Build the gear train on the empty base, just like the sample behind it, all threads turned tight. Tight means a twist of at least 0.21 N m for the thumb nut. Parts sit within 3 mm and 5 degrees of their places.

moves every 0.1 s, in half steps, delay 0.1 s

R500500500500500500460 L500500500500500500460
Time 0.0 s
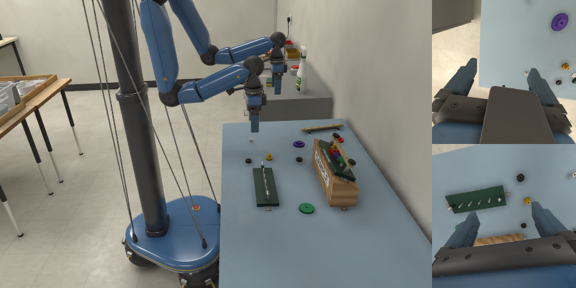C530 R526645539500600500501500600094e449609543 L560645631500600500499500400094e483602645

R504502512500492500460 L488504507500500500460
R511504532500480500460 L466510515500500500460
R516506551500470500500 L447514525500500500460
R518508564500462500460 L431516532500500500473
R518510577500454500460 L420516533
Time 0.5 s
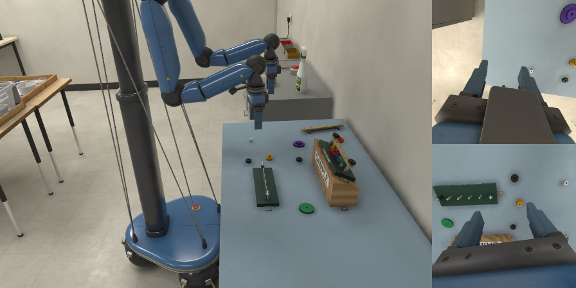C530 R528646545500600500488500599077e451609544 L554647634500600500499500400057e477605647

R515512586502450499471 L411514535
R513512593502448499500 L404508532
R505512596500448500500 L400502530
R499510598502448499500 L401496528
R492510599502448499500 L402492526
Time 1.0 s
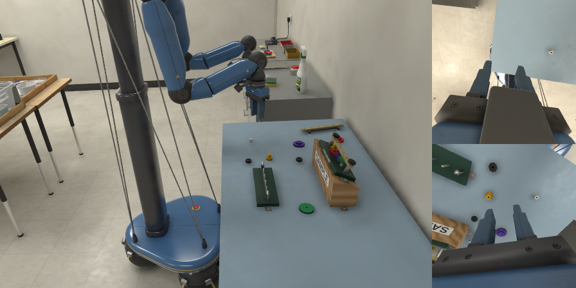C530 R532650572500600499439501579034e458609547 L526650645500600500499500400045e451609651

R487508595501450502500 L407486523
R484508588501454502500 L413482518
R484508575502460499500 L425482514
R483506560502466499500 L439484509
R487502540503478500500 L461488505
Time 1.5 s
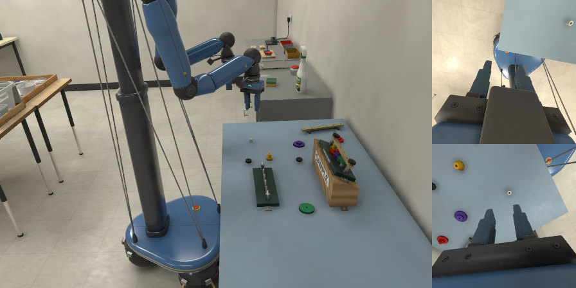C530 R529652595500600499413501549034e462608554 L504646650500600500499500400045e427607652

R494502515 L484494502
hold
R502500499500500500500
hold
hold
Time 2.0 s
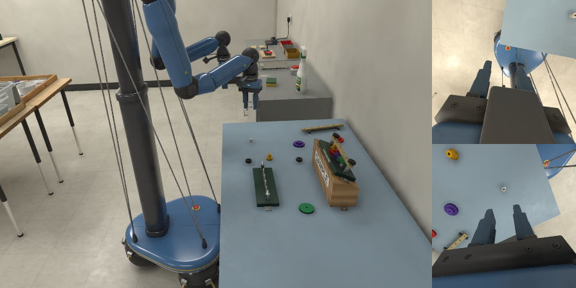C530 R527653600500600500408500540034e462607555 L499644651500600500499500400045e422606652

R498502501 L500504500
R498514501e500514500 L500514500e500514500
R499528498e500530500 L500528500e500530500
R500540497e500540500 L500540500e497540500
R502548499e500540500 L500548500e497540500
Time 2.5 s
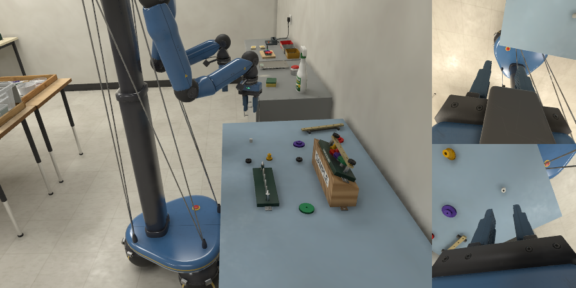C530 R527656600500600500408500540034e462610555 L499648651500600500499500400045e422609652

R500548500e500540500 L500548500e497540500
R498540501e500540500 L500540500e498540501
R498538501e500540500 L500536500e500540500
R500538500e500540500 L500538500e500540500
R500540500e500540500 L500542500e497540500
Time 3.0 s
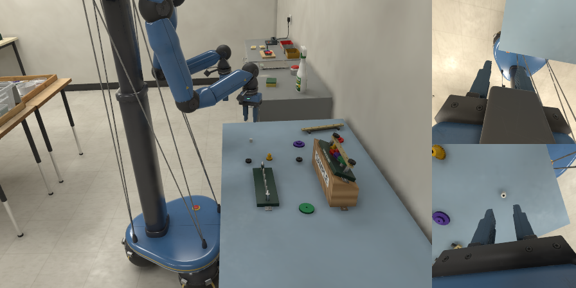C530 R527669600500600500408500540034e462622555 L499660651500600500499500400045e422620652

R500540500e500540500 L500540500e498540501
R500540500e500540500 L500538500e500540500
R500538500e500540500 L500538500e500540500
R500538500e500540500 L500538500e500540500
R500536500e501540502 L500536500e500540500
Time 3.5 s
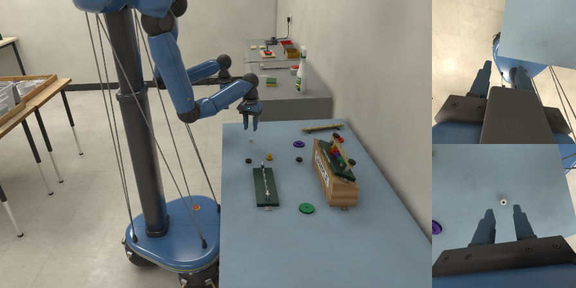C530 R527680600500600500408500540034e462633555 L499672651500600500499500400045e422631652

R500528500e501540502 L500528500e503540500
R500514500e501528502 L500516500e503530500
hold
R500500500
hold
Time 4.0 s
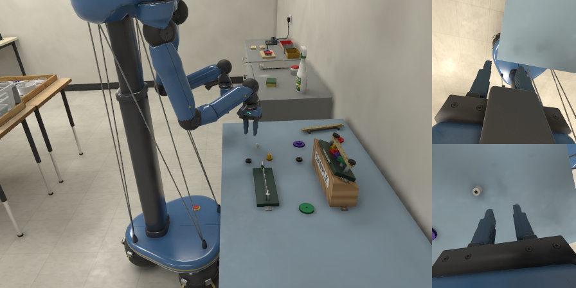C530 R527686600500600500408500540034e462641555 L499678651500600500499500400045e422640652

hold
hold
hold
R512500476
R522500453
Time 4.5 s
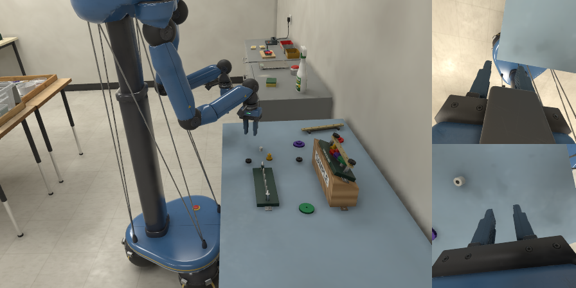C530 R527686600500600500408500540034e462641555 L499678651500600500499500400045e422640652

R528502441
R530502440
R525500453
R517500470
R506500485 L500500500
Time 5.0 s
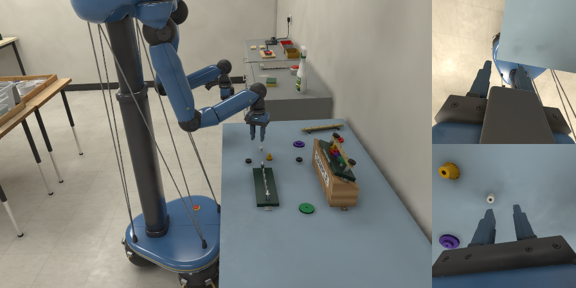C530 R534687586500600501408500540034e463641552 L499678651500600500499500400045e422640652

hold
hold
hold
R508514487
R513528475
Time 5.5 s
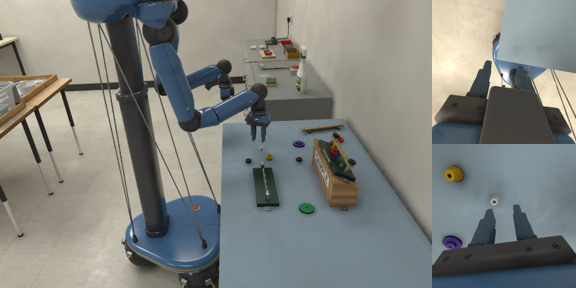C530 R535687584500600500408500540034e463641551 L499678651500600500499500400045e422640652

R510536477
R506538485
R503530490
R500520497
hold
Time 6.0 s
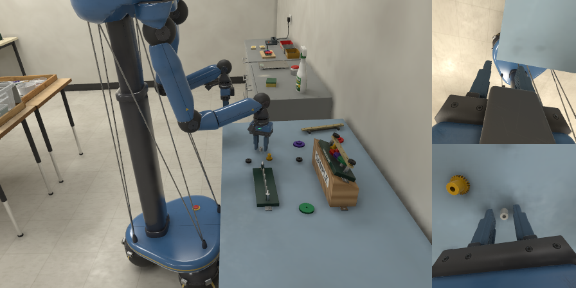C530 R537696579500600500408500540034e463641550 L499678651500600500499500400045e422640652

R500502500
R500500500500500500474
hold
hold
hold
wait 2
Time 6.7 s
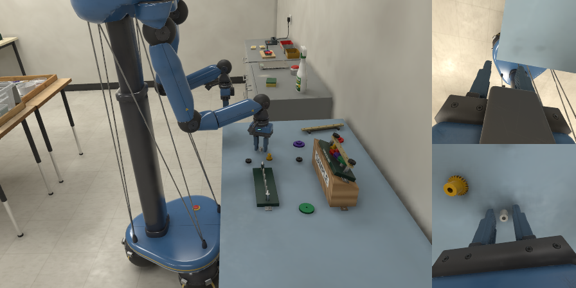C530 R537697579500600500408500540032e463641550 L499678651500600500499500400045e422640652

hold
hold
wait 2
R499476498
R499452496
R500444483498498501500
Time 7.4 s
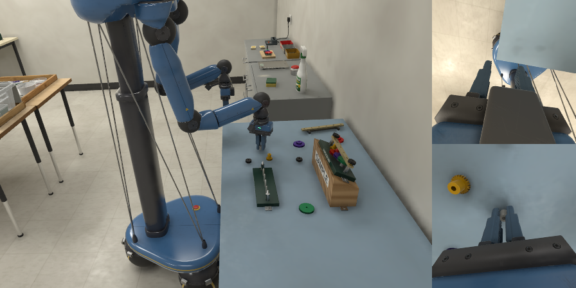C530 R537693579500600500408500540012e463641550 L499678651500600500499500400045e422640652

R499446466498496501500
R499452443500492500500
R498464421500488500500
R497478407498486501500
R498488401498486501500
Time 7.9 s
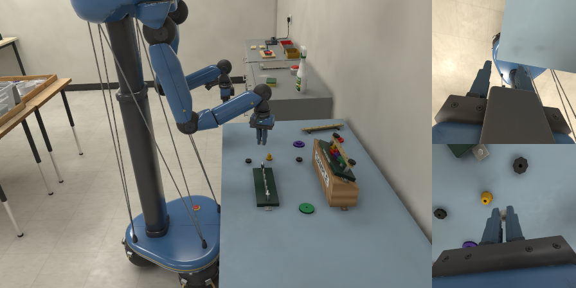C530 R537680564500600500406500533012e461642548 L499678651500600500499500400045e422640652

R498496398500486500500
R497500397499486498500
R497500397497486500500
R497500397497486500500
R499500396498484501500
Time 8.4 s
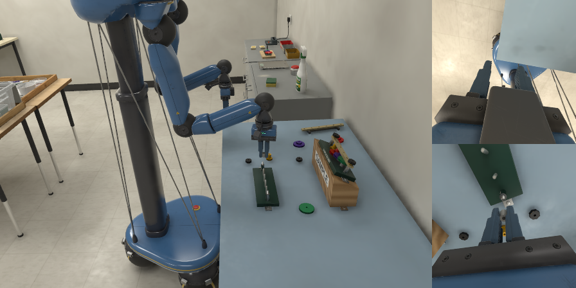C530 R536679538500600500402500521012e459642543 L499678651500600500499500400045e422640652

R500500397498484501500
R500500397499486498500
R498500398499486498500
R499500406497488500500
R500500420498490501500
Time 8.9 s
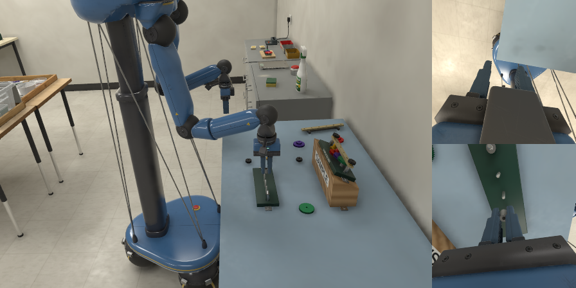C530 R535679507500600501400500506012e463641537 L499678651500600500499500400045e422640652

R500504440498492501500
R499508458
R500508480
R501510494
hold
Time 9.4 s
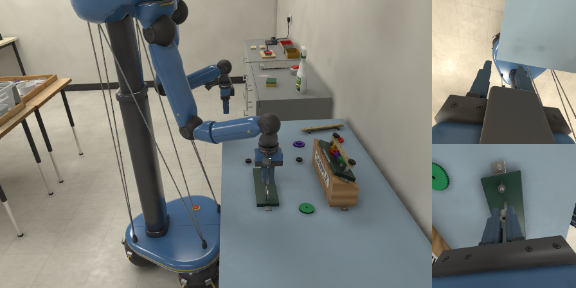C530 R534681495500600500400500501012e466640533 L499678651500600500499500400045e422640652

hold
hold
R497504502
R492508503
R494508502
R500506500
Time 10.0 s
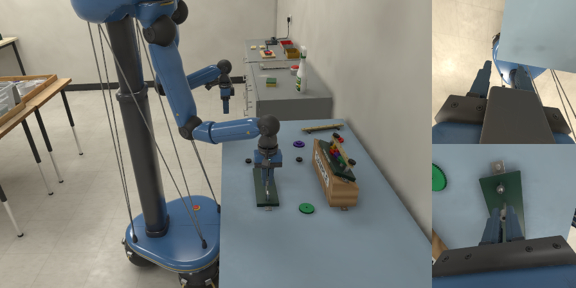C530 R534683496500600500400500501012e465640533 L499678651500600500499500400045e422640652

R500508500
R500512500
R500514500
R500514500
R500516500
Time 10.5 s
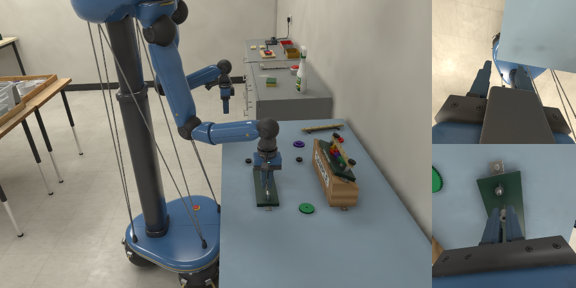C530 R533686496500600500400500501012e465641533 L499678651500600500499500400045e422640652

R500520500
R500522500
R500520500
R498518501
R500514500
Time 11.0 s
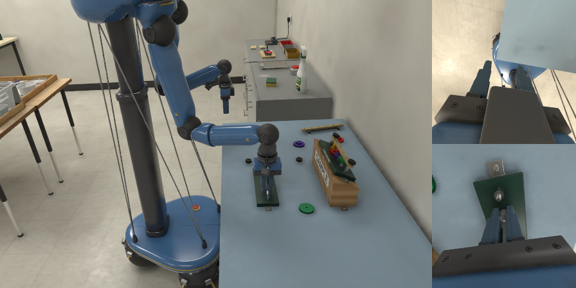C530 R534691496500600500400500501012e464641534 L499678651500600500499500400045e422640652

R500508500
hold
hold
R500502500500500500512
hold
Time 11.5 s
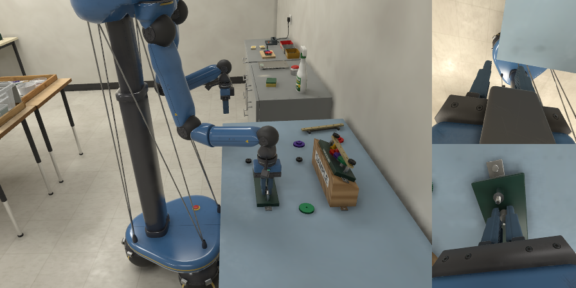C530 R534693496500600500400500501012e464641534 L499678651500600500499500400045e422640652

hold
hold
R500488500
R498466501
R498448501
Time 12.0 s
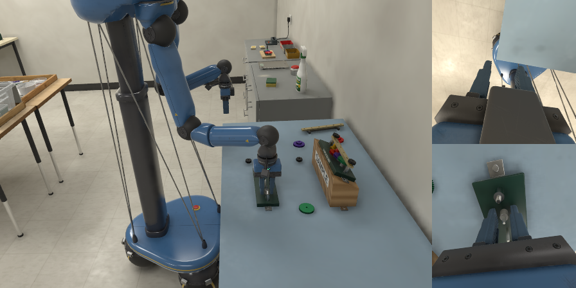C530 R534691496500600500400500501024e464641534 L499678651500600500499500400045e422640652

R500442500
R500448500
R500462500
R500478500
hold
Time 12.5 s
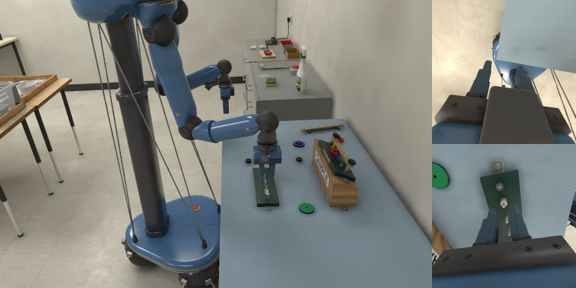C530 R533678496500600499400500501024e465640533 L499678651500600500499500400045e422640652

hold
hold
B501499495
B503494481
B505489463
R501502494 B506485451
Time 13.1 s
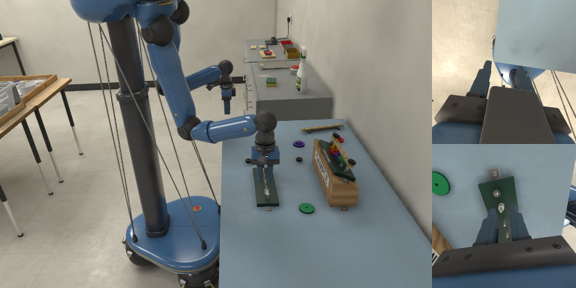C530 R530677491500600499400500505024e465640531 L502678647500600500495500400045e424640651

B507484448
B506485454
B504490469
B502496486
B502498487
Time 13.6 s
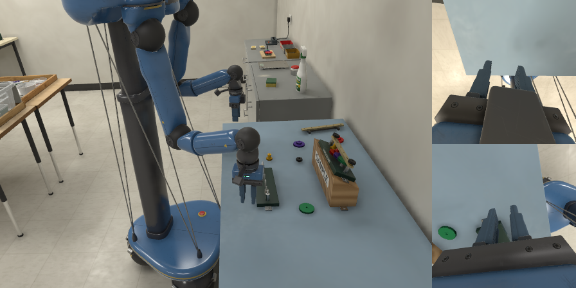C530 R514678466500600500402500521024e456640517 L512678625500600501479501402045e436640643

B505494471
B508488455
B510485448
B510486451
L499498496 B508489462
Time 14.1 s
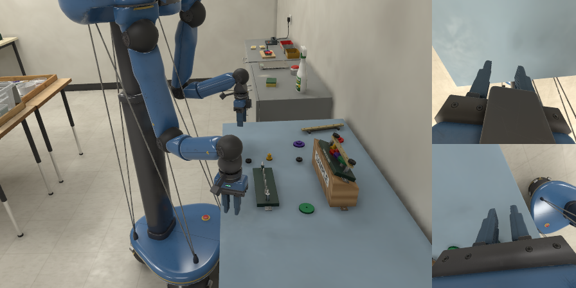C530 R501677454500600499405500533024e448640510 L517678612500600500467500406045e444640637

B503495480
B501498488
B504497479
B509492461
B512488449
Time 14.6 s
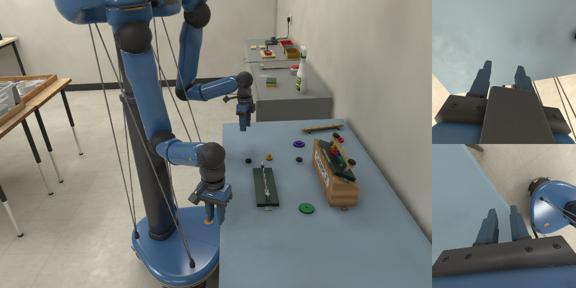C530 R487677442500600499410500544024e442640504 L521678597500600499456500410045e451640631

B513487447
B511489455
B507493471
B503497487
B503499486
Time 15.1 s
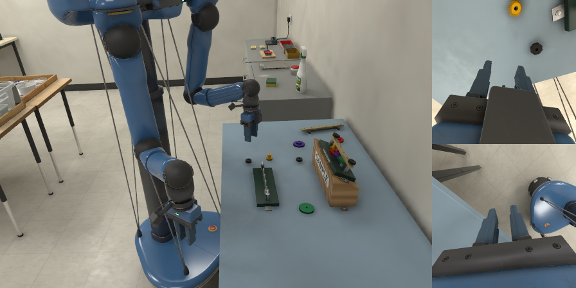C530 R467679426500600500418500557024e432640496 L526678574500600501443501418045e462640619

B507496470
B513492453
B516490446
B515491451
B510493464
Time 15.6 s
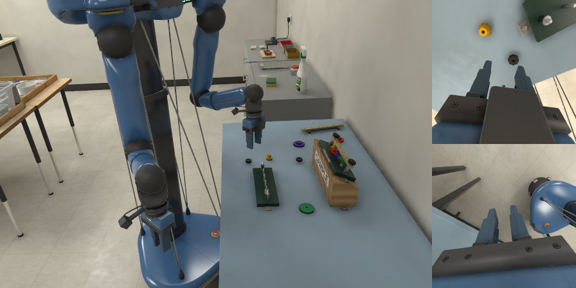C530 R448678418500600500427500569024e424640492 L528678555500600500431500427045e470640610

B504497482
hold
hold
hold
hold
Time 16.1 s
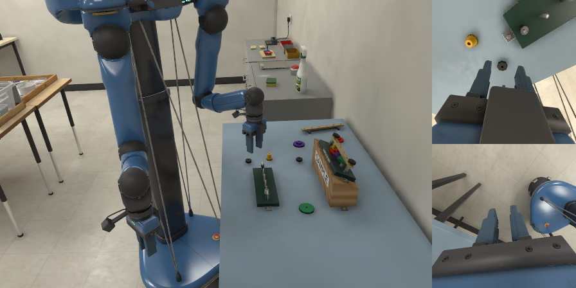C530 R441677416500600499431500572024e420640490 L527678550500600500428500431045e474640604

hold
hold
hold
hold
hold
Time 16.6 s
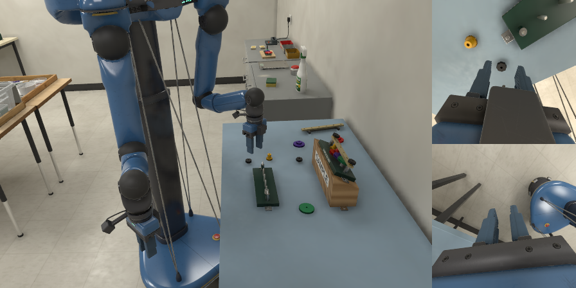C530 R441678415500600500431500572024e420640490 L527678549500600500428500431045e474640604

L517508510500514500500
L533516520500528500500
L546522528500540500500
L555526533500548500500
L553524533500544500500
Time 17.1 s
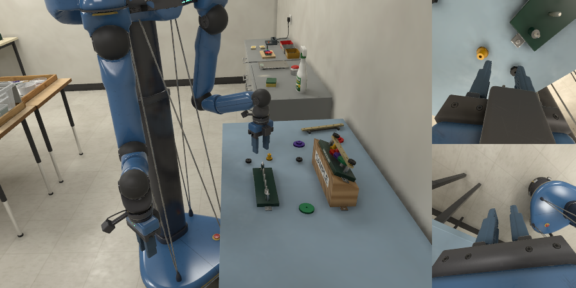C530 R441678415500600500431500572024e420640490 L535682553500600500413500450045e473640601

L543520527502536499500
L530514520502528499500
L520508513500518500500
L510504507500510500500
hold
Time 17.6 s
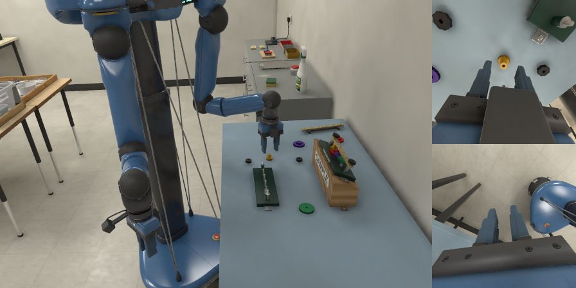C530 R441678415500600500431500572024e420640490 L545686559499600500403499475045e475641595

hold
hold
L497518500
L496536501
L497540502
L498536501
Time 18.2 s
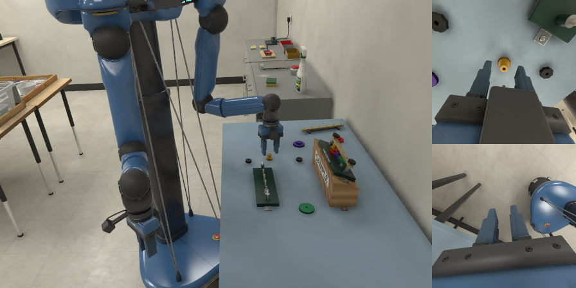C530 R441678415500600500431500572024e420640490 L545690559499600500403499476045e474641595

L500528500
L500518500500500497500
hold
hold
hold
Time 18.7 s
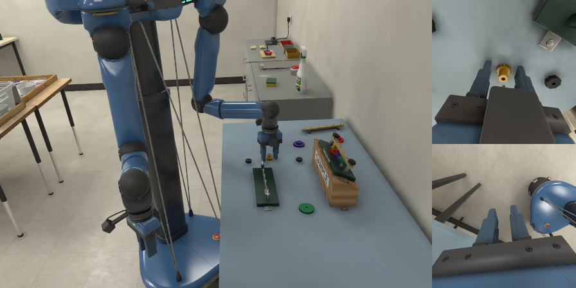C530 R441678415500600500431500572024e420640490 L544697559500600500403500476045e473641596

L500500500500500500473
hold
hold
hold
hold
hold
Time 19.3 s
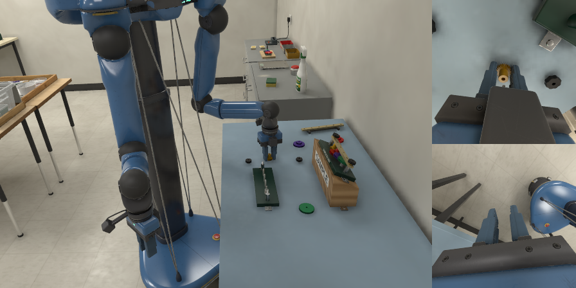C530 R441678415500600500431500572024e420640490 L544697559500600500403500476025e473641596

hold
hold
L500474500
L498448497
L495438484500502500500
L491440469498506501500
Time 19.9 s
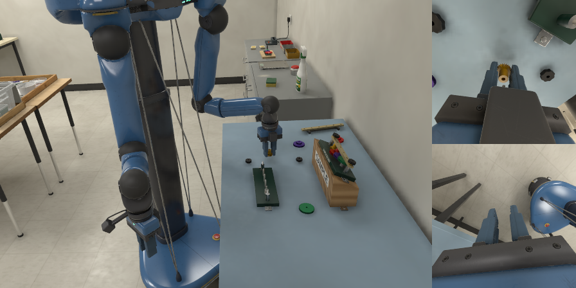C530 R441678415500600500431500572024e420640490 L544691559501600500403501476024e473641596

L486450448498512501500
L480466427501518502500
L476480408501522502500
L472492401498522501500
L476498408498520501500
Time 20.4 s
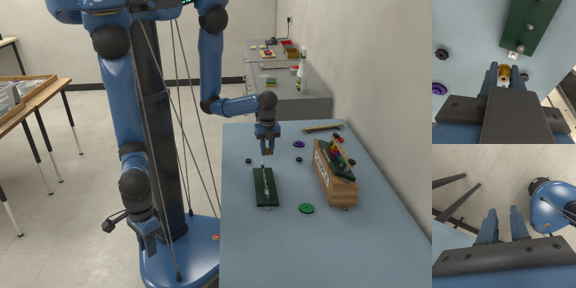C530 R441678416500600500431500572024e420640490 L539679540501600501400501491024e483642594

L478502421498516501500
L483506440498510501500
L488510461
L496514481
L499512496
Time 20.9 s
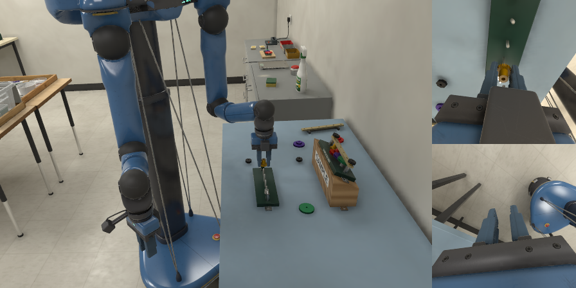C530 R441678415500600500431500572024e420640490 L534681523500600500400500501024e491643587

L501506502
hold
hold
hold
L500504503
L498506504
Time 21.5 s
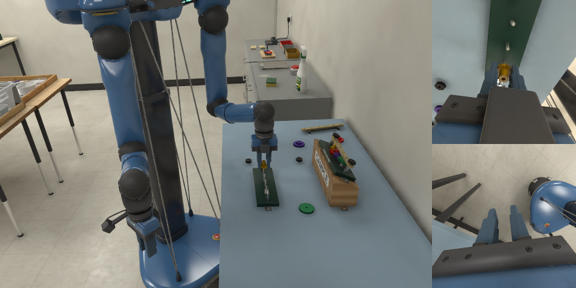C530 R441678415500600500431500572024e420640490 L534682523500600500400500501024e491643587

L500506503
L500508503
L500510500
L500512500
L500512500
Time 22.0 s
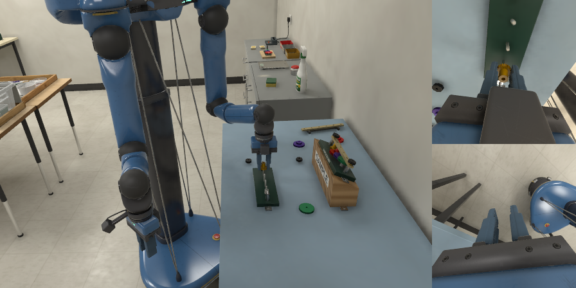C530 R441678415500600500431500572024e420640490 L534685524500600500400500501024e490643588

L500514500
L500516500
L500520500
L500520500
L500520500
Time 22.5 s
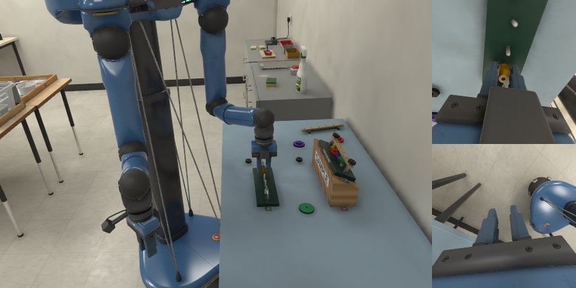C530 R441678415500600500431500572024e420640490 L534690524500600500400500501024e490643589

L498518501
L500514500
L500508500
hold
hold
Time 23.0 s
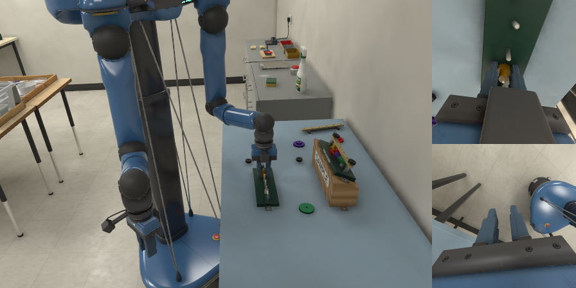C530 R441678415500600500431500572024e420640490 L534693524500600500400500501024e489643589

L500502500500500500511
hold
hold
hold
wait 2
L500488500
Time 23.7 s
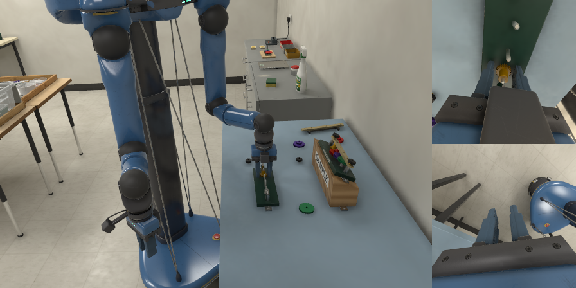C530 R441678415500600500431500572024e420640490 L534693524500600500400500501035e489643589

L500466500
L501452502
L504450505
L514458515500502500500
L527472529500506500500
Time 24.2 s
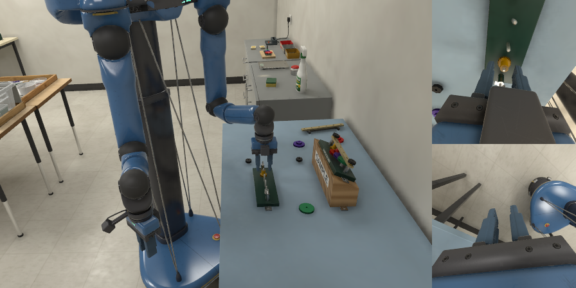C530 R441678415500600500431500572024e420640490 L534684524500600500400500501035e490643588

L543486547500510500500
L559498561502516499500
L569504568502520499500
L575506566500520500500
L578506564500520500500
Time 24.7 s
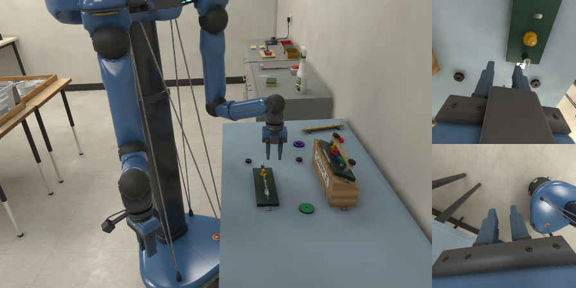C530 R441678415500600500431500572024e420640490 L548681537500600500401500513035e489643588

L581508564502520499500
L581508564502520499500
L580508562502522499500
L583508560502522499500
L587508555502520499500
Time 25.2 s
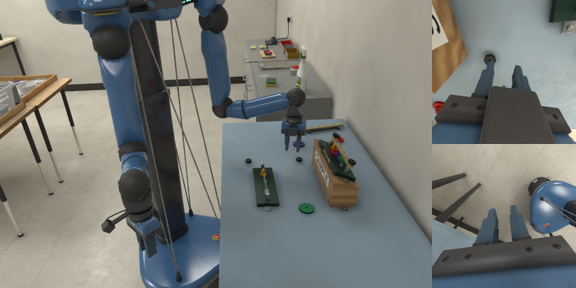C530 R441678415500600500431500572024e420640490 L570683555499600499405500532035e498643584

L593506543502520499500
L597506525502520499500
L599506508502520499500
L598506491500522497500
L590504480500520497500
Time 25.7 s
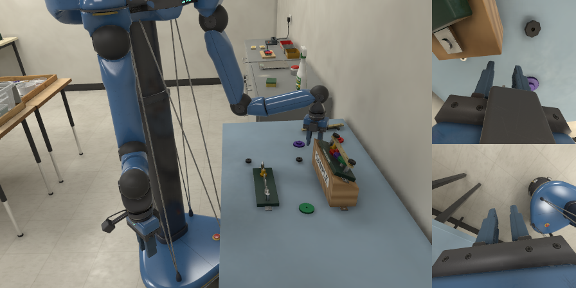C530 R441678415500600500431500572024e420640490 L595685564499600500413499550035e519639580

L575502476502516499500
L559502478500512500500
L541502484499508498500
L523500490
L509498496499502498500
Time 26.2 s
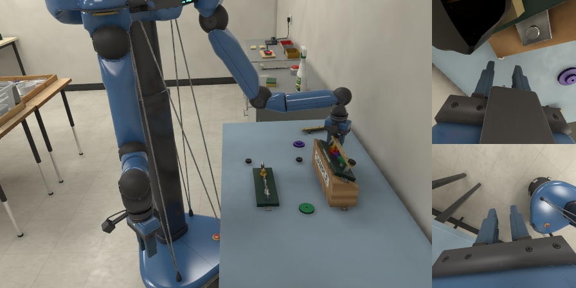C530 R441678415500600500431500572024e420640490 L614686558500600500421500562035e536631576

hold
hold
hold
L497520500
L496538498
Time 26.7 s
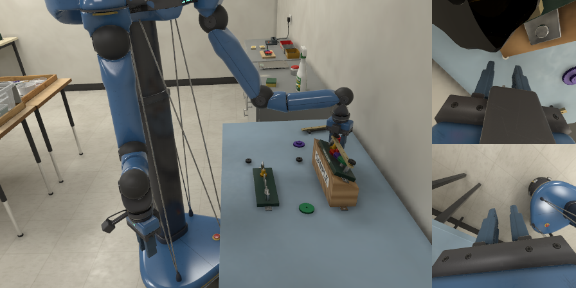C530 R441678415500600500431500572024e420640490 L615686558500600500422501562035e537630576

L496542498
L497538500
L497528500
L498518501
L500508500502500499500
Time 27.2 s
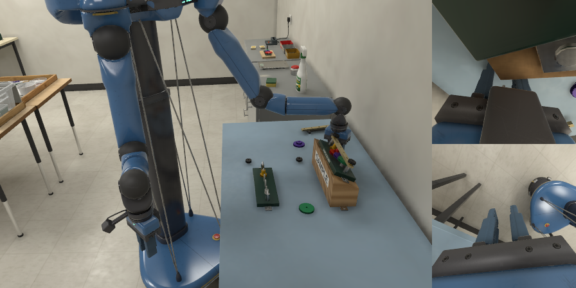C530 R441678415500600500431500572024e420640490 L614697557500600500422500562035e537630576

hold
hold
L500498500500500500473
hold
hold
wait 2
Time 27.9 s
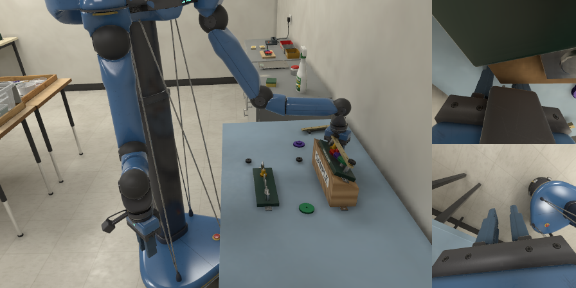C530 R441678415500600500431500572024e420640490 L614697557500600500422500562030e537630576

hold
hold
hold
L498476501
L494454502500500500504
L481446504500498500500
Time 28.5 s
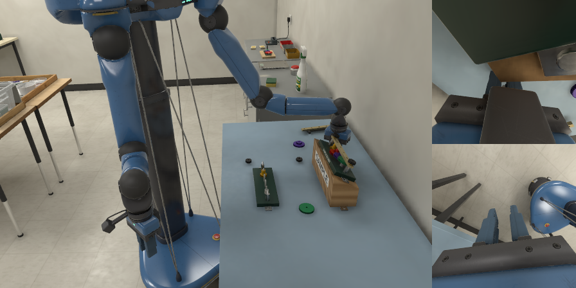C530 R441678415500600500431500572024e420640490 L614695557500600500422500562013e536631576

L464448509500494500500
L438454514498490501500
L418462517500484503500
L404474515501482502500
L398484507501482502500
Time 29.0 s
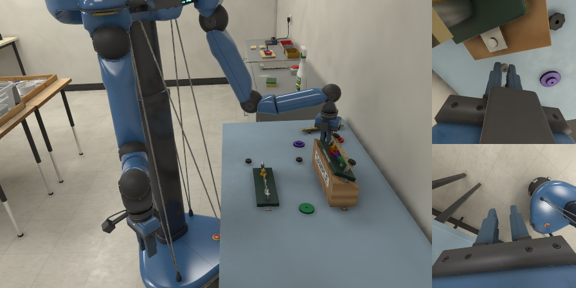C530 R441678415500600500431500572024e420640490 L602682561501600500417501556013e524637579

L399494489501480502500
L403498471498480501500
L411500452498482501500
L420502435500482503500
L429502426500480503500
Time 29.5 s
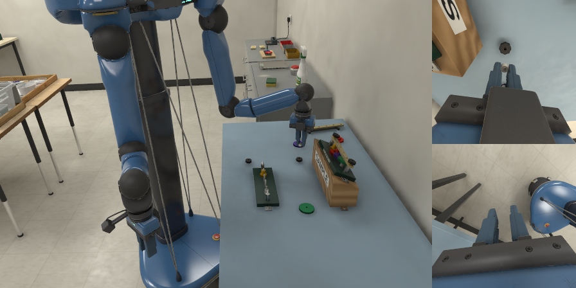C530 R441678415500600500431500572024e420640490 L575679556501600500408501540013e502642582

L434502420500480500500
L436502416500480500500
L436500416498482501500
L434500417498482501500
L434502417498480501500
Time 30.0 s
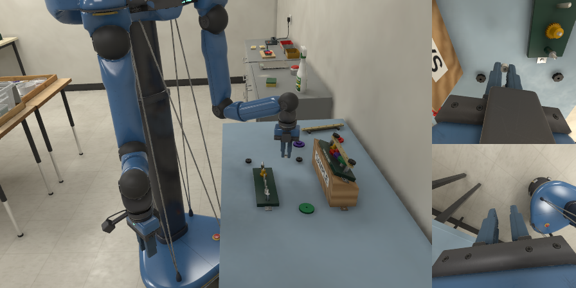C530 R441678415500600500431500572024e420640490 L558680536501600501403500524013e496643582

L436502418498480501500
L437500420498482501500
L446500428498484501500
L454502439498486501500
L467508457498492501500
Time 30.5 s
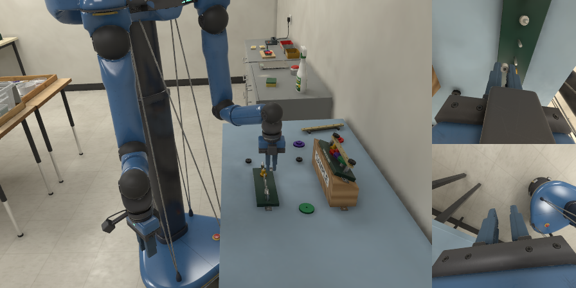C530 R441678415500600500431500572024e420640490 L539680513501600501400501506013e497643577

L481512474
L492512489
L498510497
L500506500
hold
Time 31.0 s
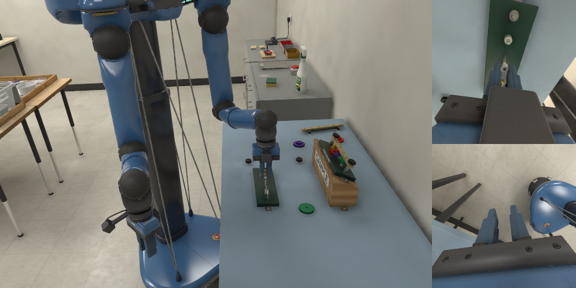C530 R441678415500600500431500572024e420640490 L533682506500600500400500502013e497642575

hold
L500504500
L500510500
L500512500
L500512500
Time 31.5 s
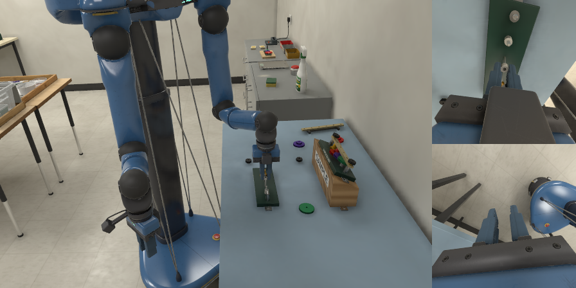C530 R441678415500600500431500572024e420640490 L534684506500600500400500502013e497642575

L500512500
L500514500
L500518500
L500520500
L500520500
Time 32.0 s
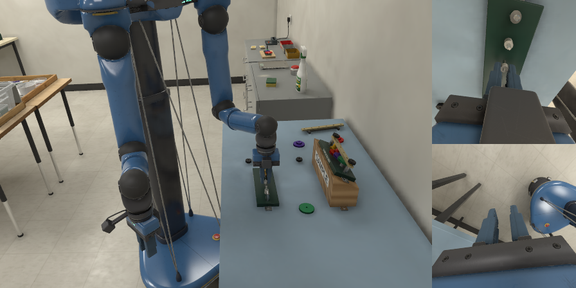C530 R441678415500600500431500572024e420640490 L534689506500600500400500502013e497642576

L500518500
L500516500
L500514500
L500508500
L500502500
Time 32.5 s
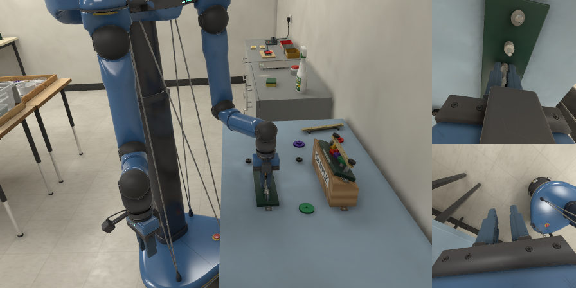C530 R441678415500600500431500572024e420640490 L534693506500600500400500502013e497642577

hold
hold
L500502500500500500511
hold
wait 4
L501488502
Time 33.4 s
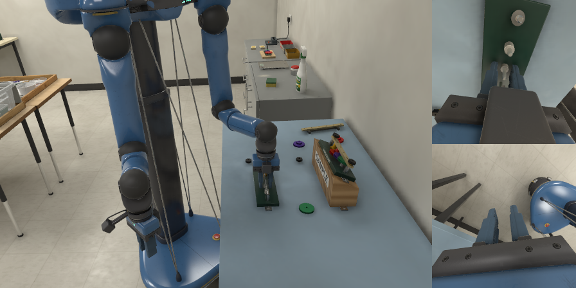C530 R441678415500600500431500572024e420640490 L534693506500600500400500502024e497643577

L503468508
L512454519500500500540
L521452534500500500540
L532460556500500500540
L543472573500500500540
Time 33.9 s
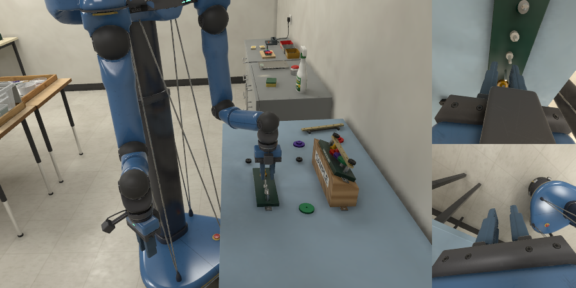C530 R441678415500600500431500572024e420640490 L536685510500600500400500502026e496643578

L550486583500500500529
L554496587
L558502587
L560504585
L564506584
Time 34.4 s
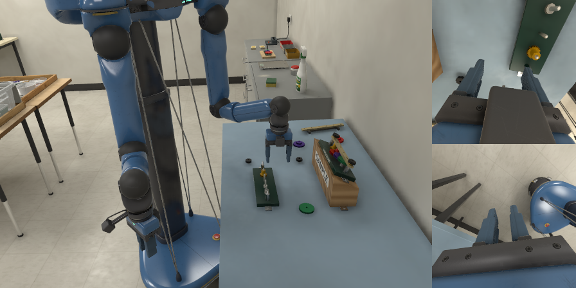C530 R441678416500600500431500572024e420640490 L550681533500600499400500502070e493643585

L567506582
L568506579
L571506577
L574506574
L577506572
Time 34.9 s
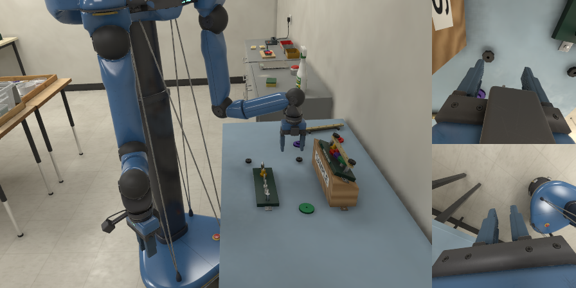C530 R441678415500600500431500572024e420640490 L569682555499600499400499502070e497643584

L580506570
L582504566
L584504562
L587506559
L589506555
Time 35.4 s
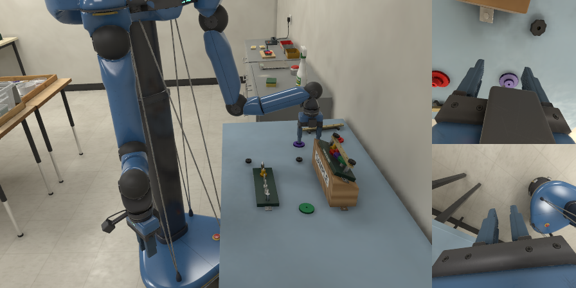C530 R441678415500600500431500572024e420640490 L591684573499600499400499502070e513640583

L590504552
L590502552
L590504550
L583504543
L571502537
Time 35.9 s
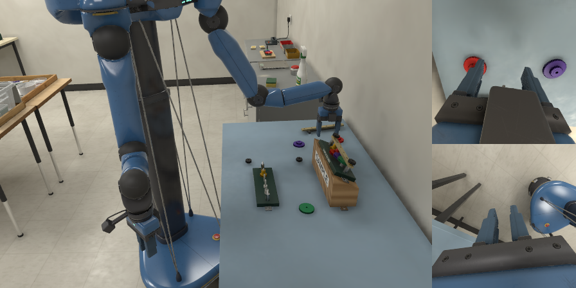C530 R441678415500600500431500572024e420640490 L613685586499600499400499502070e536631587

L556500528
L539500518
L520500510
L508500504502498499500
hold
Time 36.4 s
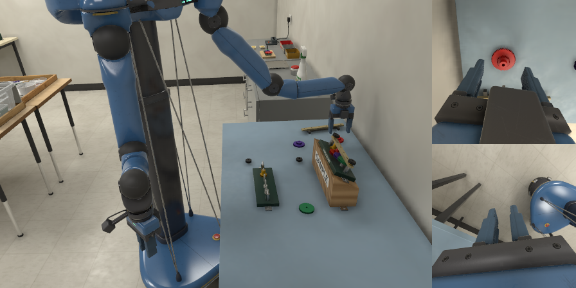C530 R441678415500600500431500572024e420640490 L629686594500600500400500502070e550622590

hold
hold
L497518500
L497536500
L497540500
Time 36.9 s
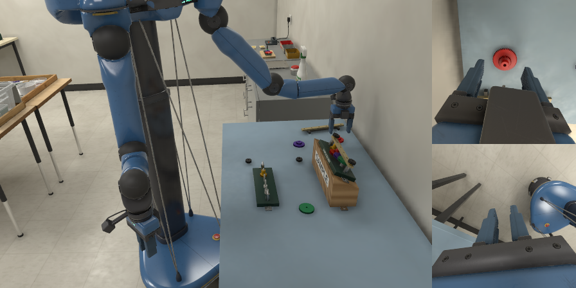C530 R441678415500600500431500572024e420640490 L629687594500600500400500501070e550622590

L500536500
L500528500
L500518500
hold
hold
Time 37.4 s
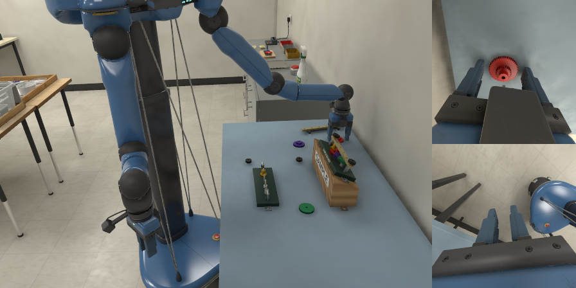C530 R441678415500600500431500572024e420640490 L629697594500600500400500501070e551621590

L500498500500500500473
L500500500
hold
hold
hold
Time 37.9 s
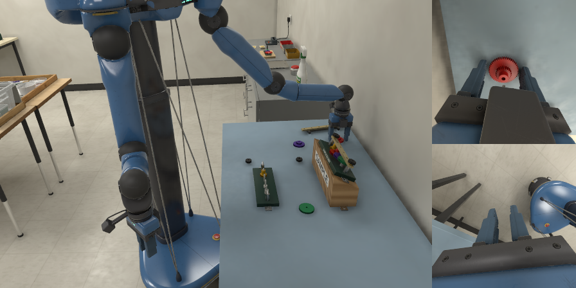C530 R441678415500600500431500572024e420640490 L629697594500600500400500501055e551621590

hold
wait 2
L500474500
L496450498
L483440490
L466444481
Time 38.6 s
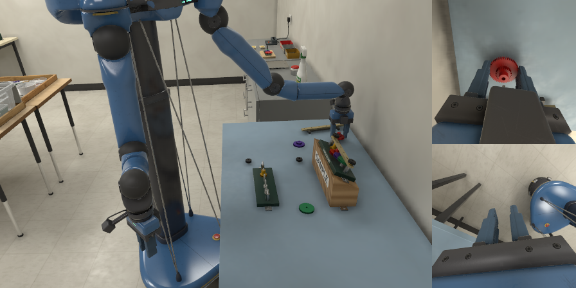C530 R441678415500600500431500572024e420640490 L629693594500600500400500501048e550622589

L444452469
L426464458
L413478451
L409490446
L407498443
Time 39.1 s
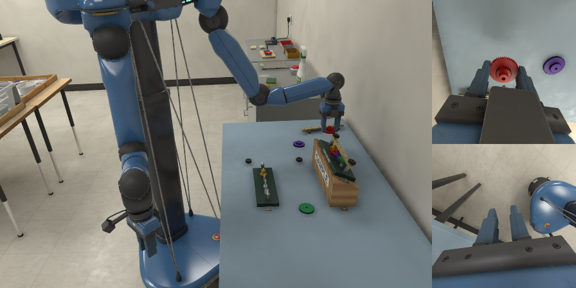C530 R441678415500600500431500572024e420640490 L615680586501600500400501501048e533633586

L408500442
L410502440
L410502438
L412502434
L415502431
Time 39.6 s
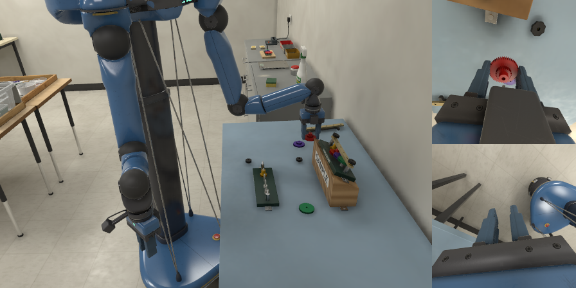C530 R441678415500600500431500572024e420640490 L587679569500600501400500501048e511641583

L417502430
L420502428
L422502424
L424500422
L425500421498502501500
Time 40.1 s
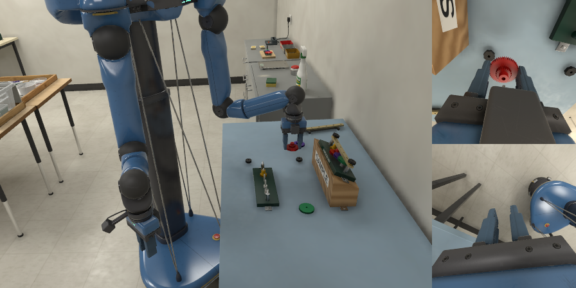C530 R441678415500600500431500572024e420640490 L564679549500600501400500501048e496643584

L427502420
L429502416
L432502416
L438502421
L446500428
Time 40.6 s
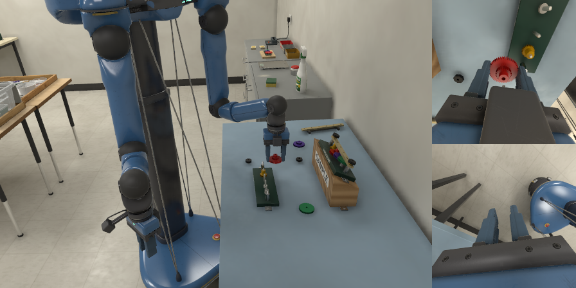C530 R441678415500600500431500572024e420640490 L544679528500600501400500502048e493643585

L457504443
L470508460
L483512478
L494514492
L500510500
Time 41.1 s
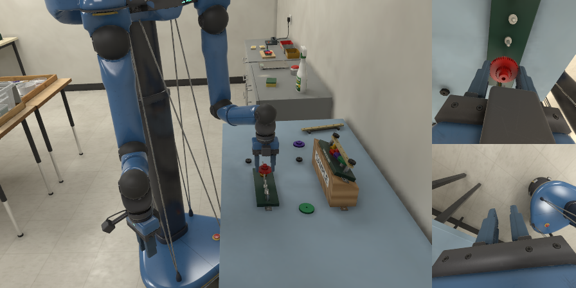C530 R441678415500600500431500572024e420640490 L534681514500600500400500502048e495643581

hold
L500500500
hold
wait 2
L500506500
L500510500
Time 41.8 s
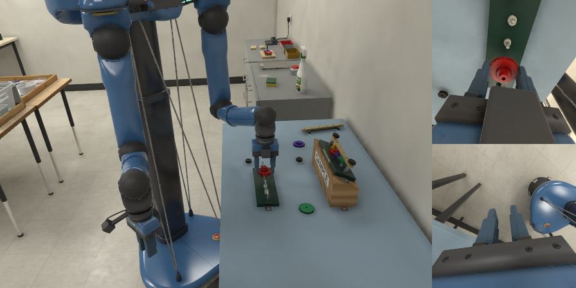C530 R441678415500600500431500572024e420640490 L534682514500600500400500502048e494643581

L500512500
L500512500
L500512500
L500514500
L500516500
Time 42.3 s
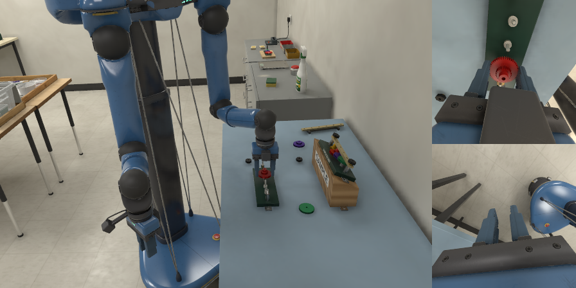C530 R441678415500600500431500572024e420640490 L534686514500600500400500502048e494643582

L500518500
L500520500
L500520500
L500518500
L500514500
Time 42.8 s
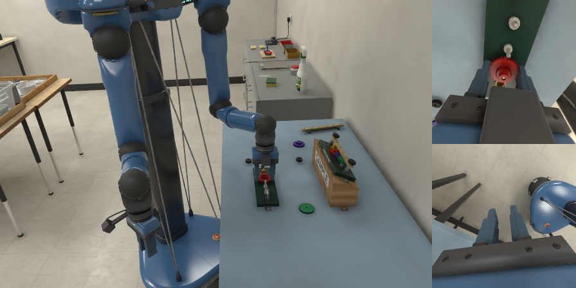C530 R441678415500600500431500572024e420640490 L534691514500600500400500502048e494643582

L500508500
hold
hold
L500502500500500500512
hold
hold
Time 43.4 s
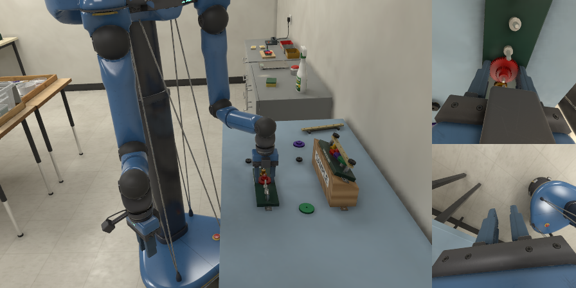C530 R441678416500600500431500572024e420640490 L534693514500600500400500502048e494643583

hold
hold
hold
L501488504
L503466508
L512452519500500500510
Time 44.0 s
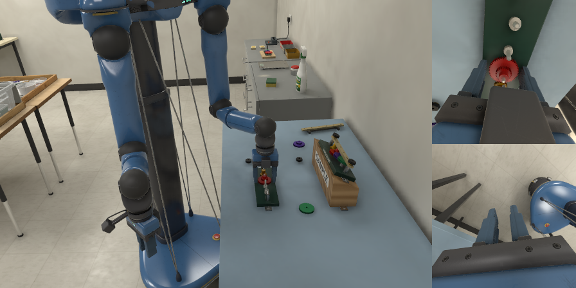C530 R441678415500600500431500572024e420640490 L534692514500600500400500502060e494643583

L524454535
L534464555
L544476572
L554488582
L556498588
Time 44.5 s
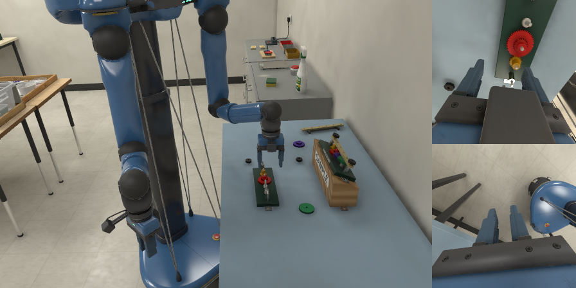C530 R441678415500600500431500572024e420640490 L542682526500600500400500502070e492643586

L558504589
L556508588
L556508588
L558508589
L559508588
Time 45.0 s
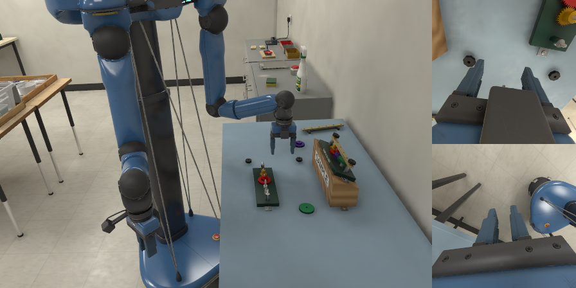C530 R441678415500600500431500572024e420640490 L558682550499600499400499502070e490643587

L559508588
L559508588
L558508587
L554508582
L547506572
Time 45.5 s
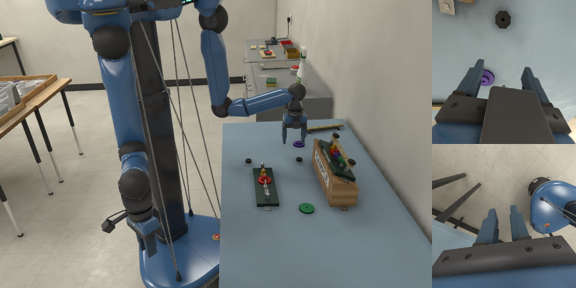C530 R441678415500600500431500572024e420640490 L574685574499600499400499502070e497643586

L537504555
L526504538
L515502524
L507500510
hold
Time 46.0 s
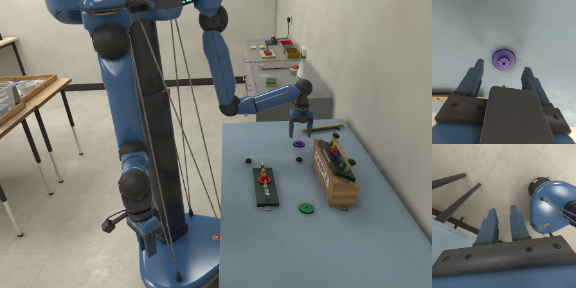C530 R441678415500600500431500572024e420640490 L583686588500600500400500502070e504642587

hold
hold
L497518500
L496536501
L496542501
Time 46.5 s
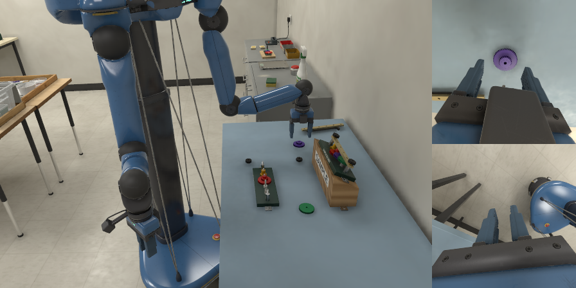C530 R441678415500600500431500572024e420640490 L583688588500600500400500502070e504642586

L497538500
L499528498
L500518500
L500508500
L500502500
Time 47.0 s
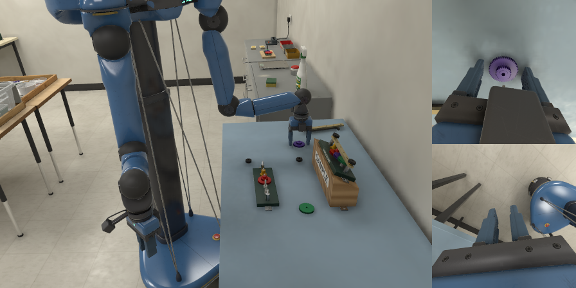C530 R441678415500600500431500572024e420640490 L582697588500600500400500502070e503642586

hold
L500500500500500500472
hold
hold
hold
hold
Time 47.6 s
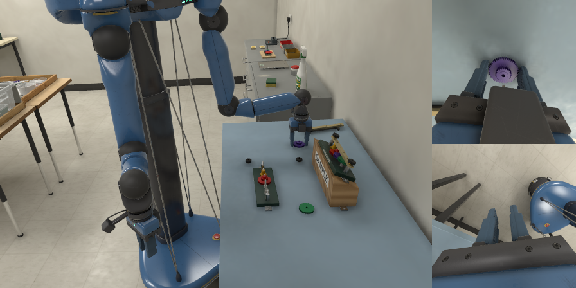C530 R441678415500600500431500572024e420640490 L582697588500600500400500502049e503642586

hold
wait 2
L500474500
L498450497
L492440486
L483442470
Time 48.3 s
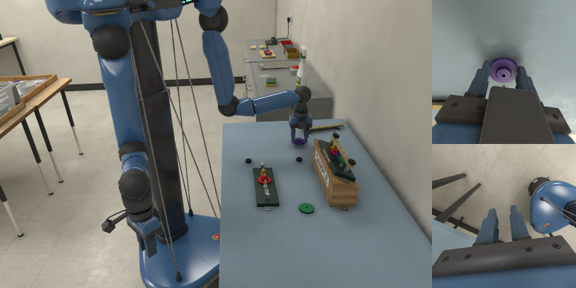C530 R441678415500600500431500572024e420640490 L582692587500600500400500502048e503642586

L471452449500500500500
L460464430
L452478416
L450488410
L448496409
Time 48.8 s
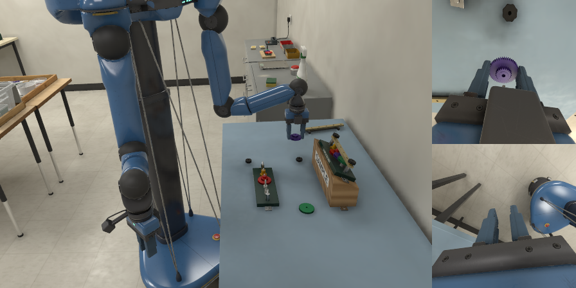C530 R441678415500600500431500572024e420640490 L573680572501600501400501502048e497643585

L447500407
L447502407
L447502407
L447502407
L447502407
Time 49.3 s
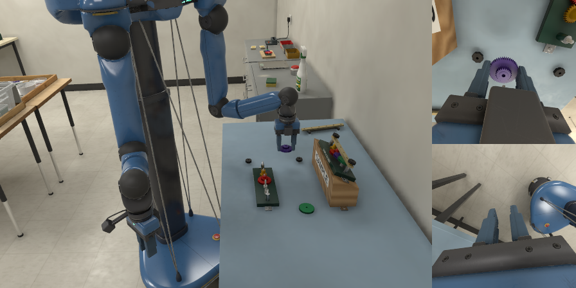C530 R441678415500600500431500572024e420640490 L558679547501600501400501502048e492643586

L447502407
L447500407
L449500406
L450502410
L456500418
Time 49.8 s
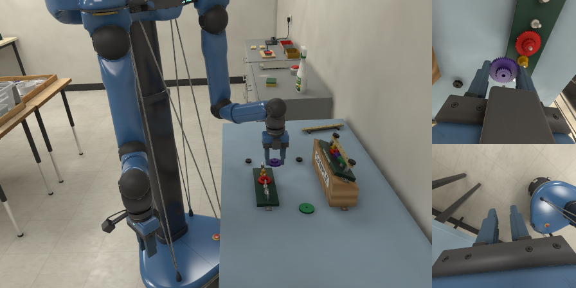C530 R441678415500600500431500572024e420640490 L543679521501600501400501502048e495643581

L462502431
L473508451
L483512470
L494512485
L499510496
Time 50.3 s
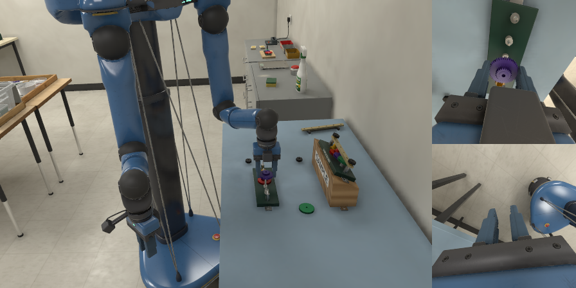C530 R441678415500600500431500572024e420640490 L534681506500600501400500502048e498642574

L500506500
hold
hold
L500504500
L498508501
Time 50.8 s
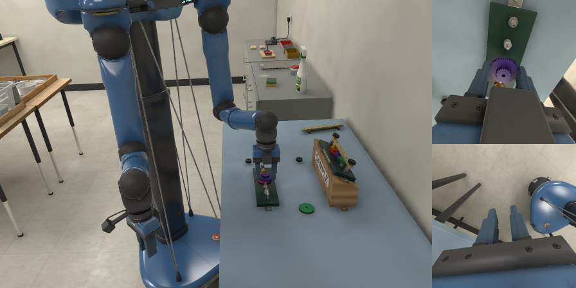C530 R441678415500600500431500572024e420640490 L534683504500600500400500502048e498642574

L498512501
L500512500
L500512500
L500514500
L500518500
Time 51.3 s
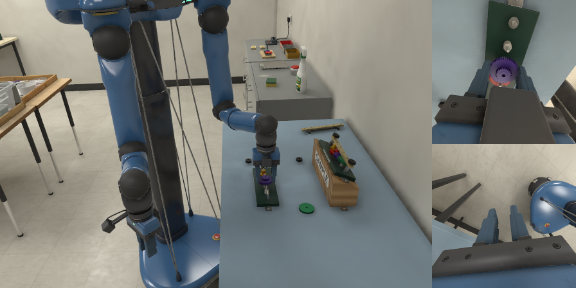C530 R441678415500600500431500572024e420640490 L534686505500600500400500502048e498642574

L500520500
L500518500
L500514500
L500508500
hold
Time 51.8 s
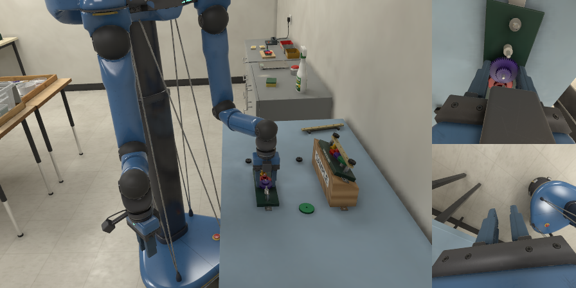C530 R441678415500600500431500572024e420640490 L534691505500600500400500502048e497642575

hold
L500502500500500500512
hold
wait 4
L500488500
L500468500
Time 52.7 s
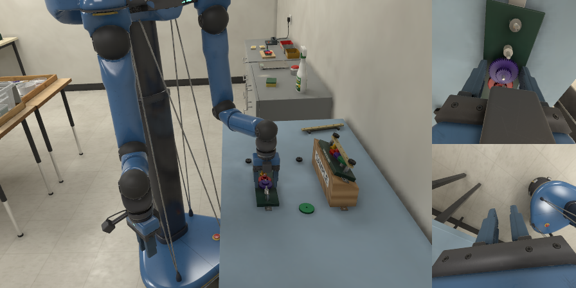C530 R441678415500600500431500572024e420640490 L534691504500600500400500502060e497642575

L508458494500500500510
L519460486
L534472472
L550486457
L565498446
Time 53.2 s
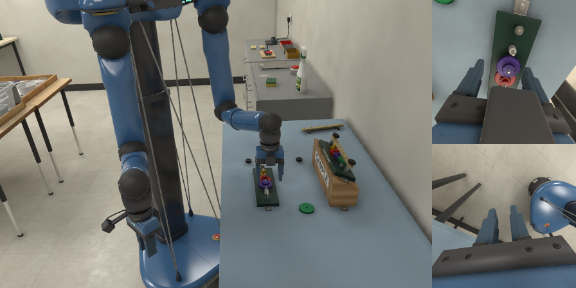C530 R441678416500600500431500572024e420640490 L538682501500600500400500502070e501641569

L573506440
L574510439
L573512440
L565512446
L555510456
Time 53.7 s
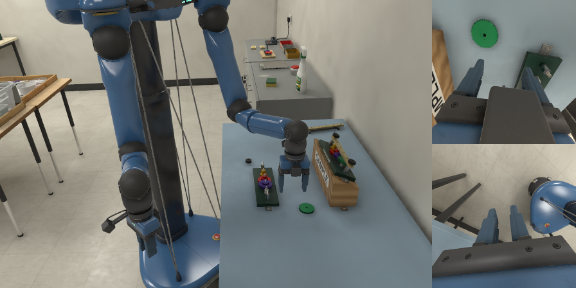C530 R441678415500600500431500572024e420640490 L557684485500600501400500502070e514633551

L540506467
L527504477
L516502485
L506500495
hold
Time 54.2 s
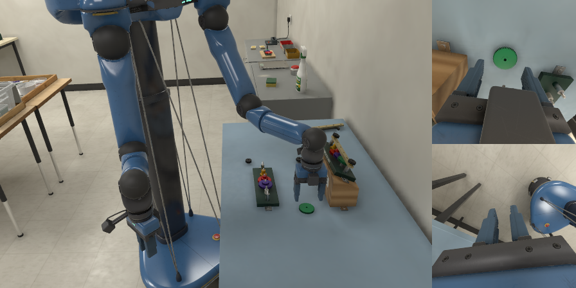C530 R441678415500600500431500572024e420640490 L567686476500600501400500502070e522625542

hold
L500500500
L499510498
L496528501
L494538502
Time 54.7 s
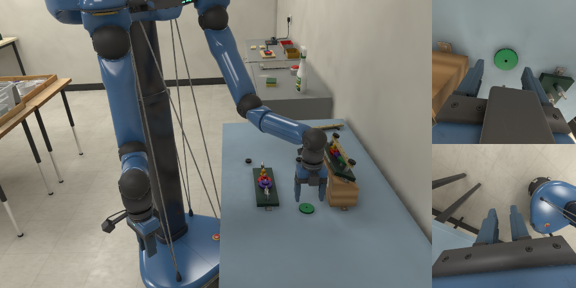C530 R441678415500600500431500572024e420640490 L567686476500600500400500502070e522625542

L496540501
L497534500
L498524501
L500512500
hold
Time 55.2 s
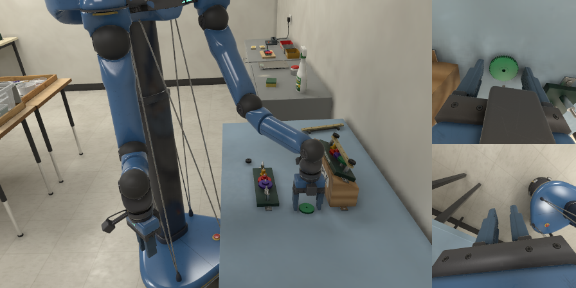C530 R441678415500600500431500572024e420640490 L566697476500600500400500502070e522625541

hold
L500498500500500500472
hold
hold
L498500501
hold
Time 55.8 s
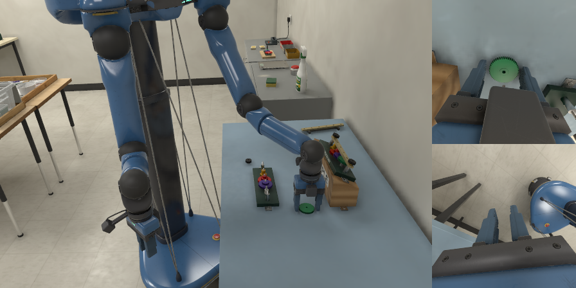C530 R441678415500600500431500572024e420640490 L566697476500600500400500502062e522625541

hold
L500500500
hold
L500500500500500500504
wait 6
L498474501
L497448502
L486438508
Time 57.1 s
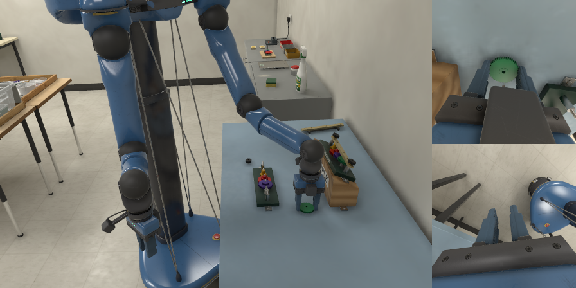C530 R441678415500600500431500572024e420640490 L566695476500600500400500502050e522626542

L470440517
L449450529
L431464538
L418480547
L410492550
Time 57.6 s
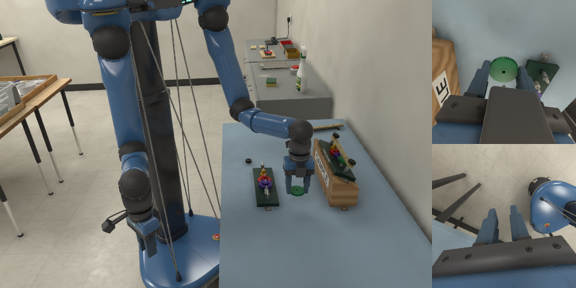C530 R441678415500600500431500572024e420640490 L558681481500600500400500502050e514632550

L416500548
L429502542
L447508530
L466514518
L484514509
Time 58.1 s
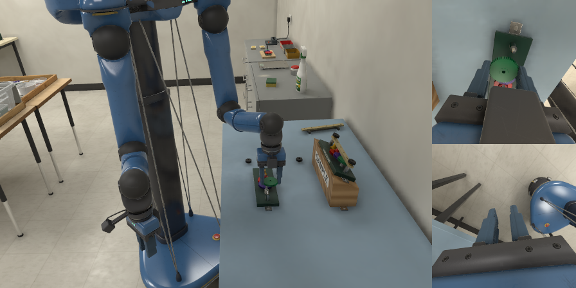C530 R441678416500600500431500572024e420640490 L536679493501600500400501502050e502640564

L495512504
L500508500
hold
hold
hold
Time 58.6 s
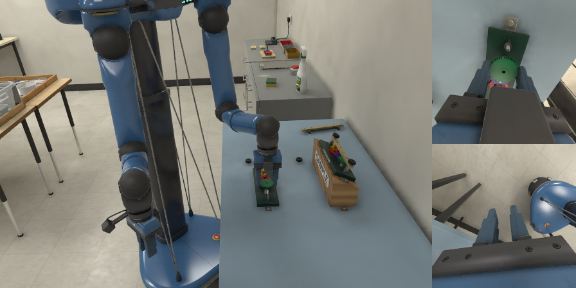C530 R441678415500600500431500572024e420640490 L533683495500600500400500502050e501640566

L500504500
L500508500
L498510501
L500512500
L500514500
L500516500
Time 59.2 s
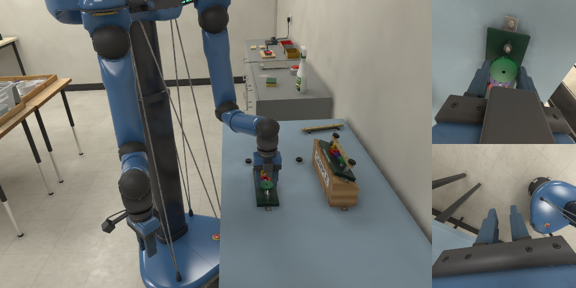C530 R441678415500600500431500572024e420640490 L533685495500600500400500502050e501641566

L500516500
L500514500
hold
hold
L500502500500500500511
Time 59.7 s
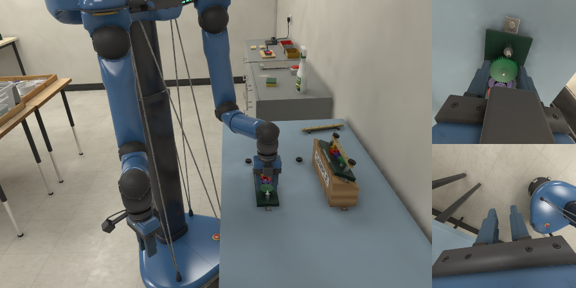C530 R441678415500600500431500572024e420640490 L533689495500600500400500502050e500641567

hold
hold
hold
L500496500
L498478501
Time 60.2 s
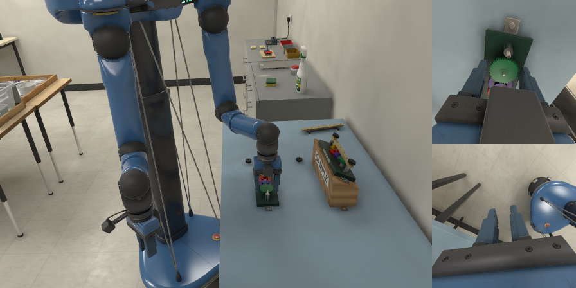C530 R441678415500600500431500572024e420640490 L533689495500600500400500502061e500641567

L501460504500500500478
L509460516500498500500
L520470530500494500500
L535482553500482500500
L547492572500472500500
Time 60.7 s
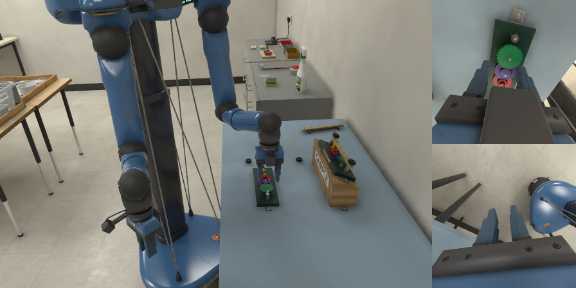C530 R441678415500600500431500572024e420640490 L536681499500600500400500500051e501641568

L553500583500468500500
L555504586500466500500
L556506588502464499500
L556504588502466499500
L556504588502466499500
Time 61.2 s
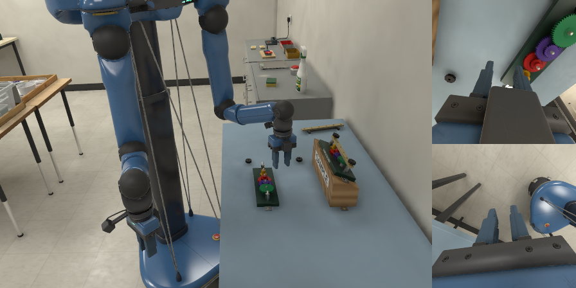C530 R441678416500600500431500572024e420640490 L552681523500600500406500466039e499643578

L556506588502464499500
L558504587502464499500
L558504587500466500500
L559504588500466500500
L559504588502464499500
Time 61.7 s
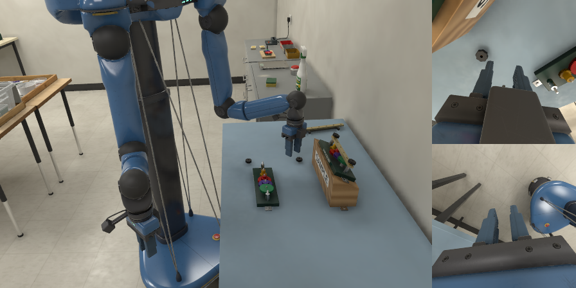C530 R441678415500600500431500572024e420640490 L568682547499600499422499437039e499643582

L559504588502464499500
L556504588502464499500
L559504588502464499500
L559504588502466499500
L559504588502466499500
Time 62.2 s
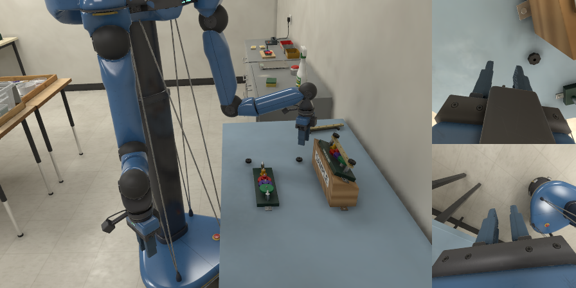C530 R441678415500600500431500572024e420640490 L584683571500600499448499415039e506642584

L559504588502464499500
L559504588502464499500
L558504587502466499500
L558502587500466500500
L558502587500464500500
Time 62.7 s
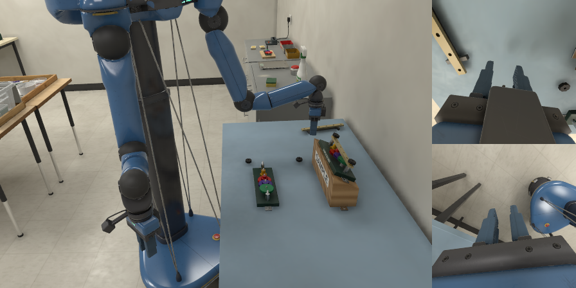C530 R441678415500600500431500572024e420640490 L600685596500600500479500402039e520639588

L555504586502466499500
L554504585502468499500
L548502574502470499500
L539500558502476499500
L527500539500484500500
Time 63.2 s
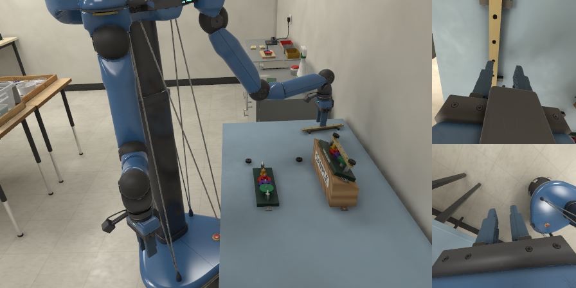C530 R441678416500600500431500572024e420640490 L615686618500600500510500400039e537630597

L518500527500490500500
L510500513502494499500
hold
hold
hold
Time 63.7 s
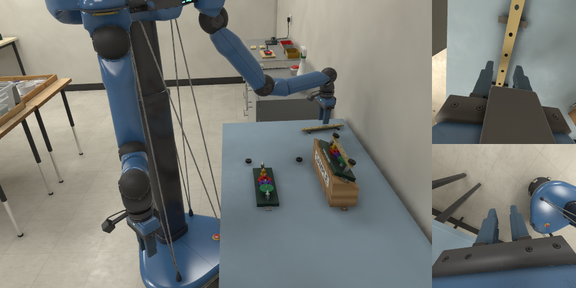C530 R441678415500600500431500572024e420640490 L619686623500600500517500401039e542627601

hold
L497520500
L497540500
L499540498
L500526500
L500512500
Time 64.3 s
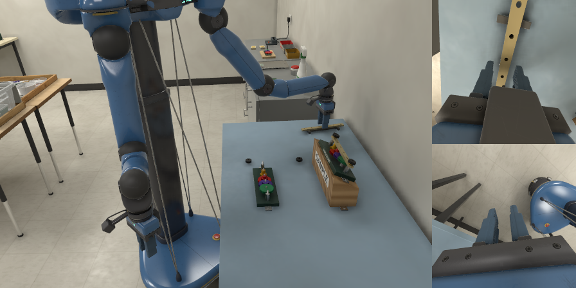C530 R441678415500600500431500572024e420640490 L618692622500600500517500401039e542627601

hold
hold
L500498500500502500472
hold
L500500500
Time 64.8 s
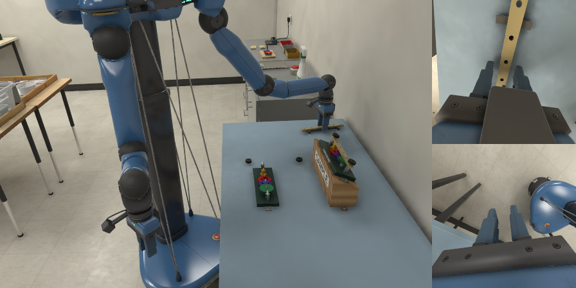C530 R441678415500600500431500572024e420640490 L618694622500600500516500401039e542627601

hold
hold
hold
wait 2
L499476498
L494450495
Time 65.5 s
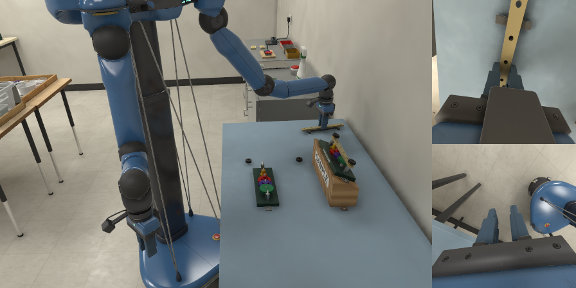C530 R441678415500600500431500572024e420640490 L618693622500600500516500401017e542627601

L479442486500506500500
L464446472500514500500
L445456454498526501500
L427468440498534501500
L419482433501538502500
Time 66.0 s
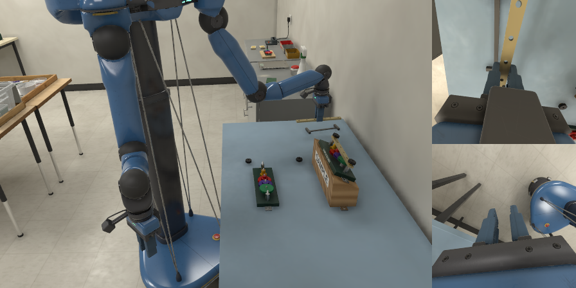C530 R441678415500600500431500572024e420640490 L608679614501600500501500400017e533632597

L418494429501540502500
L419500426498540501500
L419500426498540501500
L420500425498540501500
L422502421498540501500
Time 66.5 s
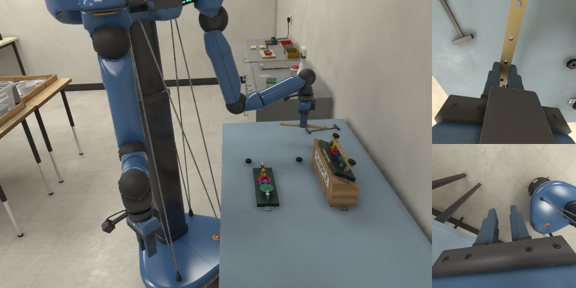C530 R441678415500600500431500572024e420640490 L588678597501600500468501405017e511641588

L426502418500540503500
L429502416500540500500
L432500414500540500500
L436500413498538501500
L440502410498538501500
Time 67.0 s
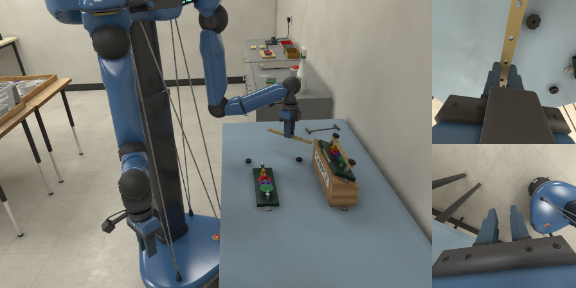C530 R441678415500600500431500572024e420640490 L566678572501600501432501426017e492643586

L440502407498540501500
L443500405498540501500
L448500404498540501500
L452502401498540501500
L454502399498538501500
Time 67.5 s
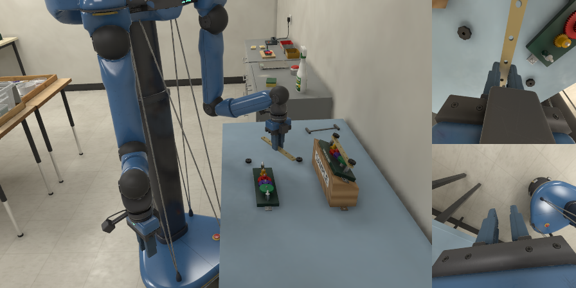C530 R441678415500600500431500572024e420640490 L551678549501600501412501453017e486643590

L456500398498538501500
L458500399498540501500
L461500402498538501500
L464500409498534501500
L470502425498526501500
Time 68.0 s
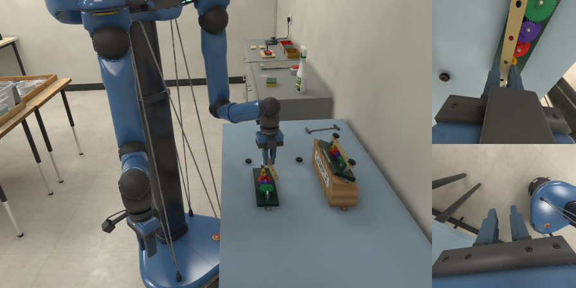C530 R441678415500600500431500572024e420640490 L539678522500600500401500488017e493643584

L479504443500516500500
L487508467
L495510486498502501500
L500508497
hold
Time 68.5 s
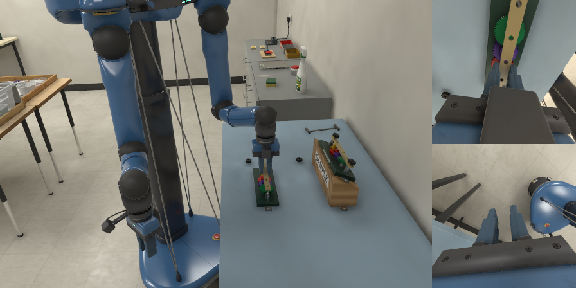C530 R441678415500600500431500572024e420640490 L534680510500600500400500502017e497643577

L500500500
hold
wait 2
L500504500
L500510500
L498512501
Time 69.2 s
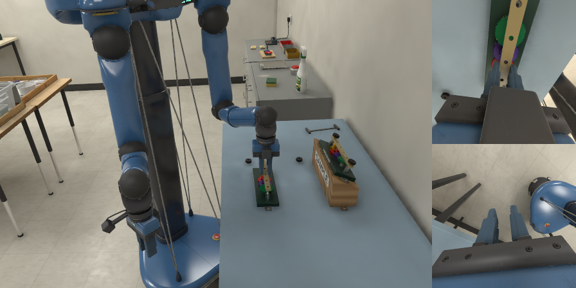C530 R441678415500600500431500572024e420640490 L534680509500600500400500502017e497643577

L498512501
L500514500
L500514500
L500514500
L500512500
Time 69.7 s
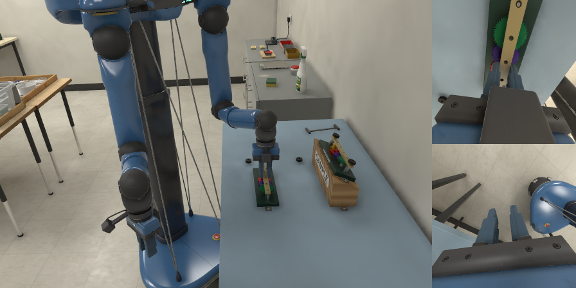C530 R441678415500600500431500572024e420640490 L534684509500600500400500502017e496643578

L500508500
hold
hold
L500500500500500500511
hold
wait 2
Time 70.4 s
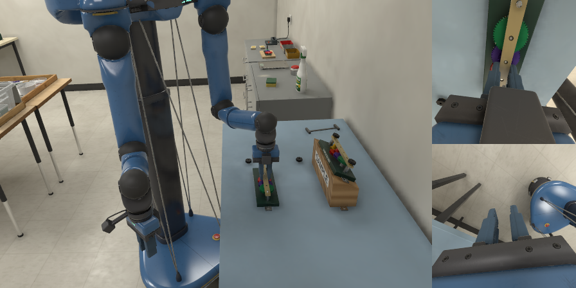C530 R441678415500600500431500572024e420640490 L534686509500600500400500502017e496643578

hold
hold
L501490502
L501472502
L507464510500504500519
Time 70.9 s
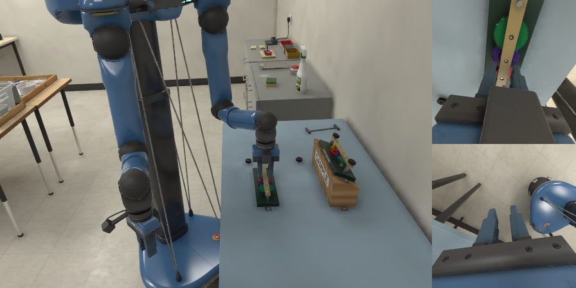C530 R441678415500600500431500572024e420640490 L534684510500600500400500502028e496643578

L520470523500510500500
L537484539500526500500
L553498557500548500500
L563508570502564499500
L568512574502572499500
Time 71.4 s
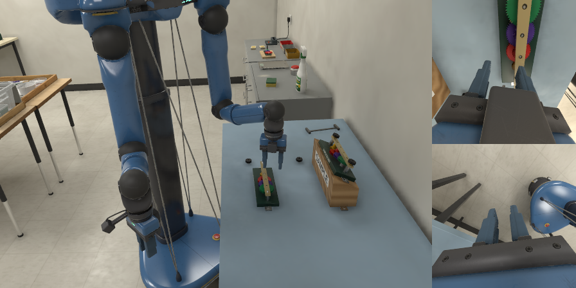C530 R441678415500600500431500572024e420640490 L544680520500600500404500529047e496643580

L571512574502574499500
L571514574502574499500
L571514574500574500500
L571514574499572498500
L566512570500568497500
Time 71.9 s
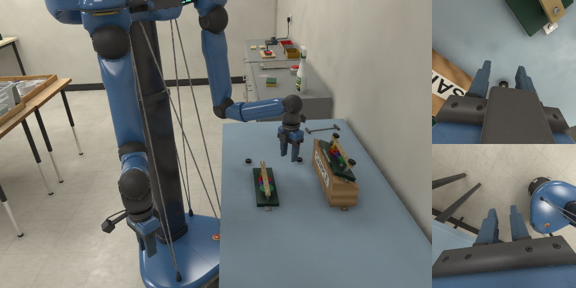C530 R441678415500600500431500572024e420640490 L563683540499600499446500584047e498643582

L557510559502558499500
L544508545502546499500
L530506530500532497500
L519502518500518497500
L506500508502508499500
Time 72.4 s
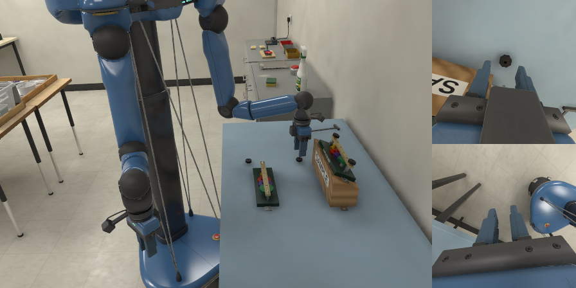C530 R441678415500600500431500572024e420640490 L576686553500600499487501599047e502642582

hold
hold
L500500500
L500510500
L497526500
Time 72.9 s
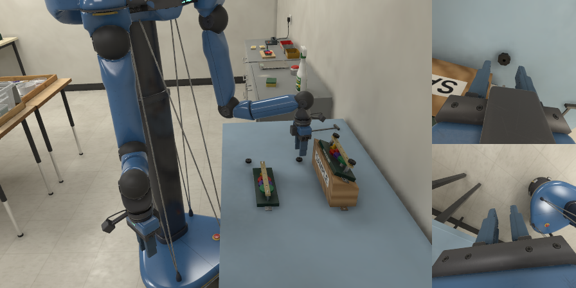C530 R441678415500600500431500572024e420640490 L576686553500600500489500599047e503642582

L494536499500502500500
L496538498
L499532498500502500500
L500522500
L500510500
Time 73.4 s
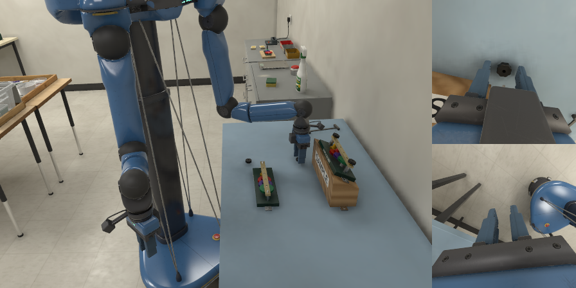C530 R441678415500600500431500572024e420640490 L575695553500600500490500600047e501643582

L500504500
hold
hold
L498498501500500500468
hold
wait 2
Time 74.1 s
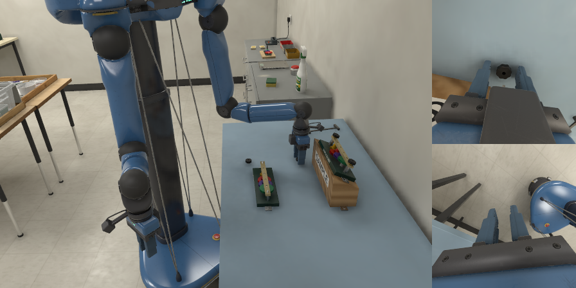C530 R441678415500600500431500572024e420640490 L575696553500600500490500600044e501643582

hold
hold
hold
hold
L500476500
L499450498500498500500
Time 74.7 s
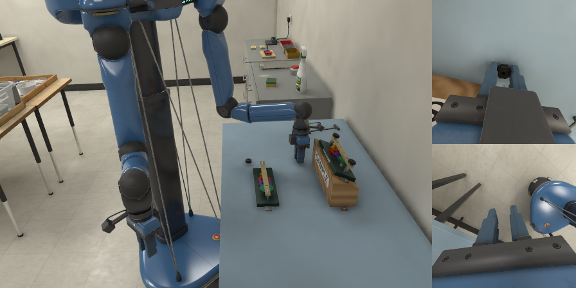C530 R441678415500600500431500572024e420640490 L575696553500600500490500600025e501643582

L496442491500488500500
L490446483500472500500
L485456474500446500500
L480466467498422501500
L478476464498412501500
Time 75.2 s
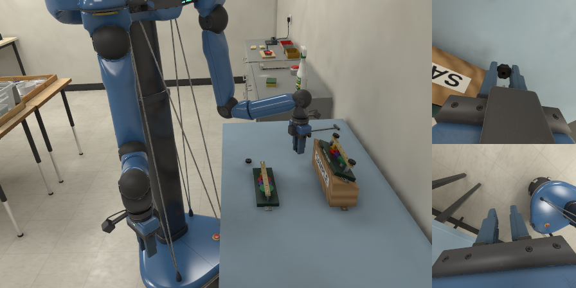C530 R441678415500600500431500572024e420640490 L573683550501600500467500594025e502642582

L475482461500410500500
L476486458500410500500
L474492459498410501500
L473494458498410501500
L475496457498408501500
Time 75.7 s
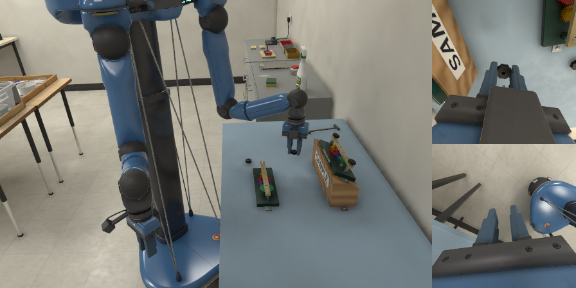C530 R441678415500600500431500572024e420640490 L566678539501600500407500537025e502642580

L475498457498408501500
L473500458500410500500
L473500458500410500500
L475500457498408501500
L475500457498410501500
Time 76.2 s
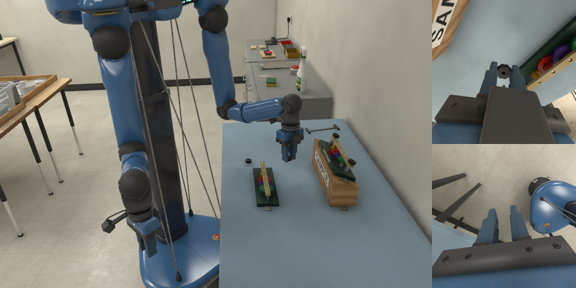C530 R441678415500600500431500572024e420640490 L558677526500600500416501445025e501642577

L475498457500410500500
L474498459500410500500
L474500459498408501500
L475500457497408500500
L475498457499410498500
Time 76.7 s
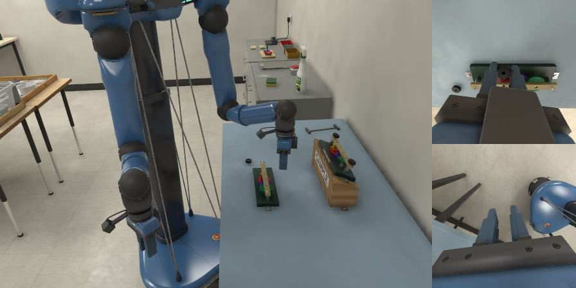C530 R441678415500600500431500572024e420640490 L551678514500600500488500401025e502642573

L473500458500410500500
L473500458498410501500
L475498457498410501500
L473500458498410501500
L473500458500410500500
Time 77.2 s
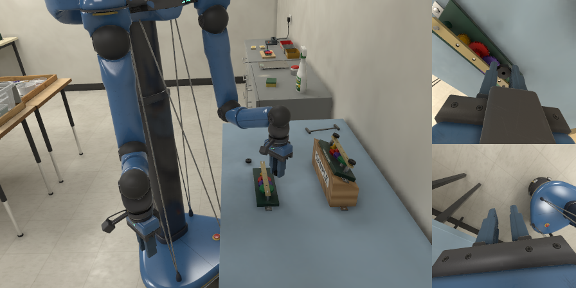C530 R441678415500600500431500572024e420640490 L543677502500600500567500426025e503641568

L475498457500408500500
L475498457500408500500
L473500458497412500500
L475502461497432500500
L479502466500456500500
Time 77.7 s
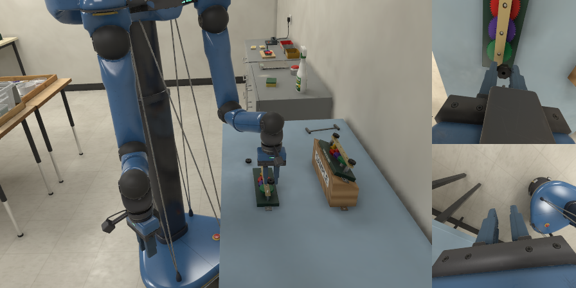C530 R441678415500600500431500572024e420640490 L536678490500600500600500501025e503639561

L487508480500478500500
L497510492
L499506498
hold
hold
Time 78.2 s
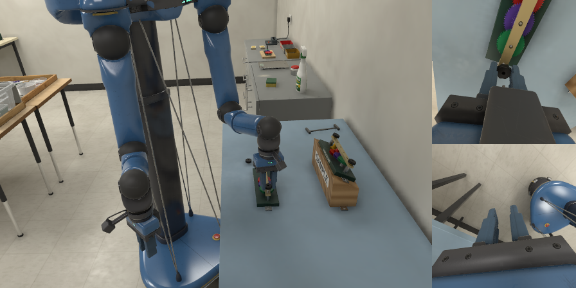C530 R441678415500600500431500572024e420640490 L533679486500600500599500515025e503638558

L498504501
L498510501
L498512501
L500510503
L501508502
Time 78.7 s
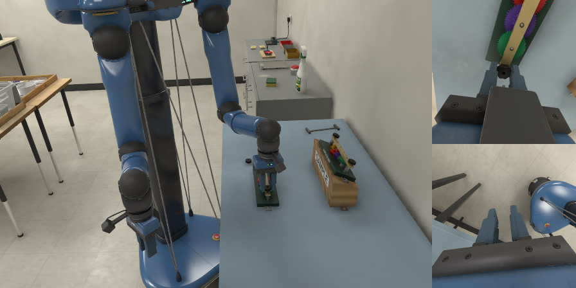C530 R441678415500600500431500572024e420640490 L533682486500600500599500515025e503638559

L500506500500506500500
L500502500500546500500
L500502500500588500500
L500502500500604500500
L500500500500608500500
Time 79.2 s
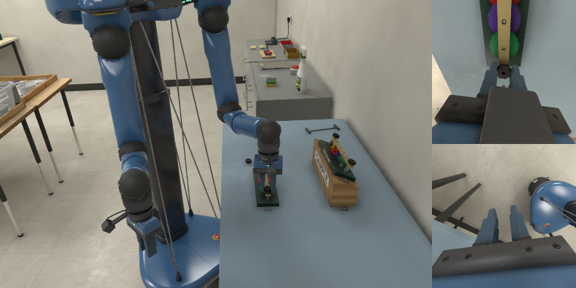C530 R441678415500600500431500572024e420640490 L533682486500600500598500481025e503638559

L500500500500608500500
L500500500500608500500
L500500500502608499500
L500500500502608499500
L500500500500608500500
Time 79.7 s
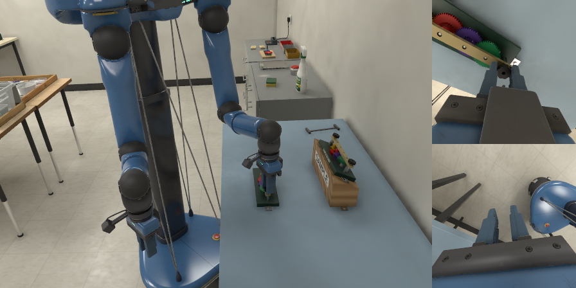C530 R441678415500600500431500572024e420640490 L533682486500600500524500403025e503638559

L498500501500608500500
L498500501502608499500
L498500501502608499500
L498500501502608499500
L498500501502608499500
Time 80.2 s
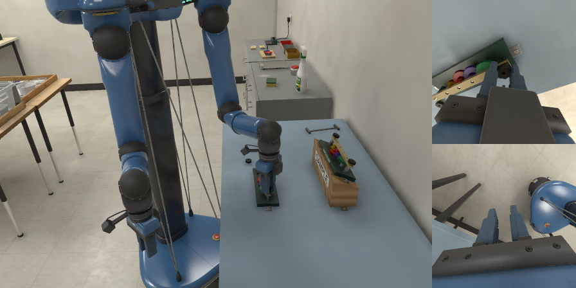C530 R441678415500600500431500572024e420640490 L533682486500600500429500430025e503638558

L498500501502608499500
L498500501502608499500
L498500501499608498500
L498500501499608498500
L498500501502608499500
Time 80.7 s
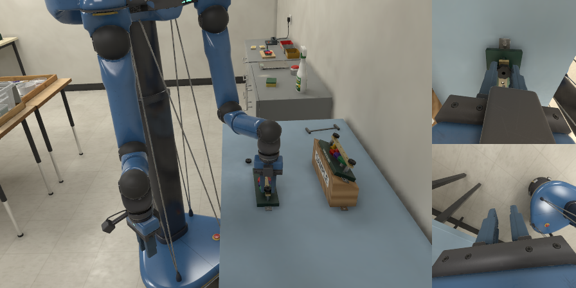C530 R441678415500600500431500572024e420640490 L533682485500600500401500515025e503638558

L498500501500608500500
L498500501500608500500
L498500501499608498500
L498500501499608498500
L500500503500608500500
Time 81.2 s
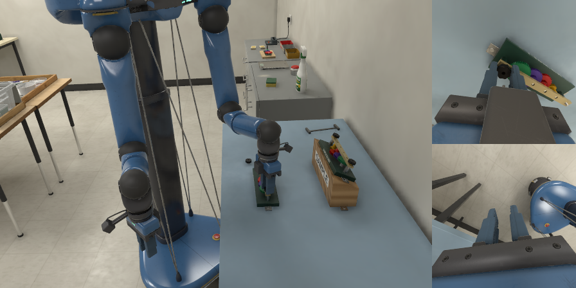C530 R441678415500600500431500572024e420640490 L533683486500600500472500596025e503638558

L500500503500608500500
L500500503500608500500
L498500501500608500500
L498500501500600500500
L498500501500562500500
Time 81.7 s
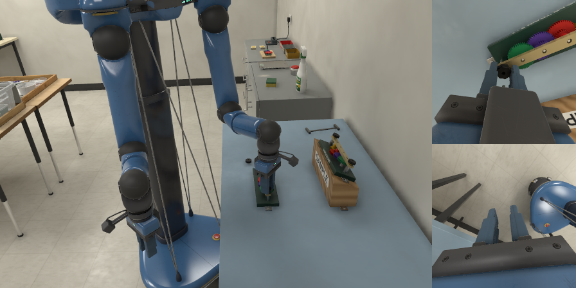C530 R441678415500600500431500572024e420640490 L533683486500600500568500573025e503638559

L498500501500522500500
hold
hold
L498500501500498500512
hold
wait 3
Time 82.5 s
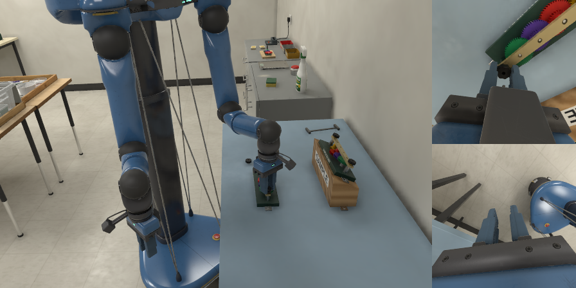C530 R441678415500600500431500572024e420640490 L533683486500600500581500559025e503638559

L500498500
L500498500500492500500
L502498499500454500500
L502500499500412500500
L500500500500394500500
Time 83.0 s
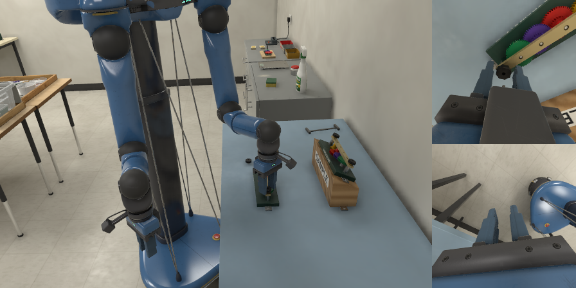C530 R441678415500600500431500572024e420640490 L533683486500600500576500565037e503638559

L500500500500392500500
L500498500500390500500
L500498500500390500500
L500500500500392500500
L500500500500392500500
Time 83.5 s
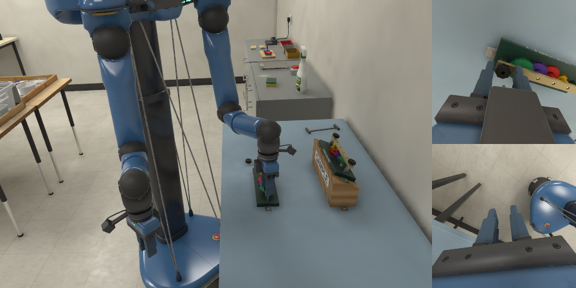C530 R441678415500600500431500572024e420640490 L533682486500600500475500597037e503638559

L500500500500390500500
L500500500500390500500
L500500500500392500500
L500498500500392500500
L500498500500390500500
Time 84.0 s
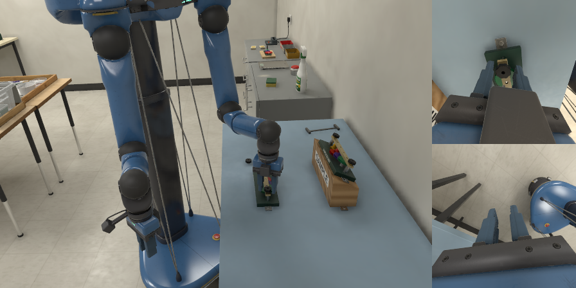C530 R441678415500600500431500572024e420640490 L533683486500600500404500527037e503638559

L500500500500390500500
L500500500500392500500
L500500500500392500500
L500500500498390501500
L500498500498390501500
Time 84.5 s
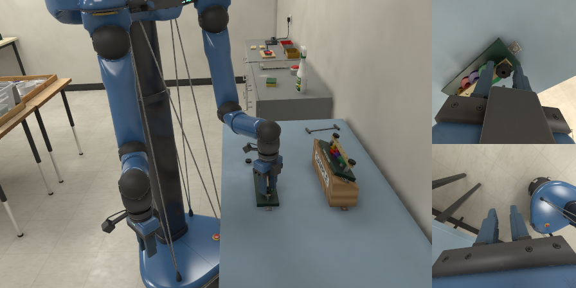C530 R441678415500600500431500572024e420640490 L533683486500600500428500431037e503638558

L501498502500392500500
L500500500500392500500
L498500501500390500500
L498500501500390500500
L500500500500392500500
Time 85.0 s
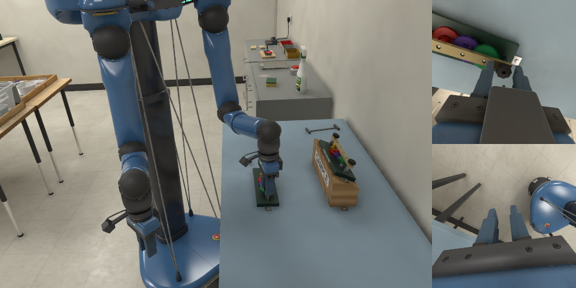C530 R441678415500600500431500572024e420640490 L533683486500600500525500403037e503638558

L500500500500392500500
L500498500500390500500
L500498500500398500478
L500500500500432500500
L500500500500468500500
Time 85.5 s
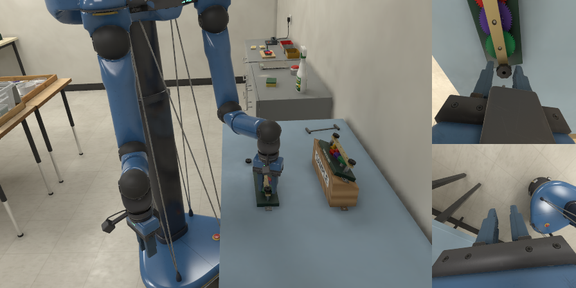C530 R441678415500600500431500572024e420640490 L533682486500600500593500462037e503638558

L500500500499494498500
L500500500499516498500
L498500501500556500500
L498500501500592500500
L500500500500606500500
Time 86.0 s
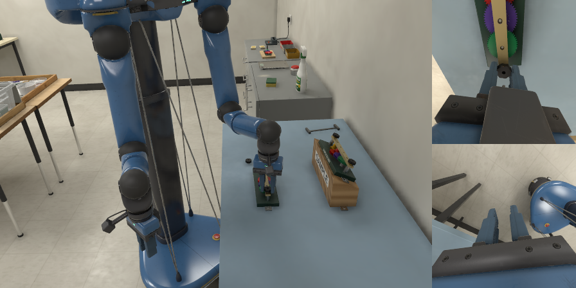C530 R441678415500600500431500572024e420640490 L533683486500600500594500465025e503638558

L500500500500608500500
L500500500500610500500
L500500500500610500500
L500500500500608500500
L500498500500608500500
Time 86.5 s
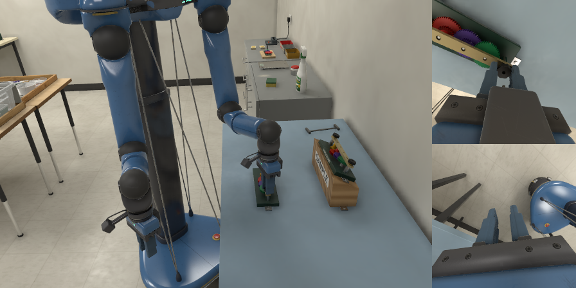C530 R441678415500600500431500572024e420640490 L533683486500600500518500402025e503638558

L500498500500610500500
L500498500500610500500
L500498500500610500500
L500498500500610500500
L500498500500608500500
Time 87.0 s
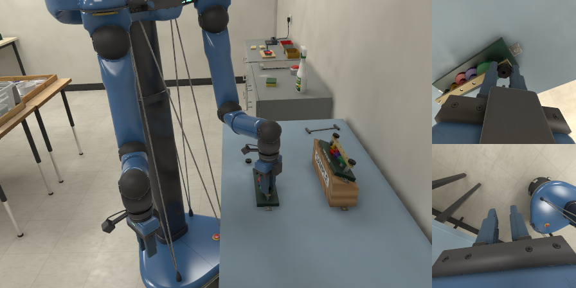C530 R441678415500600500431500572024e420640490 L533683486500600500424500435025e503638558

L500498500499608498500
L500498500499610498500
L500498500500610500500
L500498500499608498500
L500498500499608498500
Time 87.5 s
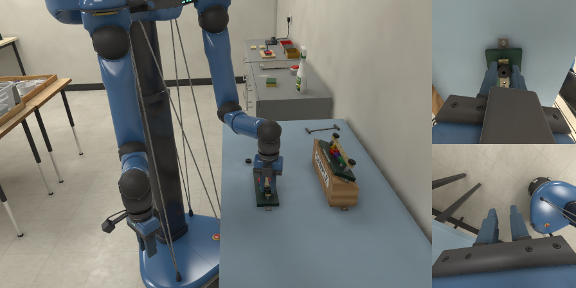C530 R441678415500600500431500572024e420640490 L533683486500600500403500524025e503638558

L500498500500610500500
L500498500499610498500
L498498501499610498500
L498498501500610500500
L498498501500608500500
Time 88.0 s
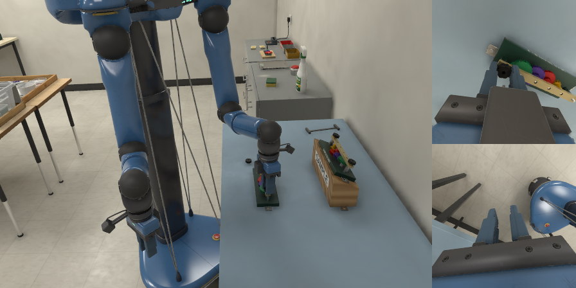C530 R441678415500600500431500572024e420640490 L533683486500600500472500596025e503638558

L498498501499608498500
L498498501500610500500
L498498501500602500512
L498498501500562500500
L498498501500522500500
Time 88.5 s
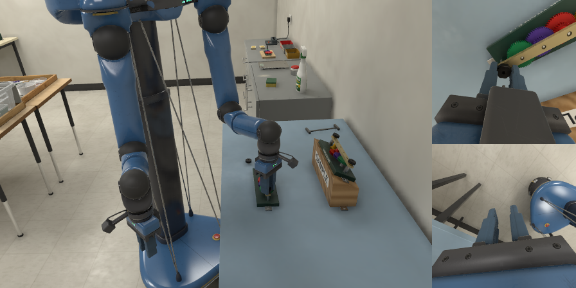C530 R441678415500600500431500572024e420640490 L533683486500600500574500567025e503638558

hold
hold
hold
hold
hold
L500500500500454500500
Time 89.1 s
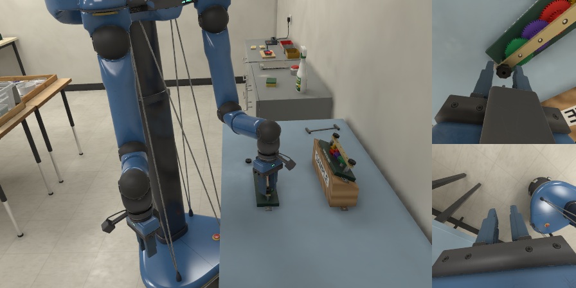C530 R441678415500600500431500572024e420640490 L533683486500600500580500559037e503638559

L500498500500408500500
L500498500500392500500
L500500500500392500500
L500500500500392500500
L500500500500390500500
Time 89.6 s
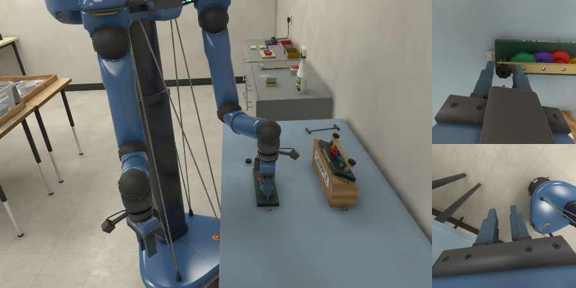C530 R441678415500600500431500572024e420640490 L533683486500600500517500599037e503638558

L500500500500392500500
L500498500500392500500
L500498500500390500500
L500500500500392500500
L500500500500392500500
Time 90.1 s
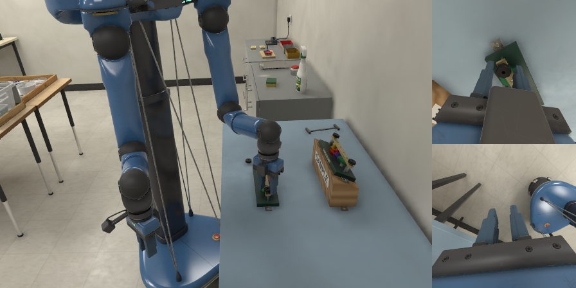C530 R441678415500600500431500572024e420640490 L533683486500600500417500556037e503638558

L500500500500392500500
L500500500500390500500
L500498500500390500500
L498498501500392500500
L498500501500392500500
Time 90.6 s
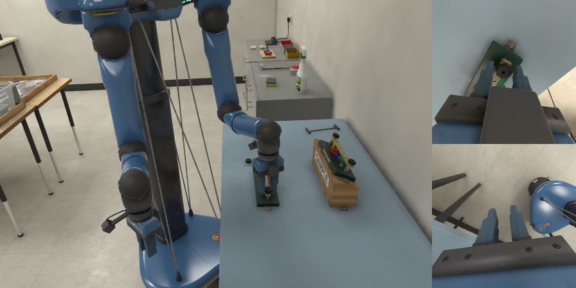C530 R441678415500600500431500572024e420640490 L533683486500600500406500465037e503638558

L501500502500390500500
L501500502500392500500
L500500500500392500500
L500500500499390498500
L500498500499390498500
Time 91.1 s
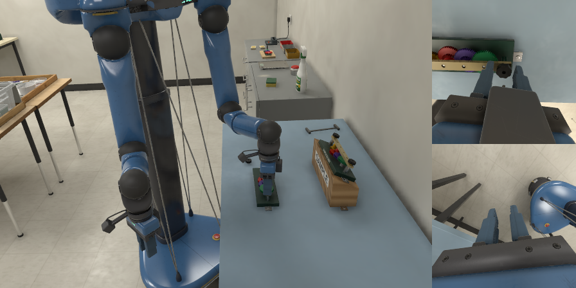C530 R441678415500600500431500572024e420640490 L533683486500600500493500400037e503638558

L498498501498392501500
L500500500498392501500
L500500500500392500500
L500500500500390500500
L500500500500398500478
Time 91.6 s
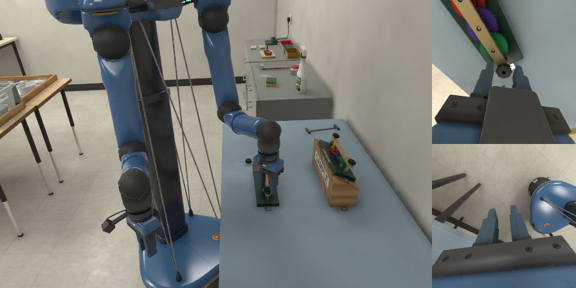C530 R441678415500600500431500572024e420640490 L533683486500600500583500444037e503638558

L500500500500434500500
L500498500500474500500
L500498500500496500500
L500498500500512500500
L500498500500552500500
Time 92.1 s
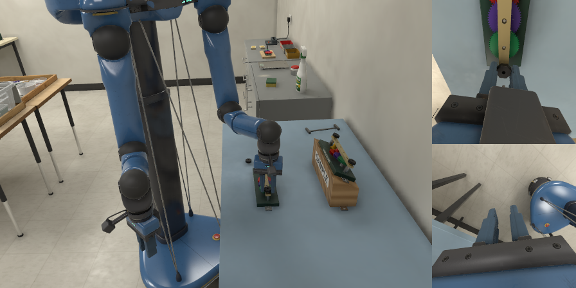C530 R441678415500600500431500572024e420640490 L533683486500600500598500480026e503638558

L500498500500590500500
L500498500500606500500
L500498500500608500500
L498498501500608500500
L498500501500610500500
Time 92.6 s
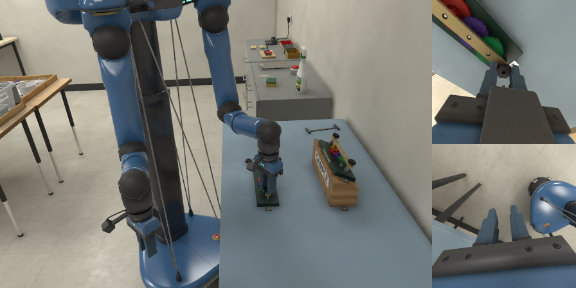C530 R441678415500600500431500572024e420640490 L533683486500600500547500412026e503638558

L498500501500610500500
L500500500500608500500
L500500500500608500500
L500500500500610500500
L500500500500610500500
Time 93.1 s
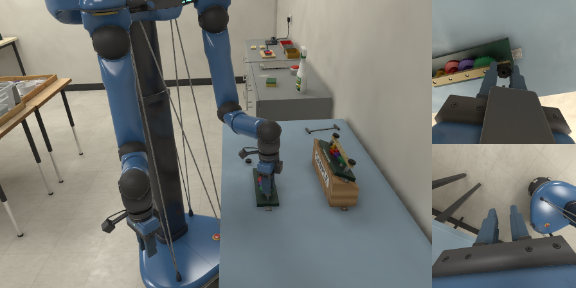C530 R441678415500600500431500572024e420640490 L533683486500600500447500415026e503638559

L500500500500610500500
L498500501500608500500
L498500501502608499500
L498500501502610499500
L500500500500610500500
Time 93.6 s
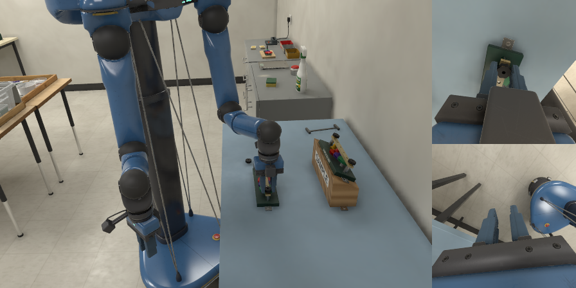C530 R441678415500600500431500572024e420640490 L533683486500600500400500493026e503638558

L500500500500608500500
L500500500500608500500
L500500500500610500500
L500500500500610500500
L498500501500608500500
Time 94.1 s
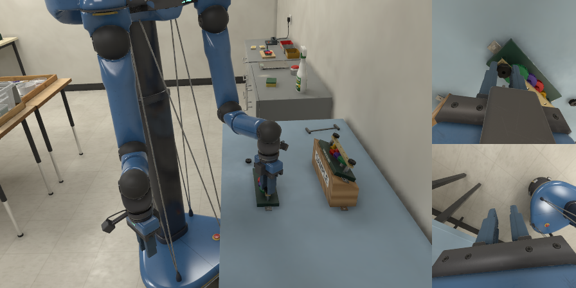C530 R441678415500600500431500572024e420640490 L533683486500600500453500588026e503638558

L498500501500608500500
L498500501500610500500
L500500500500610500500
L500500500500608500500
L500500500500600500512
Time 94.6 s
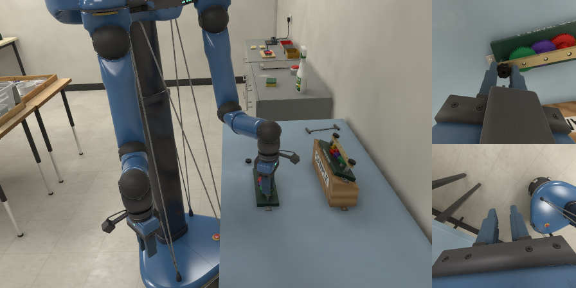C530 R441678415500600500431500572024e420640490 L533683486500600500552500585026e503638558

L500500500500562500500
L500500500500522500500
hold
hold
hold
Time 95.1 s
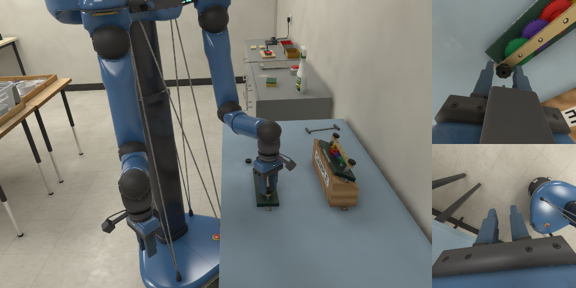C530 R441678415500600500431500572024e420640490 L533683486500600500581500559038e503638558

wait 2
L498498501500454500500
L498498501500408500500
L500500500500392500500
L500500500500390500500
L500500500500392500500
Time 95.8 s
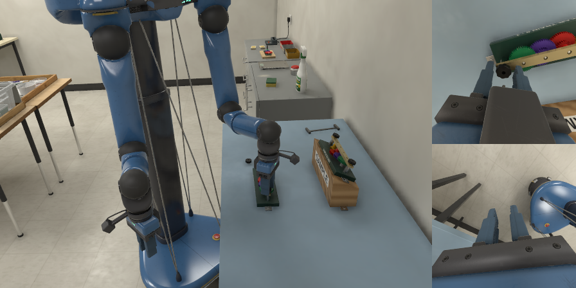C530 R441678415500600500431500572024e420640490 L533683486500600500546500589038e503638559

L500500500500392500500
L500500500500390500500
L500498500500390500500
L500498500500392500500
L500500500500392500500
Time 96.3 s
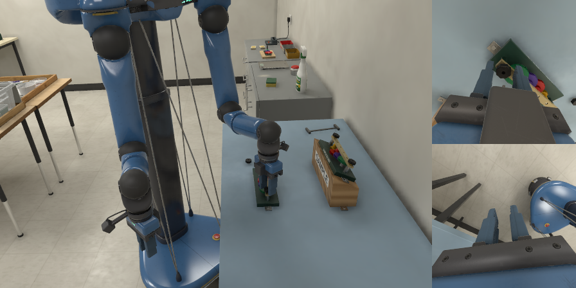C530 R441678415500600500431500572024e420640490 L533683486500600500446500584038e503638559

L500500500500390500500
L500500500500390500500
L500500500500392500500
L500500500500392500500
L498498501498390501500
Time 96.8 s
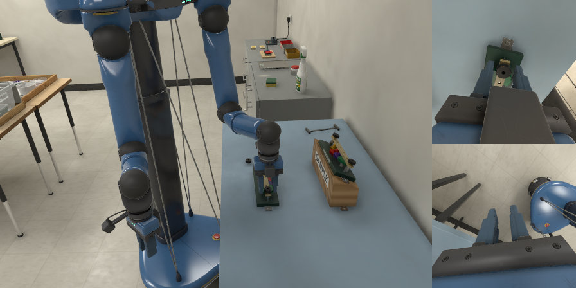C530 R441678415500600500431500572024e420640490 L533683486500600500400500496038e503638558

L498498501498390501500
L501500502500392500500
L501500502500392500500
L500500500500392500500
L500500500500390500500
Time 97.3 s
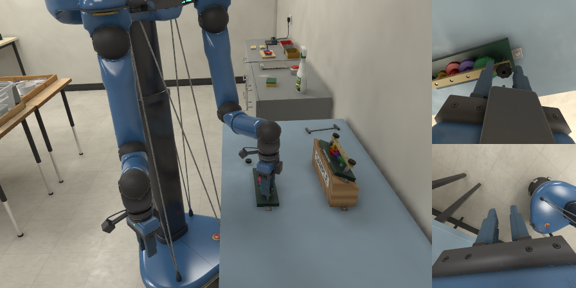C530 R441678415500600500431500572024e420640490 L533683486500600500463500407038e503638559

L500498500500390500500
L500498500500392500500
L500500500500392500500
L500500500500392500500
L500500500500390500500
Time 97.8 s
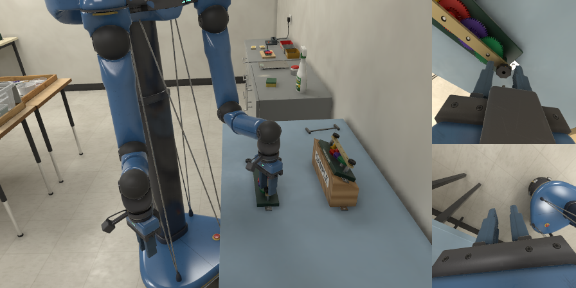C530 R441678415500600500431500572024e420640490 L533683486500600500562500421038e503638558

L498500501499396498477
L498498501499432498500
L500498500498470501500
L500500500500496500500
L500500500500516500500
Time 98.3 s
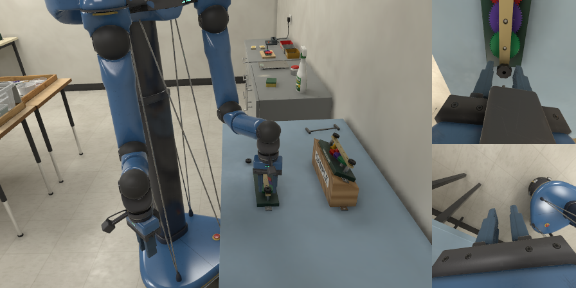C530 R441678415500600500431500572024e420640490 L533683486500600500599500484038e503638559

L500500500500554500500
L500500500500590500500
L500500500500606500500
L500500500500610500500
L498500501500610500500
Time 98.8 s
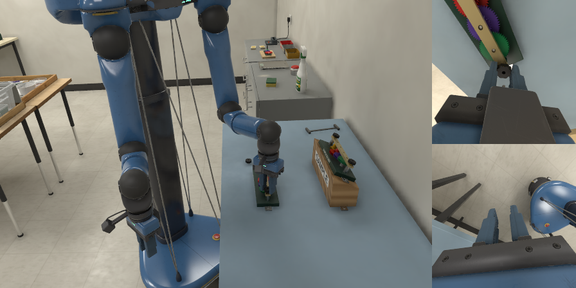C530 R441678415500600500431500572024e420640490 L533683486500600500573500431026e503638559

L498500501500608500500
L498500501500608500500
L498500501500610500500
L498500501502610499500
L498500501502610499500
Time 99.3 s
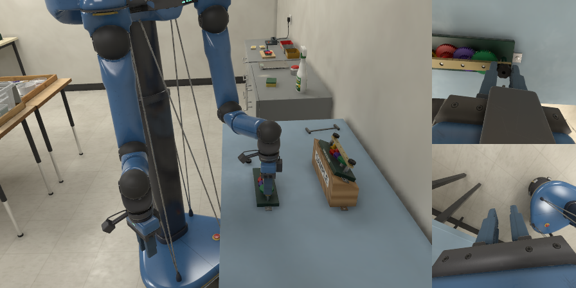C530 R441678415500600500431500572024e420640490 L533683486500600500487500401026e503638559

L498500501500610500500
L500500500500610500500
L498500501500608500500
L498500501502608499500
L498500501502610499500
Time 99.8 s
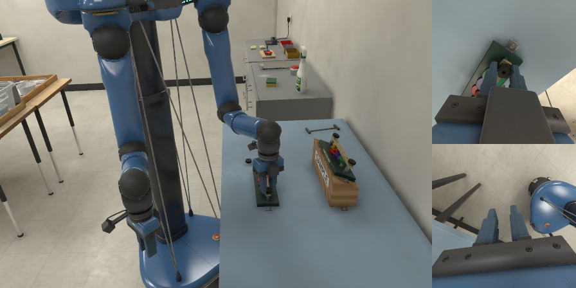C530 R441678415500600500431500572024e420640490 L533683486500600499408500462025e503638559

L498500501500610500500
L500500500500608500500
L500500500500608500500
L500500500500610500500
L500500500500610500500
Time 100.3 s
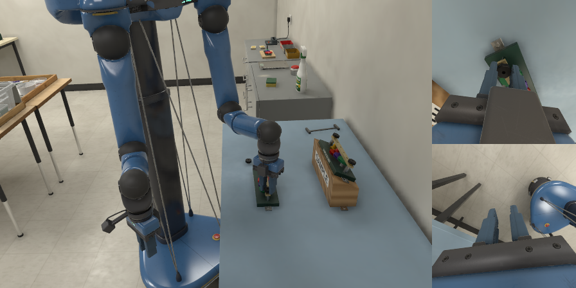C530 R441678415500600500431500572024e420640490 L533683486500600500427500569025e503638558

L498500501500610500500
L498500501499608498500
L500500500499608498500
L500500500500608500500
L500500500500610500500
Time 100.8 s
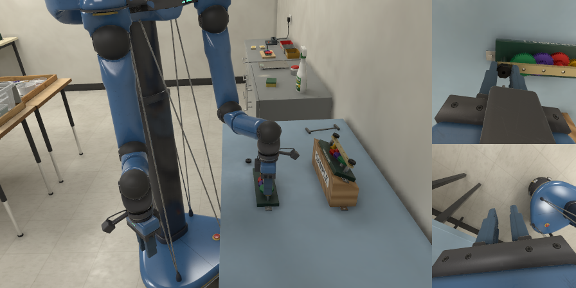C530 R441678415500600500431500572024e420640490 L533683486500600500513500599025e503638559

L500500500500602500512
L500500500500562500500
L500500500500522500500
hold
hold
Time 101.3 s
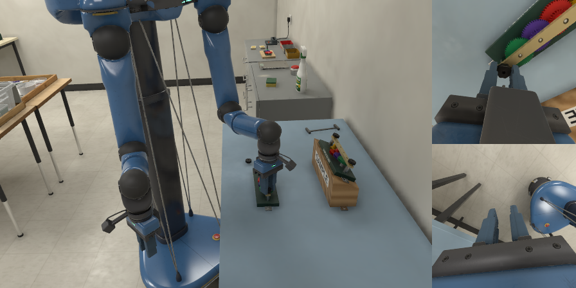C530 R441678415500600500431500572024e420640490 L533683486500600500581500559026e503638558

L500500500
hold
hold
L498500501500456500500
L498500501500412500500
L500500500500400500500
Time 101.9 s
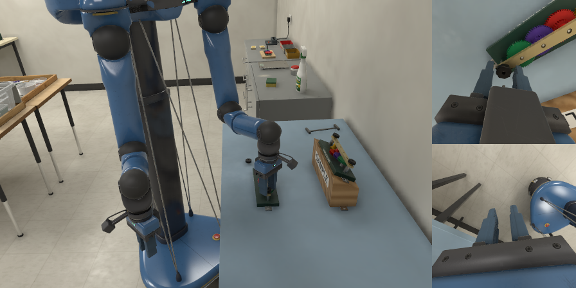C530 R441678415500600500431500572024e420640490 L533683486500600500565500576037e503638558

L500498500500398500500
L500498500500398500500
L500500500500400500500
L500500500500400500500
L500500500500398500500
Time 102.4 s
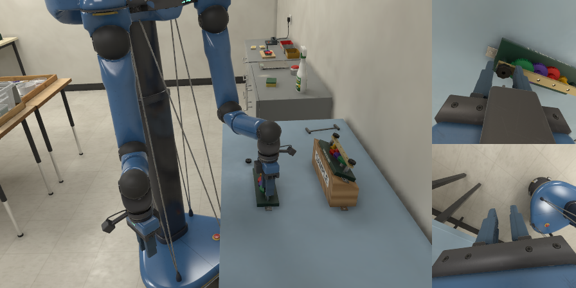C530 R441678415500600500431500572024e420640490 L533683486500600500474500597037e503638559

L500500500500398500500
L500500500500398500500
L500498500500400500500
L500498500500400500500
L500500500500398500500
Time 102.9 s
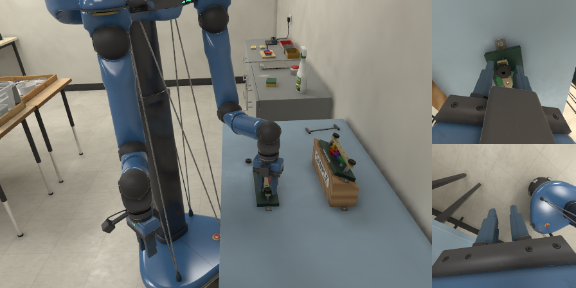C530 R441678415500600500431500572024e420640490 L533683486500600500405500533037e503638559

L498500501500398500500
L500500500500398500500
L500500500500398500500
L501498502500400500500
L501498502498400501500
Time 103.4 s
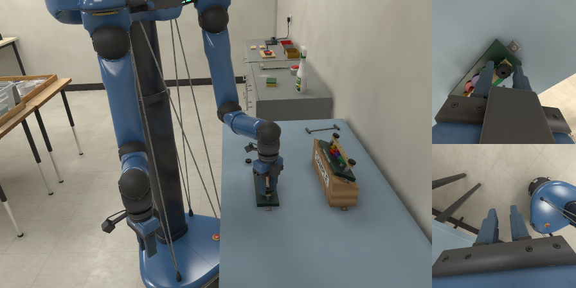C530 R441678415500600500431500572024e420640490 L533683486500600500415500448037e503638558

L500500500498398501500
L498500501500404500477
L500500500500438500500
L500500500500476500500
L500500500500496500500
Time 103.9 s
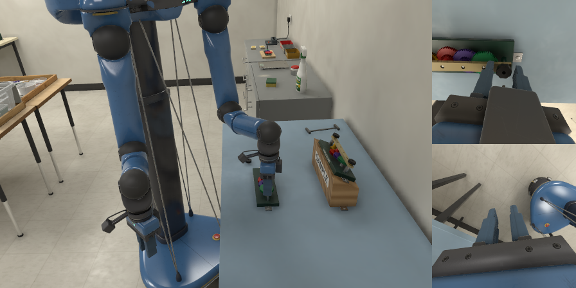C530 R441678415500600500431500572024e420640490 L533683486500600500484500401037e503638559

L500498500500512500500
L500498500500550500500
L500498500500588500500
L500498500500604500500
L500498500500608500500
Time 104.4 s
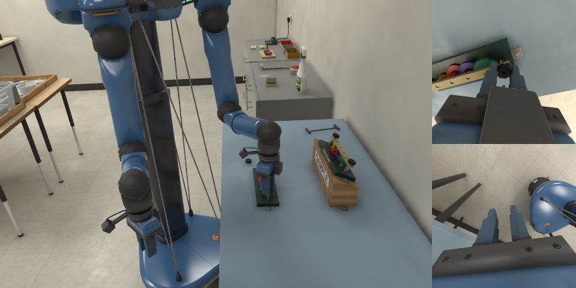C530 R441678415500600500431500572024e420640490 L533683486500600500442500419025e503638559

L500500500500608500500
L500500500500608500500
L500500500500606500500
L500500500500606500500
L500500500500606500500
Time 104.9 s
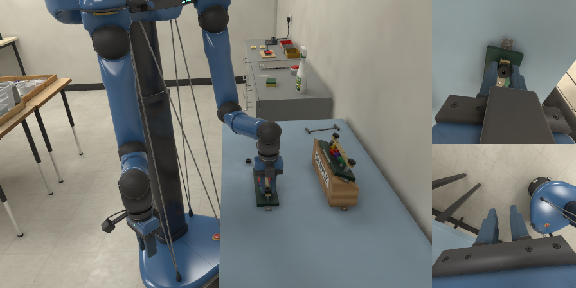C530 R441678415500600500431500572024e420640490 L533683486500600500400500498025e503638558

L500500500500608500500
L500500500500608500500
L500500500499606498500
L500500500499608498500
L500500500500600500500
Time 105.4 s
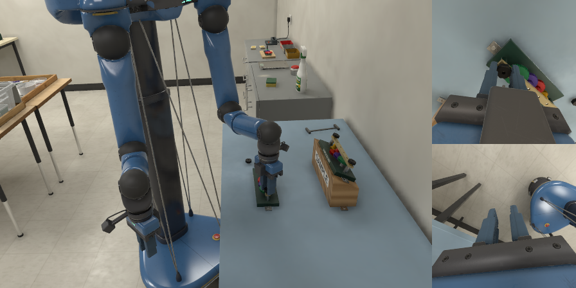C530 R441678415500600500431500572024e420640490 L533683486500600500455500589025e503638558

L500500500500562500500
L500500500500522500500
L500500500500506500500
hold
L498500501500504500512
hold
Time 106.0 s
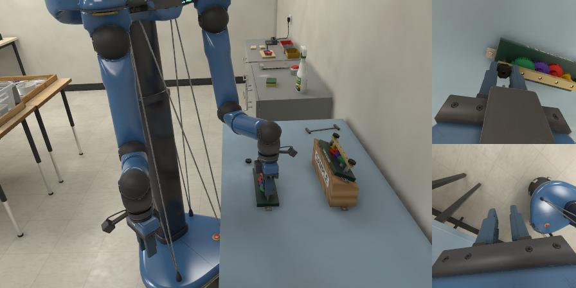C530 R441678415500600500431500572024e420640490 L533683486500600500490500600025e503638558

L498500501500502500500
hold
L500496500
L501482502
L500468507500498500510
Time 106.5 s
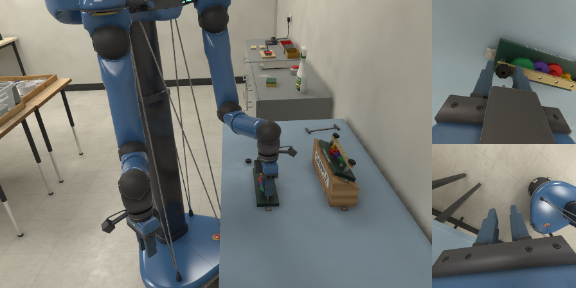C530 R441678415500600500431500572024e420640490 L533683486500600500491500600037e503638559

L495472526500482500500
L491484547500462500500
L488494570500440500500
L485498589500422500500
L482500596500412500500
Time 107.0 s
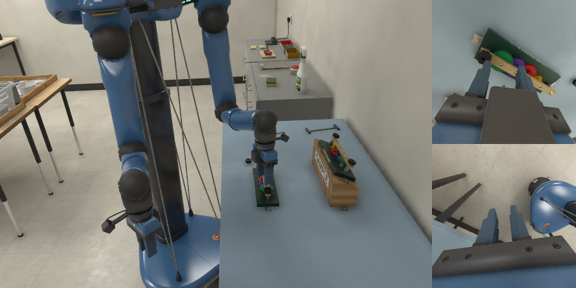C530 R441678415500600500431500572024e420640490 L532678496500600500464500593047e500641566

L482500596501410502500
L484500595501412502500
L484502595500412500500
L482502596502410499500
L482500596503410500500
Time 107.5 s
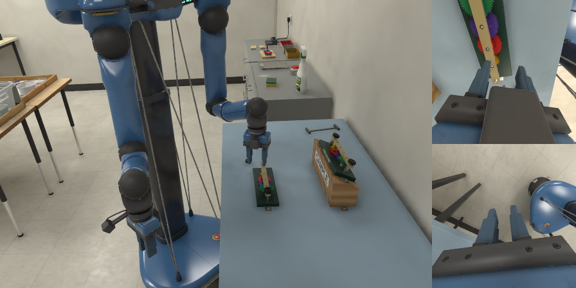C530 R441678415500600500431500572024e420640490 L527678522500600499406500535047e490643589

L484500595501412502500
L484500592500414500500
L484502582500424500500
L487508565500436500500
L491522544503446500500
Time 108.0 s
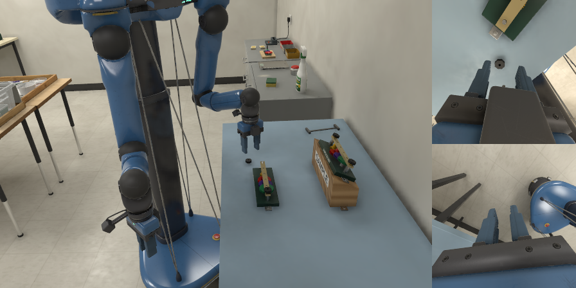C530 R441678416500600500431500572024e420640490 L523678550500600499414500450047e473639608

L495534526503454500500
L500536513500464500500
L501528504500472500500
L500516500500484500500
hold
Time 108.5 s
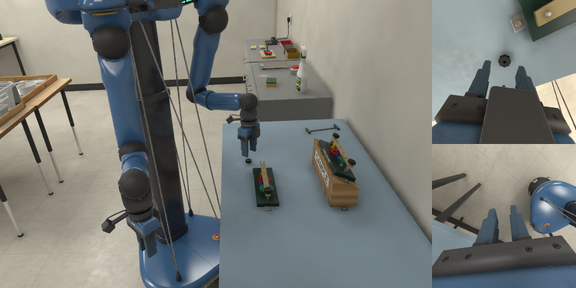C530 R441678415500600500431500572024e420640490 L522686555500600500437500423047e466636612

hold
hold
hold
L497516500500516500500
L497532500500530500500
L497538500500532500500
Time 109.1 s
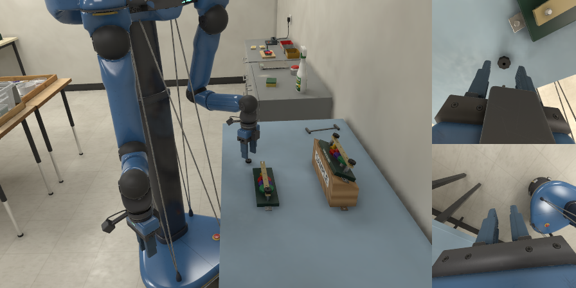C530 R441678415500600500431500572024e420640490 L522689555500600500432500427047e466636612

L497534500500528500500
L498526501500516500500
L500516500
L500508500
hold
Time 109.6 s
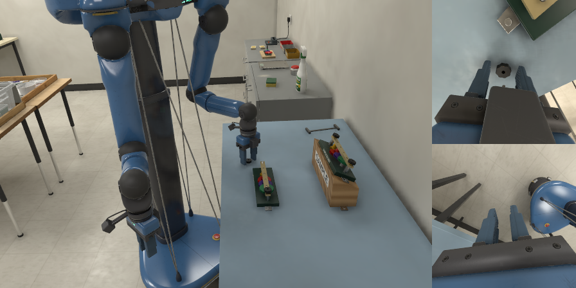C530 R441678415500600500431500572024e420640490 L521696555500600500421500439047e466636613

hold
L500498500499500498467
hold
hold
hold
hold
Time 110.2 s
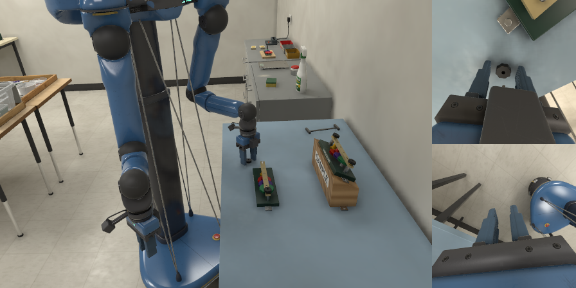C530 R441678415500600500431500572024e420640490 L521696555500600500421500439040e466635613

hold
hold
hold
L500476500
L500452500
L502448499
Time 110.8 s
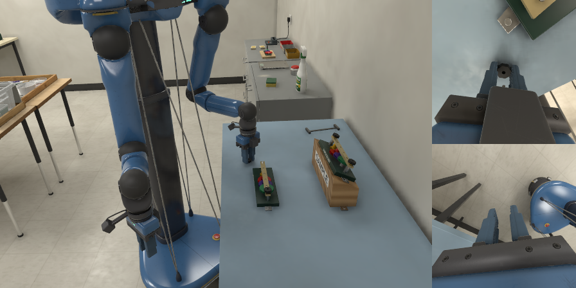C530 R441678415500600500431500572024e420640490 L521694555501600500421500439025e466635613

L504452495501492502500
L506462491501458502500
L507472490500426500500
L507478490500412500500
L508480487500410500500
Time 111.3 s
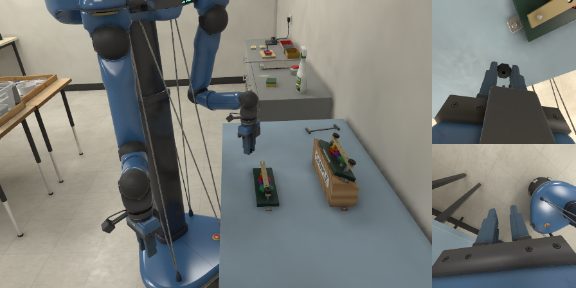C530 R441678415500600500431500572024e420640490 L522683553500600500436500423025e468637611

L510482483500410500500
L513484480500410500500
L513488480500408500500
L511492479498408501500
L513496478498410501500
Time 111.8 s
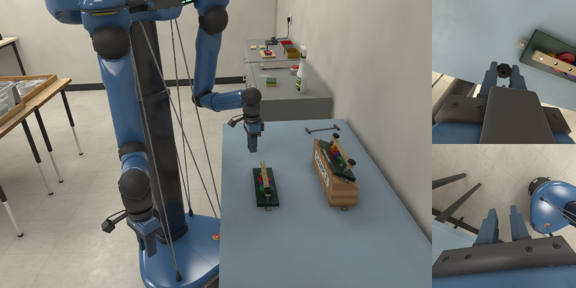C530 R441678415500600500431500572024e420640490 L525678548500600500526500403025e474639606

L515498476500410500500
L513498478500408500500
L513498478500410500500
L515498476499410498500
L513500478500408500500
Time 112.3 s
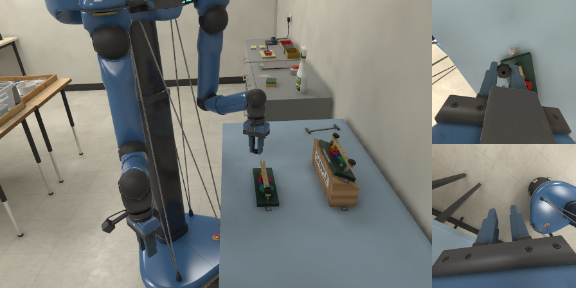C530 R441678415500600500431500572024e420640490 L529677542500600500591500458025e479641600

L513500478500408500500
L513500478500414500500
L515502476500436500500
L515504476500462500500
L509508486499482498500
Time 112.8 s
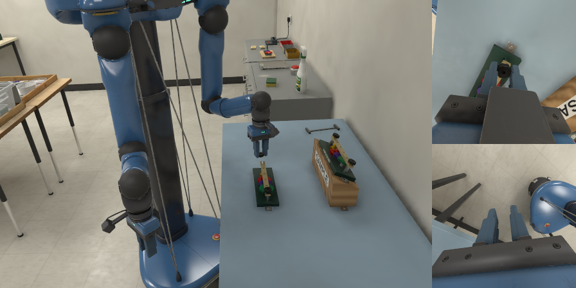C530 R441678415500600500431500572024e420640490 L533677535500600500594500535025e485643595

L504510495
hold
L500500500500500500500
hold
hold
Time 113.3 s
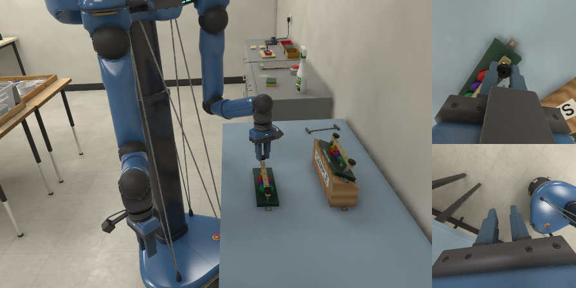C530 R441678416500600500431500572024e420640490 L534679533500600500591500542025e486643593

L500506500
L500512500
L498512501
L500510500
L500508500
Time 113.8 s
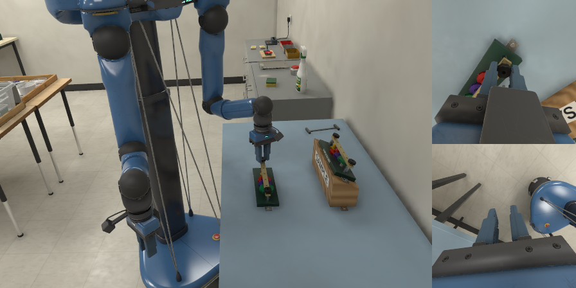C530 R441678415500600500431500572024e420640490 L534681533500600500591500542025e485643594

L500506500500508500500
L500502500500546500500
L500502500500586500500
L500502500500604500500
L500502500500608500500
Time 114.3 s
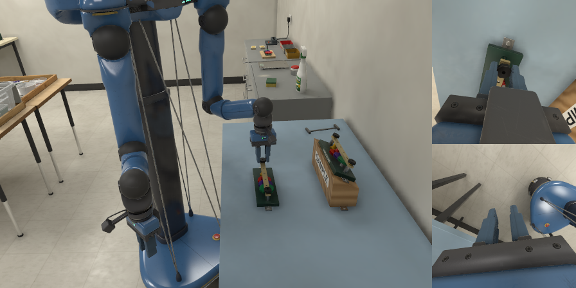C530 R441678415500600500431500572024e420640490 L534682533500600500600500499025e485643594

L500502500500610500500
L500502500500608500500
L500502500500608500500
L500502500500608500500
L499502498500608500500
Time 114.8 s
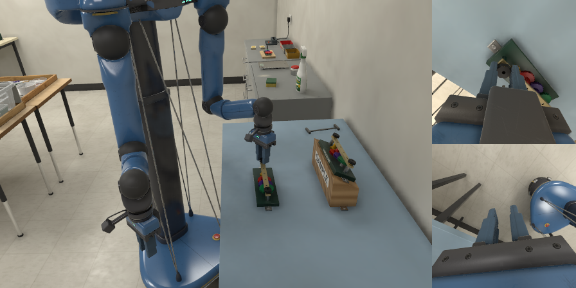C530 R441678415500600500431500572024e420640490 L534682533500600500550500414025e485643594

L499502498502610499500
L499500498500610500500
L499500498500608500500
L499500498500608500500
L499500498500608500500
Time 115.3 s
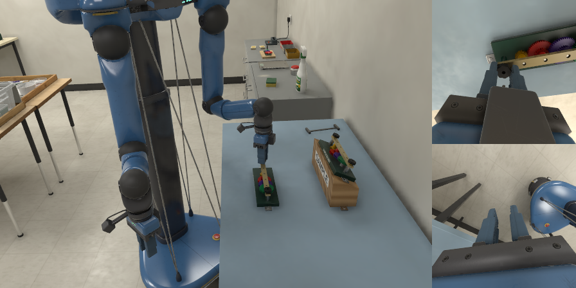C530 R441678416500600500431500572024e420640490 L534682533500600500460500408025e485643594

L499500498500608500500
L499500498500608500500
L499500498500608500500
L499500498500608500500
L499500498499608498500
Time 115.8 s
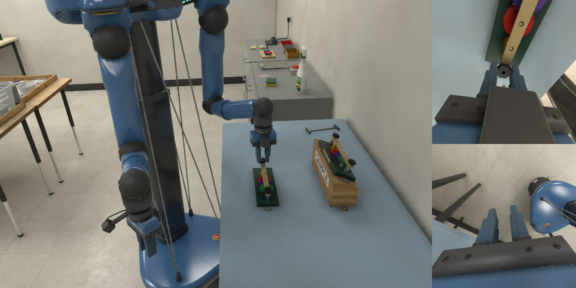C530 R441678416500600500431500572024e420640490 L534682533500600500400500497025e486643594

L498500501499608498500
L498500501500608500500
L498500501500608500500
L500500500499608498500
L500500500500608500500
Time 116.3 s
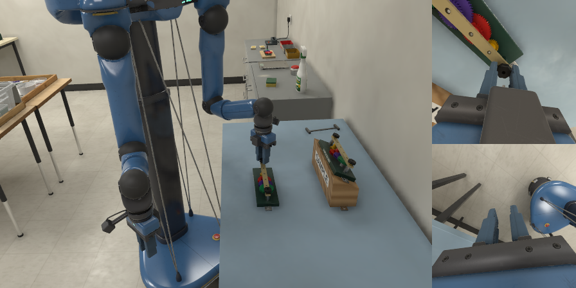C530 R441678415500600500431500572024e420640490 L534682533500600500447500585025e485643594

L500500500500608500500
L500500500499608498500
L500500500499608498500
L500500500500600500500
L500500500500562500500
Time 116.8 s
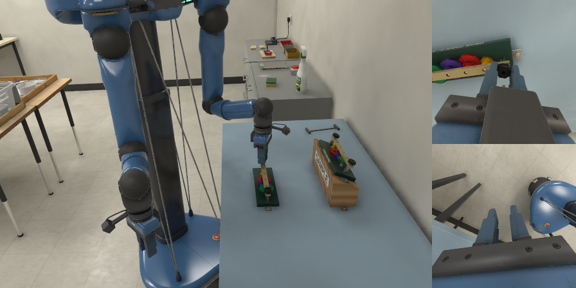C530 R441678415500600500431500572024e420640490 L534682533500600500536500593025e485643594

hold
L500500500500504500500
hold
hold
L500500500500500500512
hold
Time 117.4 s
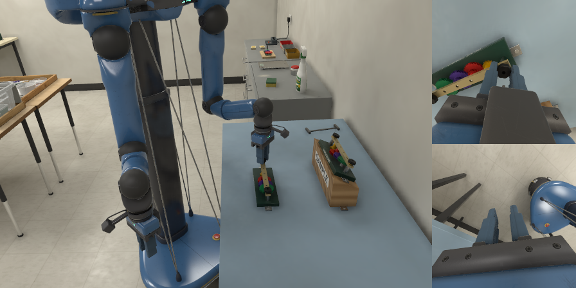C530 R441678415500600500431500572024e420640490 L534682533500600500561500579025e485643594

hold
hold
L500500500500492500500
L498500501500454500500
L498498501500412500500
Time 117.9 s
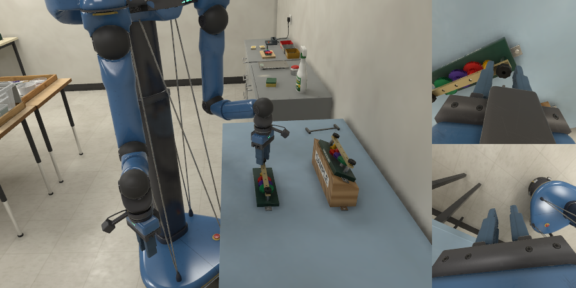C530 R441678415500600500431500572024e420640490 L534682533500600500559500581037e485643594

L500498500500394500500
L500500500500392500500
L500500500500390500500
L500500500500390500500
L500500500500392500500
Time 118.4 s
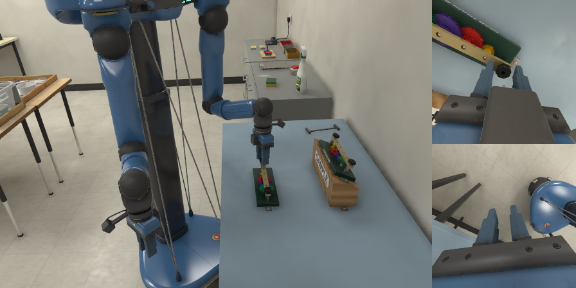C530 R441678415500600500431500572024e420640490 L534682533500600500468500595037e485643594

L500500500500392500500
L500500500500392500500
L500500500500392500500
L500500500500390500500
L500498500500390500500
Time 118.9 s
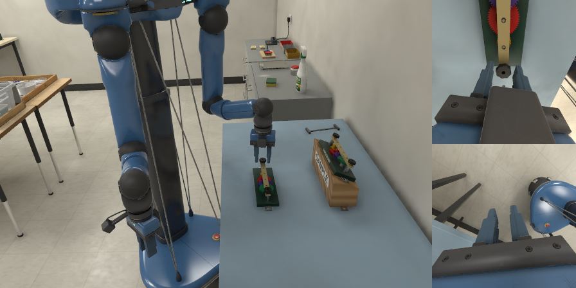C530 R441678415500600500431500572024e420640490 L534682533500600500400500510037e485643594

L500498500500392500500
L500500500500392500500
L500500500500390500500
L500500500500390500500
L500500500500392500500
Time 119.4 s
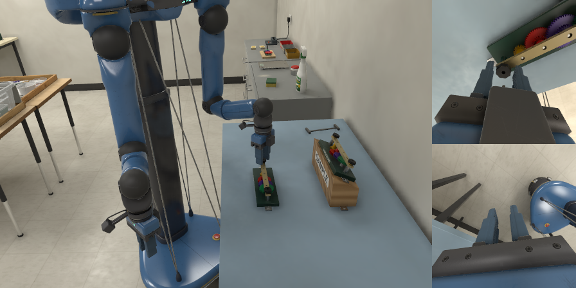C530 R441678415500600500431500572024e420640490 L534682533500600500434500425037e485643594

L498500501500392500500
L498498501500392500500
L500498500500390500500
L500500500499390498500
L500500500499392498500
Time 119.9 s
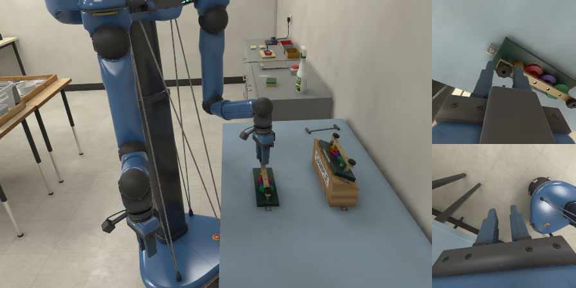C530 R441678415500600500431500572024e420640490 L534682533500600500542500409037e485643594

L500500500498392501500
L500500500498390501500
L500500500500390500500
L500498500500398500478
L500498500500432500500
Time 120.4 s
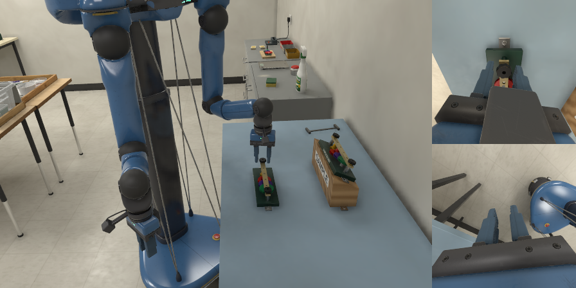C530 R441678415500600500431500572024e420640490 L534682533500600500598500480037e485643594

L500500500500468500500
L500500500500496500500
L498500501500516500500
L498500501500554500500
L498500501500592500500
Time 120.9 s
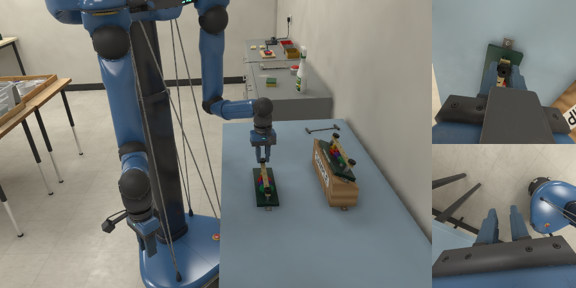C530 R441678415500600500431500572024e420640490 L534682533500600500600500502025e485643594

L498500501500608500500
L498500501500610500500
L498500501500608500500
L500500500500608500500
L500500500500610500500
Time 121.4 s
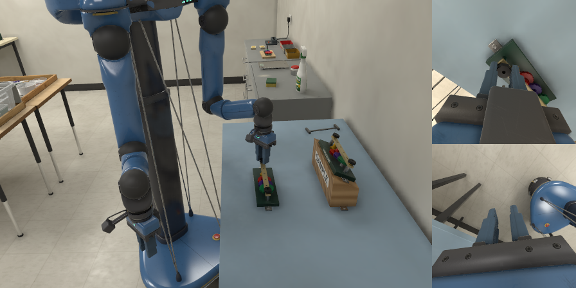C530 R441678415500600500431500572024e420640490 L534682533500600500554500416025e485643594

L500500500500610500500
L500500500500608500500
L500500500500610500500
L500500500500610500500
L500500500500608500500
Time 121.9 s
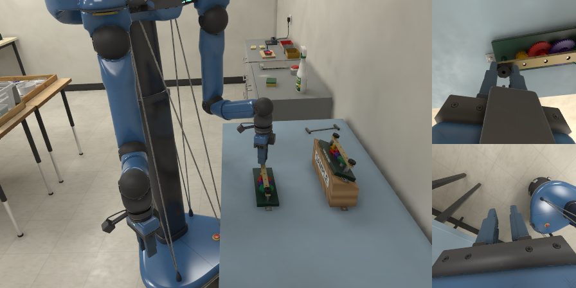C530 R441678415500600500431500572024e420640490 L534682533500600500464500407025e485643594

L500500500500608500500
L500500500500610500500
L500500500500610500500
L500500500499610498500
L500500500499608498500
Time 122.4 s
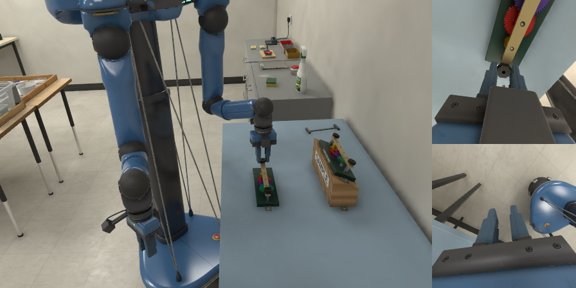C530 R441678415500600500431500572024e420640490 L534682533500600500400500495025e485643594

L500500500500608500500
L500500500500610500500
L498500501500610500500
L498500501500608500500
L498500501500610500500
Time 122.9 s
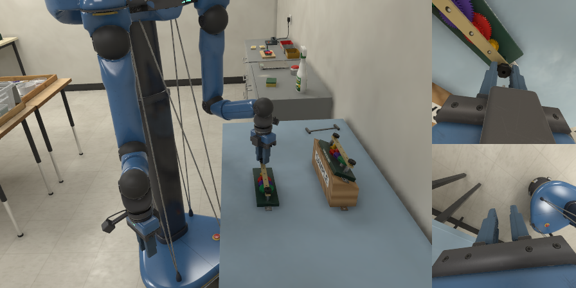C530 R441678415500600500431500572024e420640490 L534682533500600500437500578025e485643594

L498498501500610500500
L498498501500608500500
L498498501500608500500
L498498501500602500512
L498498501500564500500
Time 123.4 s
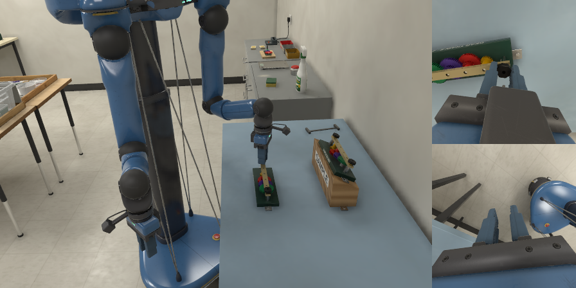C530 R441678415500600500431500572024e420640490 L534682533500600500545500589025e485643594

hold
hold
hold
hold
L500500500500500500500
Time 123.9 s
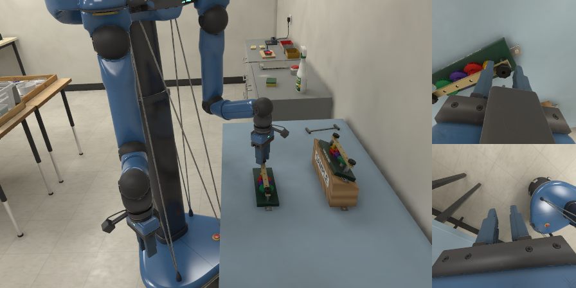C530 R441678415500600500431500572024e420640490 L534682534500600500560500580037e485643594

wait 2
L500500500500454500500
L500500500500406500500
L500500500500392500500
L500498500500392500500
L500498500500392500500
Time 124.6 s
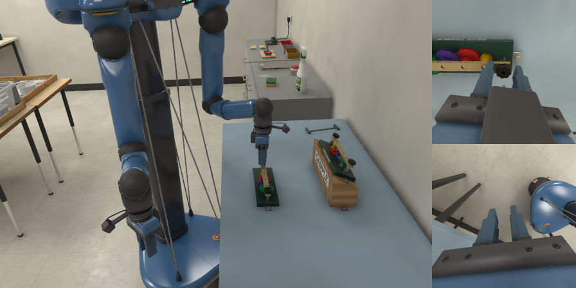C530 R441678415500600500431500572024e420640490 L534682533500600500509500600037e485643594

L500500500500390500500
L500500500500390500500
L500500500500392500500
L500500500500392500500
L500500500500390500500
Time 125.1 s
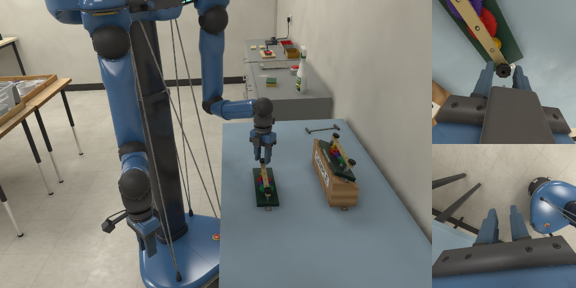C530 R441678415500600500431500572024e420640490 L534682533500600500419500558037e485643594

L500500500500390500500
L500500500500392500500
L500498500500392500500
L500498500500390500500
L500500500500390500500
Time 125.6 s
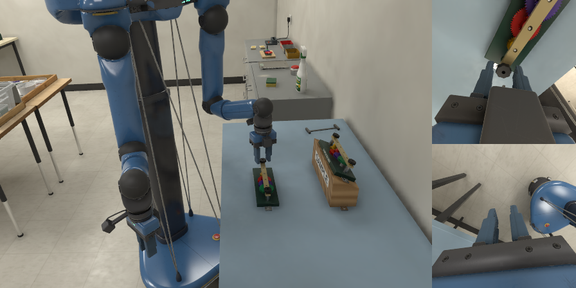C530 R441678415500600500431500572024e420640490 L534682533500600500409500459037e485643594

L500500500500392500500
L500500500500392500500
L500500500500390500500
L498500501500390500500
L498498501500390500500
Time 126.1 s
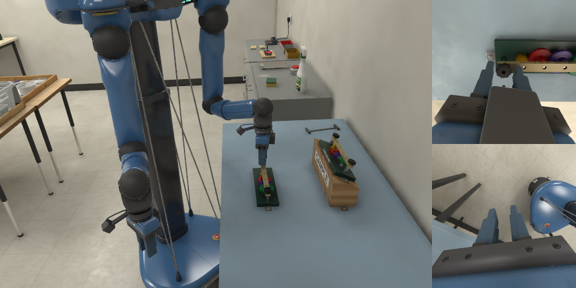C530 R441678415500600500431500572024e420640490 L534682533500600500490500400037e486643594

L500498500499392498500
L500500500499392498500
L500500500500392500500
L500500500498392501500
L500500500500390500500
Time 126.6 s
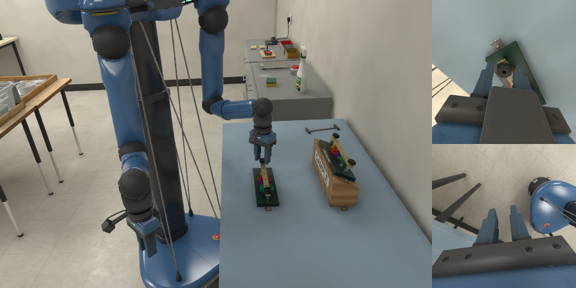C530 R441678415500600500431500572024e420640490 L534682533500600500581500442037e485643594

L500500500500396500478
L500498500500432500500
L500498500500470500500
L500500500500496500500
L500500500500516500500
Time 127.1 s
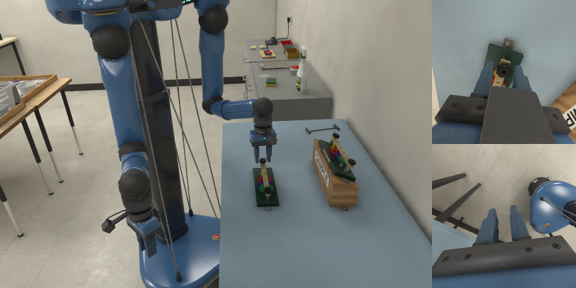C530 R441678415500600500431500572024e420640490 L534682533500600500599500512037e485643594

L498500501500554500500
L498500501500590500500
L498500501500606500500
L498500501500610500500
L498500501500610500500
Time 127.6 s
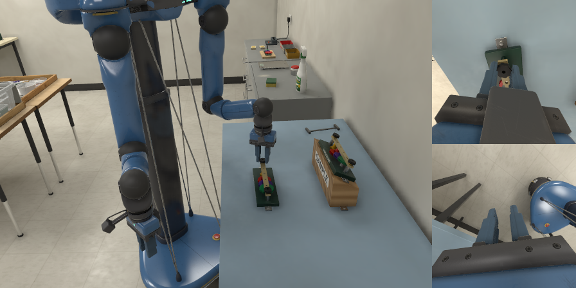C530 R441678415500600500431500572024e420640490 L534682533500600500589500454025e485643594

L498500501500608500500
L500500500500608500500
L500500500500610500500
L500500500500610500500
L500500500500610500500
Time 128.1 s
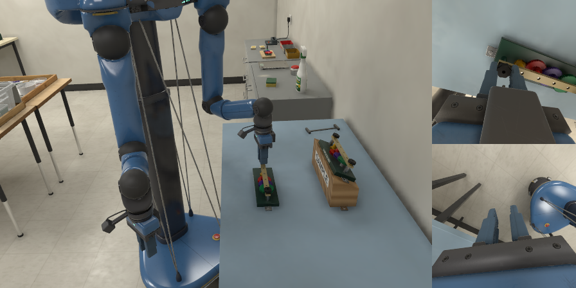C530 R441678415500600500431500572024e420640490 L534682533500600500505500400025e485643594

L500500500500610500500
L500500500502608499500
L500500500502608499500
L500500500502608499500
L500500500502610499500
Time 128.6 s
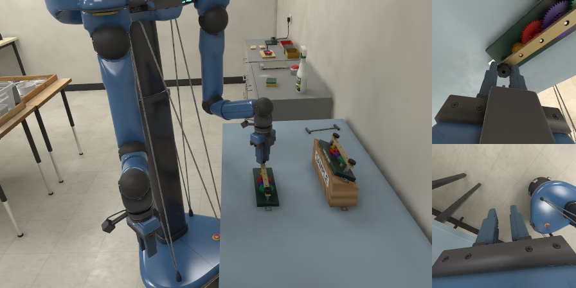C530 R441678415500600500431500572024e420640490 L534682533500600500422500437025e485643594

L500500500500610500500
L500500500500610500500
L500500500500610500500
L500500500500608500500
L498500501500608500500
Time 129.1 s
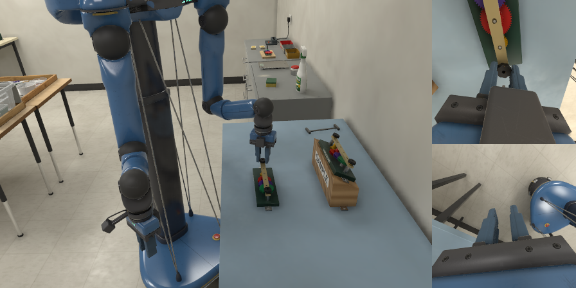C530 R441678415500600500431500572024e420640490 L534682533500600500407500537025e485643594

L497500500500610500500
L497500500500610500500
L498500501500610500500
L498500501500608500500
L498500501500608500500
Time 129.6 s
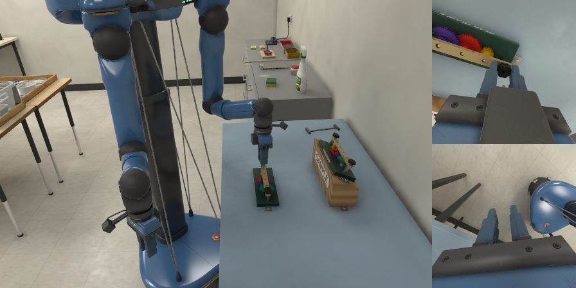C530 R441678415500600500431500572024e420640490 L534683533500600500485500599025e485643594

L498500501500602500512
L498500501500564500500
hold
hold
hold
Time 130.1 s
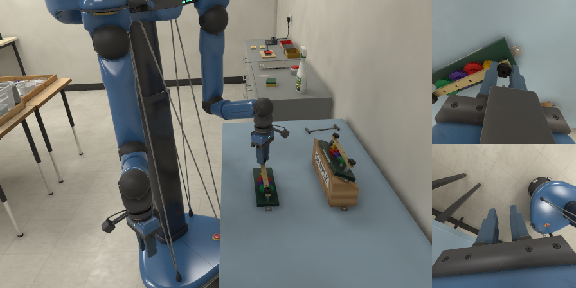C530 R441678415500600500431500572024e420640490 L534683533500600500561500580030e485643594

L500500500
hold
hold
L500500500500454500500
L500500500500408500500
L500500500500394500500
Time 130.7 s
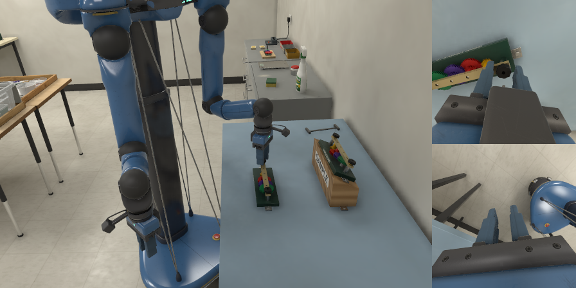C530 R441678415500600500431500572024e420640490 L534683533500600500539500592037e485643594

L500498500500392500500
L500498500500390500500
L500500500500390500500
L500500500500392500500
L500500500500392500500
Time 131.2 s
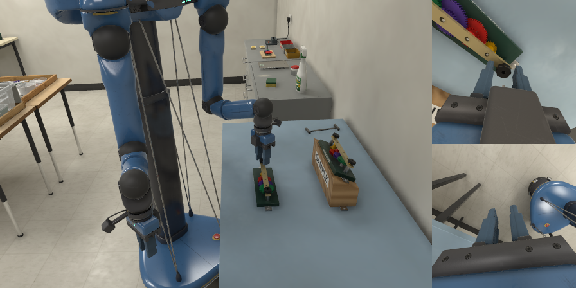C530 R441678415500600500431500572024e420640490 L534683533500600500440500580037e485643594

L500500500500390500500
L500500500500390500500
L500500500500390500500
L500498500500392500500
L500498500500392500500
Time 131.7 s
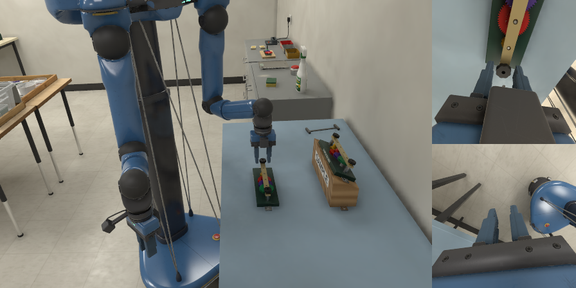C530 R441678415500600500431500572024e420640490 L534683533500600500401500488037e485643594

L500500500500390500500
L500500500498390501500
L500500500498392501500
L498500501500392500500
L500500500500390500500
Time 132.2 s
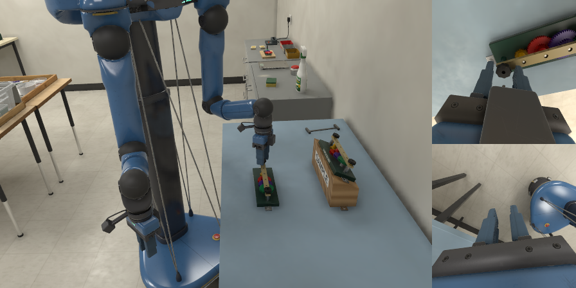C530 R441678415500600500431500572024e420640490 L534683533500600500460500408037e485643594

L500500500500392500500
L500498500500392500500
L500498500500390500500
L500500500500390500500
L500500500500392500500
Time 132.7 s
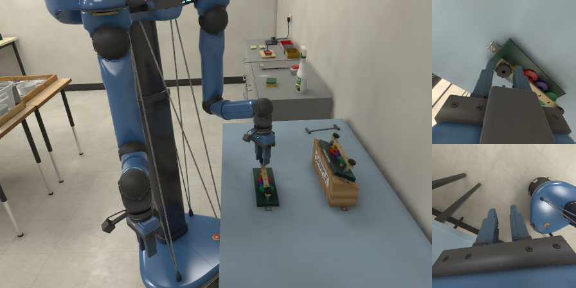C530 R441678415500600500431500572024e420640490 L534683533500600500560500420037e485643594

L500500500500392500500
L500500500500392500500
L500500500499398498478
L498498501499430498500
L498498501500468500500
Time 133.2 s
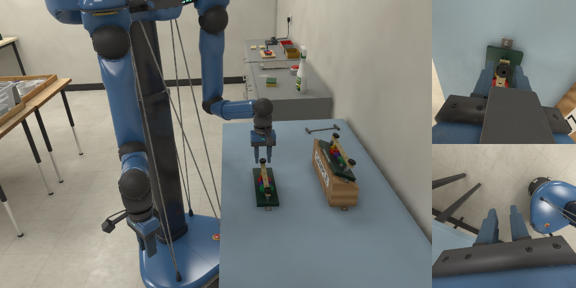C530 R441678415500600500431500572024e420640490 L534683533500600500600500505037e485643594

L500500500500494500500
L500500500500516500500
L498500501500556500500
L498500501500592500500
L498500501501606502500
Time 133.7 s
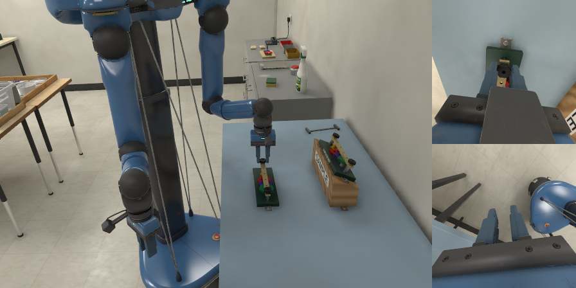C530 R441678415500600500431500572024e420640490 L534683533501600500599499483025e485643594

L498500501501610502500
L498500501500610500500
L498500501501608502500
L498500501501608502500
L498500501500610500500
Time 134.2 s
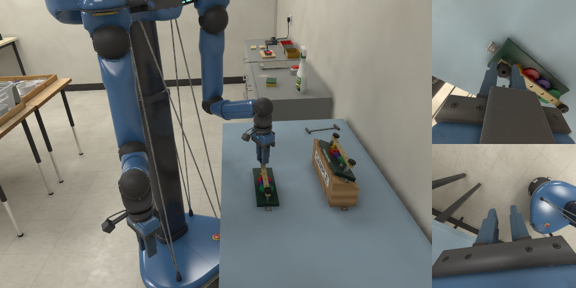C530 R441678415500600500431500572024e420640490 L534683533500600499535499406025e485643594

L498500501502610499500
L498500501502608499500
L498500501502608499500
L498500501502610499500
L498500501502610499500
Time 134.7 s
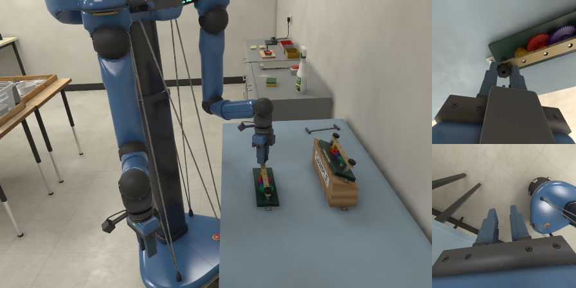C530 R441678415500600500431500572024e420640490 L534683533500600499437500423025e485643594

L498500501502608499500
L498500501502610499500
L498502501502610499500
L498502501502608499500
L498502501502608499500
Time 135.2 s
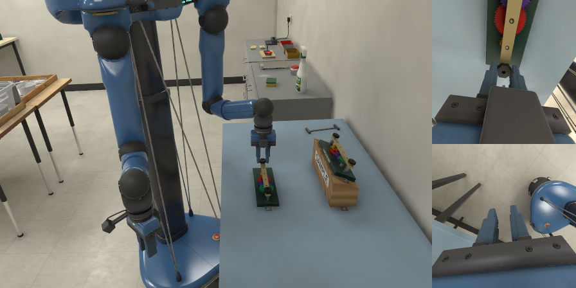C530 R441678415500600500431500572024e420640490 L534683533500600500401500516025e485643594

L498502501500610500500
L498502501500610500500
L498502501500610500500
L498502501500608500500
L498502501500608500500
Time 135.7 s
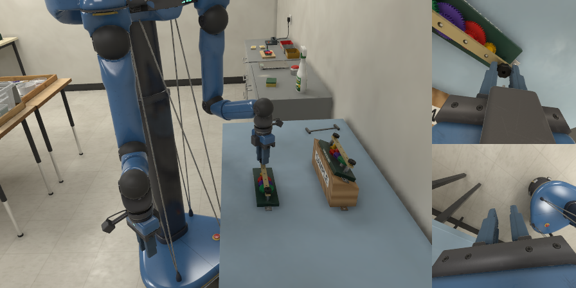C530 R441678415500600500431500572024e420640490 L534683533500600500465500594025e485643594

L498502501500610500500
L498502501500610500500
L498502501500602500512
L498502501500562500500
L498502501500522500500
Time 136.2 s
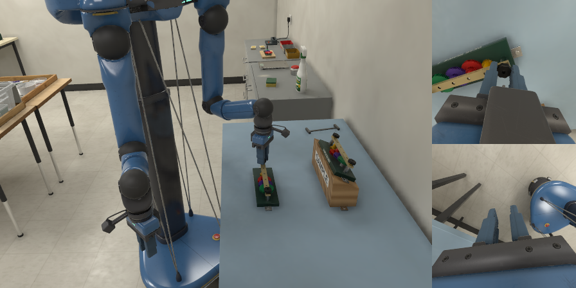C530 R441678415500600500431500572024e420640490 L534683533500600500557500582025e485643594

hold
L500500500
hold
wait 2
L500500500500456500500
L500500500500412500500
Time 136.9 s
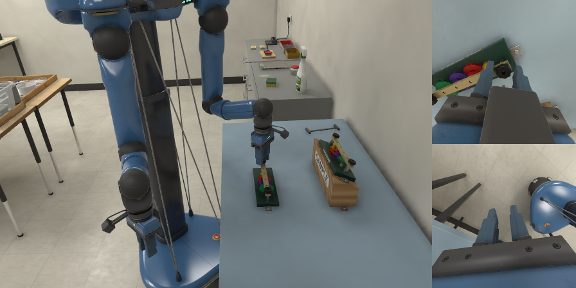C530 R441678415500600500431500572024e420640490 L534683533500600500561500579037e485643594

L500500500500400500500
L500498500500400500500
L500498500500398500500
L500500500500398500500
L500500500500398500500
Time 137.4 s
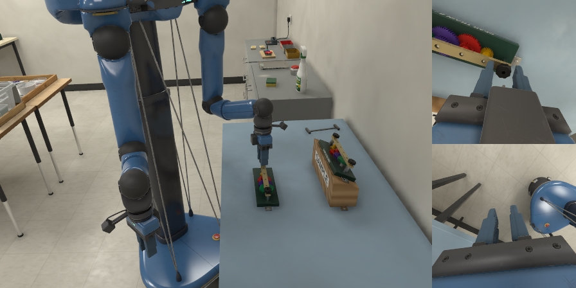C530 R441678415500600500431500572024e420640490 L534683533500600500474500597037e485643594

L500500500500398500500
L500500500500400500500
L500500500500400500500
L500500500500398500500
L500500500500398500500
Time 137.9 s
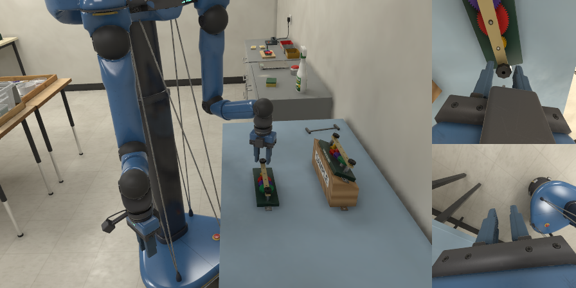C530 R441678415500600500431500572024e420640490 L534683533500600500406500533037e485643594

L498500501500398500500
L498498501500398500500
L500498500500398500500
L500500500500400500500
L500500500500400500500
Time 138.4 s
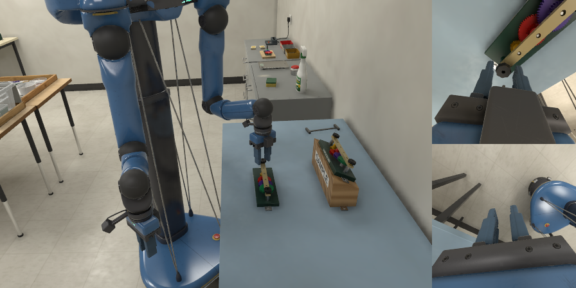C530 R441678415500600500431500572024e420640490 L534683533500600500414500448037e485643594

L500500500500398500500
L500500500500398500500
L500500500500406500478
L500498500500438500500
L500498500500474500500
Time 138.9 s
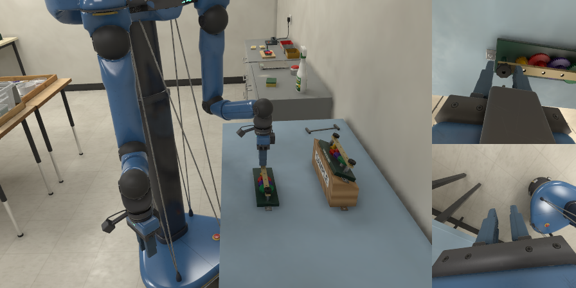C530 R441678415500600500431500572024e420640490 L534683533500600501502501400037e485643594

L500500500499496498500
L500500500500512500500
L500500500500550500500
L500500500500588500500
L500500500500606500500
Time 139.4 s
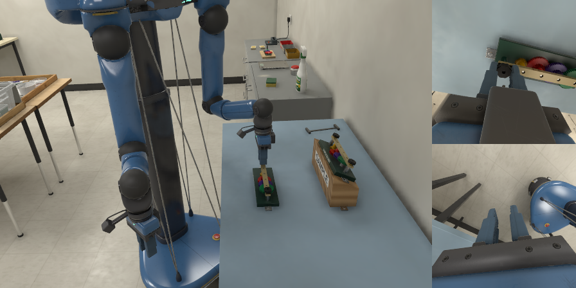C530 R441678415500600500431500572024e420640490 L534683533500600500496500400025e485643594

L500500500500608500500
L500500500500606500500
L500500500500606500500
L500500500500608500500
L500500500500608500500
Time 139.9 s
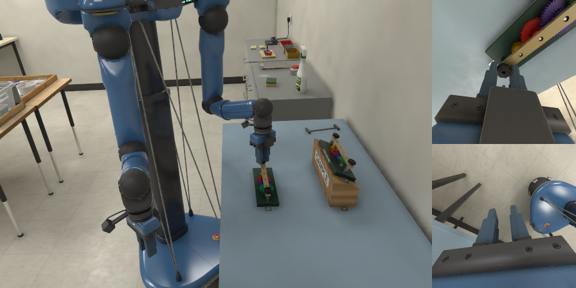C530 R441678415500600500431500572024e420640490 L534683533500600500413500451025e485643594

L500500500500608500500
L499500498500606500500
L499500498500606500500
L499500498500608500500
L499500498502608499500
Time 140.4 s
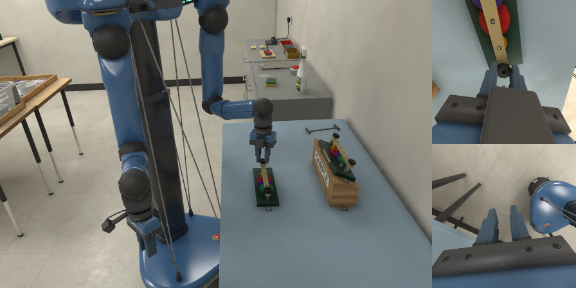C530 R441678416500600500431500572024e420640490 L534683533500600500413500549025e485643594

L497500500502600499500
L497500500500562500500
L497500500500522500500
hold
hold
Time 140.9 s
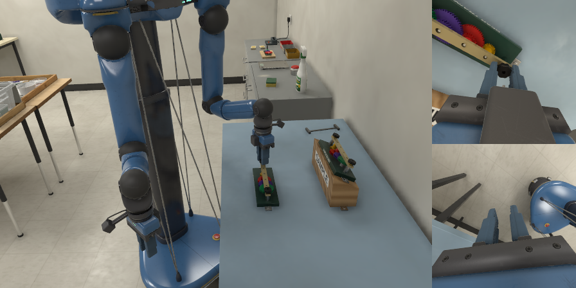C530 R441678415500600500431500572024e420640490 L534683533500600500463500593025e485643594

L497500500501534502500
L497500500501562502500
L497500500500546500500
hold
hold
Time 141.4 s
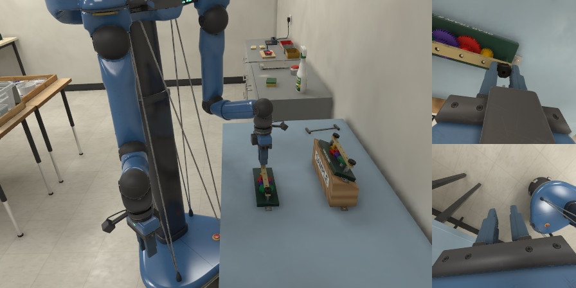C530 R441678415500600500431500572024e420640490 L534683533500600500489500599025e485643594

hold
L497500500501504502512
hold
L497500500500502500500
hold
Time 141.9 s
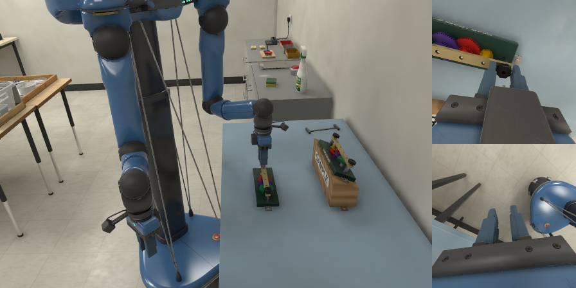C530 R441678415500600500431500572024e420640490 L534683533500600500493500600036e485643594

hold
hold
L497492502
L488478504
L469470509500500500533
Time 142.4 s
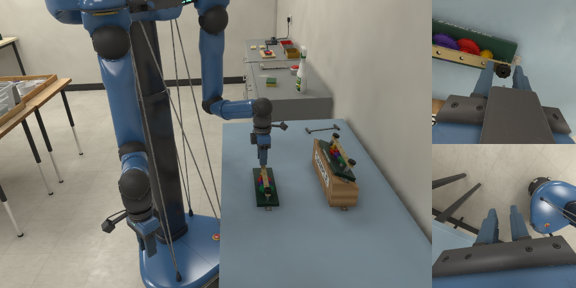C530 R441678415500600500431500572024e420640490 L533682534500600500493500600037e485643594

L442476516
L423486521
L411492525
L413496524
L426498521
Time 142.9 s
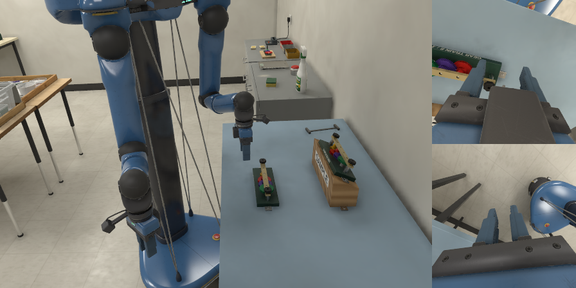C530 R441678415500600500431500572024e420640490 L514677539501600500493500600070e481640606

L444500515
L462500509
L476500505
hold
hold
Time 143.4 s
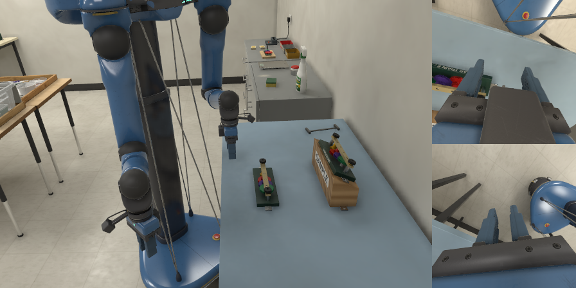C530 R441678415500600500431500572024e420640490 L503677542501600500493500600070e484637617

L500500500
hold
hold
hold
hold
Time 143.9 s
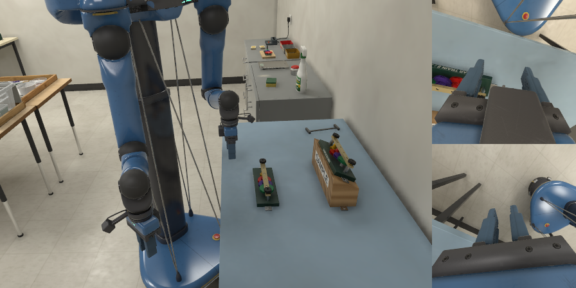C530 R441678415500600500431500572024e420640490 L503677542500600500493500600070e484637617

hold
hold
hold
hold
hold
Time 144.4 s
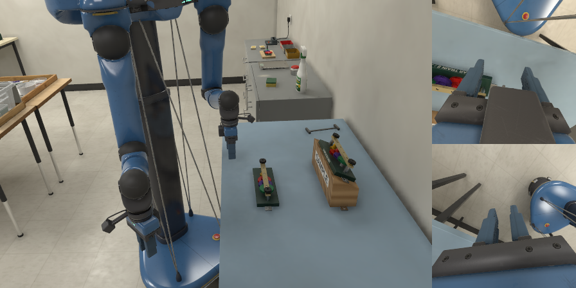C530 R441678415500600500431500572024e420640490 L503677542500600500493500600070e484637617

done
